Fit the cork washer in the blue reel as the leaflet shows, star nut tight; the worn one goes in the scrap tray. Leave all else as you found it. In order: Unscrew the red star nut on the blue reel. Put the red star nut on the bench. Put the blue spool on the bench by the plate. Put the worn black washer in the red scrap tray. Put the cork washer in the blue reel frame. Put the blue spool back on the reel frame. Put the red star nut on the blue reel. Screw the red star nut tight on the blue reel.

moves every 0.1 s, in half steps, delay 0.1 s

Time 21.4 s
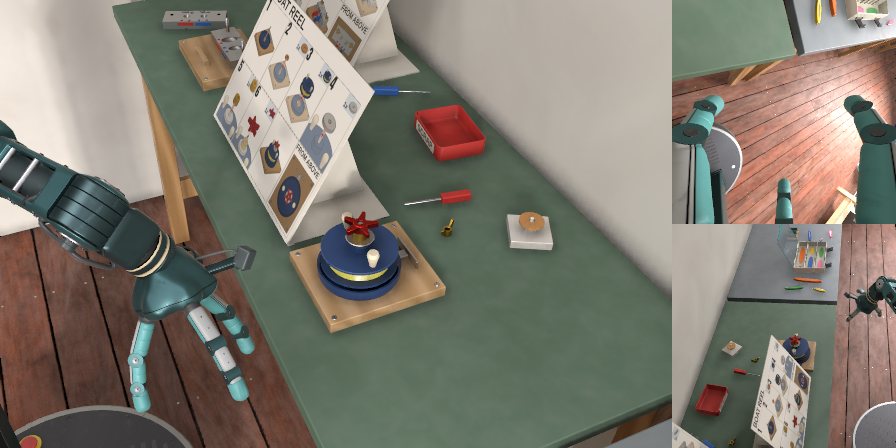C541 R460683389533581453458468415148t500416653i573542653m427542653e382629443

hold
R499492496504502499500t500506500i495497500m505497500
R497482488510508498500t500512500i490494500m510494500
R496468480518514498500i490494500m510494500
R494460473524516499500t500509500i491495500m509495500
R495452468528520498500t500506500i491495500m509495500
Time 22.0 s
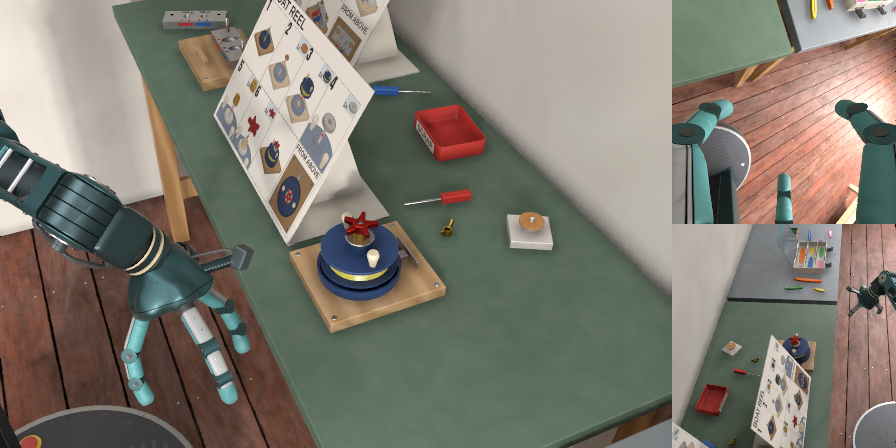C541 R460678387531585458452476416129t500427653i563536653m437536653e385629442

R493450467530522497500t500505500i491495500m509495500
R493446469526524498500t500505500i491495500m509495500
R493444469524526497500t500507500i491495500m509495500
R494448473520524496500t500508500i491495500m510495500
R495460479514520497500t500508500i490494500m510494500
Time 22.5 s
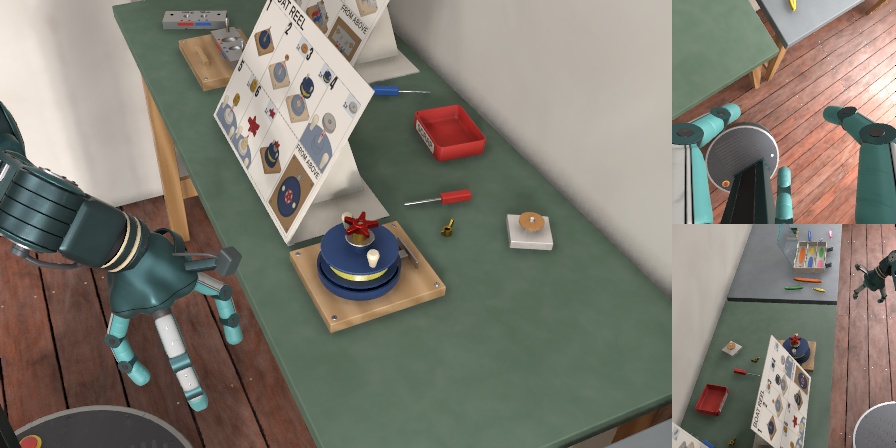C541 R458664379527593474434498425103t500436653i550529653m450529653e393630433

R497474488508512498500t500508500i490494500m510494500
R499488496t500508500i490494500m510494500
Rt500508500i496497500m504497500
Rt500508500i495497500m505497500
Rt500511500
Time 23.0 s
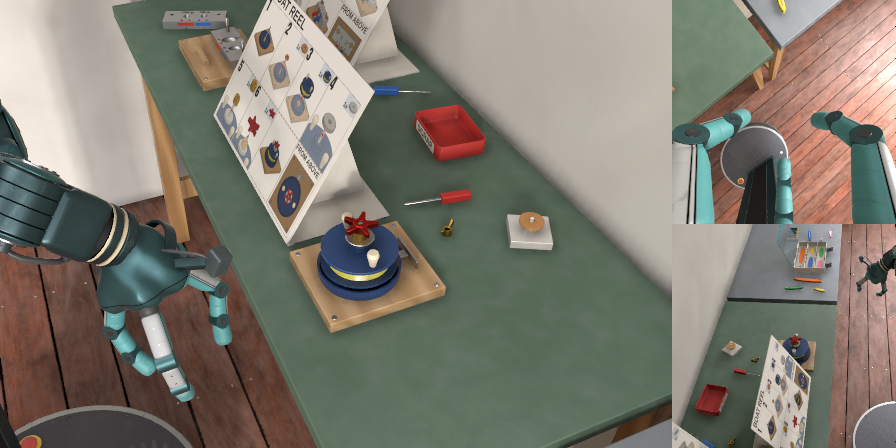C541 R457660377526594477429502429076t500449653i538522653m462522653e396629429

Rt500502499i495497499m505497499 B501500502
Rt500510498i484491496m516491496 B503500510
Rt500503500i499500500m501500500 B507500523
Rt500508499i494496498m506496498 B512500538
Rt500500501i507504502m493504502 B516501551
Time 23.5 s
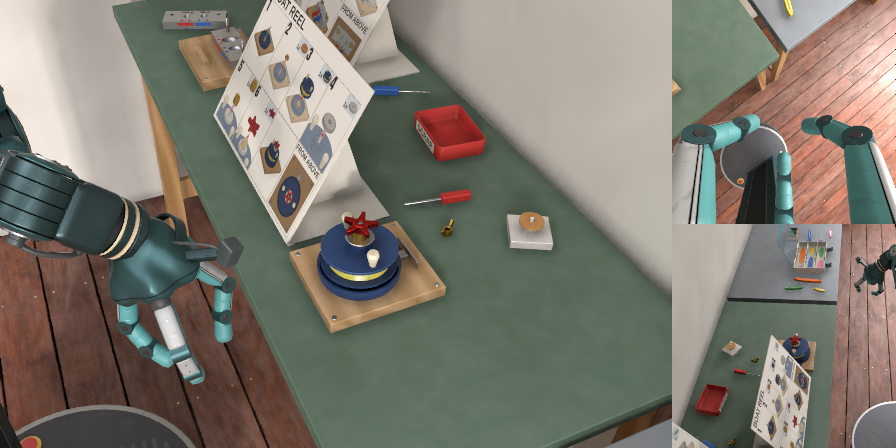C541 R461660380527594478432502426055t500459652i529517651m471517651e397629430

R505502503i505503501m495503501 B520501562
B522501569
R501500504 B524502573
B525502578
B525502577
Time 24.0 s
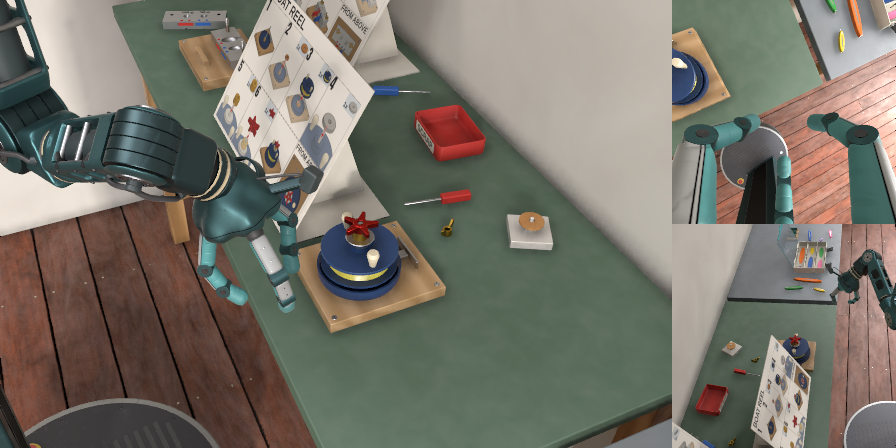C541 R481660408532594485452502412063t500459653i535520653m466520653e406629440

B523502573
B522502568
B519501560
B516501549
B512501538
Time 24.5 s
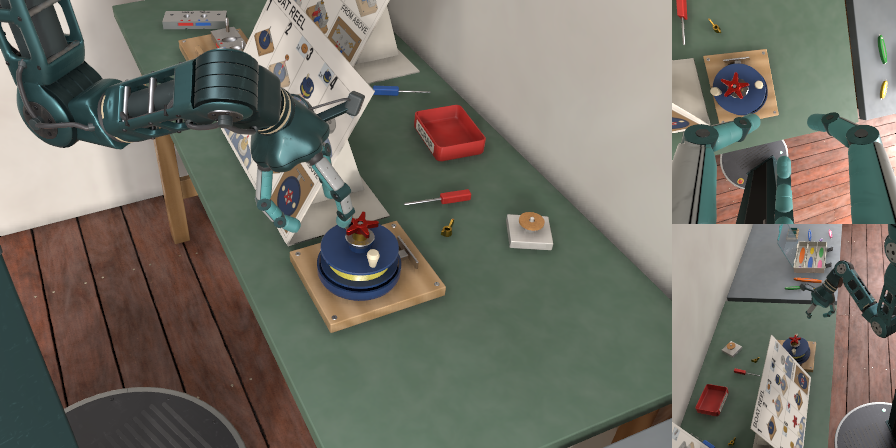C541 R494660441534594493475502403064t500459653i535520653m466520653e413629453

B508501525
R499500496 B504500511
B507500496
B517500482
R502500500 B531499467
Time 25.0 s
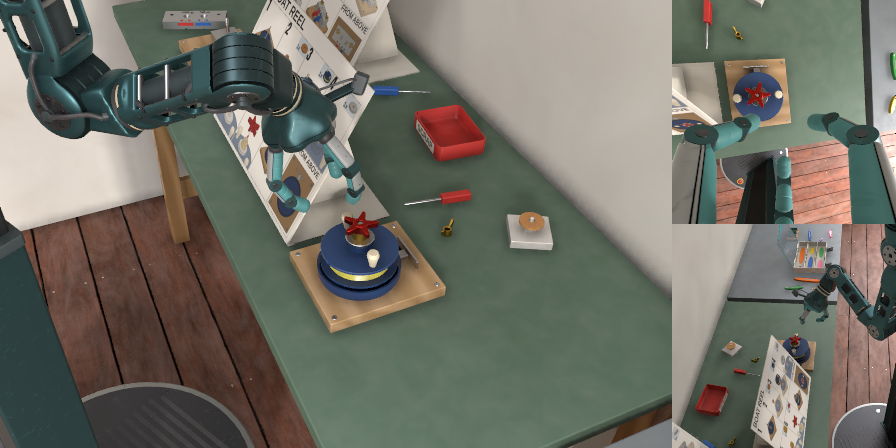C541 R496660449535594495481502402064t500459653i535520653m466520653e415629458

R507502505 B544498453
R510504506498502502500 B554498443
B560497438
B563496434
B564496433
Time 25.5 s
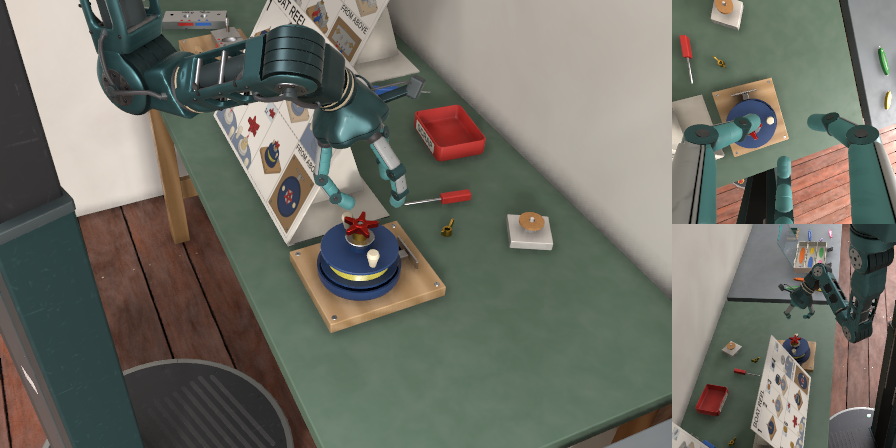C541 R514660449532594488462502408064t500459653i535520653m466520653e434629471

B560497439
B553497445
B544498453
B533498466
R496498499 B520499481
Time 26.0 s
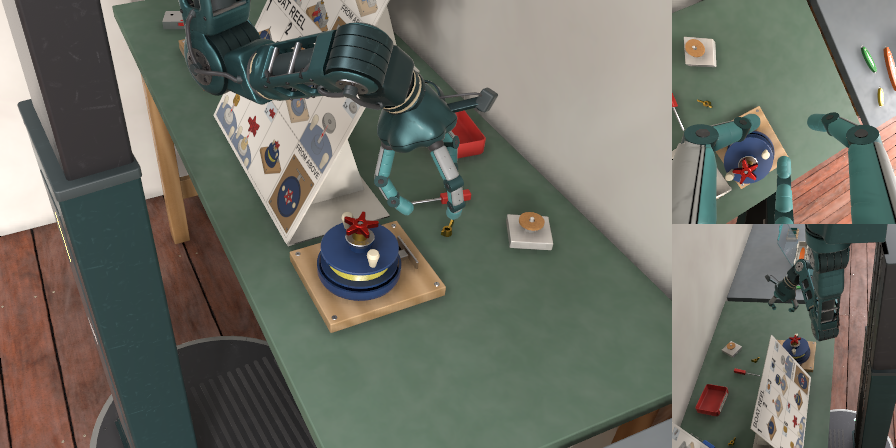C541 R532660444529594482444502417064t500459653i535520653m466520653e460629483

hold
hold
hold
hold
hold
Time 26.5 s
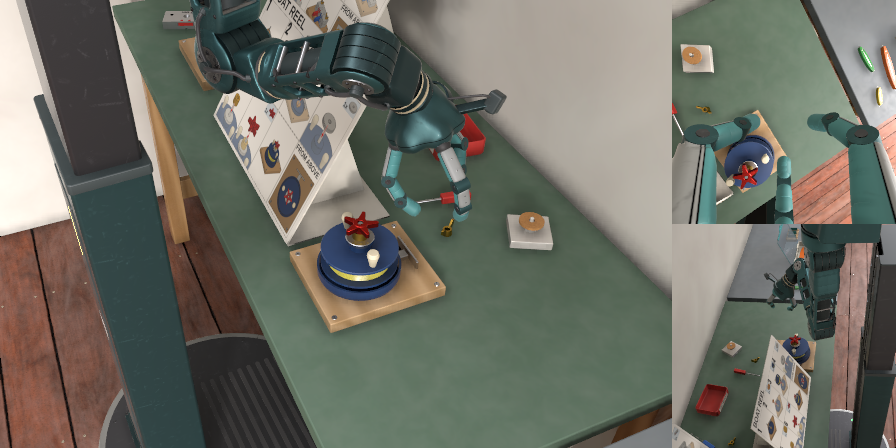C541 R533660443529594482442502418064t500459653i535520653m466520653e464629484

hold
R502500502
hold
hold
hold
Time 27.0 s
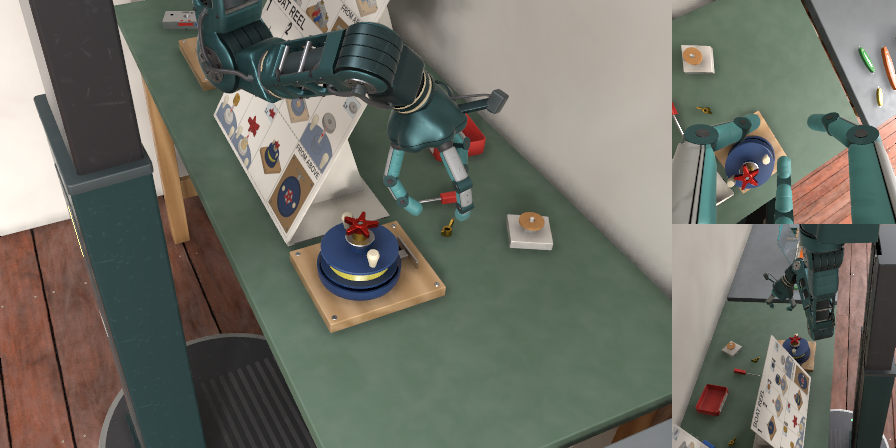C541 R534660444529594482442502418064t500459653i535520653m466520653e464629485

hold
R502508502e500508500
R502522500e500522500
R500536500e500536500
R498534500e500538500
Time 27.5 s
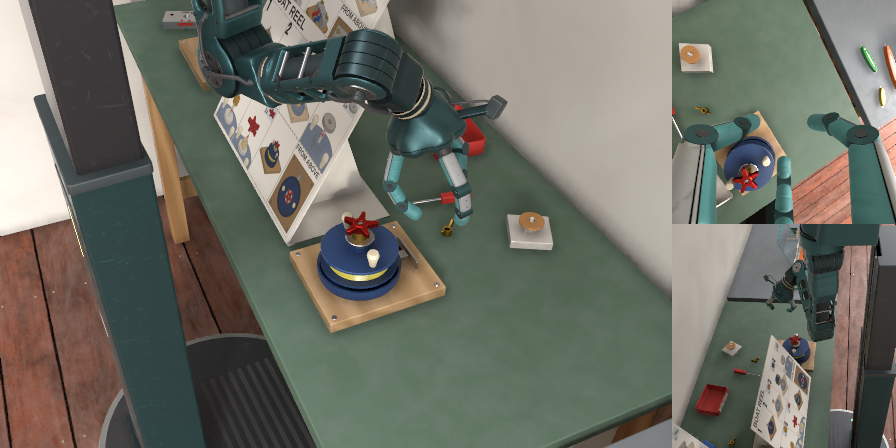C541 R534663444529594482442502418064t500459653i535520653m466520653e464631485

R498524500e500526500
hold
hold
hold
hold
R487502507502506502500
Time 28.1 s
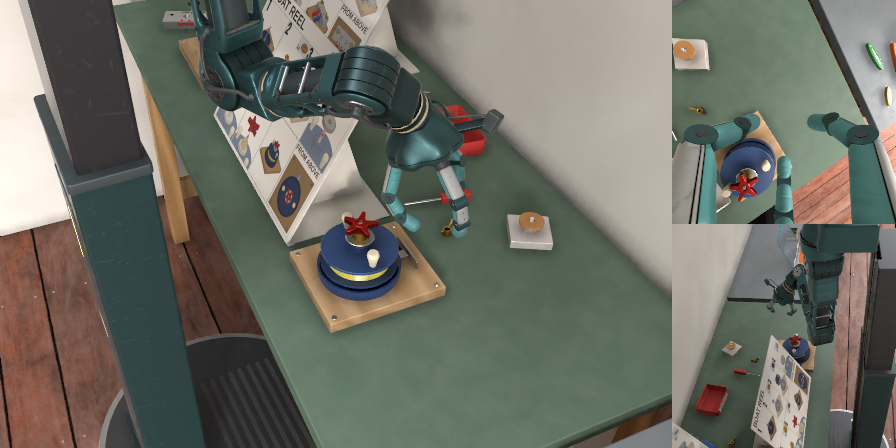C541 R534667444529594481442502418064t500459653i535520653m466520653e464637485

R473502516507512505500
R455504526511520506500
R442506533514526507500
R438506534514526509500
R443506531515526513500
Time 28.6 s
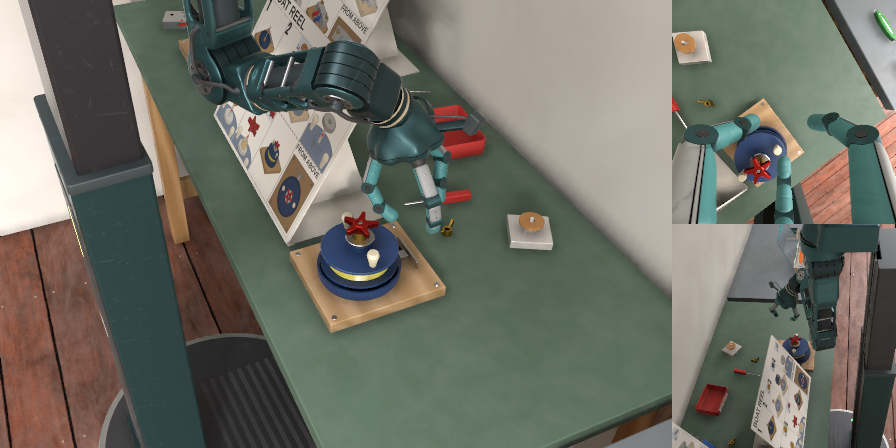C541 R525668449523596485432505427064t500459653i535520653m466520653e458637490

R449504528516524517500
R454502524516522519500
R456506524516522519500
R458514522514522519500
R469526517509514514500
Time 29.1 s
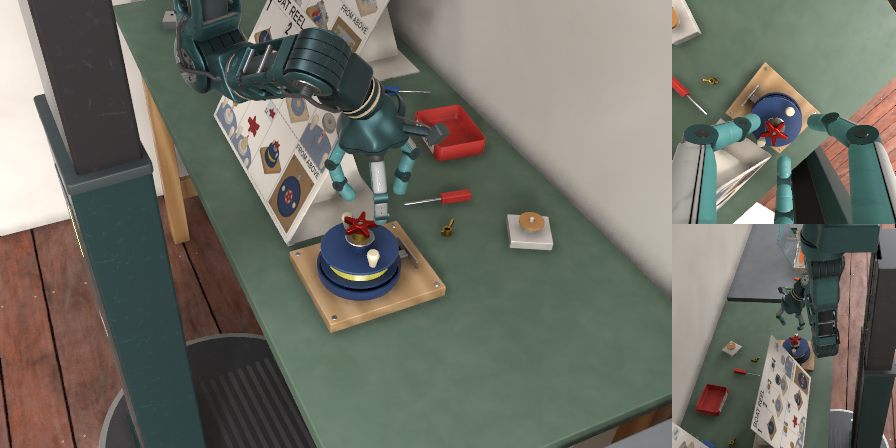C541 R511669456507600496417503444064t500459653i535520653m465520653e453637496

R484536510504508509500
R495526503
hold
hold
hold
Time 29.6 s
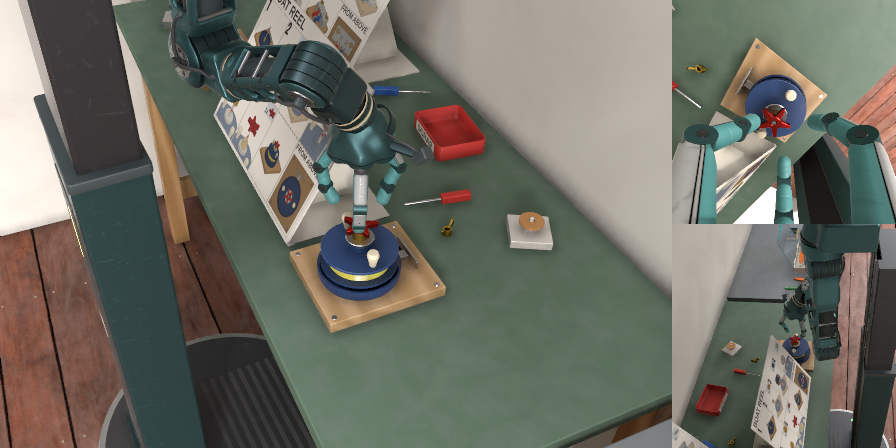C541 R506675459499600500413499451064t500459653i535520653m465520653e451636499

R493512487
R487528476500500498500
R487540478
R491546486
R497542495500498500500
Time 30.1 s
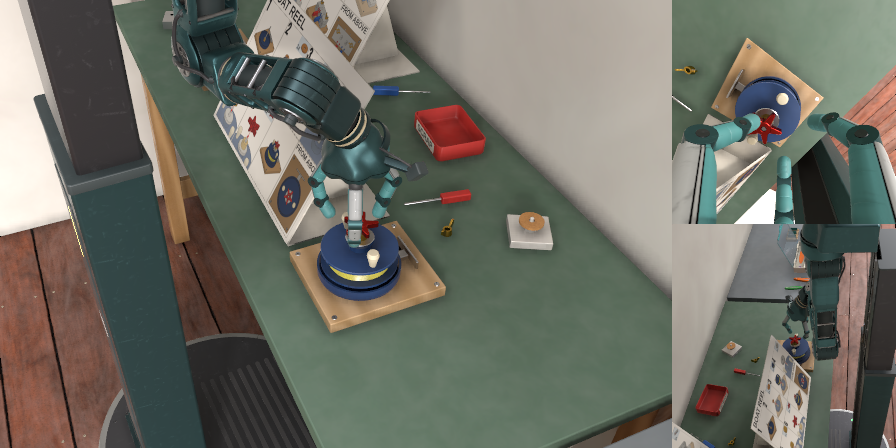C541 R504680455500600500413500451064t500459653i535520653m465520653e452636499

R498532500
R501516504500500500500
R502504508
R503500514
R502500518
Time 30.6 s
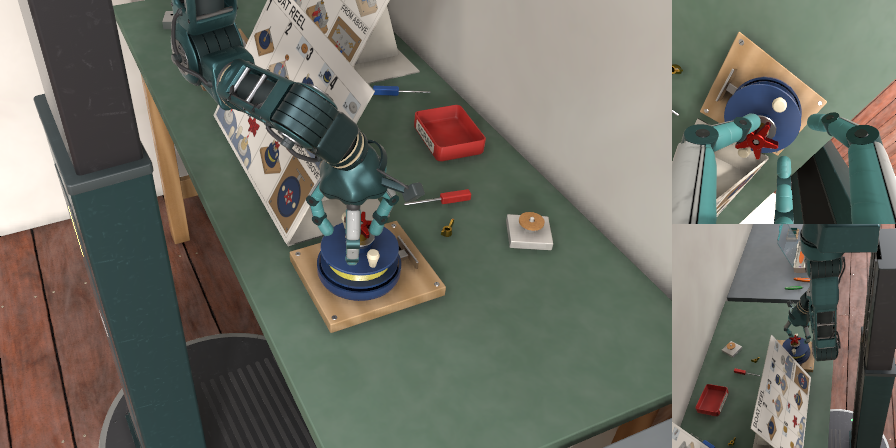C541 R504687455500600500413500450063t500460653i535520653m465520653e451636500

R500500518
R498500519
R498500519
R495500515
R496500509
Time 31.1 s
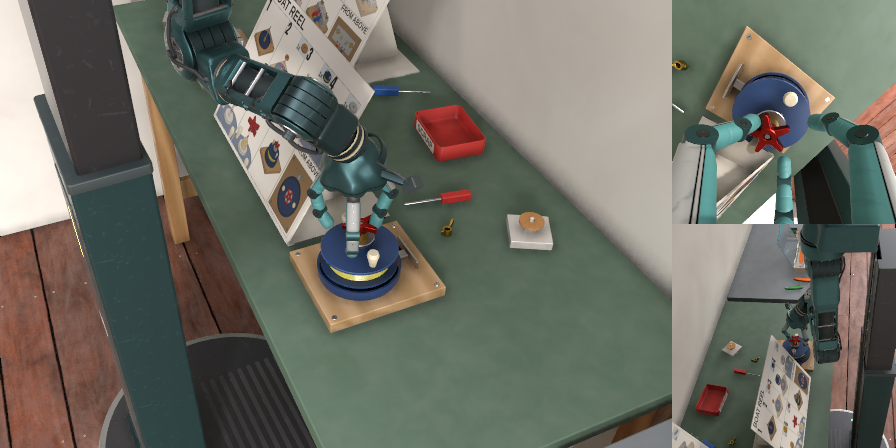C541 R504687459500600500413500451063t500460653i535520653m465520653e449636503

R497500505
hold
hold
R492500510
R482498518
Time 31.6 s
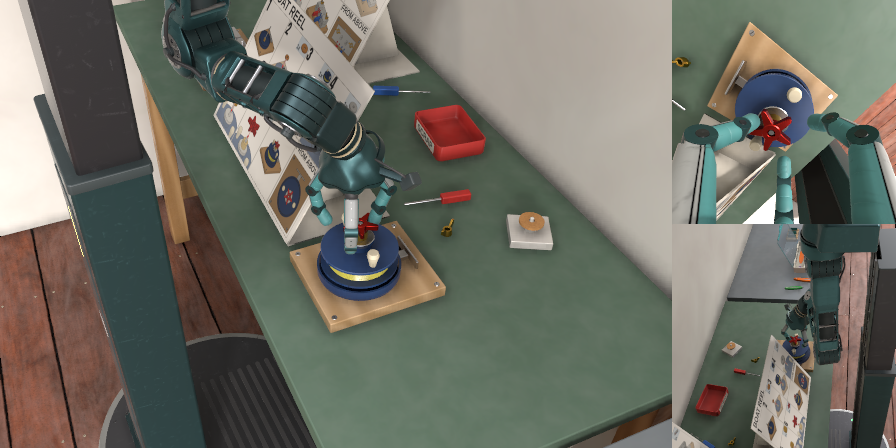C541 R504687461500600500413500450064t500459653i535520653m465520653e448635504

R463498516
R449500503t500501499
R451500480t500503499
R466500456
R494500444t500504499
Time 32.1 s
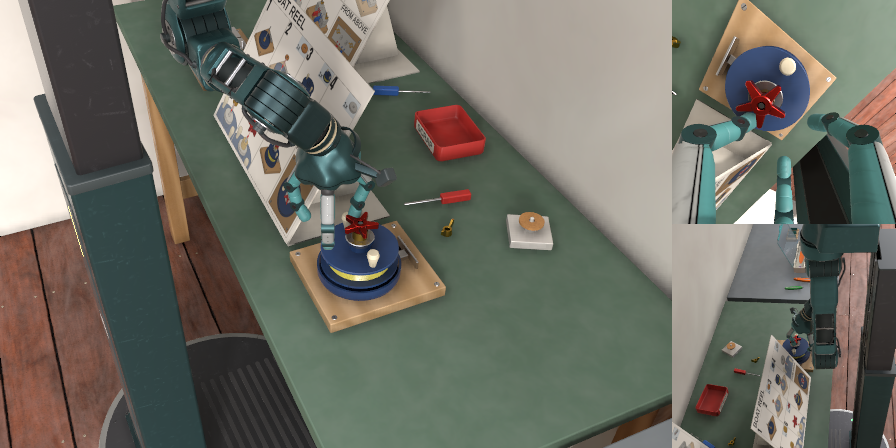C541 R494687462500600500413501450065t500457653i535520653m465520653e447634511

R523498444t500504500
R545498463t500503500
R557500490
R552500521
R536500543t500497501
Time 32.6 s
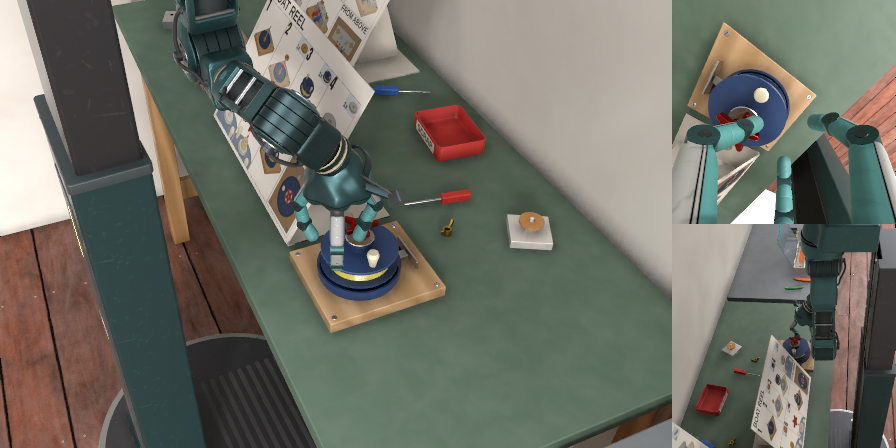C541 R500687452500600500413500450061t500464652i535520653m465520653e453636500

R507500558t500496501
R481500553t500495501
R457500536t500495501
R443500512t500498500
R447500483
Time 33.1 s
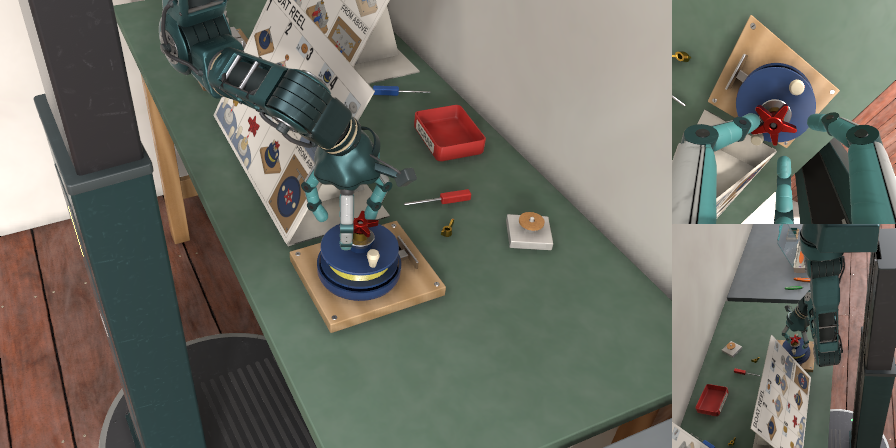C541 R500687463500600500413500450065t500458653i535520653m465520653e446634507

R464498459t500502499
R492498444t500504499
R518500443
R542500460t500503500
R556500486
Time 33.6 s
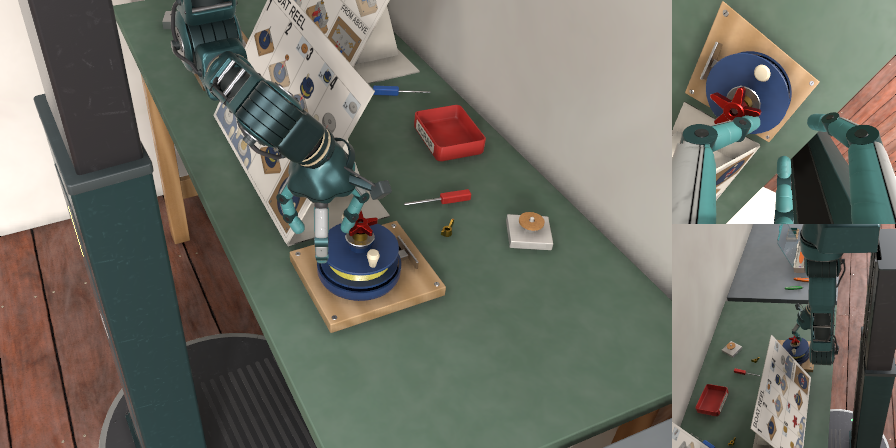C541 R494687454500600500413500450063t500460652i535520653m465520653e452636505

R553498517
R540498540t500497500
R512500557
R483500555t500496501
R458500540
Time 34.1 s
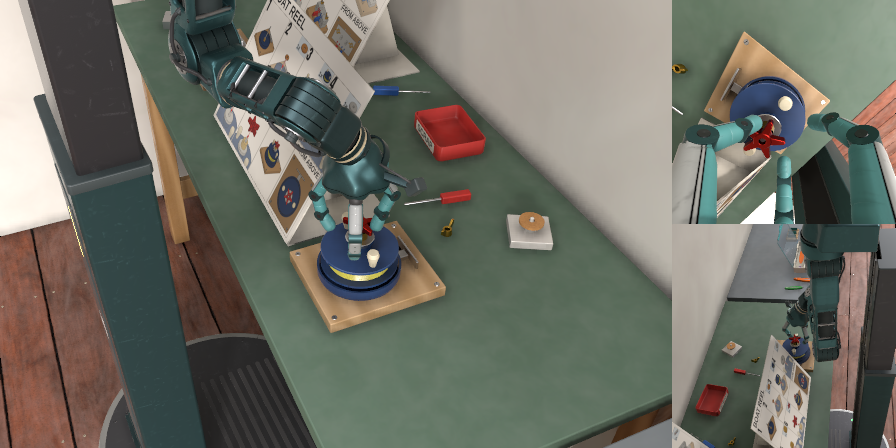C541 R505686458500600500413500450062t500461652i535520653m465520653e450636502

R446500516
R448500485
R460500460
R486500446t500503499
R514500444t500504499
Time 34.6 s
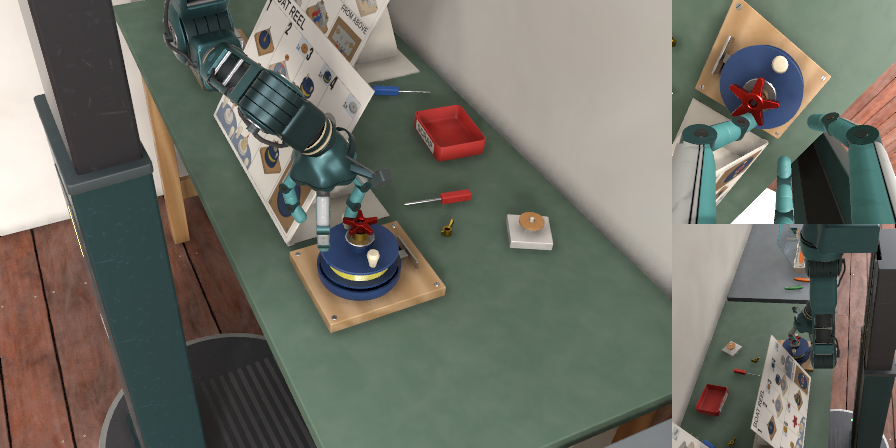C541 R493686460501600500413501450066t500456653i535520653m465520653e449634510

R540498458
R555498482
R554500513
R541500538
R516500554t500497501
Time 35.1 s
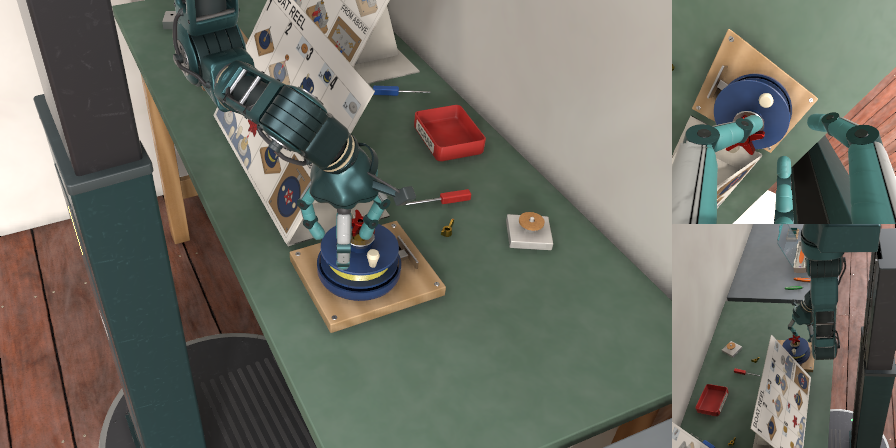C541 R502686453500600500413500450062t500463652i535520653m465520653e452636500

R488500556t500496501
R460500543
R445500520t500498500
R446500489
R459500464t500502499
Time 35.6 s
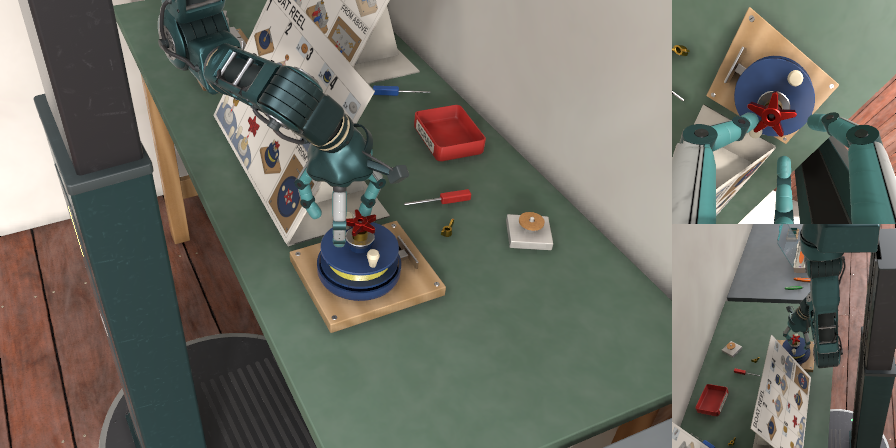C541 R498686463500600500413500450066t500457653i535520653m465520653e446634509

R484500446t500504499
R510498443
R537498455t500503500
R555498478t500501500
R555500508
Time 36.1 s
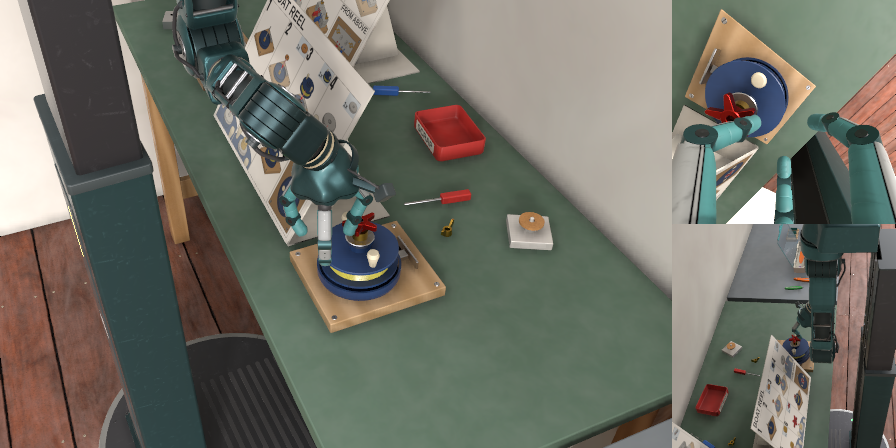C541 R496686453500600500413500450062t500461652i535520653m465520653e452636503

R545500535
R523500548t500497501
R502500547t500496501
R487500534
R486500519t500499500
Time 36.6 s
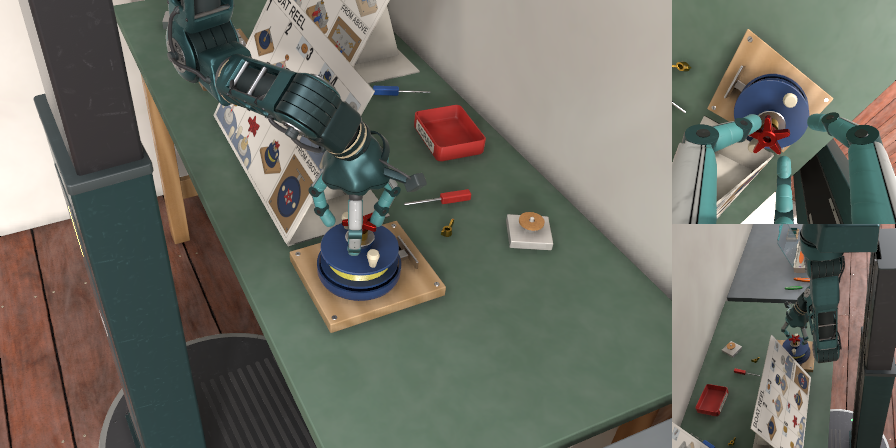C541 R505686460500600500413500450063t500460652i535520653m465520653e449636503

R498498511
R511498506t500503500i497498500m503498500
R517498504i496498499m504498499
R517498502t500512497i485491495m515491495
R511498502t500503500i498499500m502499500
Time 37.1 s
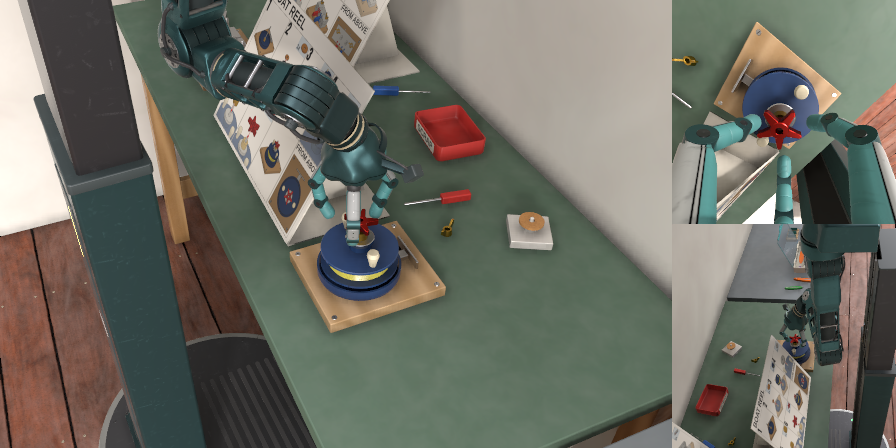C541 R505685463500600500413500450060t500461652i533519652m467519652e447635504

Rt500508498i490494498m510494498
Rt500496501i506503502m494503502
Rt500497501
Rt500500502i501500502m497502502
Rt500508501i493496501m499501501
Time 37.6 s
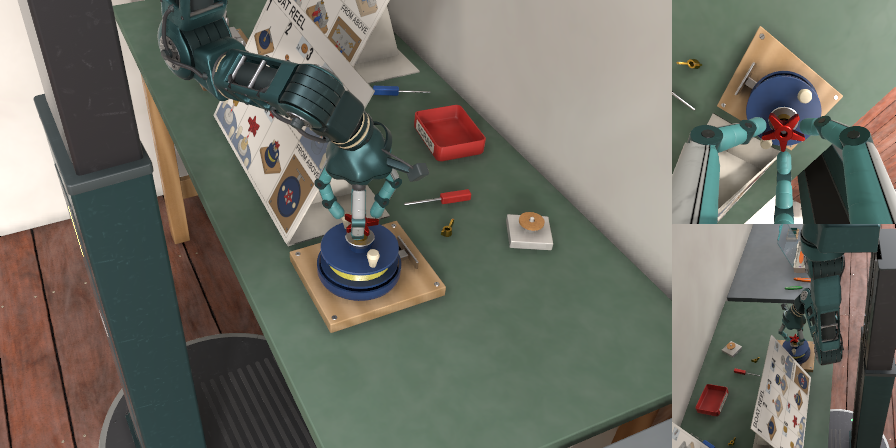C541 R506685463500600500413500450049t500466652i528516652m472516652e447635503

R498500500t500512500i490494500m499500500
R498502500t500513500i489494500
Rt500512500i490494500
R500502500t500502499i497498499m506496499
Rt500504497i494496496m511494498
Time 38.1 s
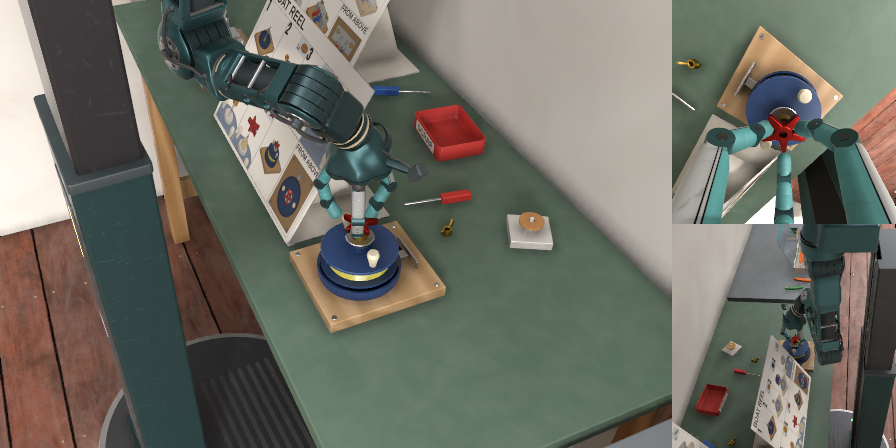C541 R506685463500600500413500450036t500478653i519511653m470517652e447635503

Rt500506495i491495493m514492496
Rt500505497i493496496m508495498
Rt500504498i495497497m505497498
hold
R498496500t500505498i494496497m507496498
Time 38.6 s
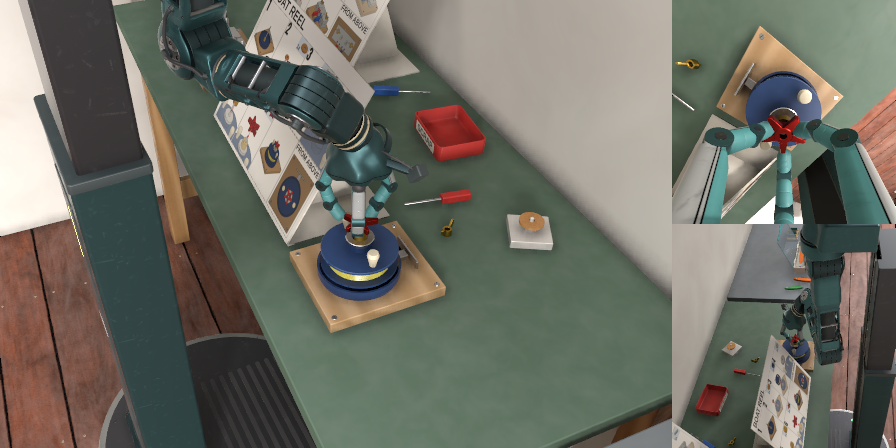C541 R506686463500600500413500450031t500478652i518510651m475514652e447635503

R498490500t500504498i496497498m505497498
R498484500i495496498
R500482500i496497498
R511478494497500497500i496497498
R527474484494500491500
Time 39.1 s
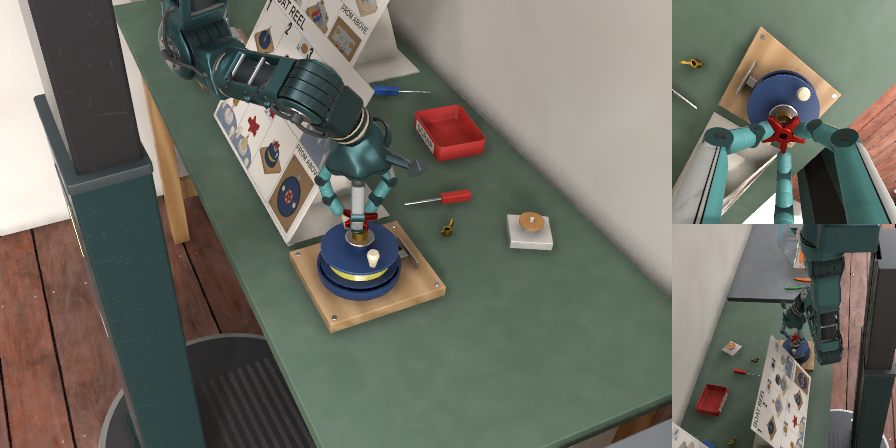C541 R506683463500600500413500450032t500478651i518511651m475515652e447635503

R551482470490500484500t500503499i496496498
R573502458487500476500i496496498m505496498
R585522449487500476500i496496498m505496498
R587536446490500482500t500504499i496496498m506496498
R585548449t500505498i495495497m507495497
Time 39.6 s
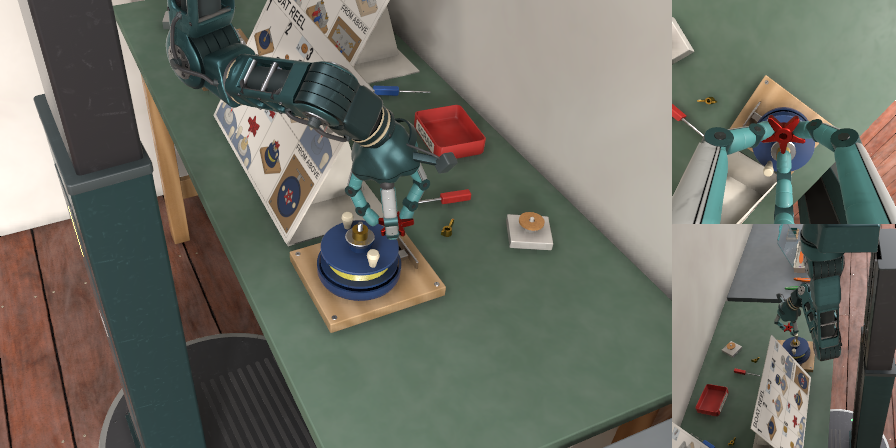C541 R521682455515599491414508450032t500478651i518511651m475515652e451636498

R582560451500500502500t500506498i494494497m508494497
R576568455507500513500i493494497m509494497
R570576456513500520500i494494497m508494497
R559580462513500522500i494494497m508494497
R547582471510500518500i494494497m508494497
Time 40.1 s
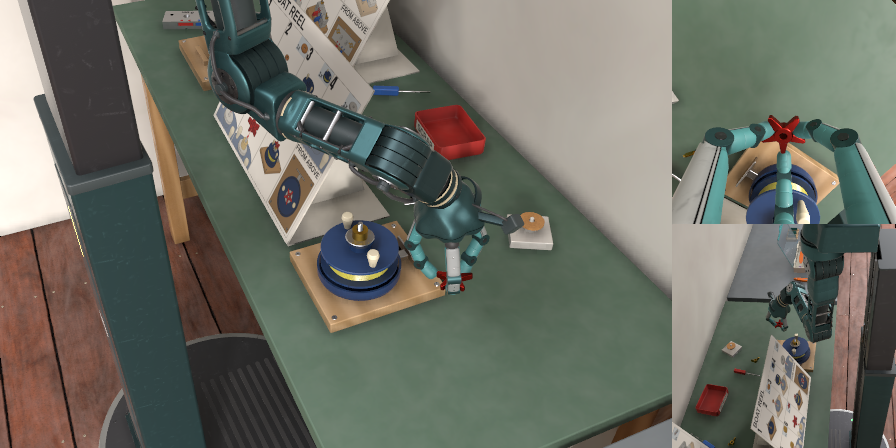C541 R541698442510599494413506450031t500478652i518510651m475514651e471635480

R529570483507500513500i494494497m508494497
R511548494i494493497m508494497
R498528500t500503499i497497499m504497499
R497512503t500499500i499500500m501500500
Ri501500500m499500500
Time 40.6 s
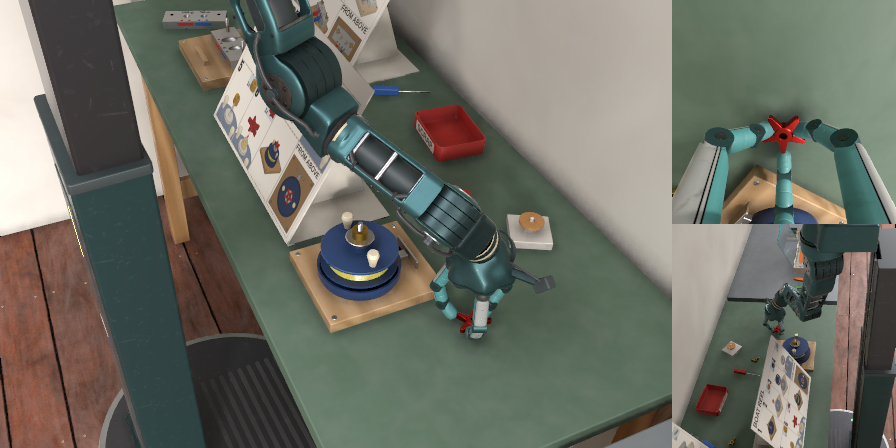C541 R548713438500600500413499450031t500478652i518510652m475514652e486629468

R500500500t500498500i501501500m499501500
Rt500498500i502501500m498501500
Rt500497500i503502500m498501500
Rt500490500i510506500m493504500
hold
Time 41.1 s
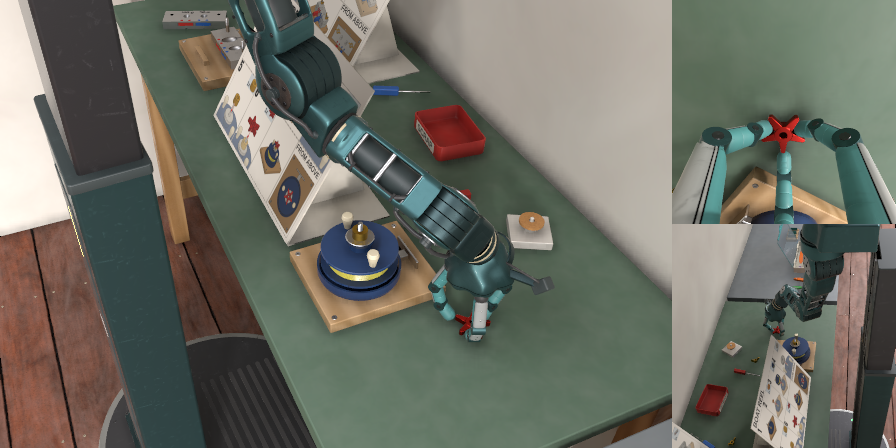C541 R548714438500600499413500450037t500475652i520512652m473516652e486629468

Rm496502500
Rt500497500i504502500m500500501
Rm502499500
hold
hold
R500476502
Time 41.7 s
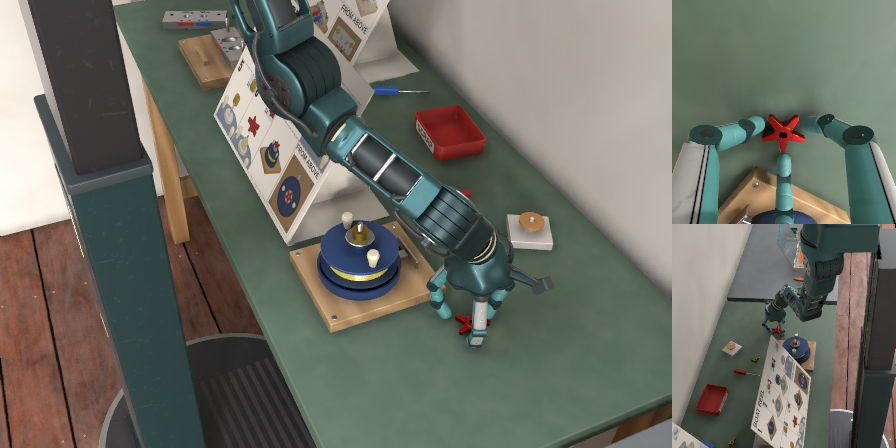C541 R548714438500600499413500450054t500465652i530517652m469518652e486629468

R498452502t500496500i504502500m497501500
R493432504497500497500t500490500i508505500m493504500
R483424508496500491500t500485500i513507500m488507500
R471416517493500485500t500483500i515509500m485509500
R460414525487500480500t500482500i517510500m483510500
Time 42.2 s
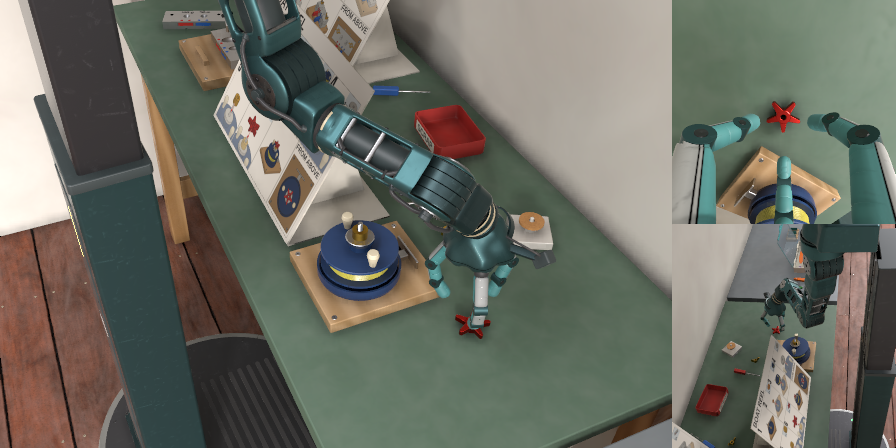C541 R547701439503600498413502450069t500457652i537521652m464521652e479632473

R450418532487500480500t500482500i517510500m483510500
R439428538490502482500t500483500i517510500m483510500
R429444542t500486500i513508500m487508500
R422460548500500500500t500490500
R420472548506500509500
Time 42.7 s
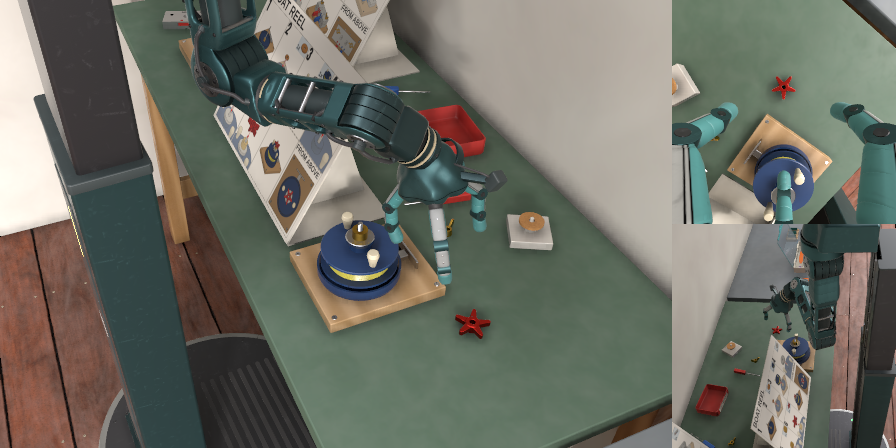C541 R533681447519598489414511451124t500430652i561535653m439535653e459637489

R419482550510500516500t500498500
R418492549513500524500
R420502548514500526500t500501500
R444518533510502518500
R469530519506502511500
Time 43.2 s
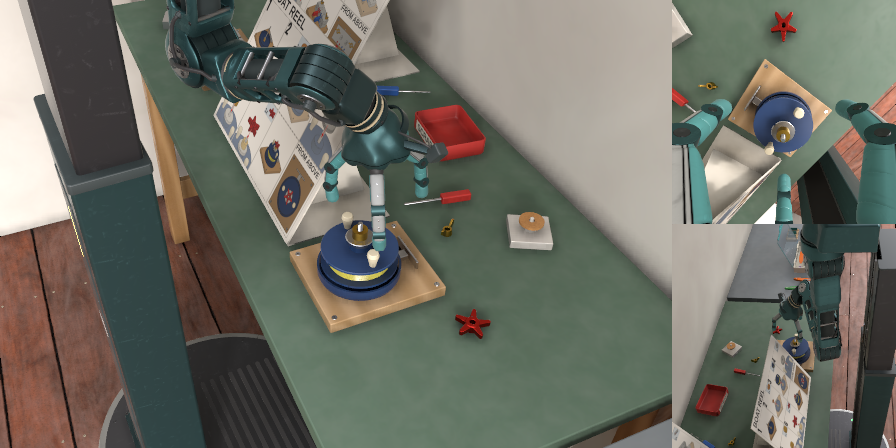C541 R511677460504600497413502451132t500425652i564537653m436537653e450636500

R489524506
hold
hold
R500500500
R500504500
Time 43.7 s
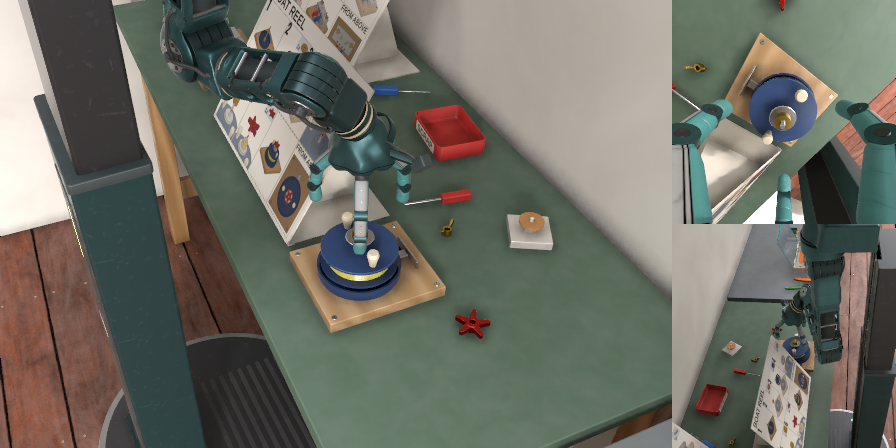C541 R507681462500600500412500452132t500426652i564537653m436537653e448636502

R500524500500498500500
R502546500
R500562500
R500568500
R500556500
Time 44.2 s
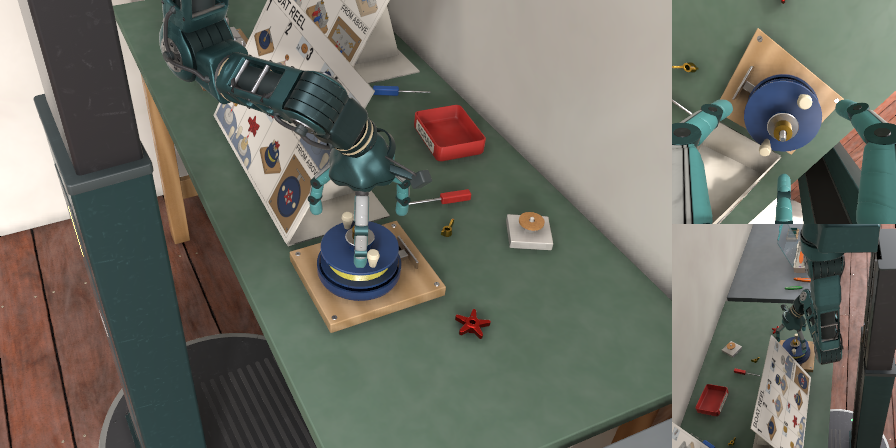C541 R507689462499600500413500451132t500426652i564537653m436537653e447635502

R500538500t500503500i498499500m502499500
R500520500t500508500i493496500m507496500
R500508500t500512500i490494500m510494500
R500502500t500510500i490494500m510494500
R500502500t500500501i499500500m501500500
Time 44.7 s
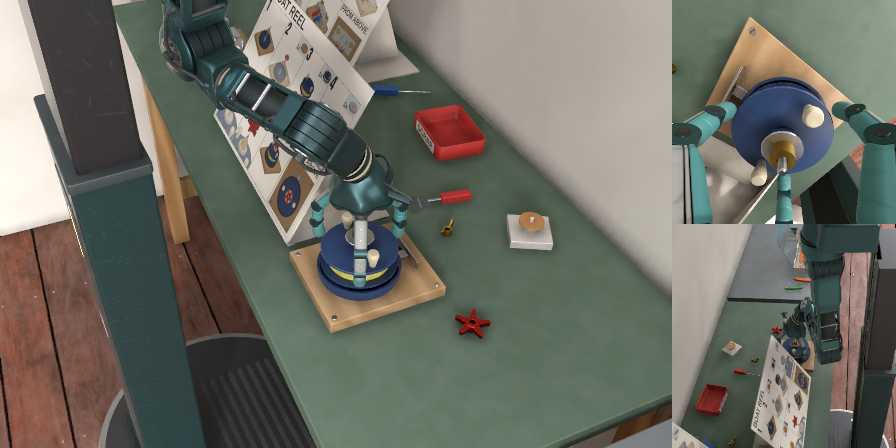C541 R507698462500600500413500451119t500432652i559534653m441534653e447635502

Ri496498501m503498501
Rt500503501i491495501m508495501
Rt500506501i488493501m511493501
hold
Rt500510500i487492500m513492500
R500494502
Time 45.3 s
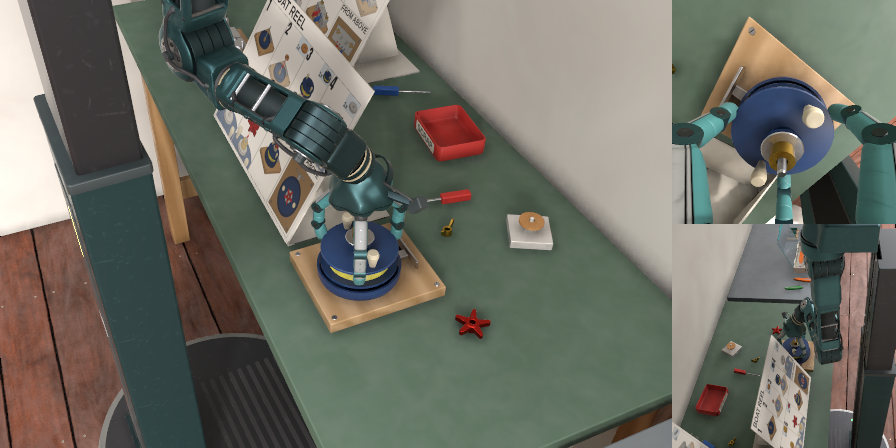C541 R507699462500600500413500451114t500433653i556532653m444532653e448635502

R500484502
R500462500
R500444500
R500430500
R500426500
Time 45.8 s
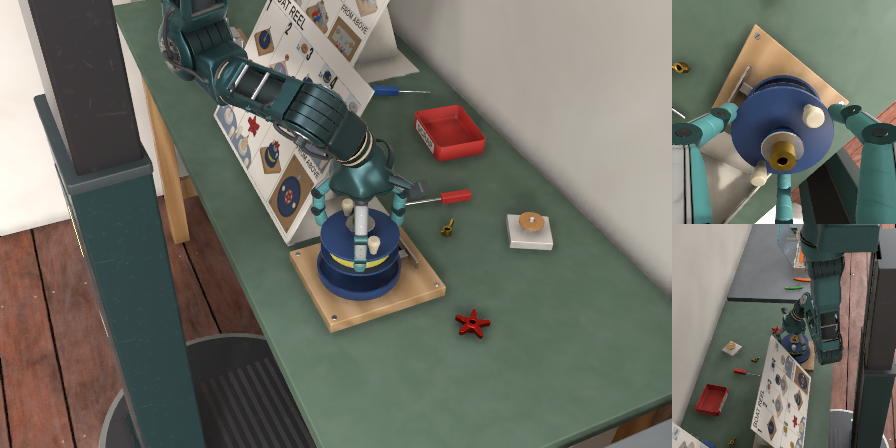C541 R507690463500600500413500451113t500433653i556532653m445532653e447635503

R500426500
R501432494
R504452464
R509480430
R513510409
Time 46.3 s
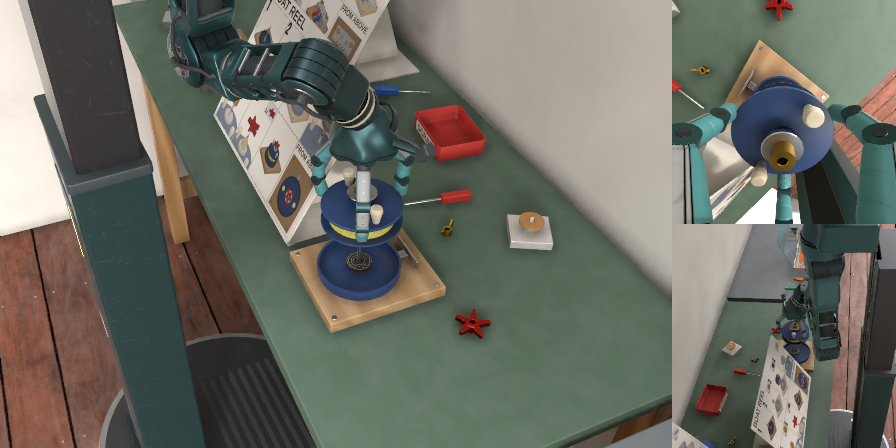C541 R508674458500600500413500451113t500433653i556532653m445532653e451636499

R516534404
R517550410
R520556414
R521560418
R521562420
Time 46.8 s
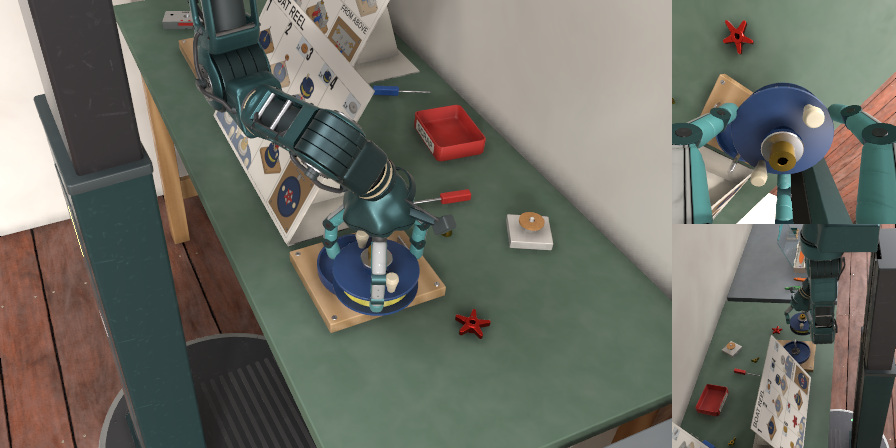C541 R512686434499600501413500451113t500433653i556532653m445532653e463636483

R520566424
R521570430
R515568448
R508560470t500507501i490494501m509495501
R504544489t500502500i497498500m503498500
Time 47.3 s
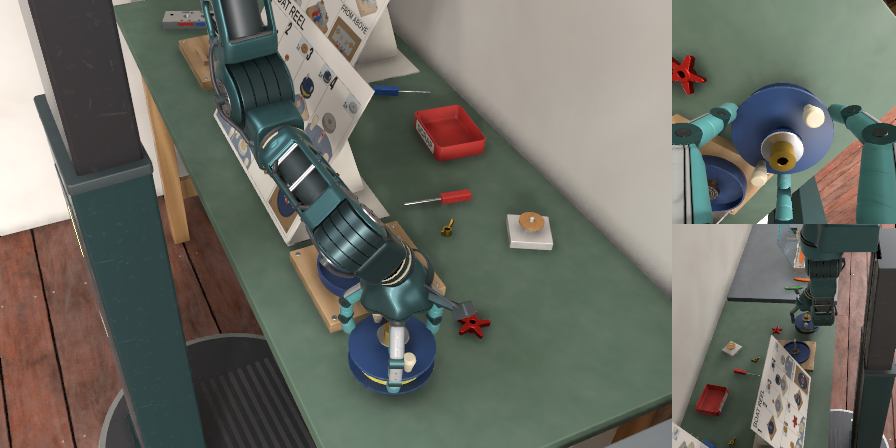C541 R517704417499600500413500451113t500433653i556532653m445532653e471632466

R502524498t500499500i501500500m499500500
R500510502t500499500i501501500m499501500
Rt500498500i502501500m498501500
R498502502t500498500i502501500m498501500
Rt500495500i505503500m495503500
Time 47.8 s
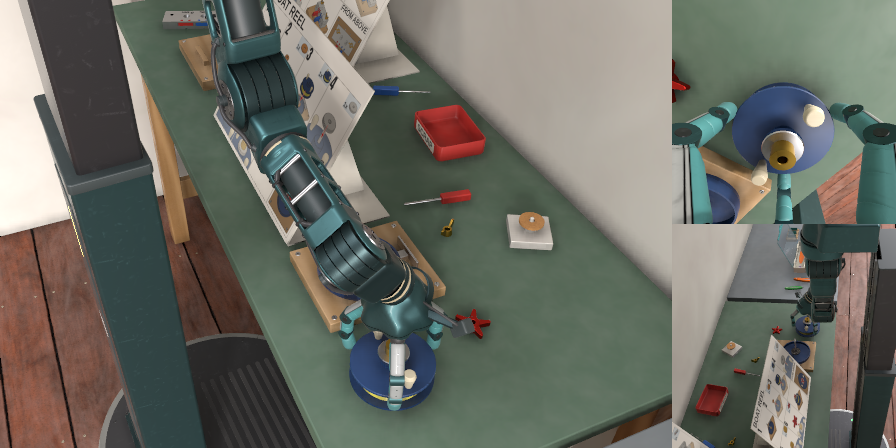C541 R518709416500600500413500451118t500431653i558534653m443533653e473631463

Rt500493500i507504500m493504500
R500500500
Rt500497500
hold
R500498500m499501500
R500482500
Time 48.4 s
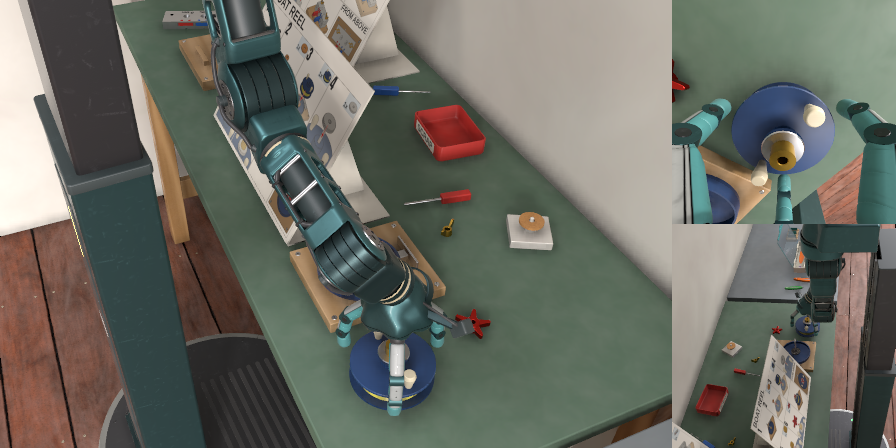C541 R518709416500600500413500451134t500424653i565538653m436537653e473631463

R500460500
R500440500
R499428504t500503500i498499500m501499500
R493430526495500495500t500509500i494496500m506497500
R487438554489500488500t500512500i490494500m510495500
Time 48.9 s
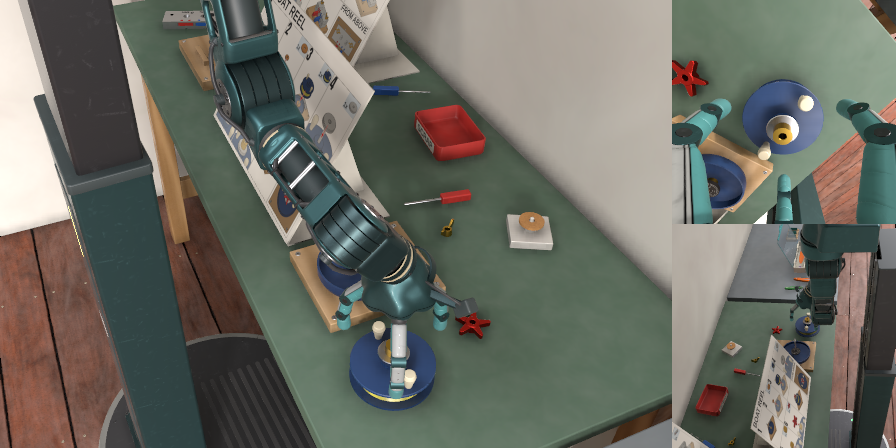C541 R517698416500600500413500451134t500424653i565537653m435538653e471632466

R479456580484500483500t500510500i490494500m509495500
R475470591484500481500t500506500i490494500m509495500
R476476595487500487500t500504500i490494500m510494500
R478476595492500492500t500504500i490494500m510494500
R481472590502500500500t500506500i490494500m510494500
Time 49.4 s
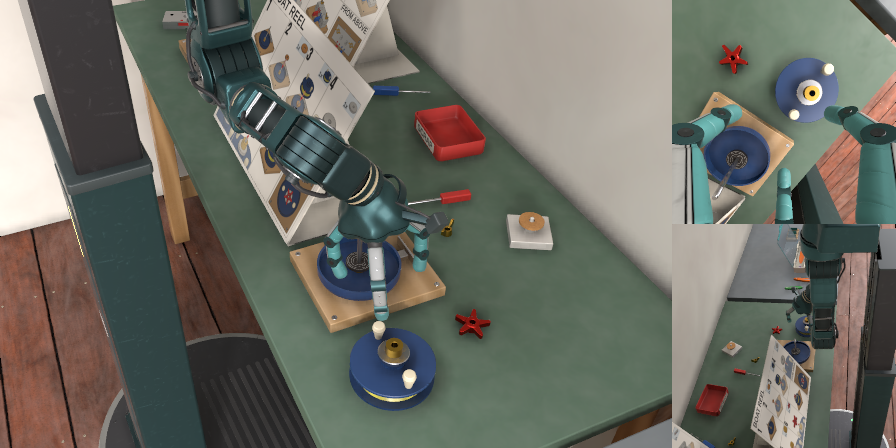C541 R513686435513598487413505451105t500438653i551529653m447530653e458637491

R484468587510500508500t500508500i490494500m510494500
R488466585516500517500t500509500i490494500m510494500
R489472580519500520500t500508500i490494500m510494500
R492494557516500517500t500508500i491495500m510494500
R495518532510500510500t500511500i495497500m505497500
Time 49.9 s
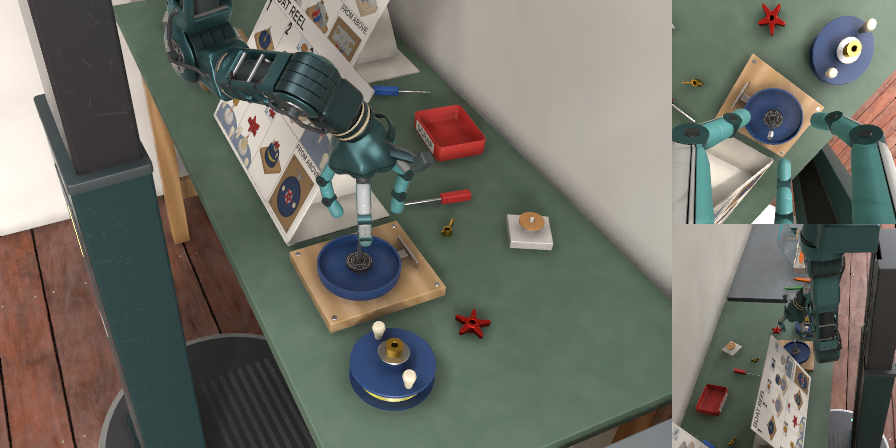C541 R508678458504600495413501451075t500448653i537521653m462522653e449636502

R499520513t500512500i497498500m505497500
Rt500508500m501499500
R500502498502500500500t500502499i494497498m507496498
Rt500502500i499500500m501500500
Rt500502499i498499499m502499499
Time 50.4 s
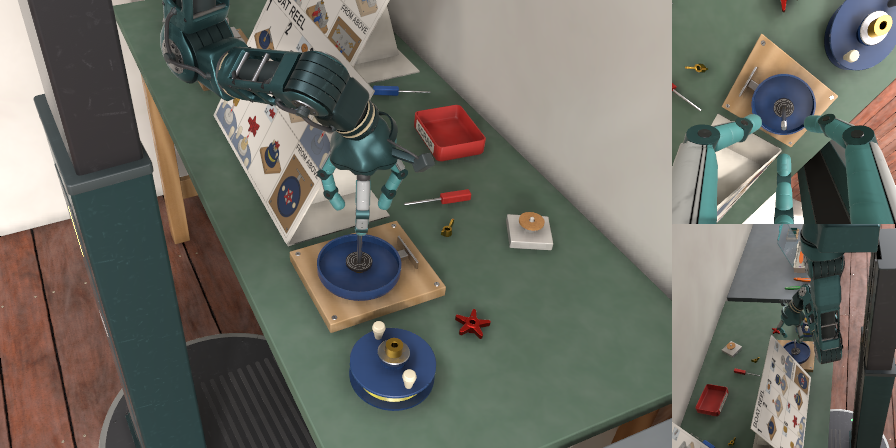C541 R507681463500600500413500451056t500461653i530518652m469518653e448636501

R500502500t500506499i496498499m504497499
R500520500t500501500i502501500m498501500
R500542500t500501500i499500500m501500500
R500560502t500500501i503502501m496502501
R500570502
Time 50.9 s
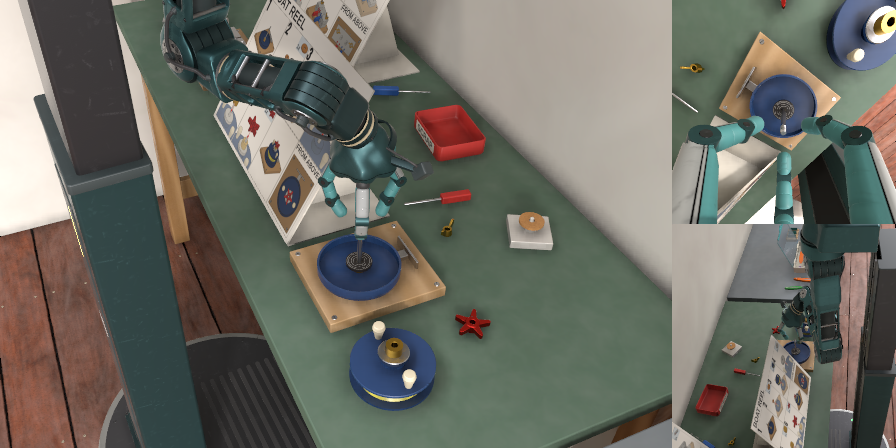C541 R507685462500600500413500451051t500464652i528516652m472516652e448636502

R500574500
R500570500
R500554500
R500538500t500502500i499499500m502499500
R502520500t500508500i494496500m507496500
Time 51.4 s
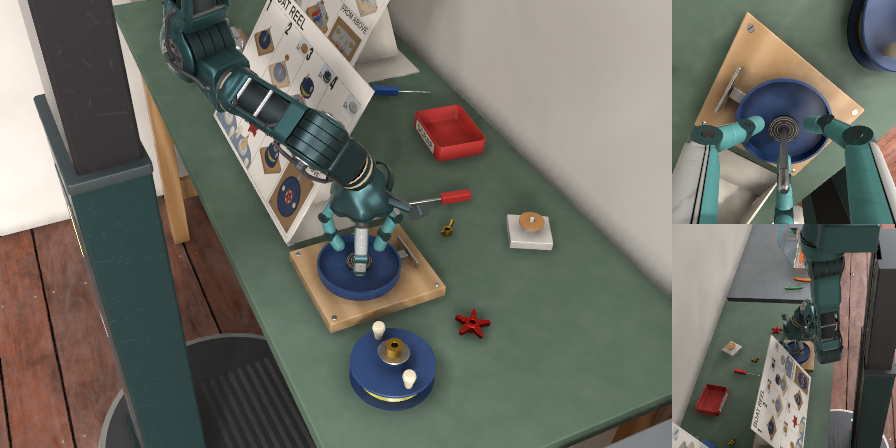C541 R507703463499600500413500451053t500465653i530517652m469518652e448636502

R500508500t500502500i499499500m502499500
R500502500t500505498i494496498m506496498
R500502500t500503500i498499500m503499500
Rt500505500i497498500m504498500
Rt500503501i498499501
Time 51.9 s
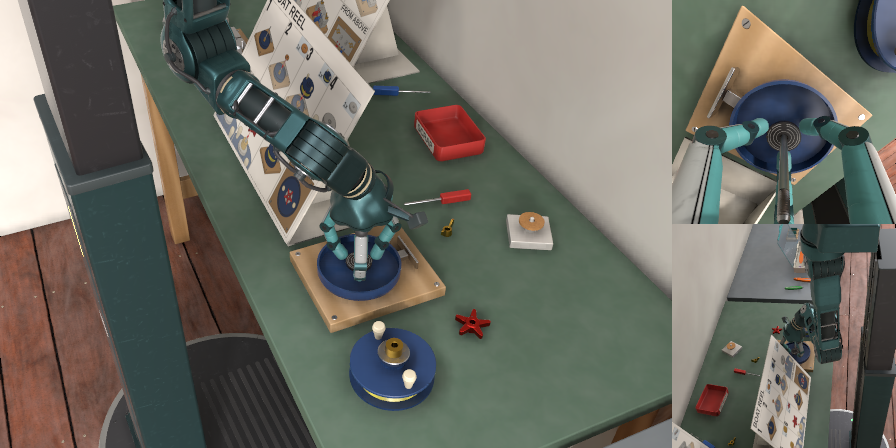C541 R507706463500600500413500451041t500471652i525514651m475514652e448636501

R500500500t500499500i497498500m501500500
Rt500502499i499499499m502499499
Rt500505498i495497498m506496498
R500492500t500508498i494496498m508495497
R500482500i493496498m508495497
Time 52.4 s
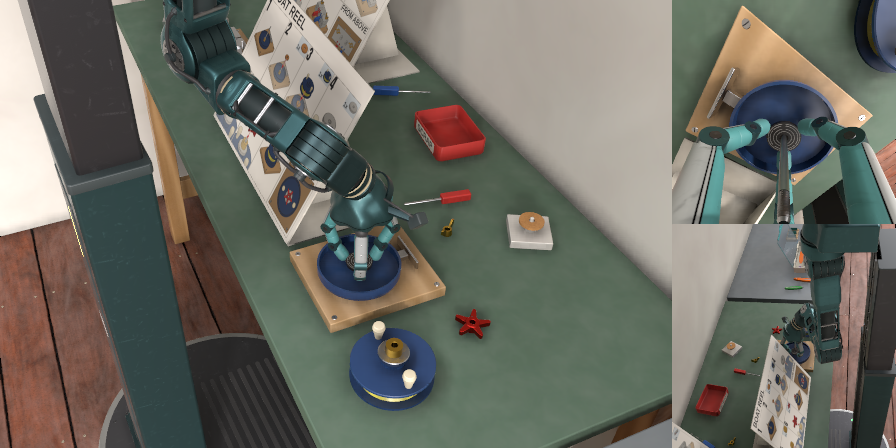C541 R507706462500600500413500451038t500473652i524514652m476514652e448636501

R500462500t500506498m507496497
R500446500
R500434500
R500428500t500506498i493496497m508495497
R500426500t500507497i492495496m509494496
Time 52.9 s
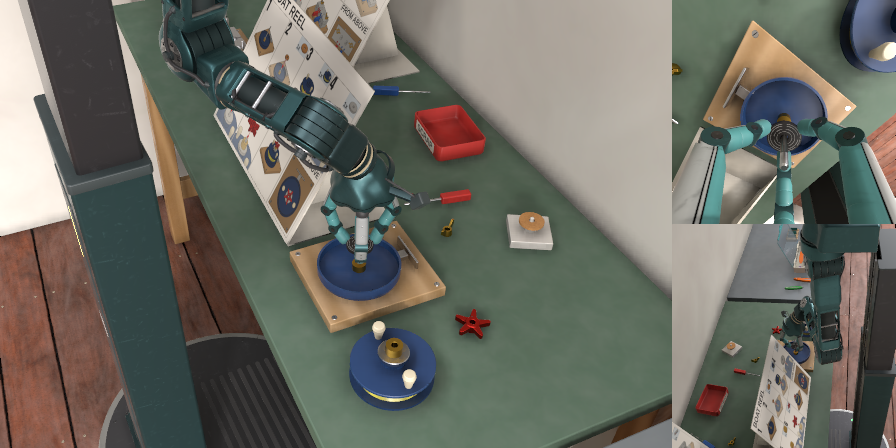C541 R508695462500600500413500451037t500474652i523513652m477513652e447635502

R502428502500500500500t500508497i490494496m510494496
R518436515499490496500
R539446528500478490500i491495496
R552460540499470486500t500507498i493496497m508495497
R557470545499468484500i492495496m509494496
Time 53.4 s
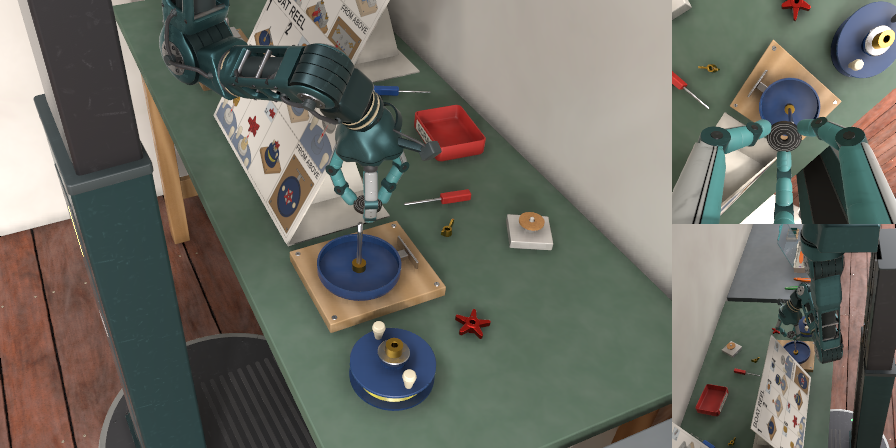C541 R511677465503600499417503445036t500474652i523513652m477513652e448636500

R556476549499466484500i493496497m508495497
R556476549499466484500t500506498i494496498m507495498
R554478552499466486500t500507498i493496498m508495497
R553482554497466486500t500505498i494497498m507496497
R553484556497464486500t500506498i493496498m507495497
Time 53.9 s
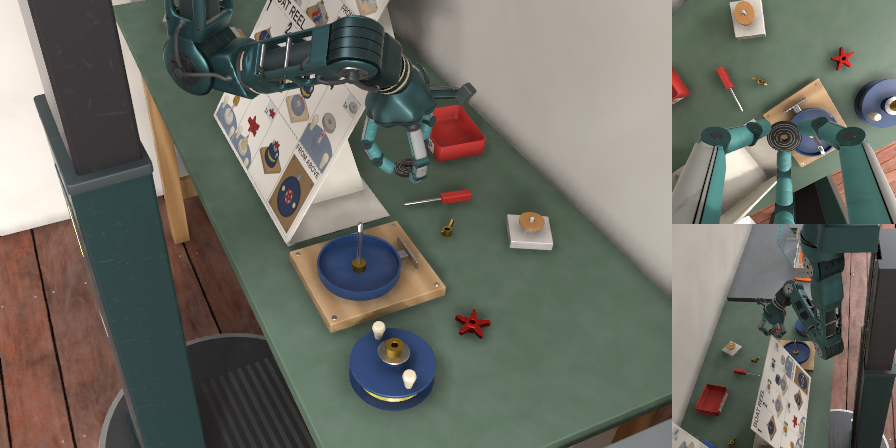C541 R526670478517599501438511422037t500474652i523513652m477513652e451637495

R552484558497464488500t500507497i492495497m508495496
R548484561495466489500t500506498i494496498m506496498
R547486563494466489500i493496497m507495497
R546490568494464491500t500507498i492495497m509494497
R544490570494464493500t500508497i491494496m510494496
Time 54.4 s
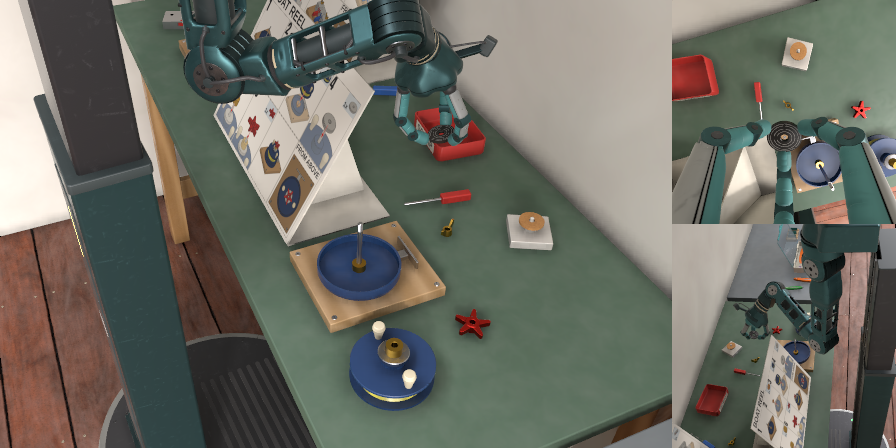C541 R540666494527596503467512406037t500474652i523513652m477513652e459637491

R541494573495464495500m510494496
R539496575495464495500
R537500578493464495500m510494496
R536504578493464497500
R532510579492464500500t500507497i492495497m508494496
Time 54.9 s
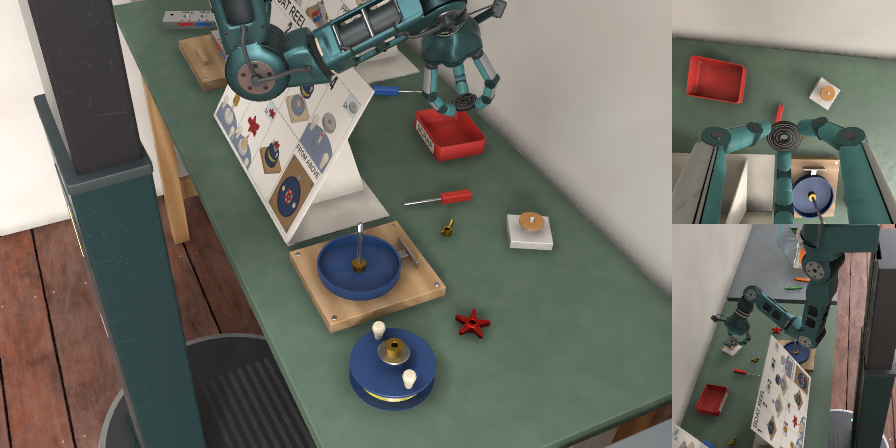C541 R551665514530595506500506400036t500474652i523513651m477513652e472636491

R528514580492464500500t500508497i491494497m510494496
R522520581492464500500
R516528582492464502500
R510538582490466502500i491494496
R503546581490466500500
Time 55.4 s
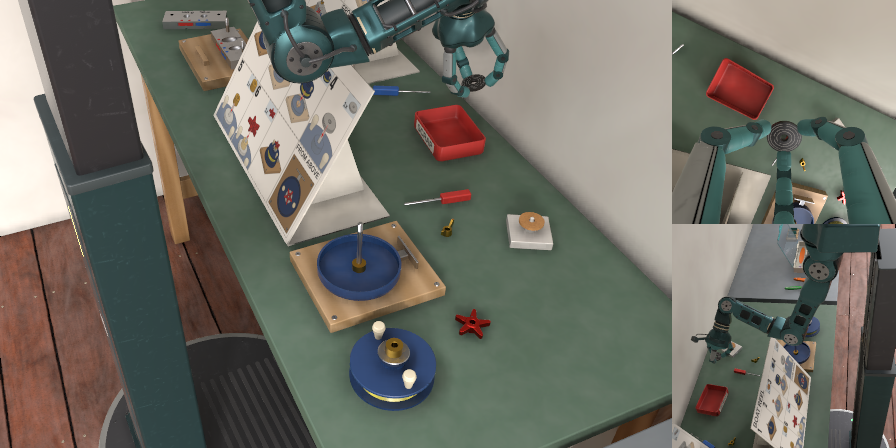C541 R557670536527596507532498405036t500474652i523513652m477513652e486632498

R493556581492464500500
R485566579492466500500
R479574572492468500500
R477578564491472498500
R481570543494480499500
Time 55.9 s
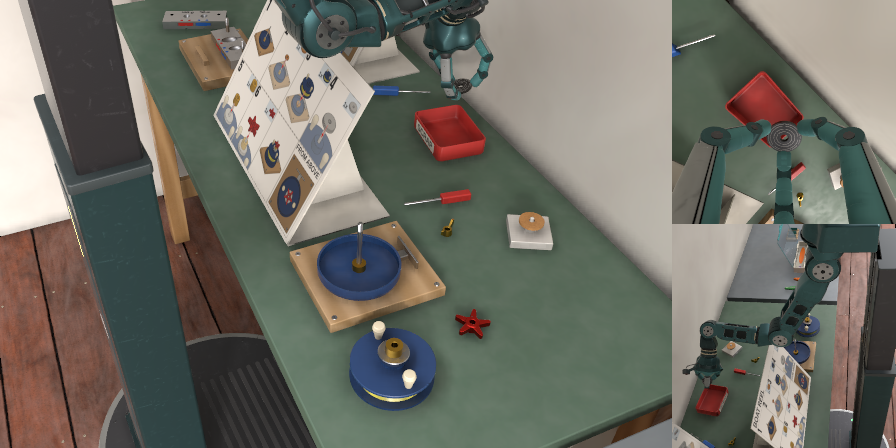C541 R555686557525597506560490420036t500474652i523513652m477513652e492628509

R488558521498490498500
R495532507500496500500
R498512500t500507498i493495497m508494497
Rt500506498i494496498m506495498
Rt500505498i494496498m506495498
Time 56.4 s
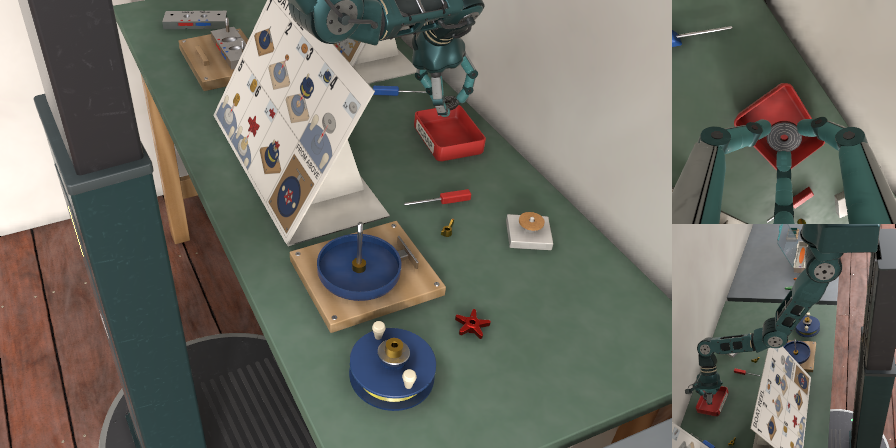C541 R552698563525597505567487427036t500474652i523513652m477513652e495625513

R500500500i494496498m506495498
R501510494500494500500m506495497
R503520487500488500500
R505540485500486500500m506495497
R503556487502488500500t500505498i495497498m505496498
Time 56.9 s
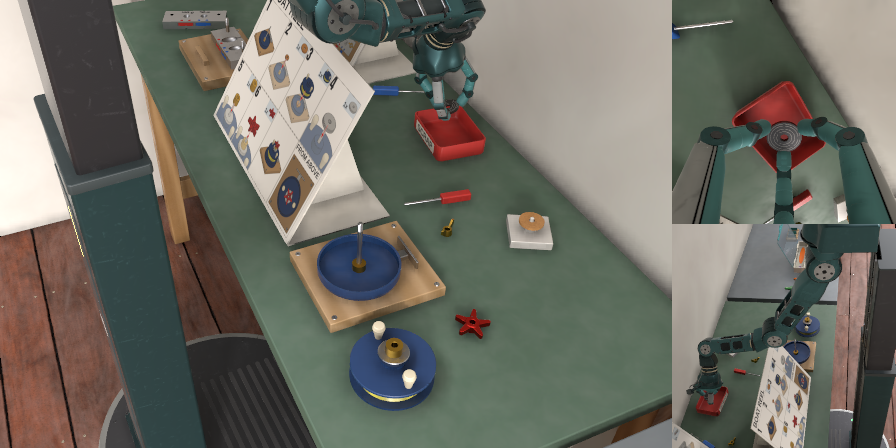C541 R552700562524597507570487430037t500474652i523513652m477513652e496625513

R501554494t500502499i498499499m502498499
R502540498t500499500i501500500m499500500
R500522500t500499500m499501500
R500510500t500498500i502501500m498501500
Rt500498500i502501500m498501500
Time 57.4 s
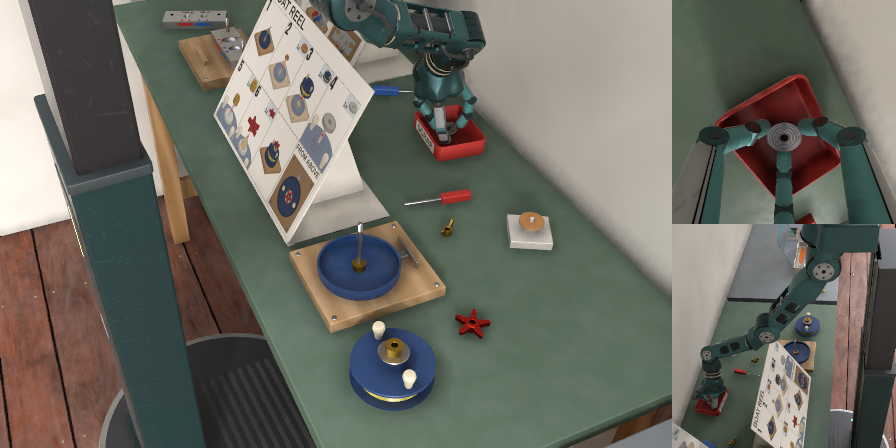C541 R553711560524597509574487434039t500472652i524514652m476514652e502621515

Rt500498500i502501500
Rt500498500m498501500
hold
R498498500t500499500
R498486500t500499500i501500500
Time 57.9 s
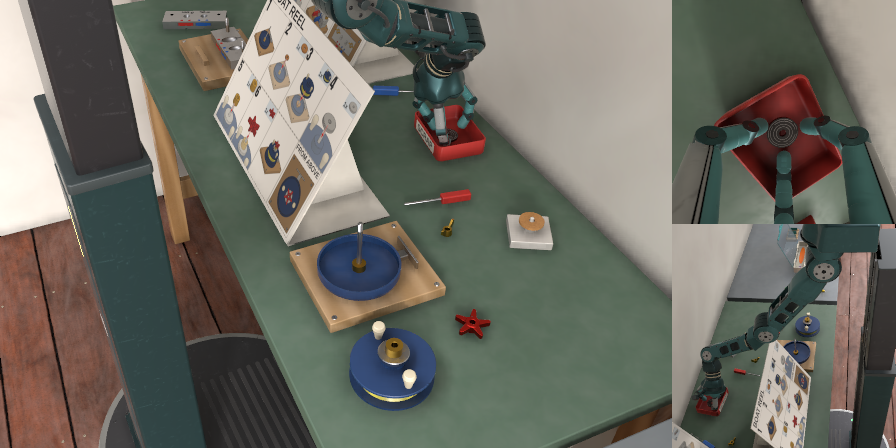C541 R553711560524597509574487434045t500469652i526515652m473515652e502621515

R500470500
R500458500
R502450498t500497500i503502500m498501500
R510438481500508500500t500496500i504502500m496502500
R524428462502516500500
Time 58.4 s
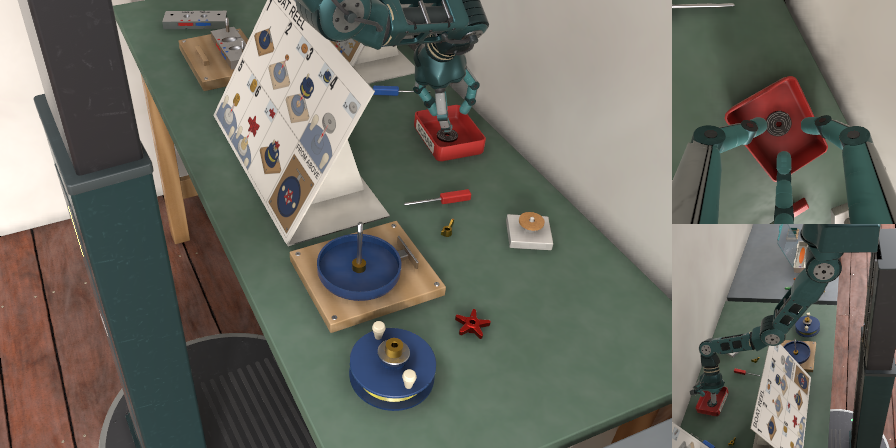C541 R553702560524597509574487433048t500467652i528516652m472516652e497624513

R534426441506524501500
R542426429508530500500
R544432421508536500500
R542440419508538500500
R534448423509538502500
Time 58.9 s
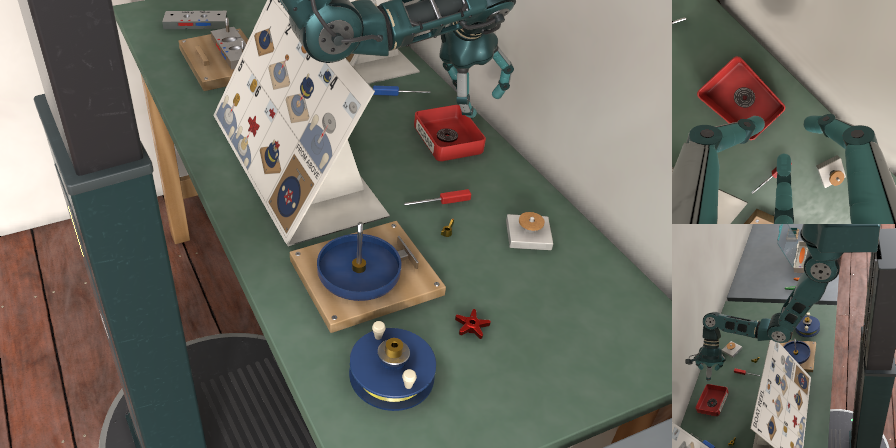C541 R563683542526596508554492416054t500465652i531518652m469518652e495628504

R529458426509538502500
R524468431510538500500
R520476434510538500500
R517482437509538502500
R513488440509538504500
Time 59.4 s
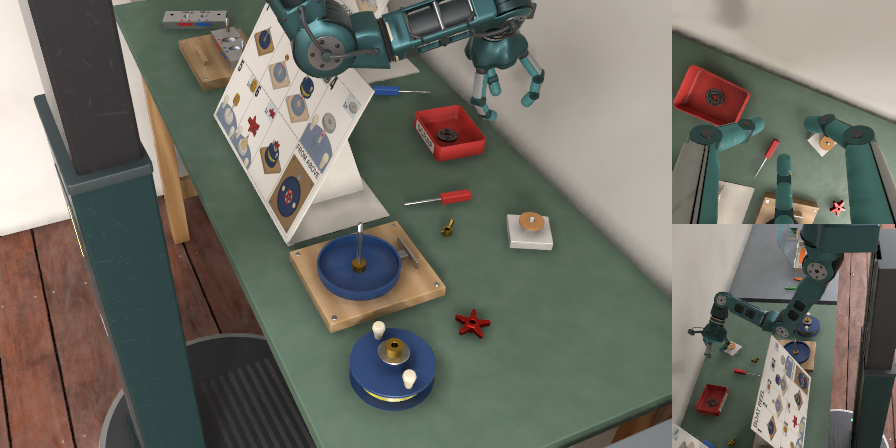C541 R570673524528596508522502402054t500465652i531518652m469518652e493629495

R510496444509538504500
R509500449509536504500
R510504453508536507500
R511508455508538507500
R511512457508538507500
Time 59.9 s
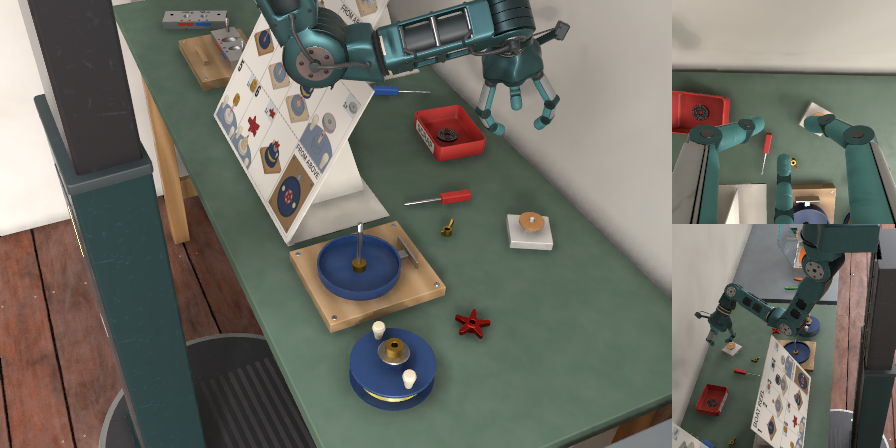C541 R573673510525597507488510401054t500465652i531518652m469518652e491630490

R509516459506538509500
R511520465506538509500
R511522467504536509500
R512524469505536511500
R512524471505536511500
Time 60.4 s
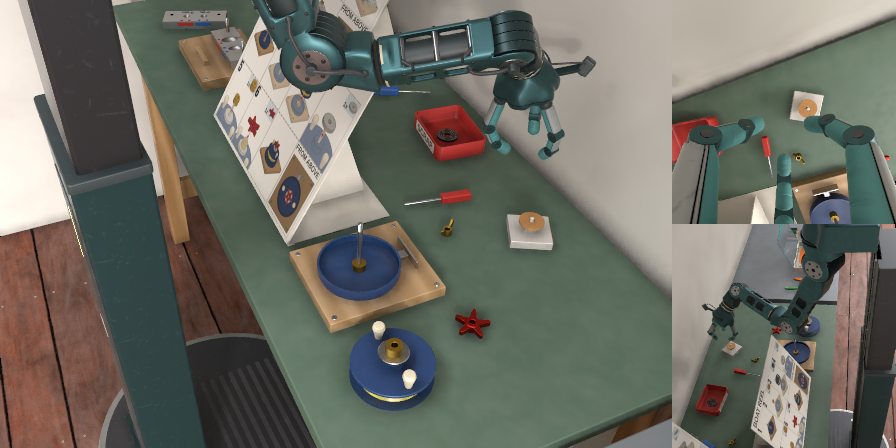C541 R576678500519598504454513412054t500465652i531518652m469518652e491630488

R512526471503538512500
R512528473501538512500
R513530475501536512500
R513532477501536512500
R514536479499536513500
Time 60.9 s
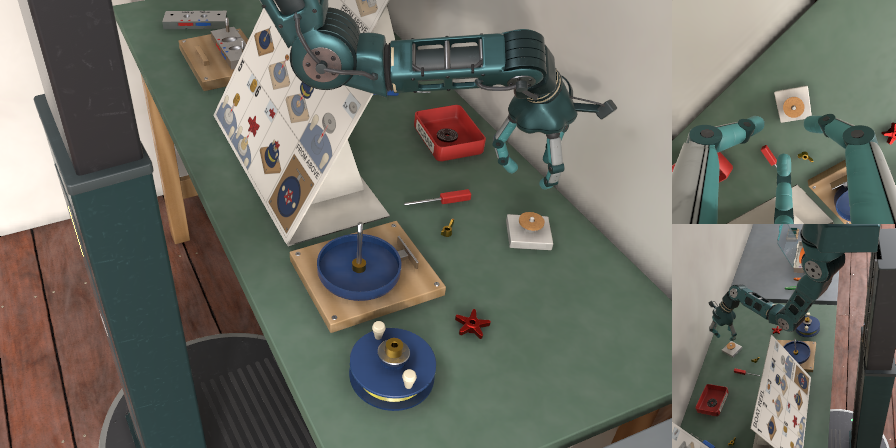C541 R579685492508600502426508433054t500465652i531518652m469518652e495629487

R512540479499534513500
R509544484498528509500
R506546490497518507500
R502532498498508502500
hold
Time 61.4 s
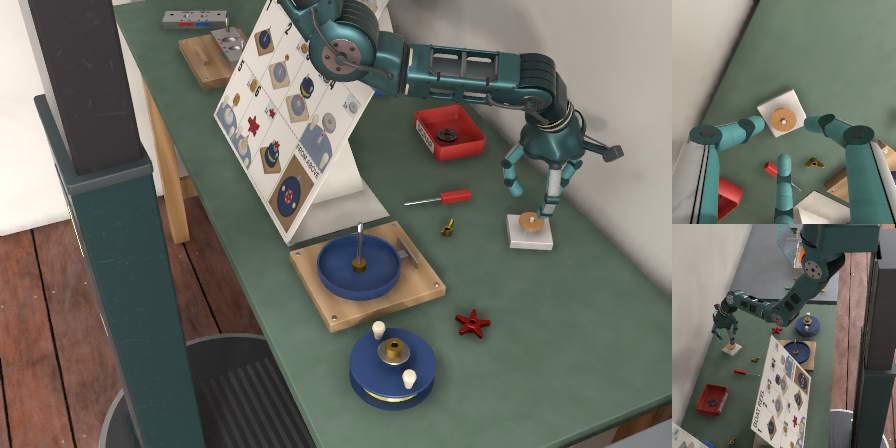C541 R581696488499600500412499453054t500465652i531518652m469518652e501625486

hold
R500498498
R500500498
R500512500
R497528503
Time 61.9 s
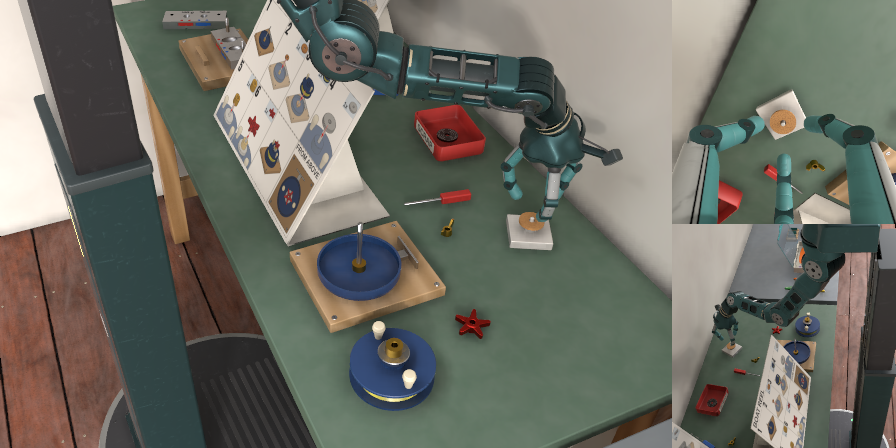C541 R581697488500600500412500453054t500465652i531518652m469518652e501625486

R497540505
R498544502
R500534500
R500524500t500501500i498499500m501499500
R500512500t500507500i494496500m506496500
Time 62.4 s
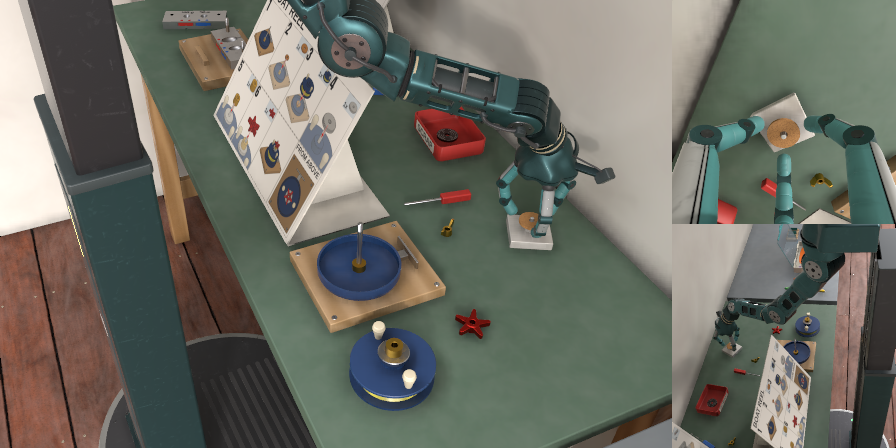C541 R580706489500600500412500453054t500465652i531518652m469518652e504623486

R498506500t500506500i496498500m504497500
R500502500t500504499i495497499m505497499
R500504500t500501500i499500500m501500500
Rt500504500i496498500m504498500
Rt500503501
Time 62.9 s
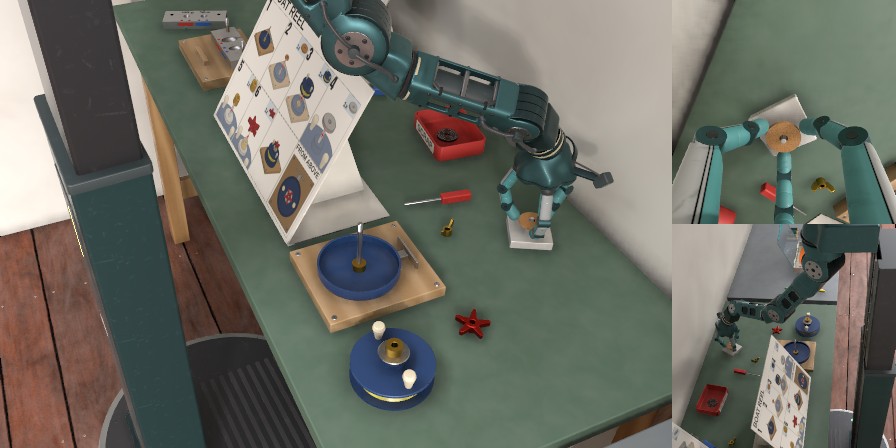C541 R580708489500600500412500453043t500471652i526515652m474515652e505623486

Rt500504500
Rt500501500i499499500m501499500
Rt500504498i495497498m505497498
R500492500t500507497i490494496m510494496
R500484500t500508497i489494495m511494495
R498480500
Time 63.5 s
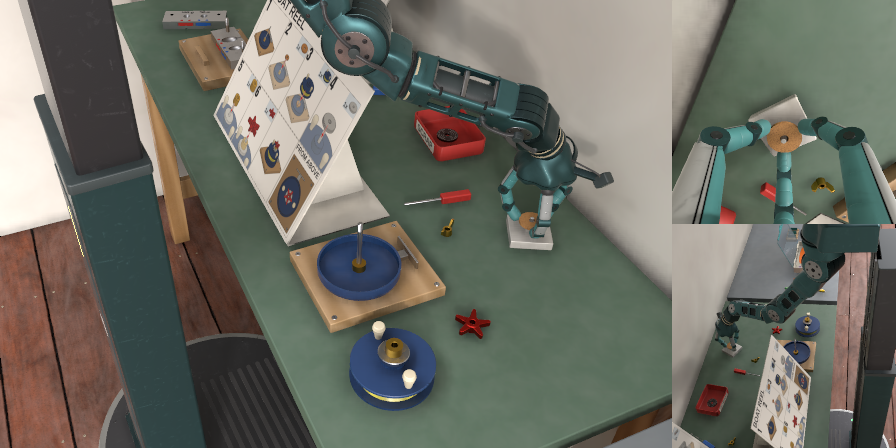C541 R580708489500600500412500453037t500474652i524514652m476514652e505623486

R498480498
R495468487499500496500
R492456473498498492500
R475450450499496484500
R460450429497494478500
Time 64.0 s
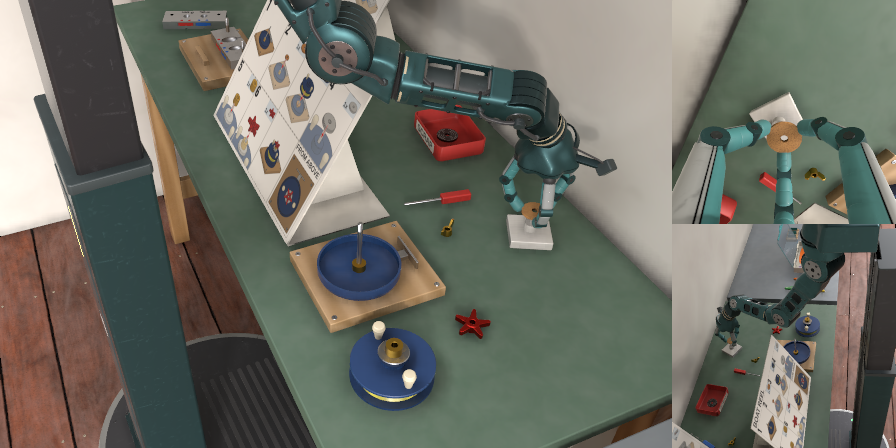C541 R580700486503600499412502452036t500474652i523513652m477513652e499626486

R439456425497494476500
R426462432495496477500
R411472450494498483500
R401476468495500489500
R396480482
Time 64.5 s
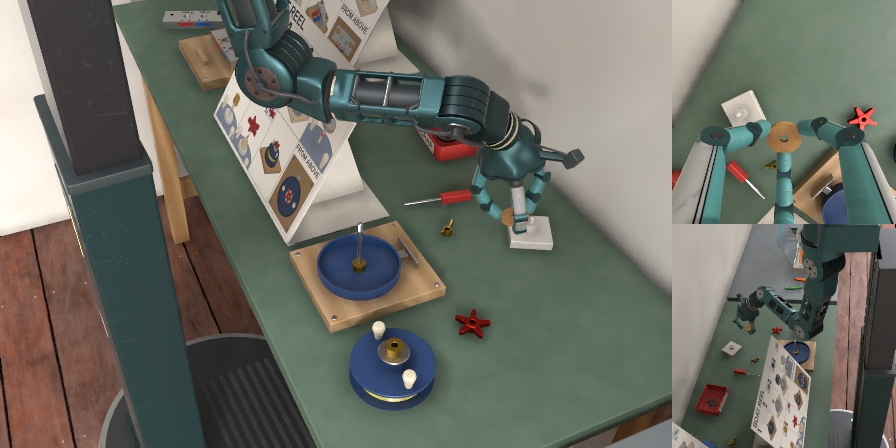C541 R564689469522597497416518449036t500474652i523513652m477513652e474635485

R393482489497502503500
R394484491498502509500
R394484492501502512500
R394486492503502516500
R395486490504502520500
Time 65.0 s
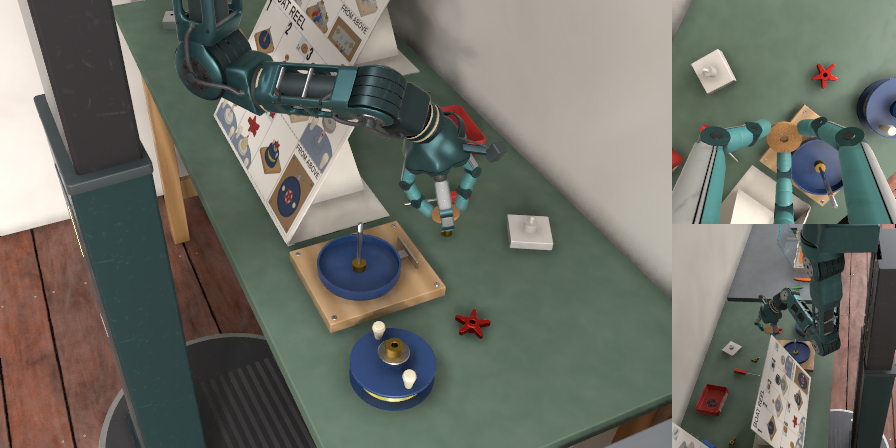C541 R536683465521598495415515449036t500474652i523513652m477513652e453637494

R395488490505502523500
R399494489506502525500
R422510490505502521500
R454526494503502516500
R479524496
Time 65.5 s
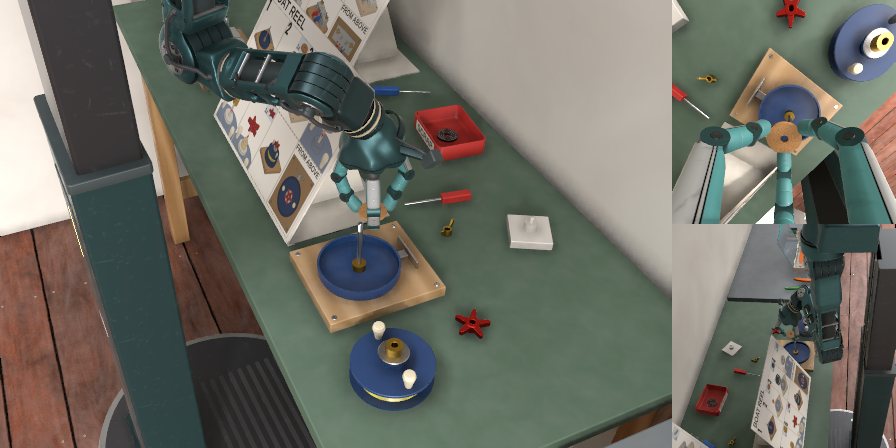C541 R510681463504600499413502451036t500474652i523513652m477513652e448636501

R493510497501500504500
hold
R500500500
hold
R500504502
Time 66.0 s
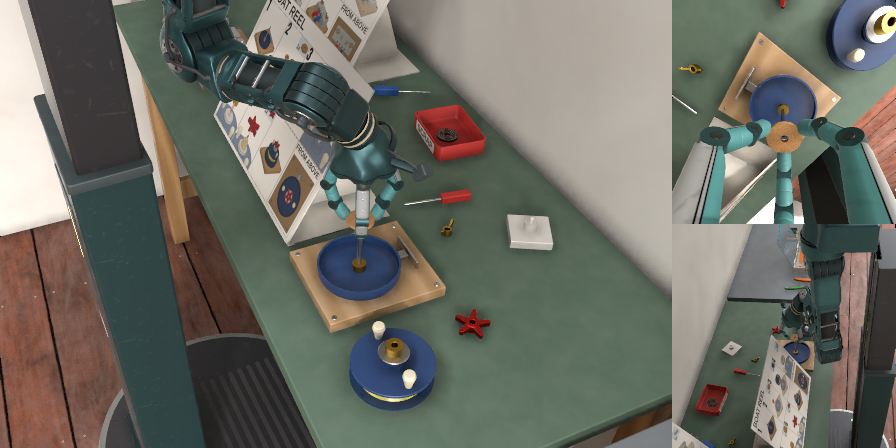C541 R507684462500600500413500451036t500474652i523513652m477513652e448636502

R500508502
R500512502
R500514502
R500518500
R498526500
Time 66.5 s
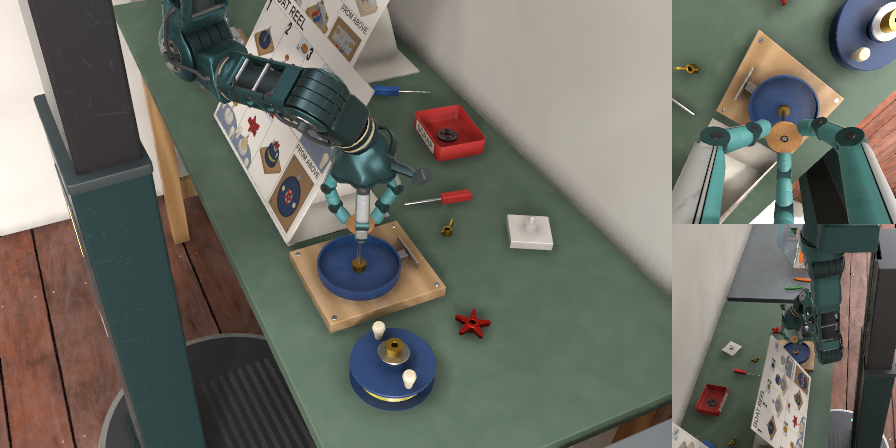C541 R508687463500600500413499451036t500474652i523513652m477513652e447635502

R500542500
R500558500
R500564500i491494496m509494496
R500562500t500506497i493495497m507495497
R500548500t500502499i497498499m503498499
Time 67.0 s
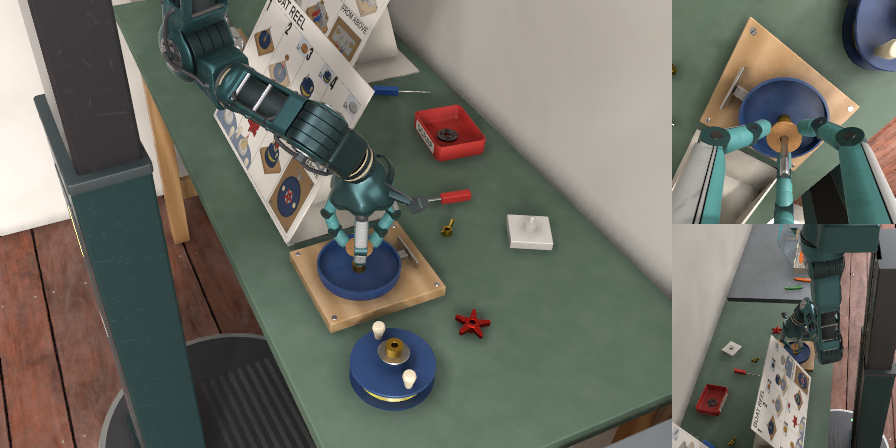C541 R507700463499600500413499452036t500474652i523513652m477513652e447635502

R500530500t500499500i501500500m499500500
R500514500t500499500
R500506500t500498500i501501500m499501500
R500502500t500498500i502501500m498501500
Rt500494500i505503500m495503500
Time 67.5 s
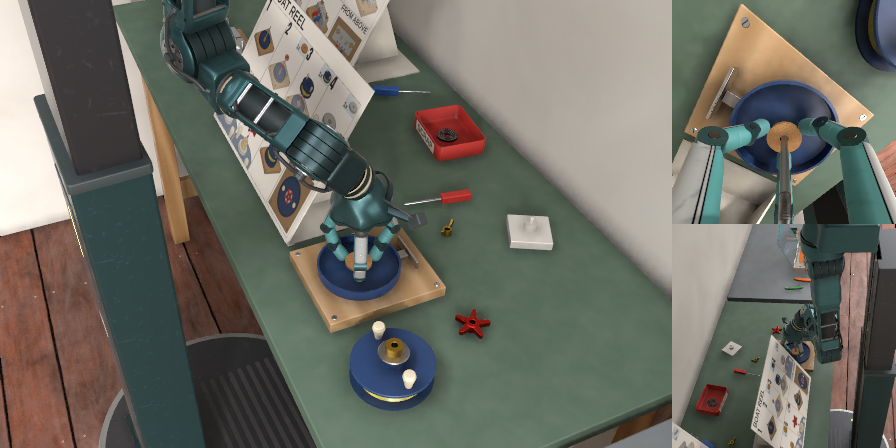C541 R507706463500600500413499451040t500472652i525514652m475514652e448636502

Rt500492500i507504500m493504500
hold
hold
R500482500
R500460500t500496500i503502500m497502500
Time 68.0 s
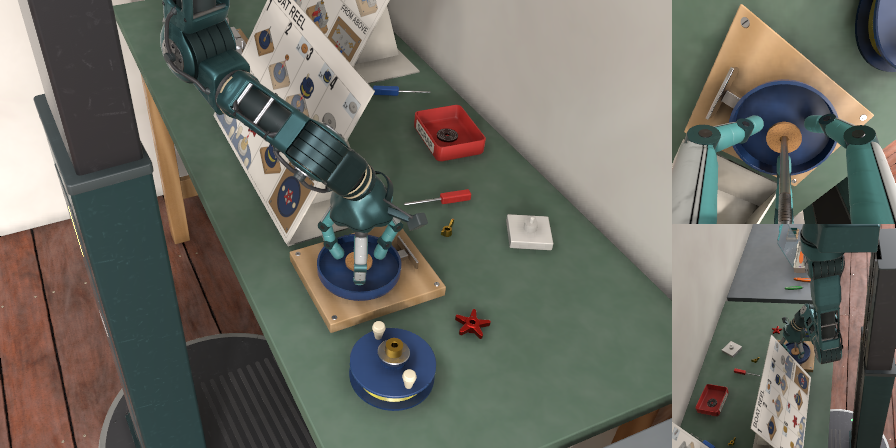C541 R507706463500600500413500452056t500464652i532518652m468518652e448636502

R500438500t500491500i508505500m492504500
R500426500t500486500i512507500m488507500
R500418500t500483500i515509500m485509500
R501422496500500498500t500482500i516509500m484509500
R504444471492500492500t500482500i517510500m483510500
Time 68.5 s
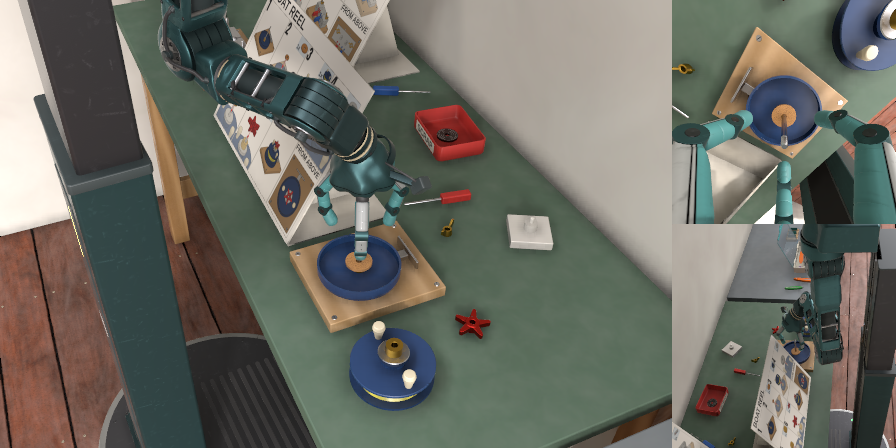C541 R507688463500600499413500451087t500447652i545526652m455526652e447635503

R508472445487500487500t500482500i517510500m483510500
R510498426484500483500
R515516417484500483500t500492500i507504500
R516522413489500488500
R517520410
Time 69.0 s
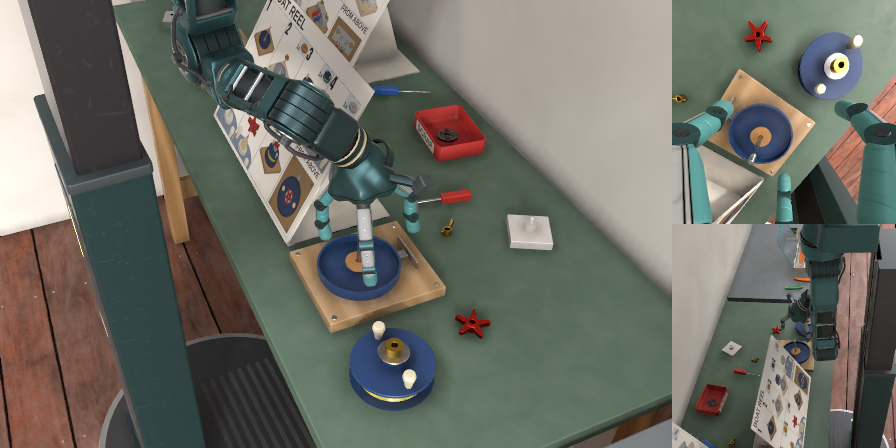C541 R511685446513598488413506451130t500426652i564537653m437537652e452636500

R521514409503500505500
R523510409509500512500
R523512407514500517500
R520516416516500519500
R516526441513500513500
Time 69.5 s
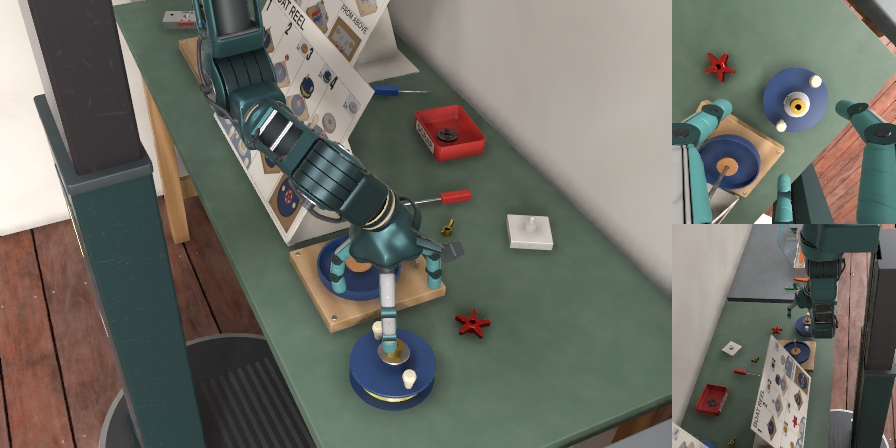C541 R516689422505600495413502451132t500425652i564537653m436537652e465636477

R509534467506500507500
R502526489
R500508500500500500500
hold
hold
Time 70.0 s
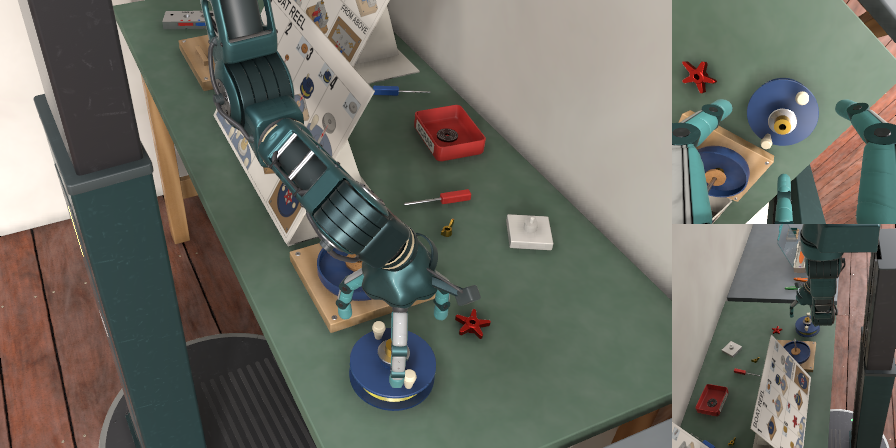C541 R518694416500600500413500451132t500425652i564537653m436537652e471632465

R500520500
R500542498
R500556500
R500558500
R500548502
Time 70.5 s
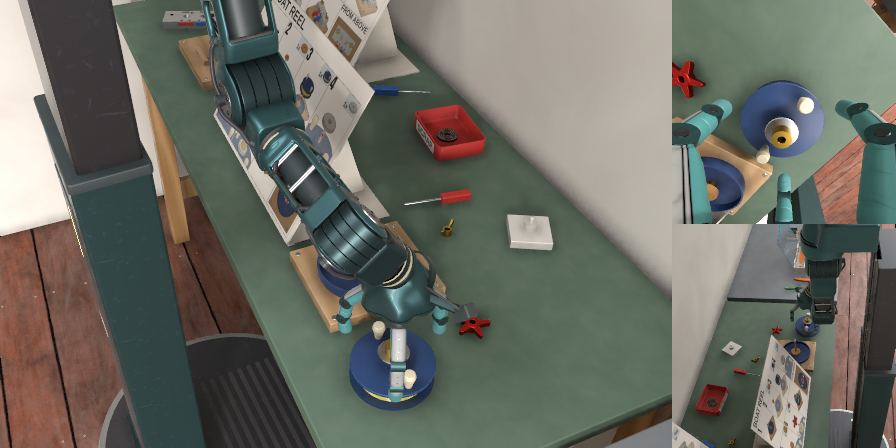C541 R518703416500600500413500451132t500425652i564537653m436537652e472632464

R500532500t500506500i498499500m503498500
R500516500t500511500i493496500m507496500
R500506500t500514500i490494500m511494500
R500502500t500509500i490494500m511494500
R500502500t500496500i499500500m501499500
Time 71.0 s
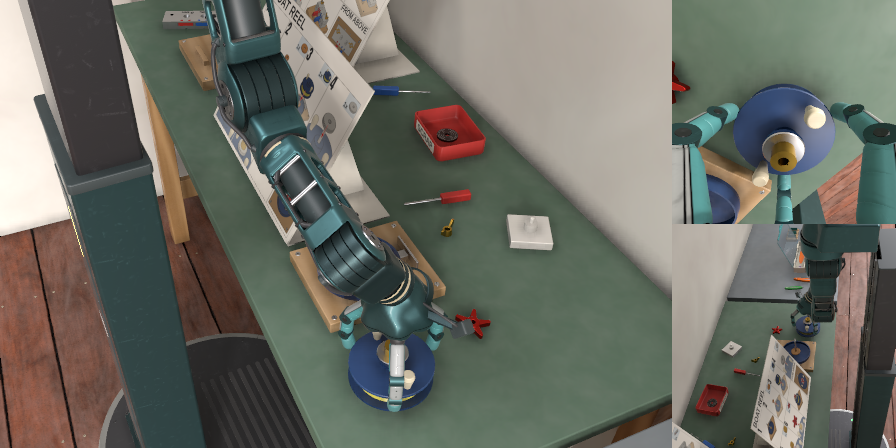C541 R518709416500600500413500451115t500435652i558533652m443533652e473631463

Rt500498501i496497501m505497501
Rt500503502i491495502m510494502
Rt500507501i488493501m512493501
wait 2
R500496500i490494501
R500488502
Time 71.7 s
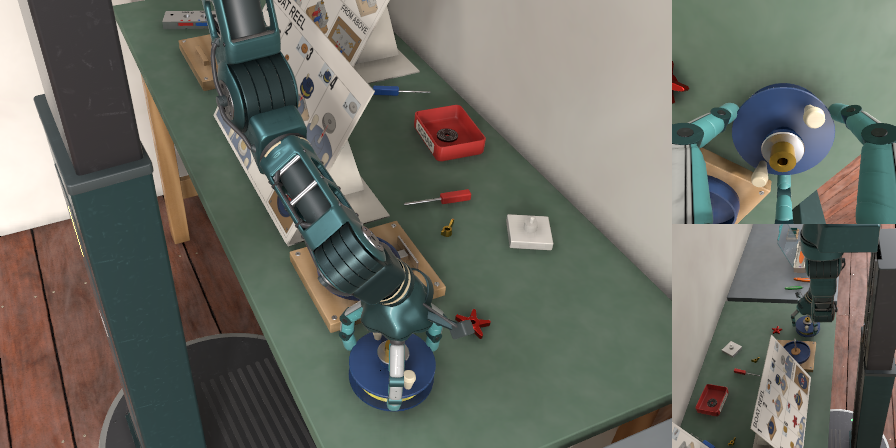C541 R518709416500600500413500451114t500434653i556533653m444532653e473631463

R497474507
R495456515
R489436535
R485426554
R480424568
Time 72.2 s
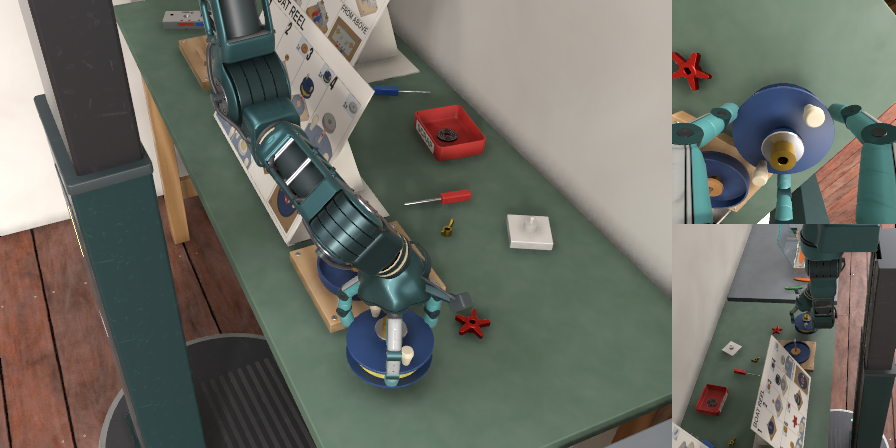C541 R516699421500600500413500451114t500434653i557533653m444532653e470633468

R479426574
R478430577
R480434578
R481440582
R484446587
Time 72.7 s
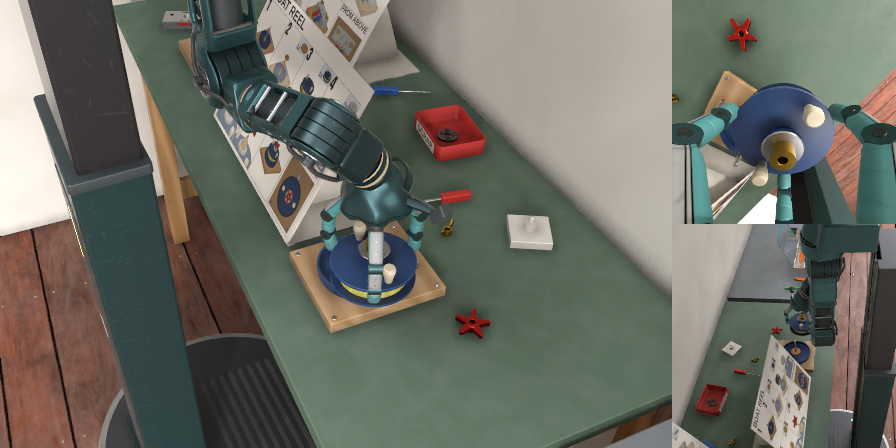C541 R511681441500600499413500451114t500434653i557533653m444532653e461637485

R486462593
R488478593
R492504567
R497522533
R500522510
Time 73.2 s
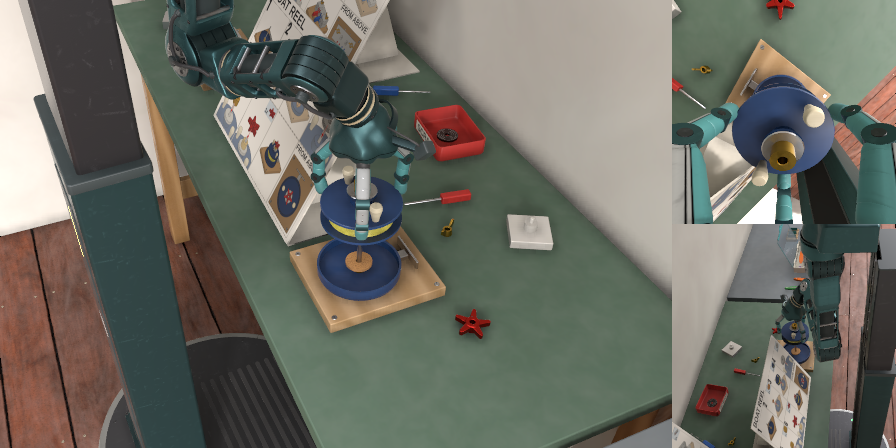C541 R507676462500600499413500451114t500434653i556533653m444532653e450636500

hold
hold
R500498500
hold
R498500502
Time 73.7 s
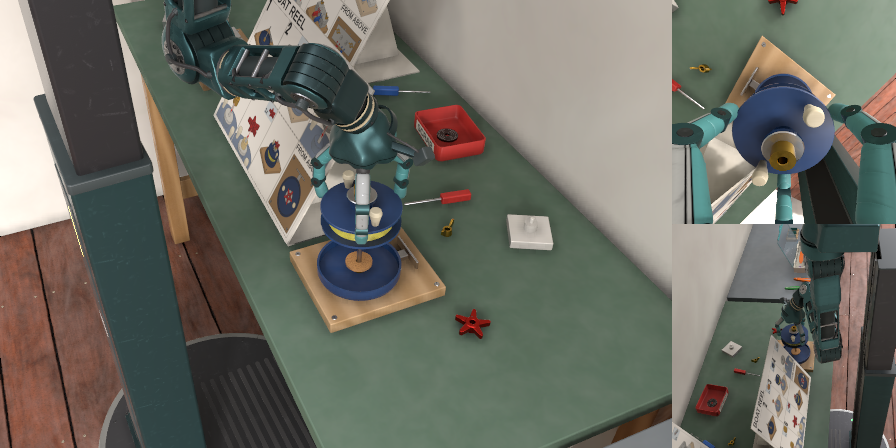C541 R507678462500600500413500451114t500434653i557533653m444532653e449636501

R500502500
R500508500
R500512500
R500518500
R498524500
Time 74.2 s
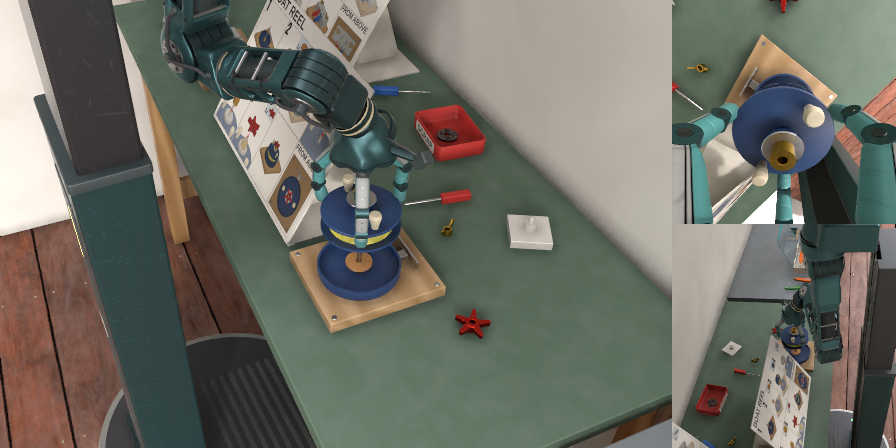C541 R507680462500600500413500451114t500434653i557533653m444532653e448636502

R498536500
R500546500
R500542500
R500534500
R500534500
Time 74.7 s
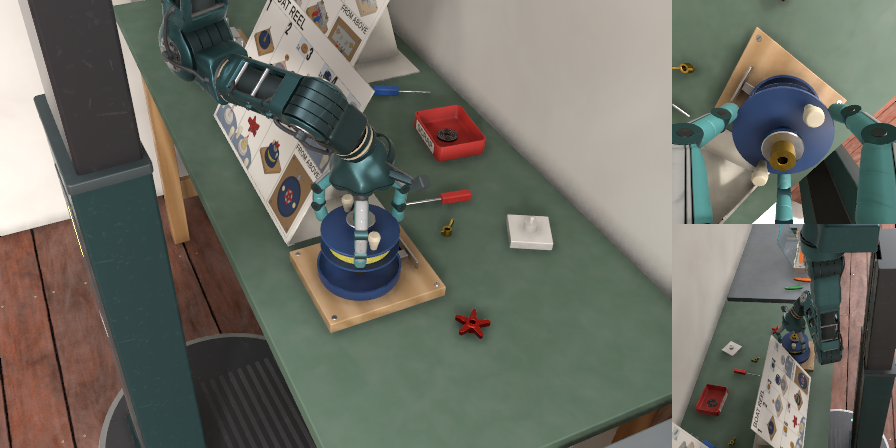C541 R507690463500600500413500451114t500434653i557533653m444532653e447635503

R500536500t500504501i492496501m508496501
R500530500t500501500i497499500m503499500
R500520500t500499500i501500500m499500500
R500510500t500499500i501501500m499501500
R500504500t500498500i502501500m498501500
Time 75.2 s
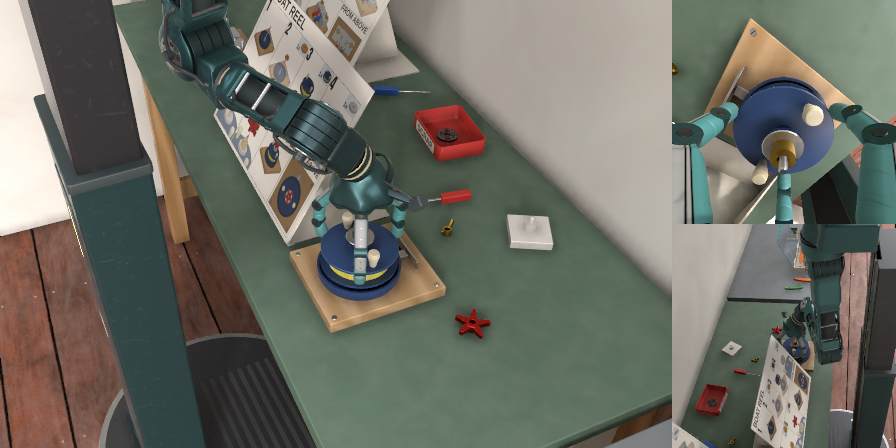C541 R507698462500600500413500451116t500433653i558533653m443533653e447635502

Rt500497500i502501500m498501500
Rt500494500i505503500m495503500
Rt500493500i506503500m493504500
hold
hold
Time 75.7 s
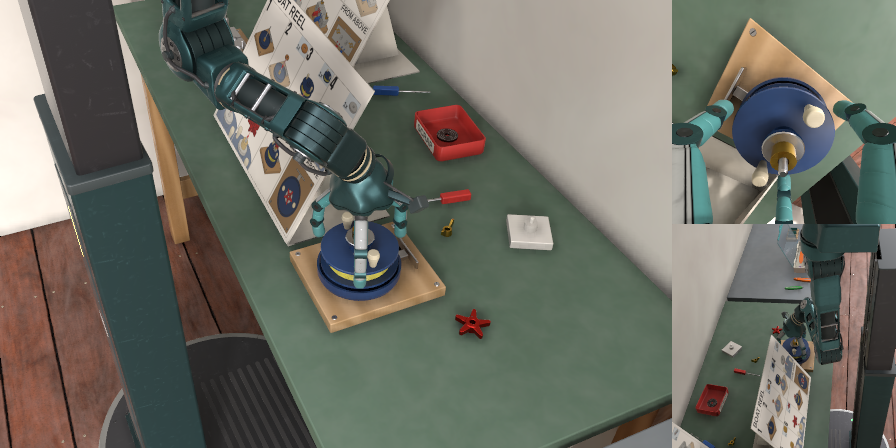C541 R507698462500600500413500451130t500426653i563536653m437536653e447635502

R498476500
R498450500t500507499i499499499m502499499
R500428500t500513499i494497499m507496499
R506420499i491495500m510494500
R529428483494500491500t500508500i490494500m511494500
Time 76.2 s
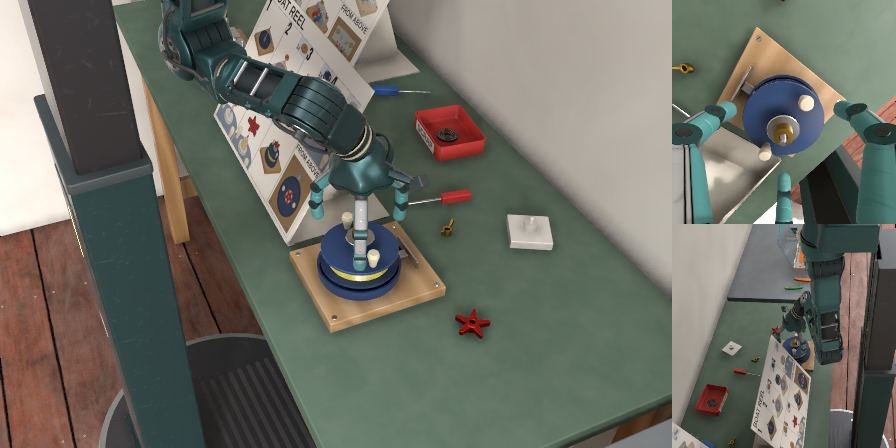C541 R507687463500600500413500451121t500433652i561535652m440535652e447635503

R556448467490500482500t500505500i489494500m511493500
R576472455487502478500i490494500m511494500
R585494451489502480500t500504500i490494500m511494500
R587514448493500485500t500506500i490494500m511494500
R585528449t500508500i490494500m511494500
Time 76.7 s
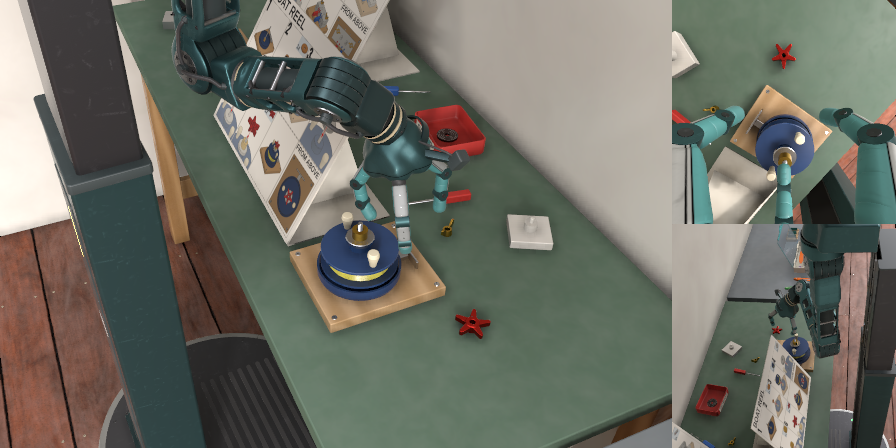C541 R525678453515598491413509452093t500441652i546527653m455526652e453637496

R580544452503500505500t500509500i490494500m510494500
R574558455507500515500t500509500i490494500m509495500
R567570459511500520500t500511500i496497500m504498500
R557576463513502522500t500512500i495497500m503498500
R536568478509502514500t500508500i499499500m501500500
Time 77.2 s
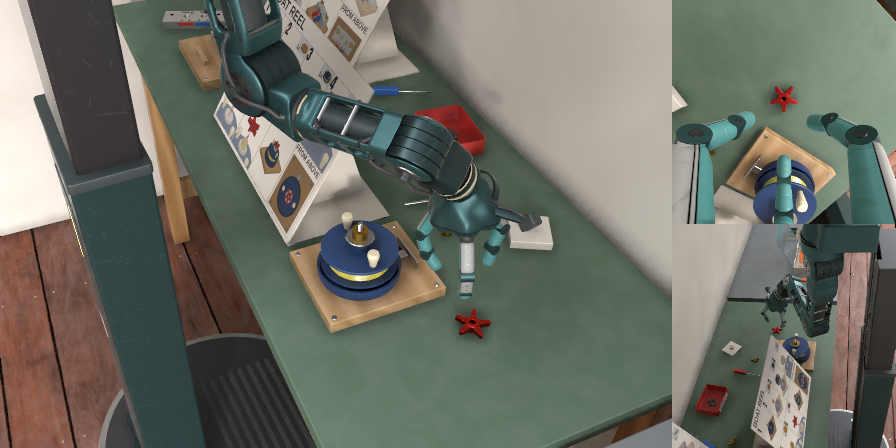C541 R544693441505600496412503452065t500455652i534520653m467519652e473635478

R516554490504500507500t500502500i493496499m507496499
R502532500t500501500i498499500m501499500
Rt500502500m501499500
Rt500506499i495497499m504498499
Rt500503500i501501500m499501500
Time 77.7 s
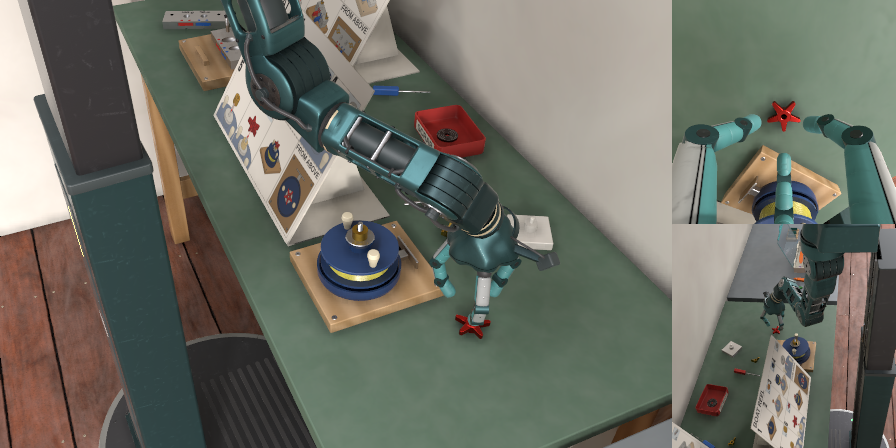C541 R547702439499600499412499452055t500461652i530517652m470517652e482631471

R500504498t500502500
R502516498502500500500m497502501
R502530498
R500540500
R500544500
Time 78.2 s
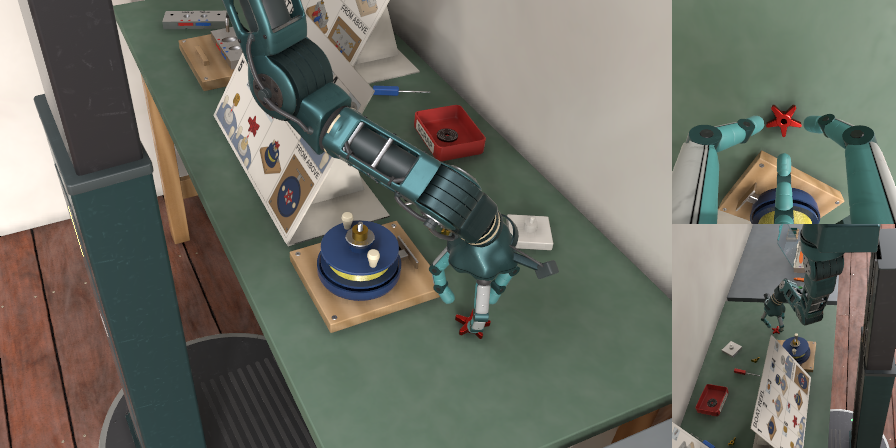C541 R548707438500600500412500452054t500464652i531518652m469518652e483631470

R500536500
R500524500t500502500i498499500m503499500
R500512500t500508500i493496500m507496500
R500504500t500511500i490494500m511494500
R500502500t500511500i490494500m511494500
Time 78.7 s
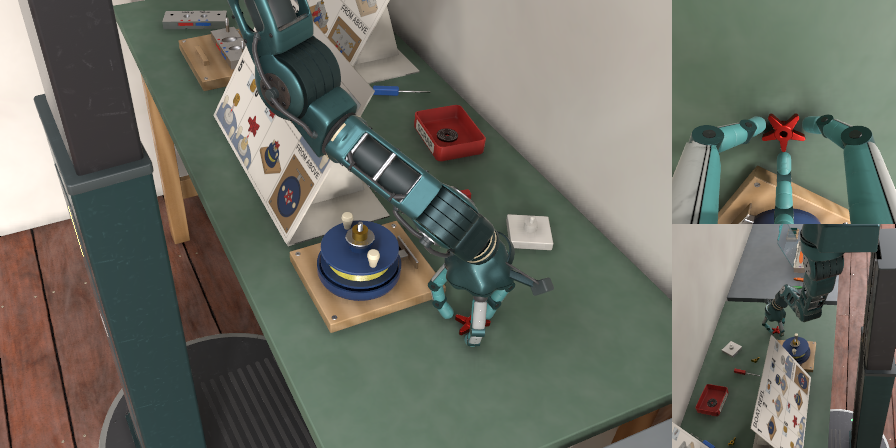C541 R548714438500600500412500452046t500469652i527516652m473516653e486629468

Rt500511500i490494500m511494500
R500502500t500502500i497498500m502499499
Rt500503498i495497497m506496496
Rt500506496i491495494m511494494
Rt500508496i489494494m513493494
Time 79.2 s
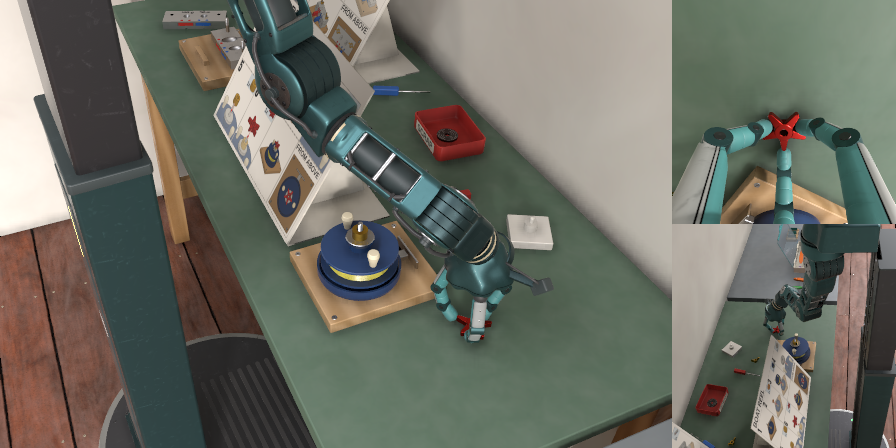C541 R548714438500600500412500452034t500475653i522512653m477513653e486629468

hold
Ri491495496m512493495
R500498500
R500494500
R498480500500500498500
R493462506497500497500
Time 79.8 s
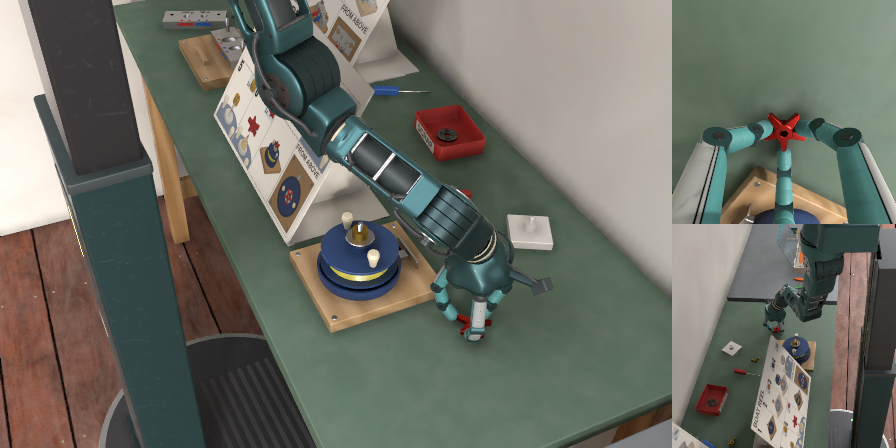C541 R548713438500600500412500452033t500476652i521512652m478513652e486629468

R480446513494500491500
R466432522491500486500
R451424529490500482500
R441422538489500480500
R433426541490500482500
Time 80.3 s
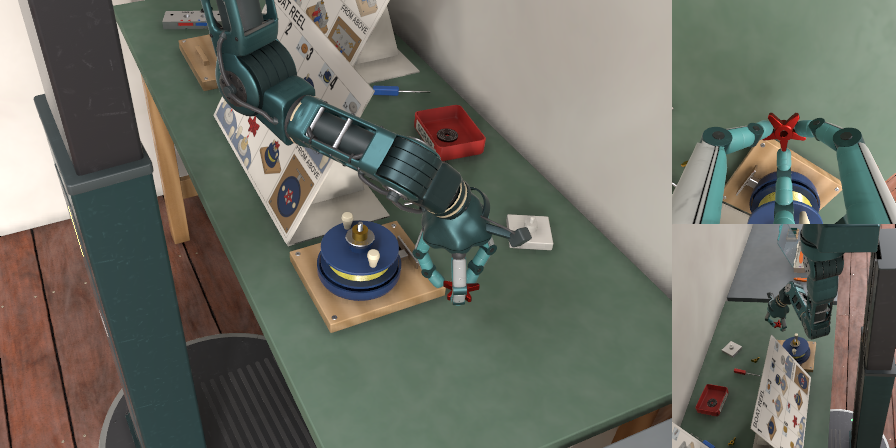C541 R540696443512599493412507452033t500476652i521512652m478513652e471635480

R430432544491500488500
R424442547497500497500
R420454548504500507500
R417466551510500516500i491496496
R415480551516500525500i491496496
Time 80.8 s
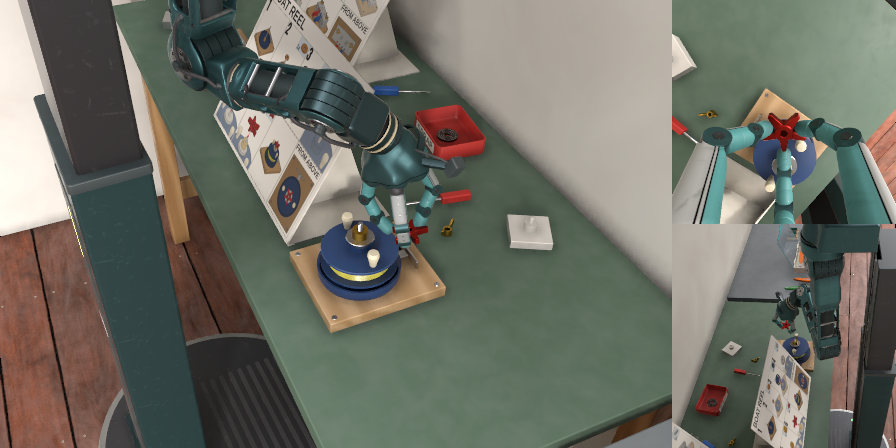C541 R520681455516598490413509452033t500476652i521512652m478513652e451636497

R422496546516500527500i491496496
R447516530511500520500i490496496
R473526516506500511500i490496496
R489518506i490496496
Ri490497496
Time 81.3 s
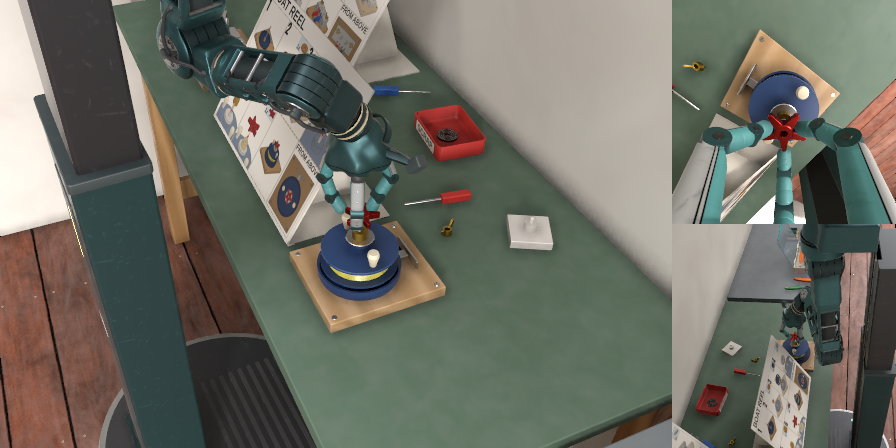C541 R506683464500600500412500452033t500476652i521512652m478513652e446635504

R500502500500500502500i490497496
Ri490497496
Ri490497496
Ri490497496
R502500500i490497496
R502502500i490497497
R500506500i490497497
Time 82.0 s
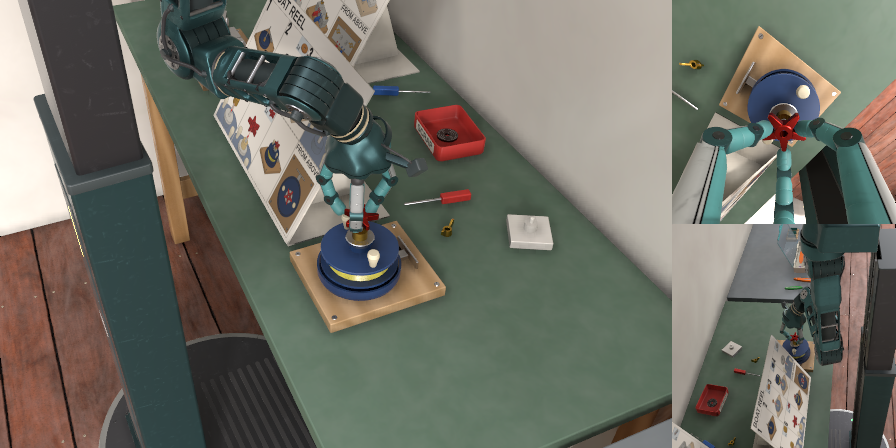C541 R506683464499600500412499452033t500476652i521512652m478513652e447635503

R500510500i490497497
R500510500i490497496
R500508500i490497496m511492495
Ri490497496m511492495
Ri490497496m512492495
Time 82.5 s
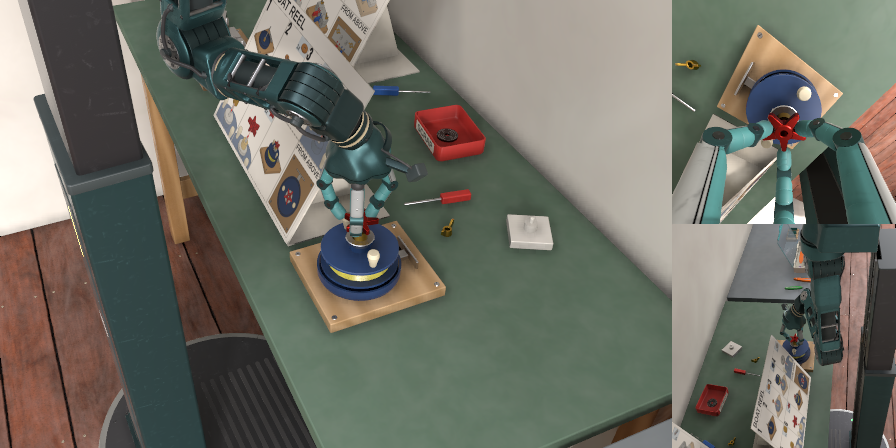C541 R506685464499600500412499452033t500476652i521512652m478513652e446635504

Ri490497496m512492495
Ri490498496m512492495
Rt500504498i494499498m507495497
R500502500t500501500i499500500m501499500
Rt500499500i501500500m499500500
Rt500498500i501501500m499501500
Rt500498500i502501500m498501500
Rt500497500i502501500m498501500
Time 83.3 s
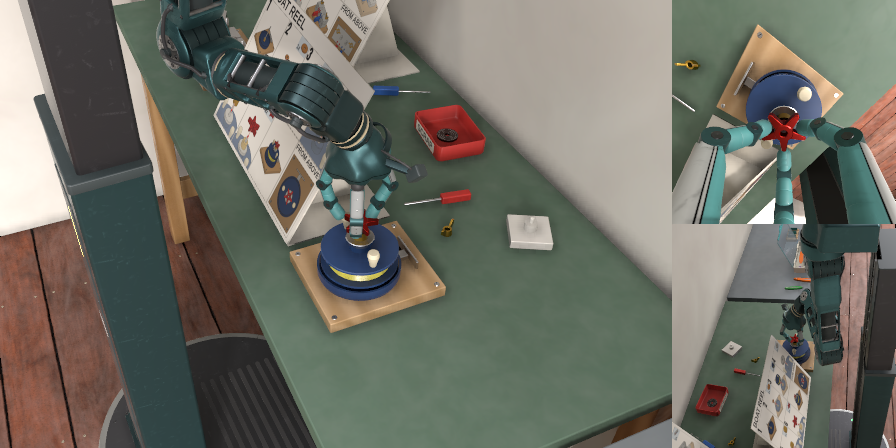C541 R506686464499600500412499452037t500474652i523513652m476514653e446635504

Rt500493500i507504500m494504500
Rt500487500i511507500m490506499
hold
Rm494503500
hold
hold
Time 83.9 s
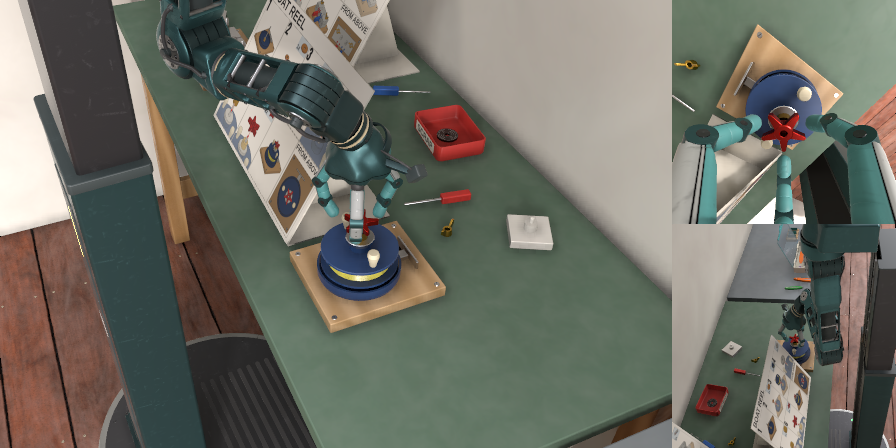C541 R506686464499600500412499452061t500461652i533519652m466520652e446635504

hold
R491502496
R484502493500500498500
R487502495500504498500
R493500495500508500500
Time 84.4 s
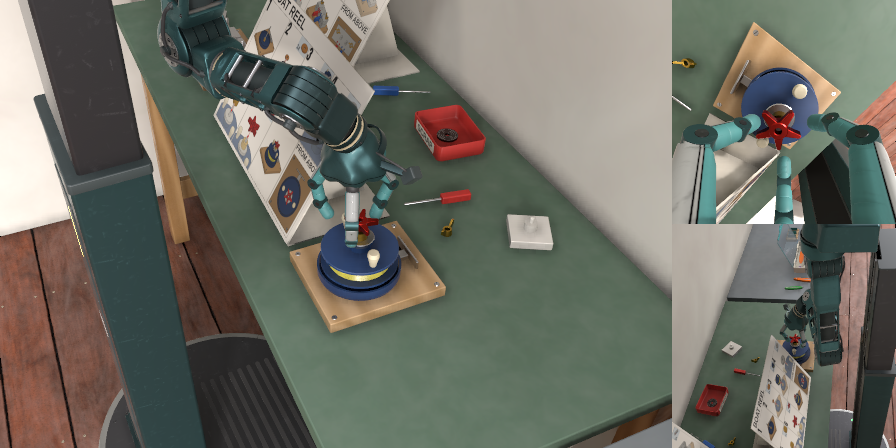C541 R504686463500600500412500453063t500460652i534520652m465520653e446635505

R500500490
R506500482
R506500470
R499500457t500500501
R480500455
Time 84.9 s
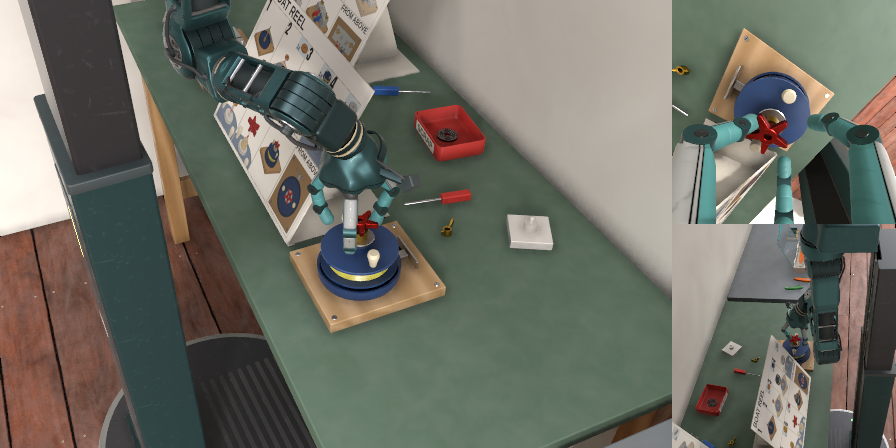C541 R504686458500600500411500455064t500459652i534520652m465520653e448635503

R460500466
R447500491
R446500516t500504499
R462500541t500504499
R485500554t500503499
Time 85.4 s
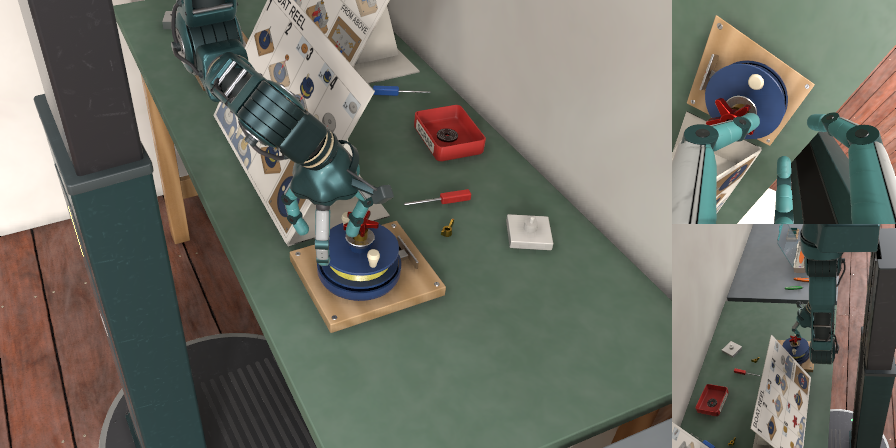C541 R494686454501600500410500456064t500459653i534520652m465520653e451635506

R514502554
R536502541
R551502518t500497501
R555500490
R543500464t500496501
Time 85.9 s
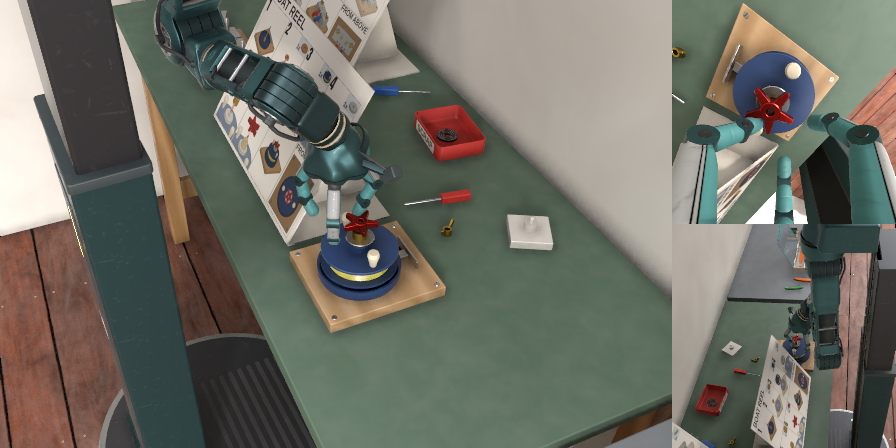C541 R500686464500600500410500455062t500463652i534520652m465520653e444634510

R521500448t500496500
R494500446t500497500
R469500453
R452500478t500502500
R445500502
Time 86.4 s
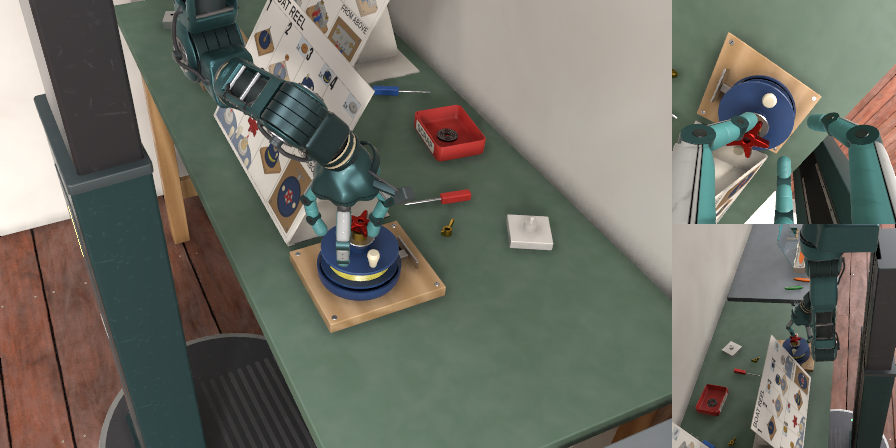C541 R500686452500600500410500455066t500456653i534520652m465520653e452636502

R453500531t500504499
R470502552t500504499
R498502558t500503500
R525500550
R545500529
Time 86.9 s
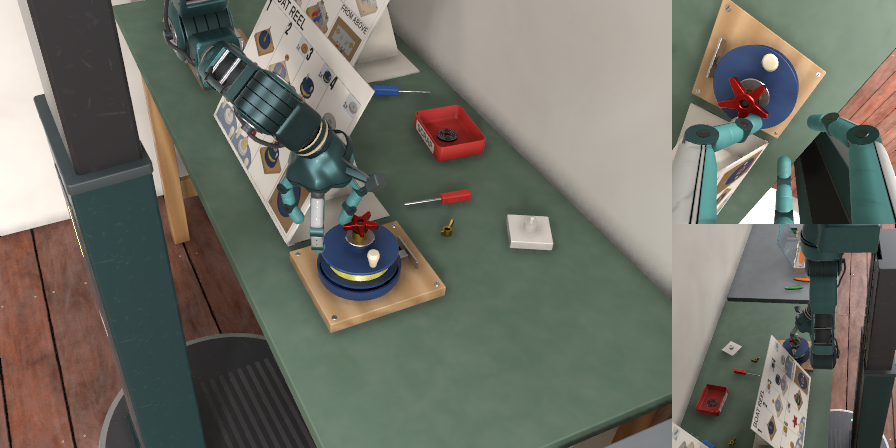C541 R493686462500600500410500456061t500463652i534520652m465520653e448634512

R556500504t500497501
R550502475t500496501
R535502455t500496500
R509500447t500496500
R481500449
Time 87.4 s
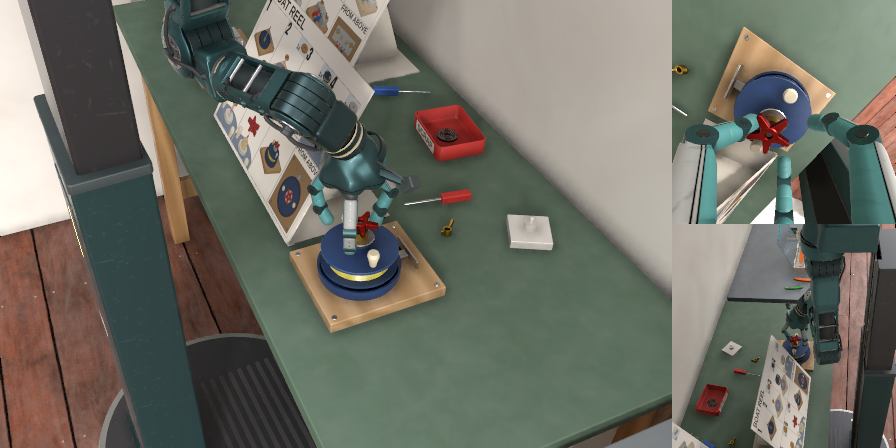C541 R504687458500600500411500455064t500459653i534520652m465520653e448635504

R458500466
R446500489t500502500
R447500518t500504500
R460500542t500505499
R486502556t500504499
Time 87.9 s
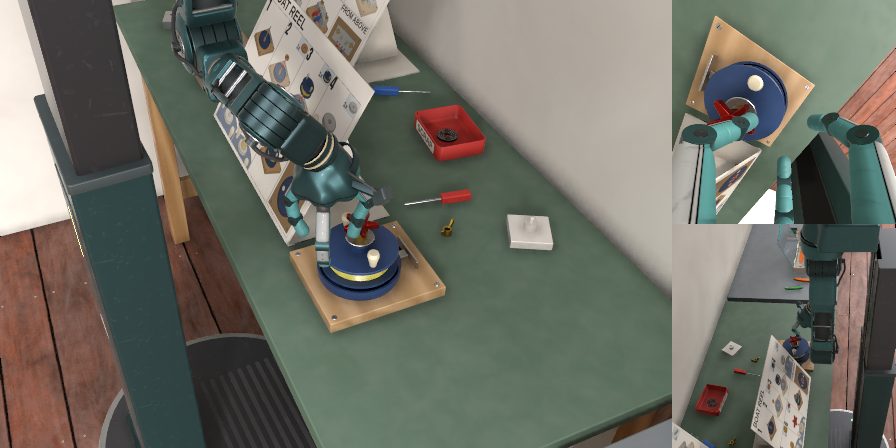C541 R494687454501600500410500456065t500458653i534520652m465520653e451635506

R512502557
R536500541
R551500518t500498501
R554500486t500497501
R545502463t500496501
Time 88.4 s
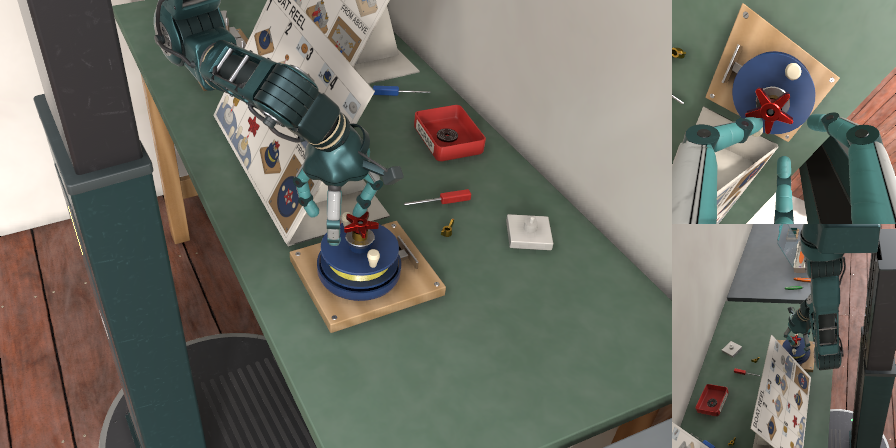C541 R500687464500600500411500455062t500462652i534520652m465520653e444634510

R521500448
R494500446
R468500458
R450500476
R446500506
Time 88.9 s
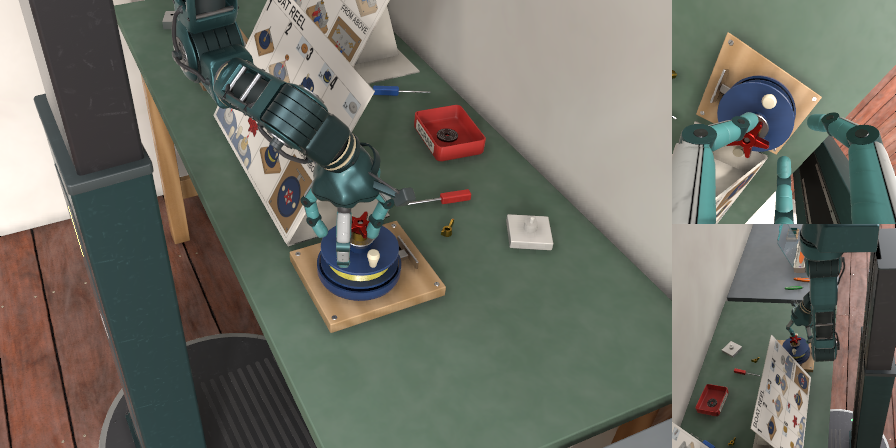C541 R500687453500600500410500455066t500457653i534520652m465520653e452636502

R451500529t500504500
R474502549
R498502558
R525500550
R546500533
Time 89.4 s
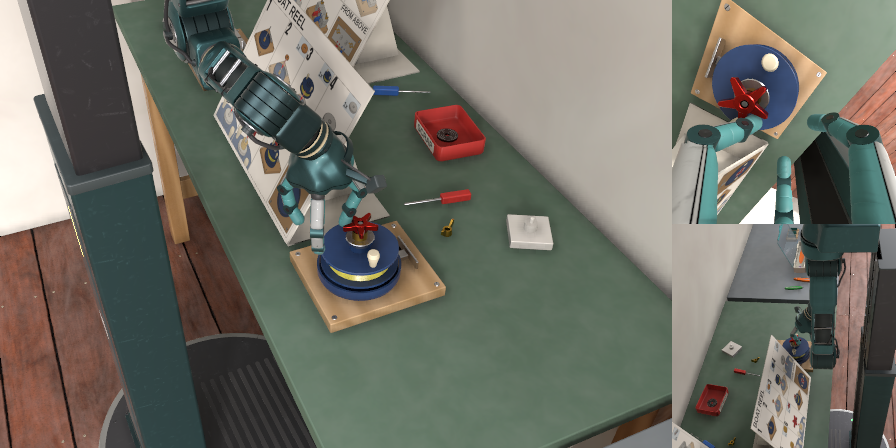C541 R493687462500600500410500456062t500462653i534520652m465520653e448634512

R551500507t500498500
R544500486t500497500
R531500473t500497500
R518500469t500497500
R505500468t500498500
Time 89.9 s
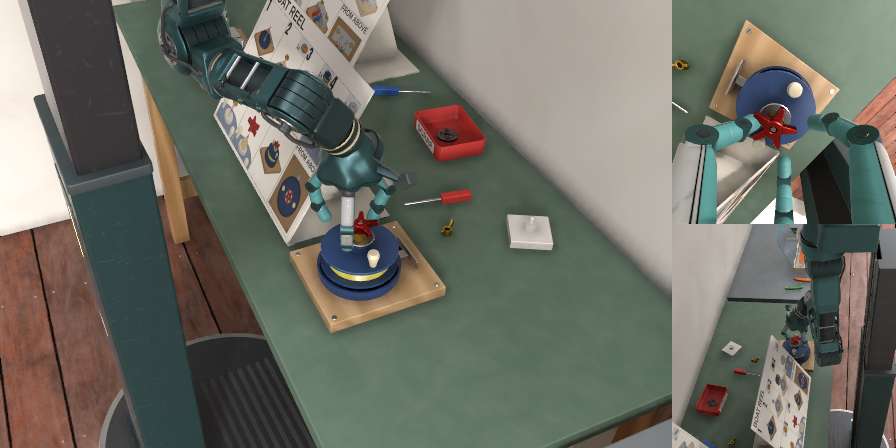C541 R503687461500600500411500455063t500460653i534520652m465520653e446635505

R497500470
R494500473
R491500475
R489500480t500505499
R488500484t500507499
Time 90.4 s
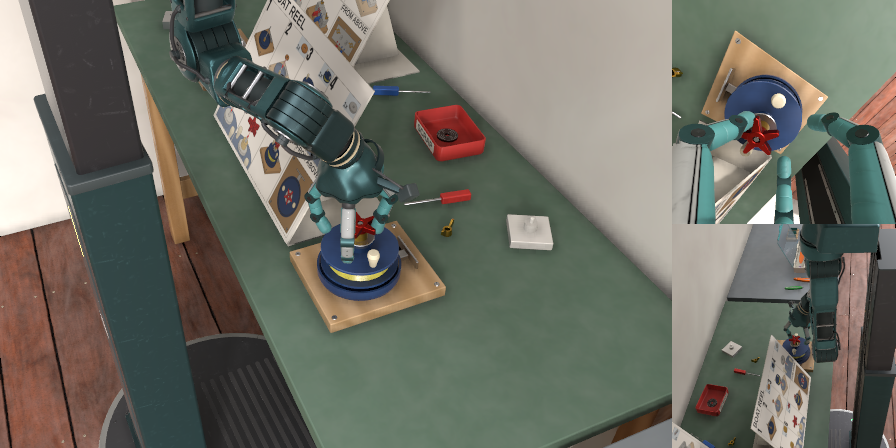C541 R503687455500600500411500455068t500453653i534520652m465520653e451636502

Rt500510499
Rt500512498
R494500493t500514498
Rt500515498
Rt500516498
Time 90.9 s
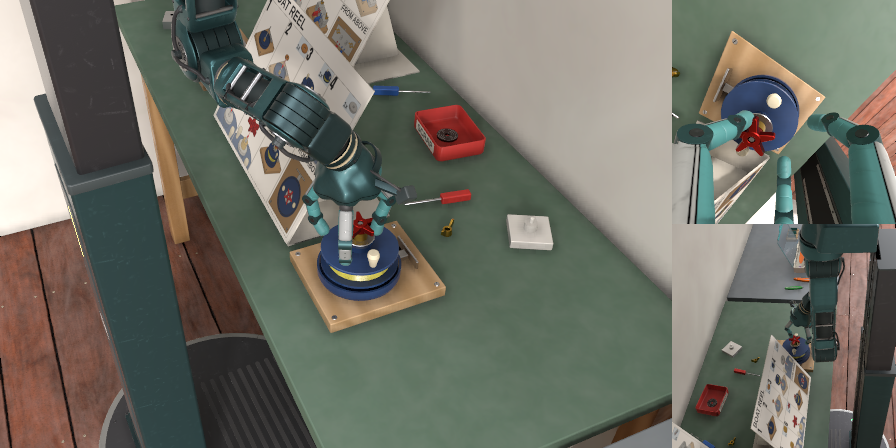C541 R502687455500600500411500455068t500452653i534520652m465520653e451636502

Rt500517497
Rt500518497
Rt500518497
R495500495t500519496
R502500500t500519496
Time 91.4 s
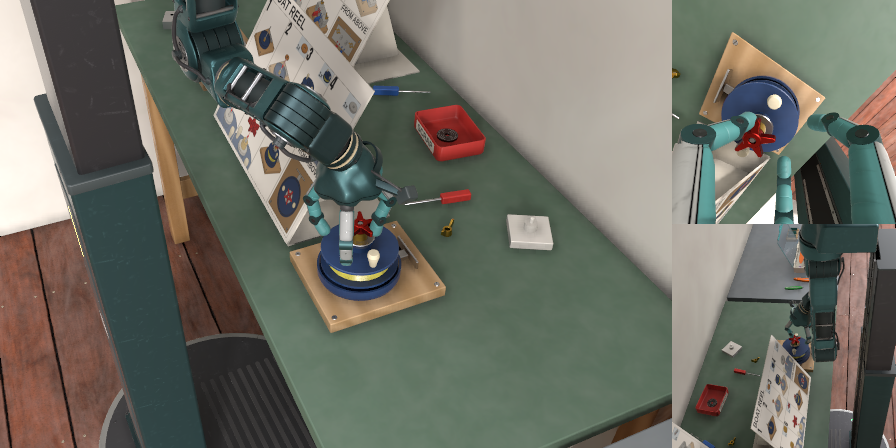C541 R503687455500600500411501455066t500456653i534520652m465520653e451636502

R505500505t500519496
R505500511t500517496
R503488512
R498464509t500511496
R498442502500502498500t500504498i503502500m497502500
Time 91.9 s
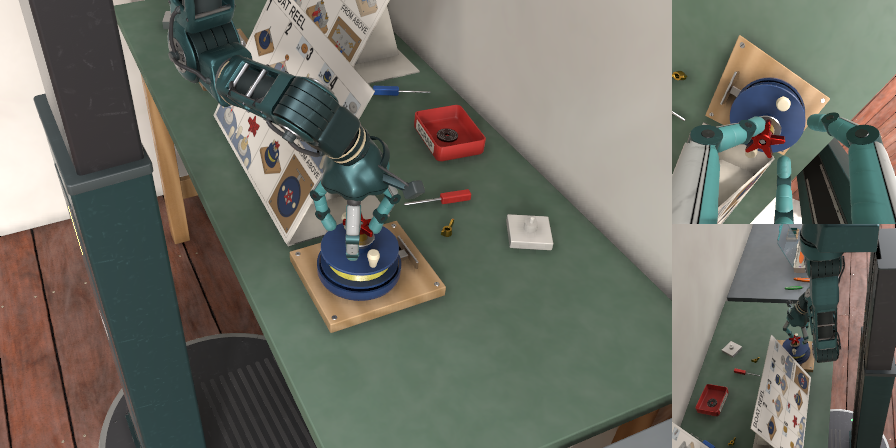C541 R505686457500600500410500455058t500467651i534520652m465520653e450636502

R504432501496502491500t500490501i508505500m492504500
R515434503491500486500t500475503i512507500m488507500
R524442505487500480500t500471503i515509500m485509500
R531448503484500475500t500473501i516509500m484509500
R533450503484500473500t500478500i517510500m483510500
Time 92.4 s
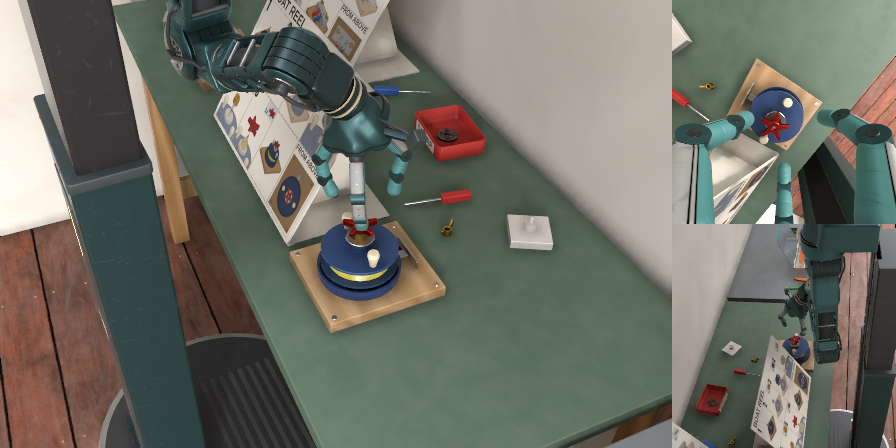C541 R509669457512599492411508456092t500447653i547527653m452527653e449636503

R531454501487500476500t500483500i514508500m486508500
R525462501490500482500
R518474500493500487500
R510488500
hold
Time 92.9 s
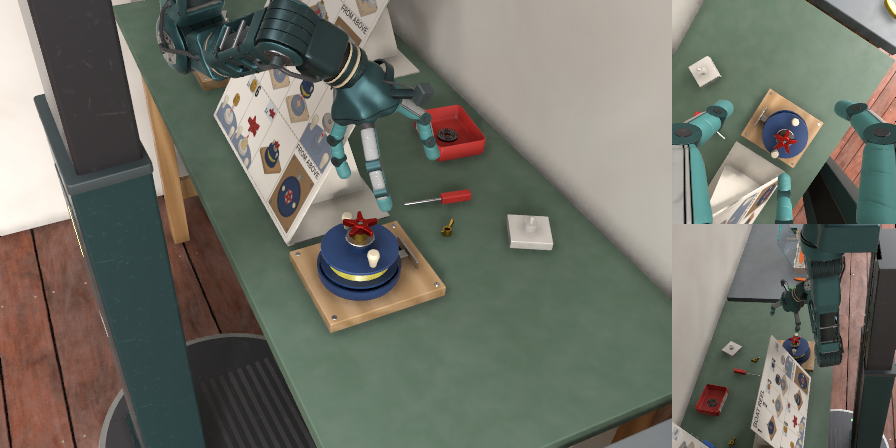C541 R516659457529594483413518455130t500427653i563537653m437537653e446635506

hold
hold
hold
hold
hold
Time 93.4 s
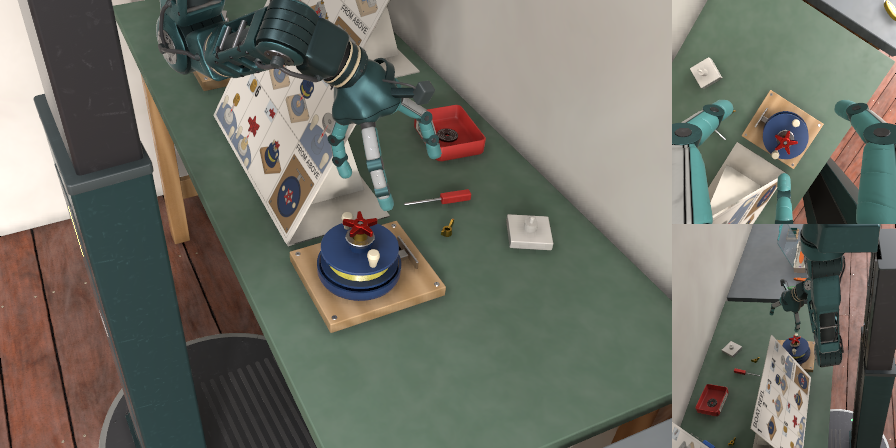C541 R516659457529594483413518455130t500426653i563537653m436537653e446635506

hold
hold
hold
hold
hold
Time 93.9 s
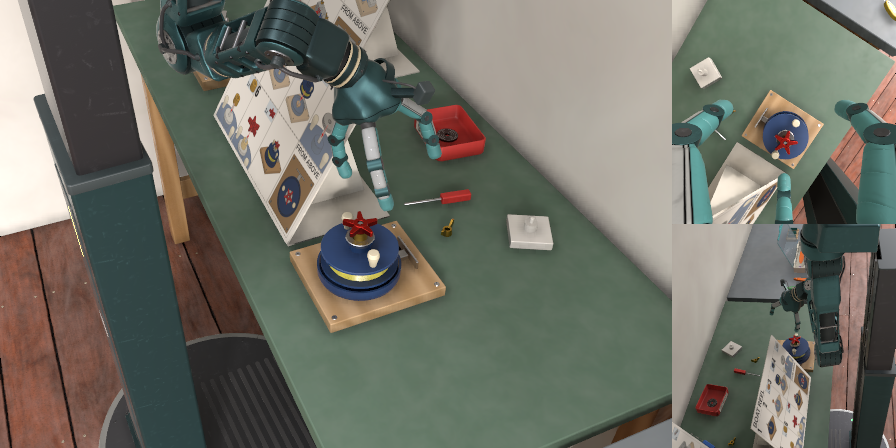C541 R516659457529594483413518455130t500426653i563537653m436537653e446635506

done
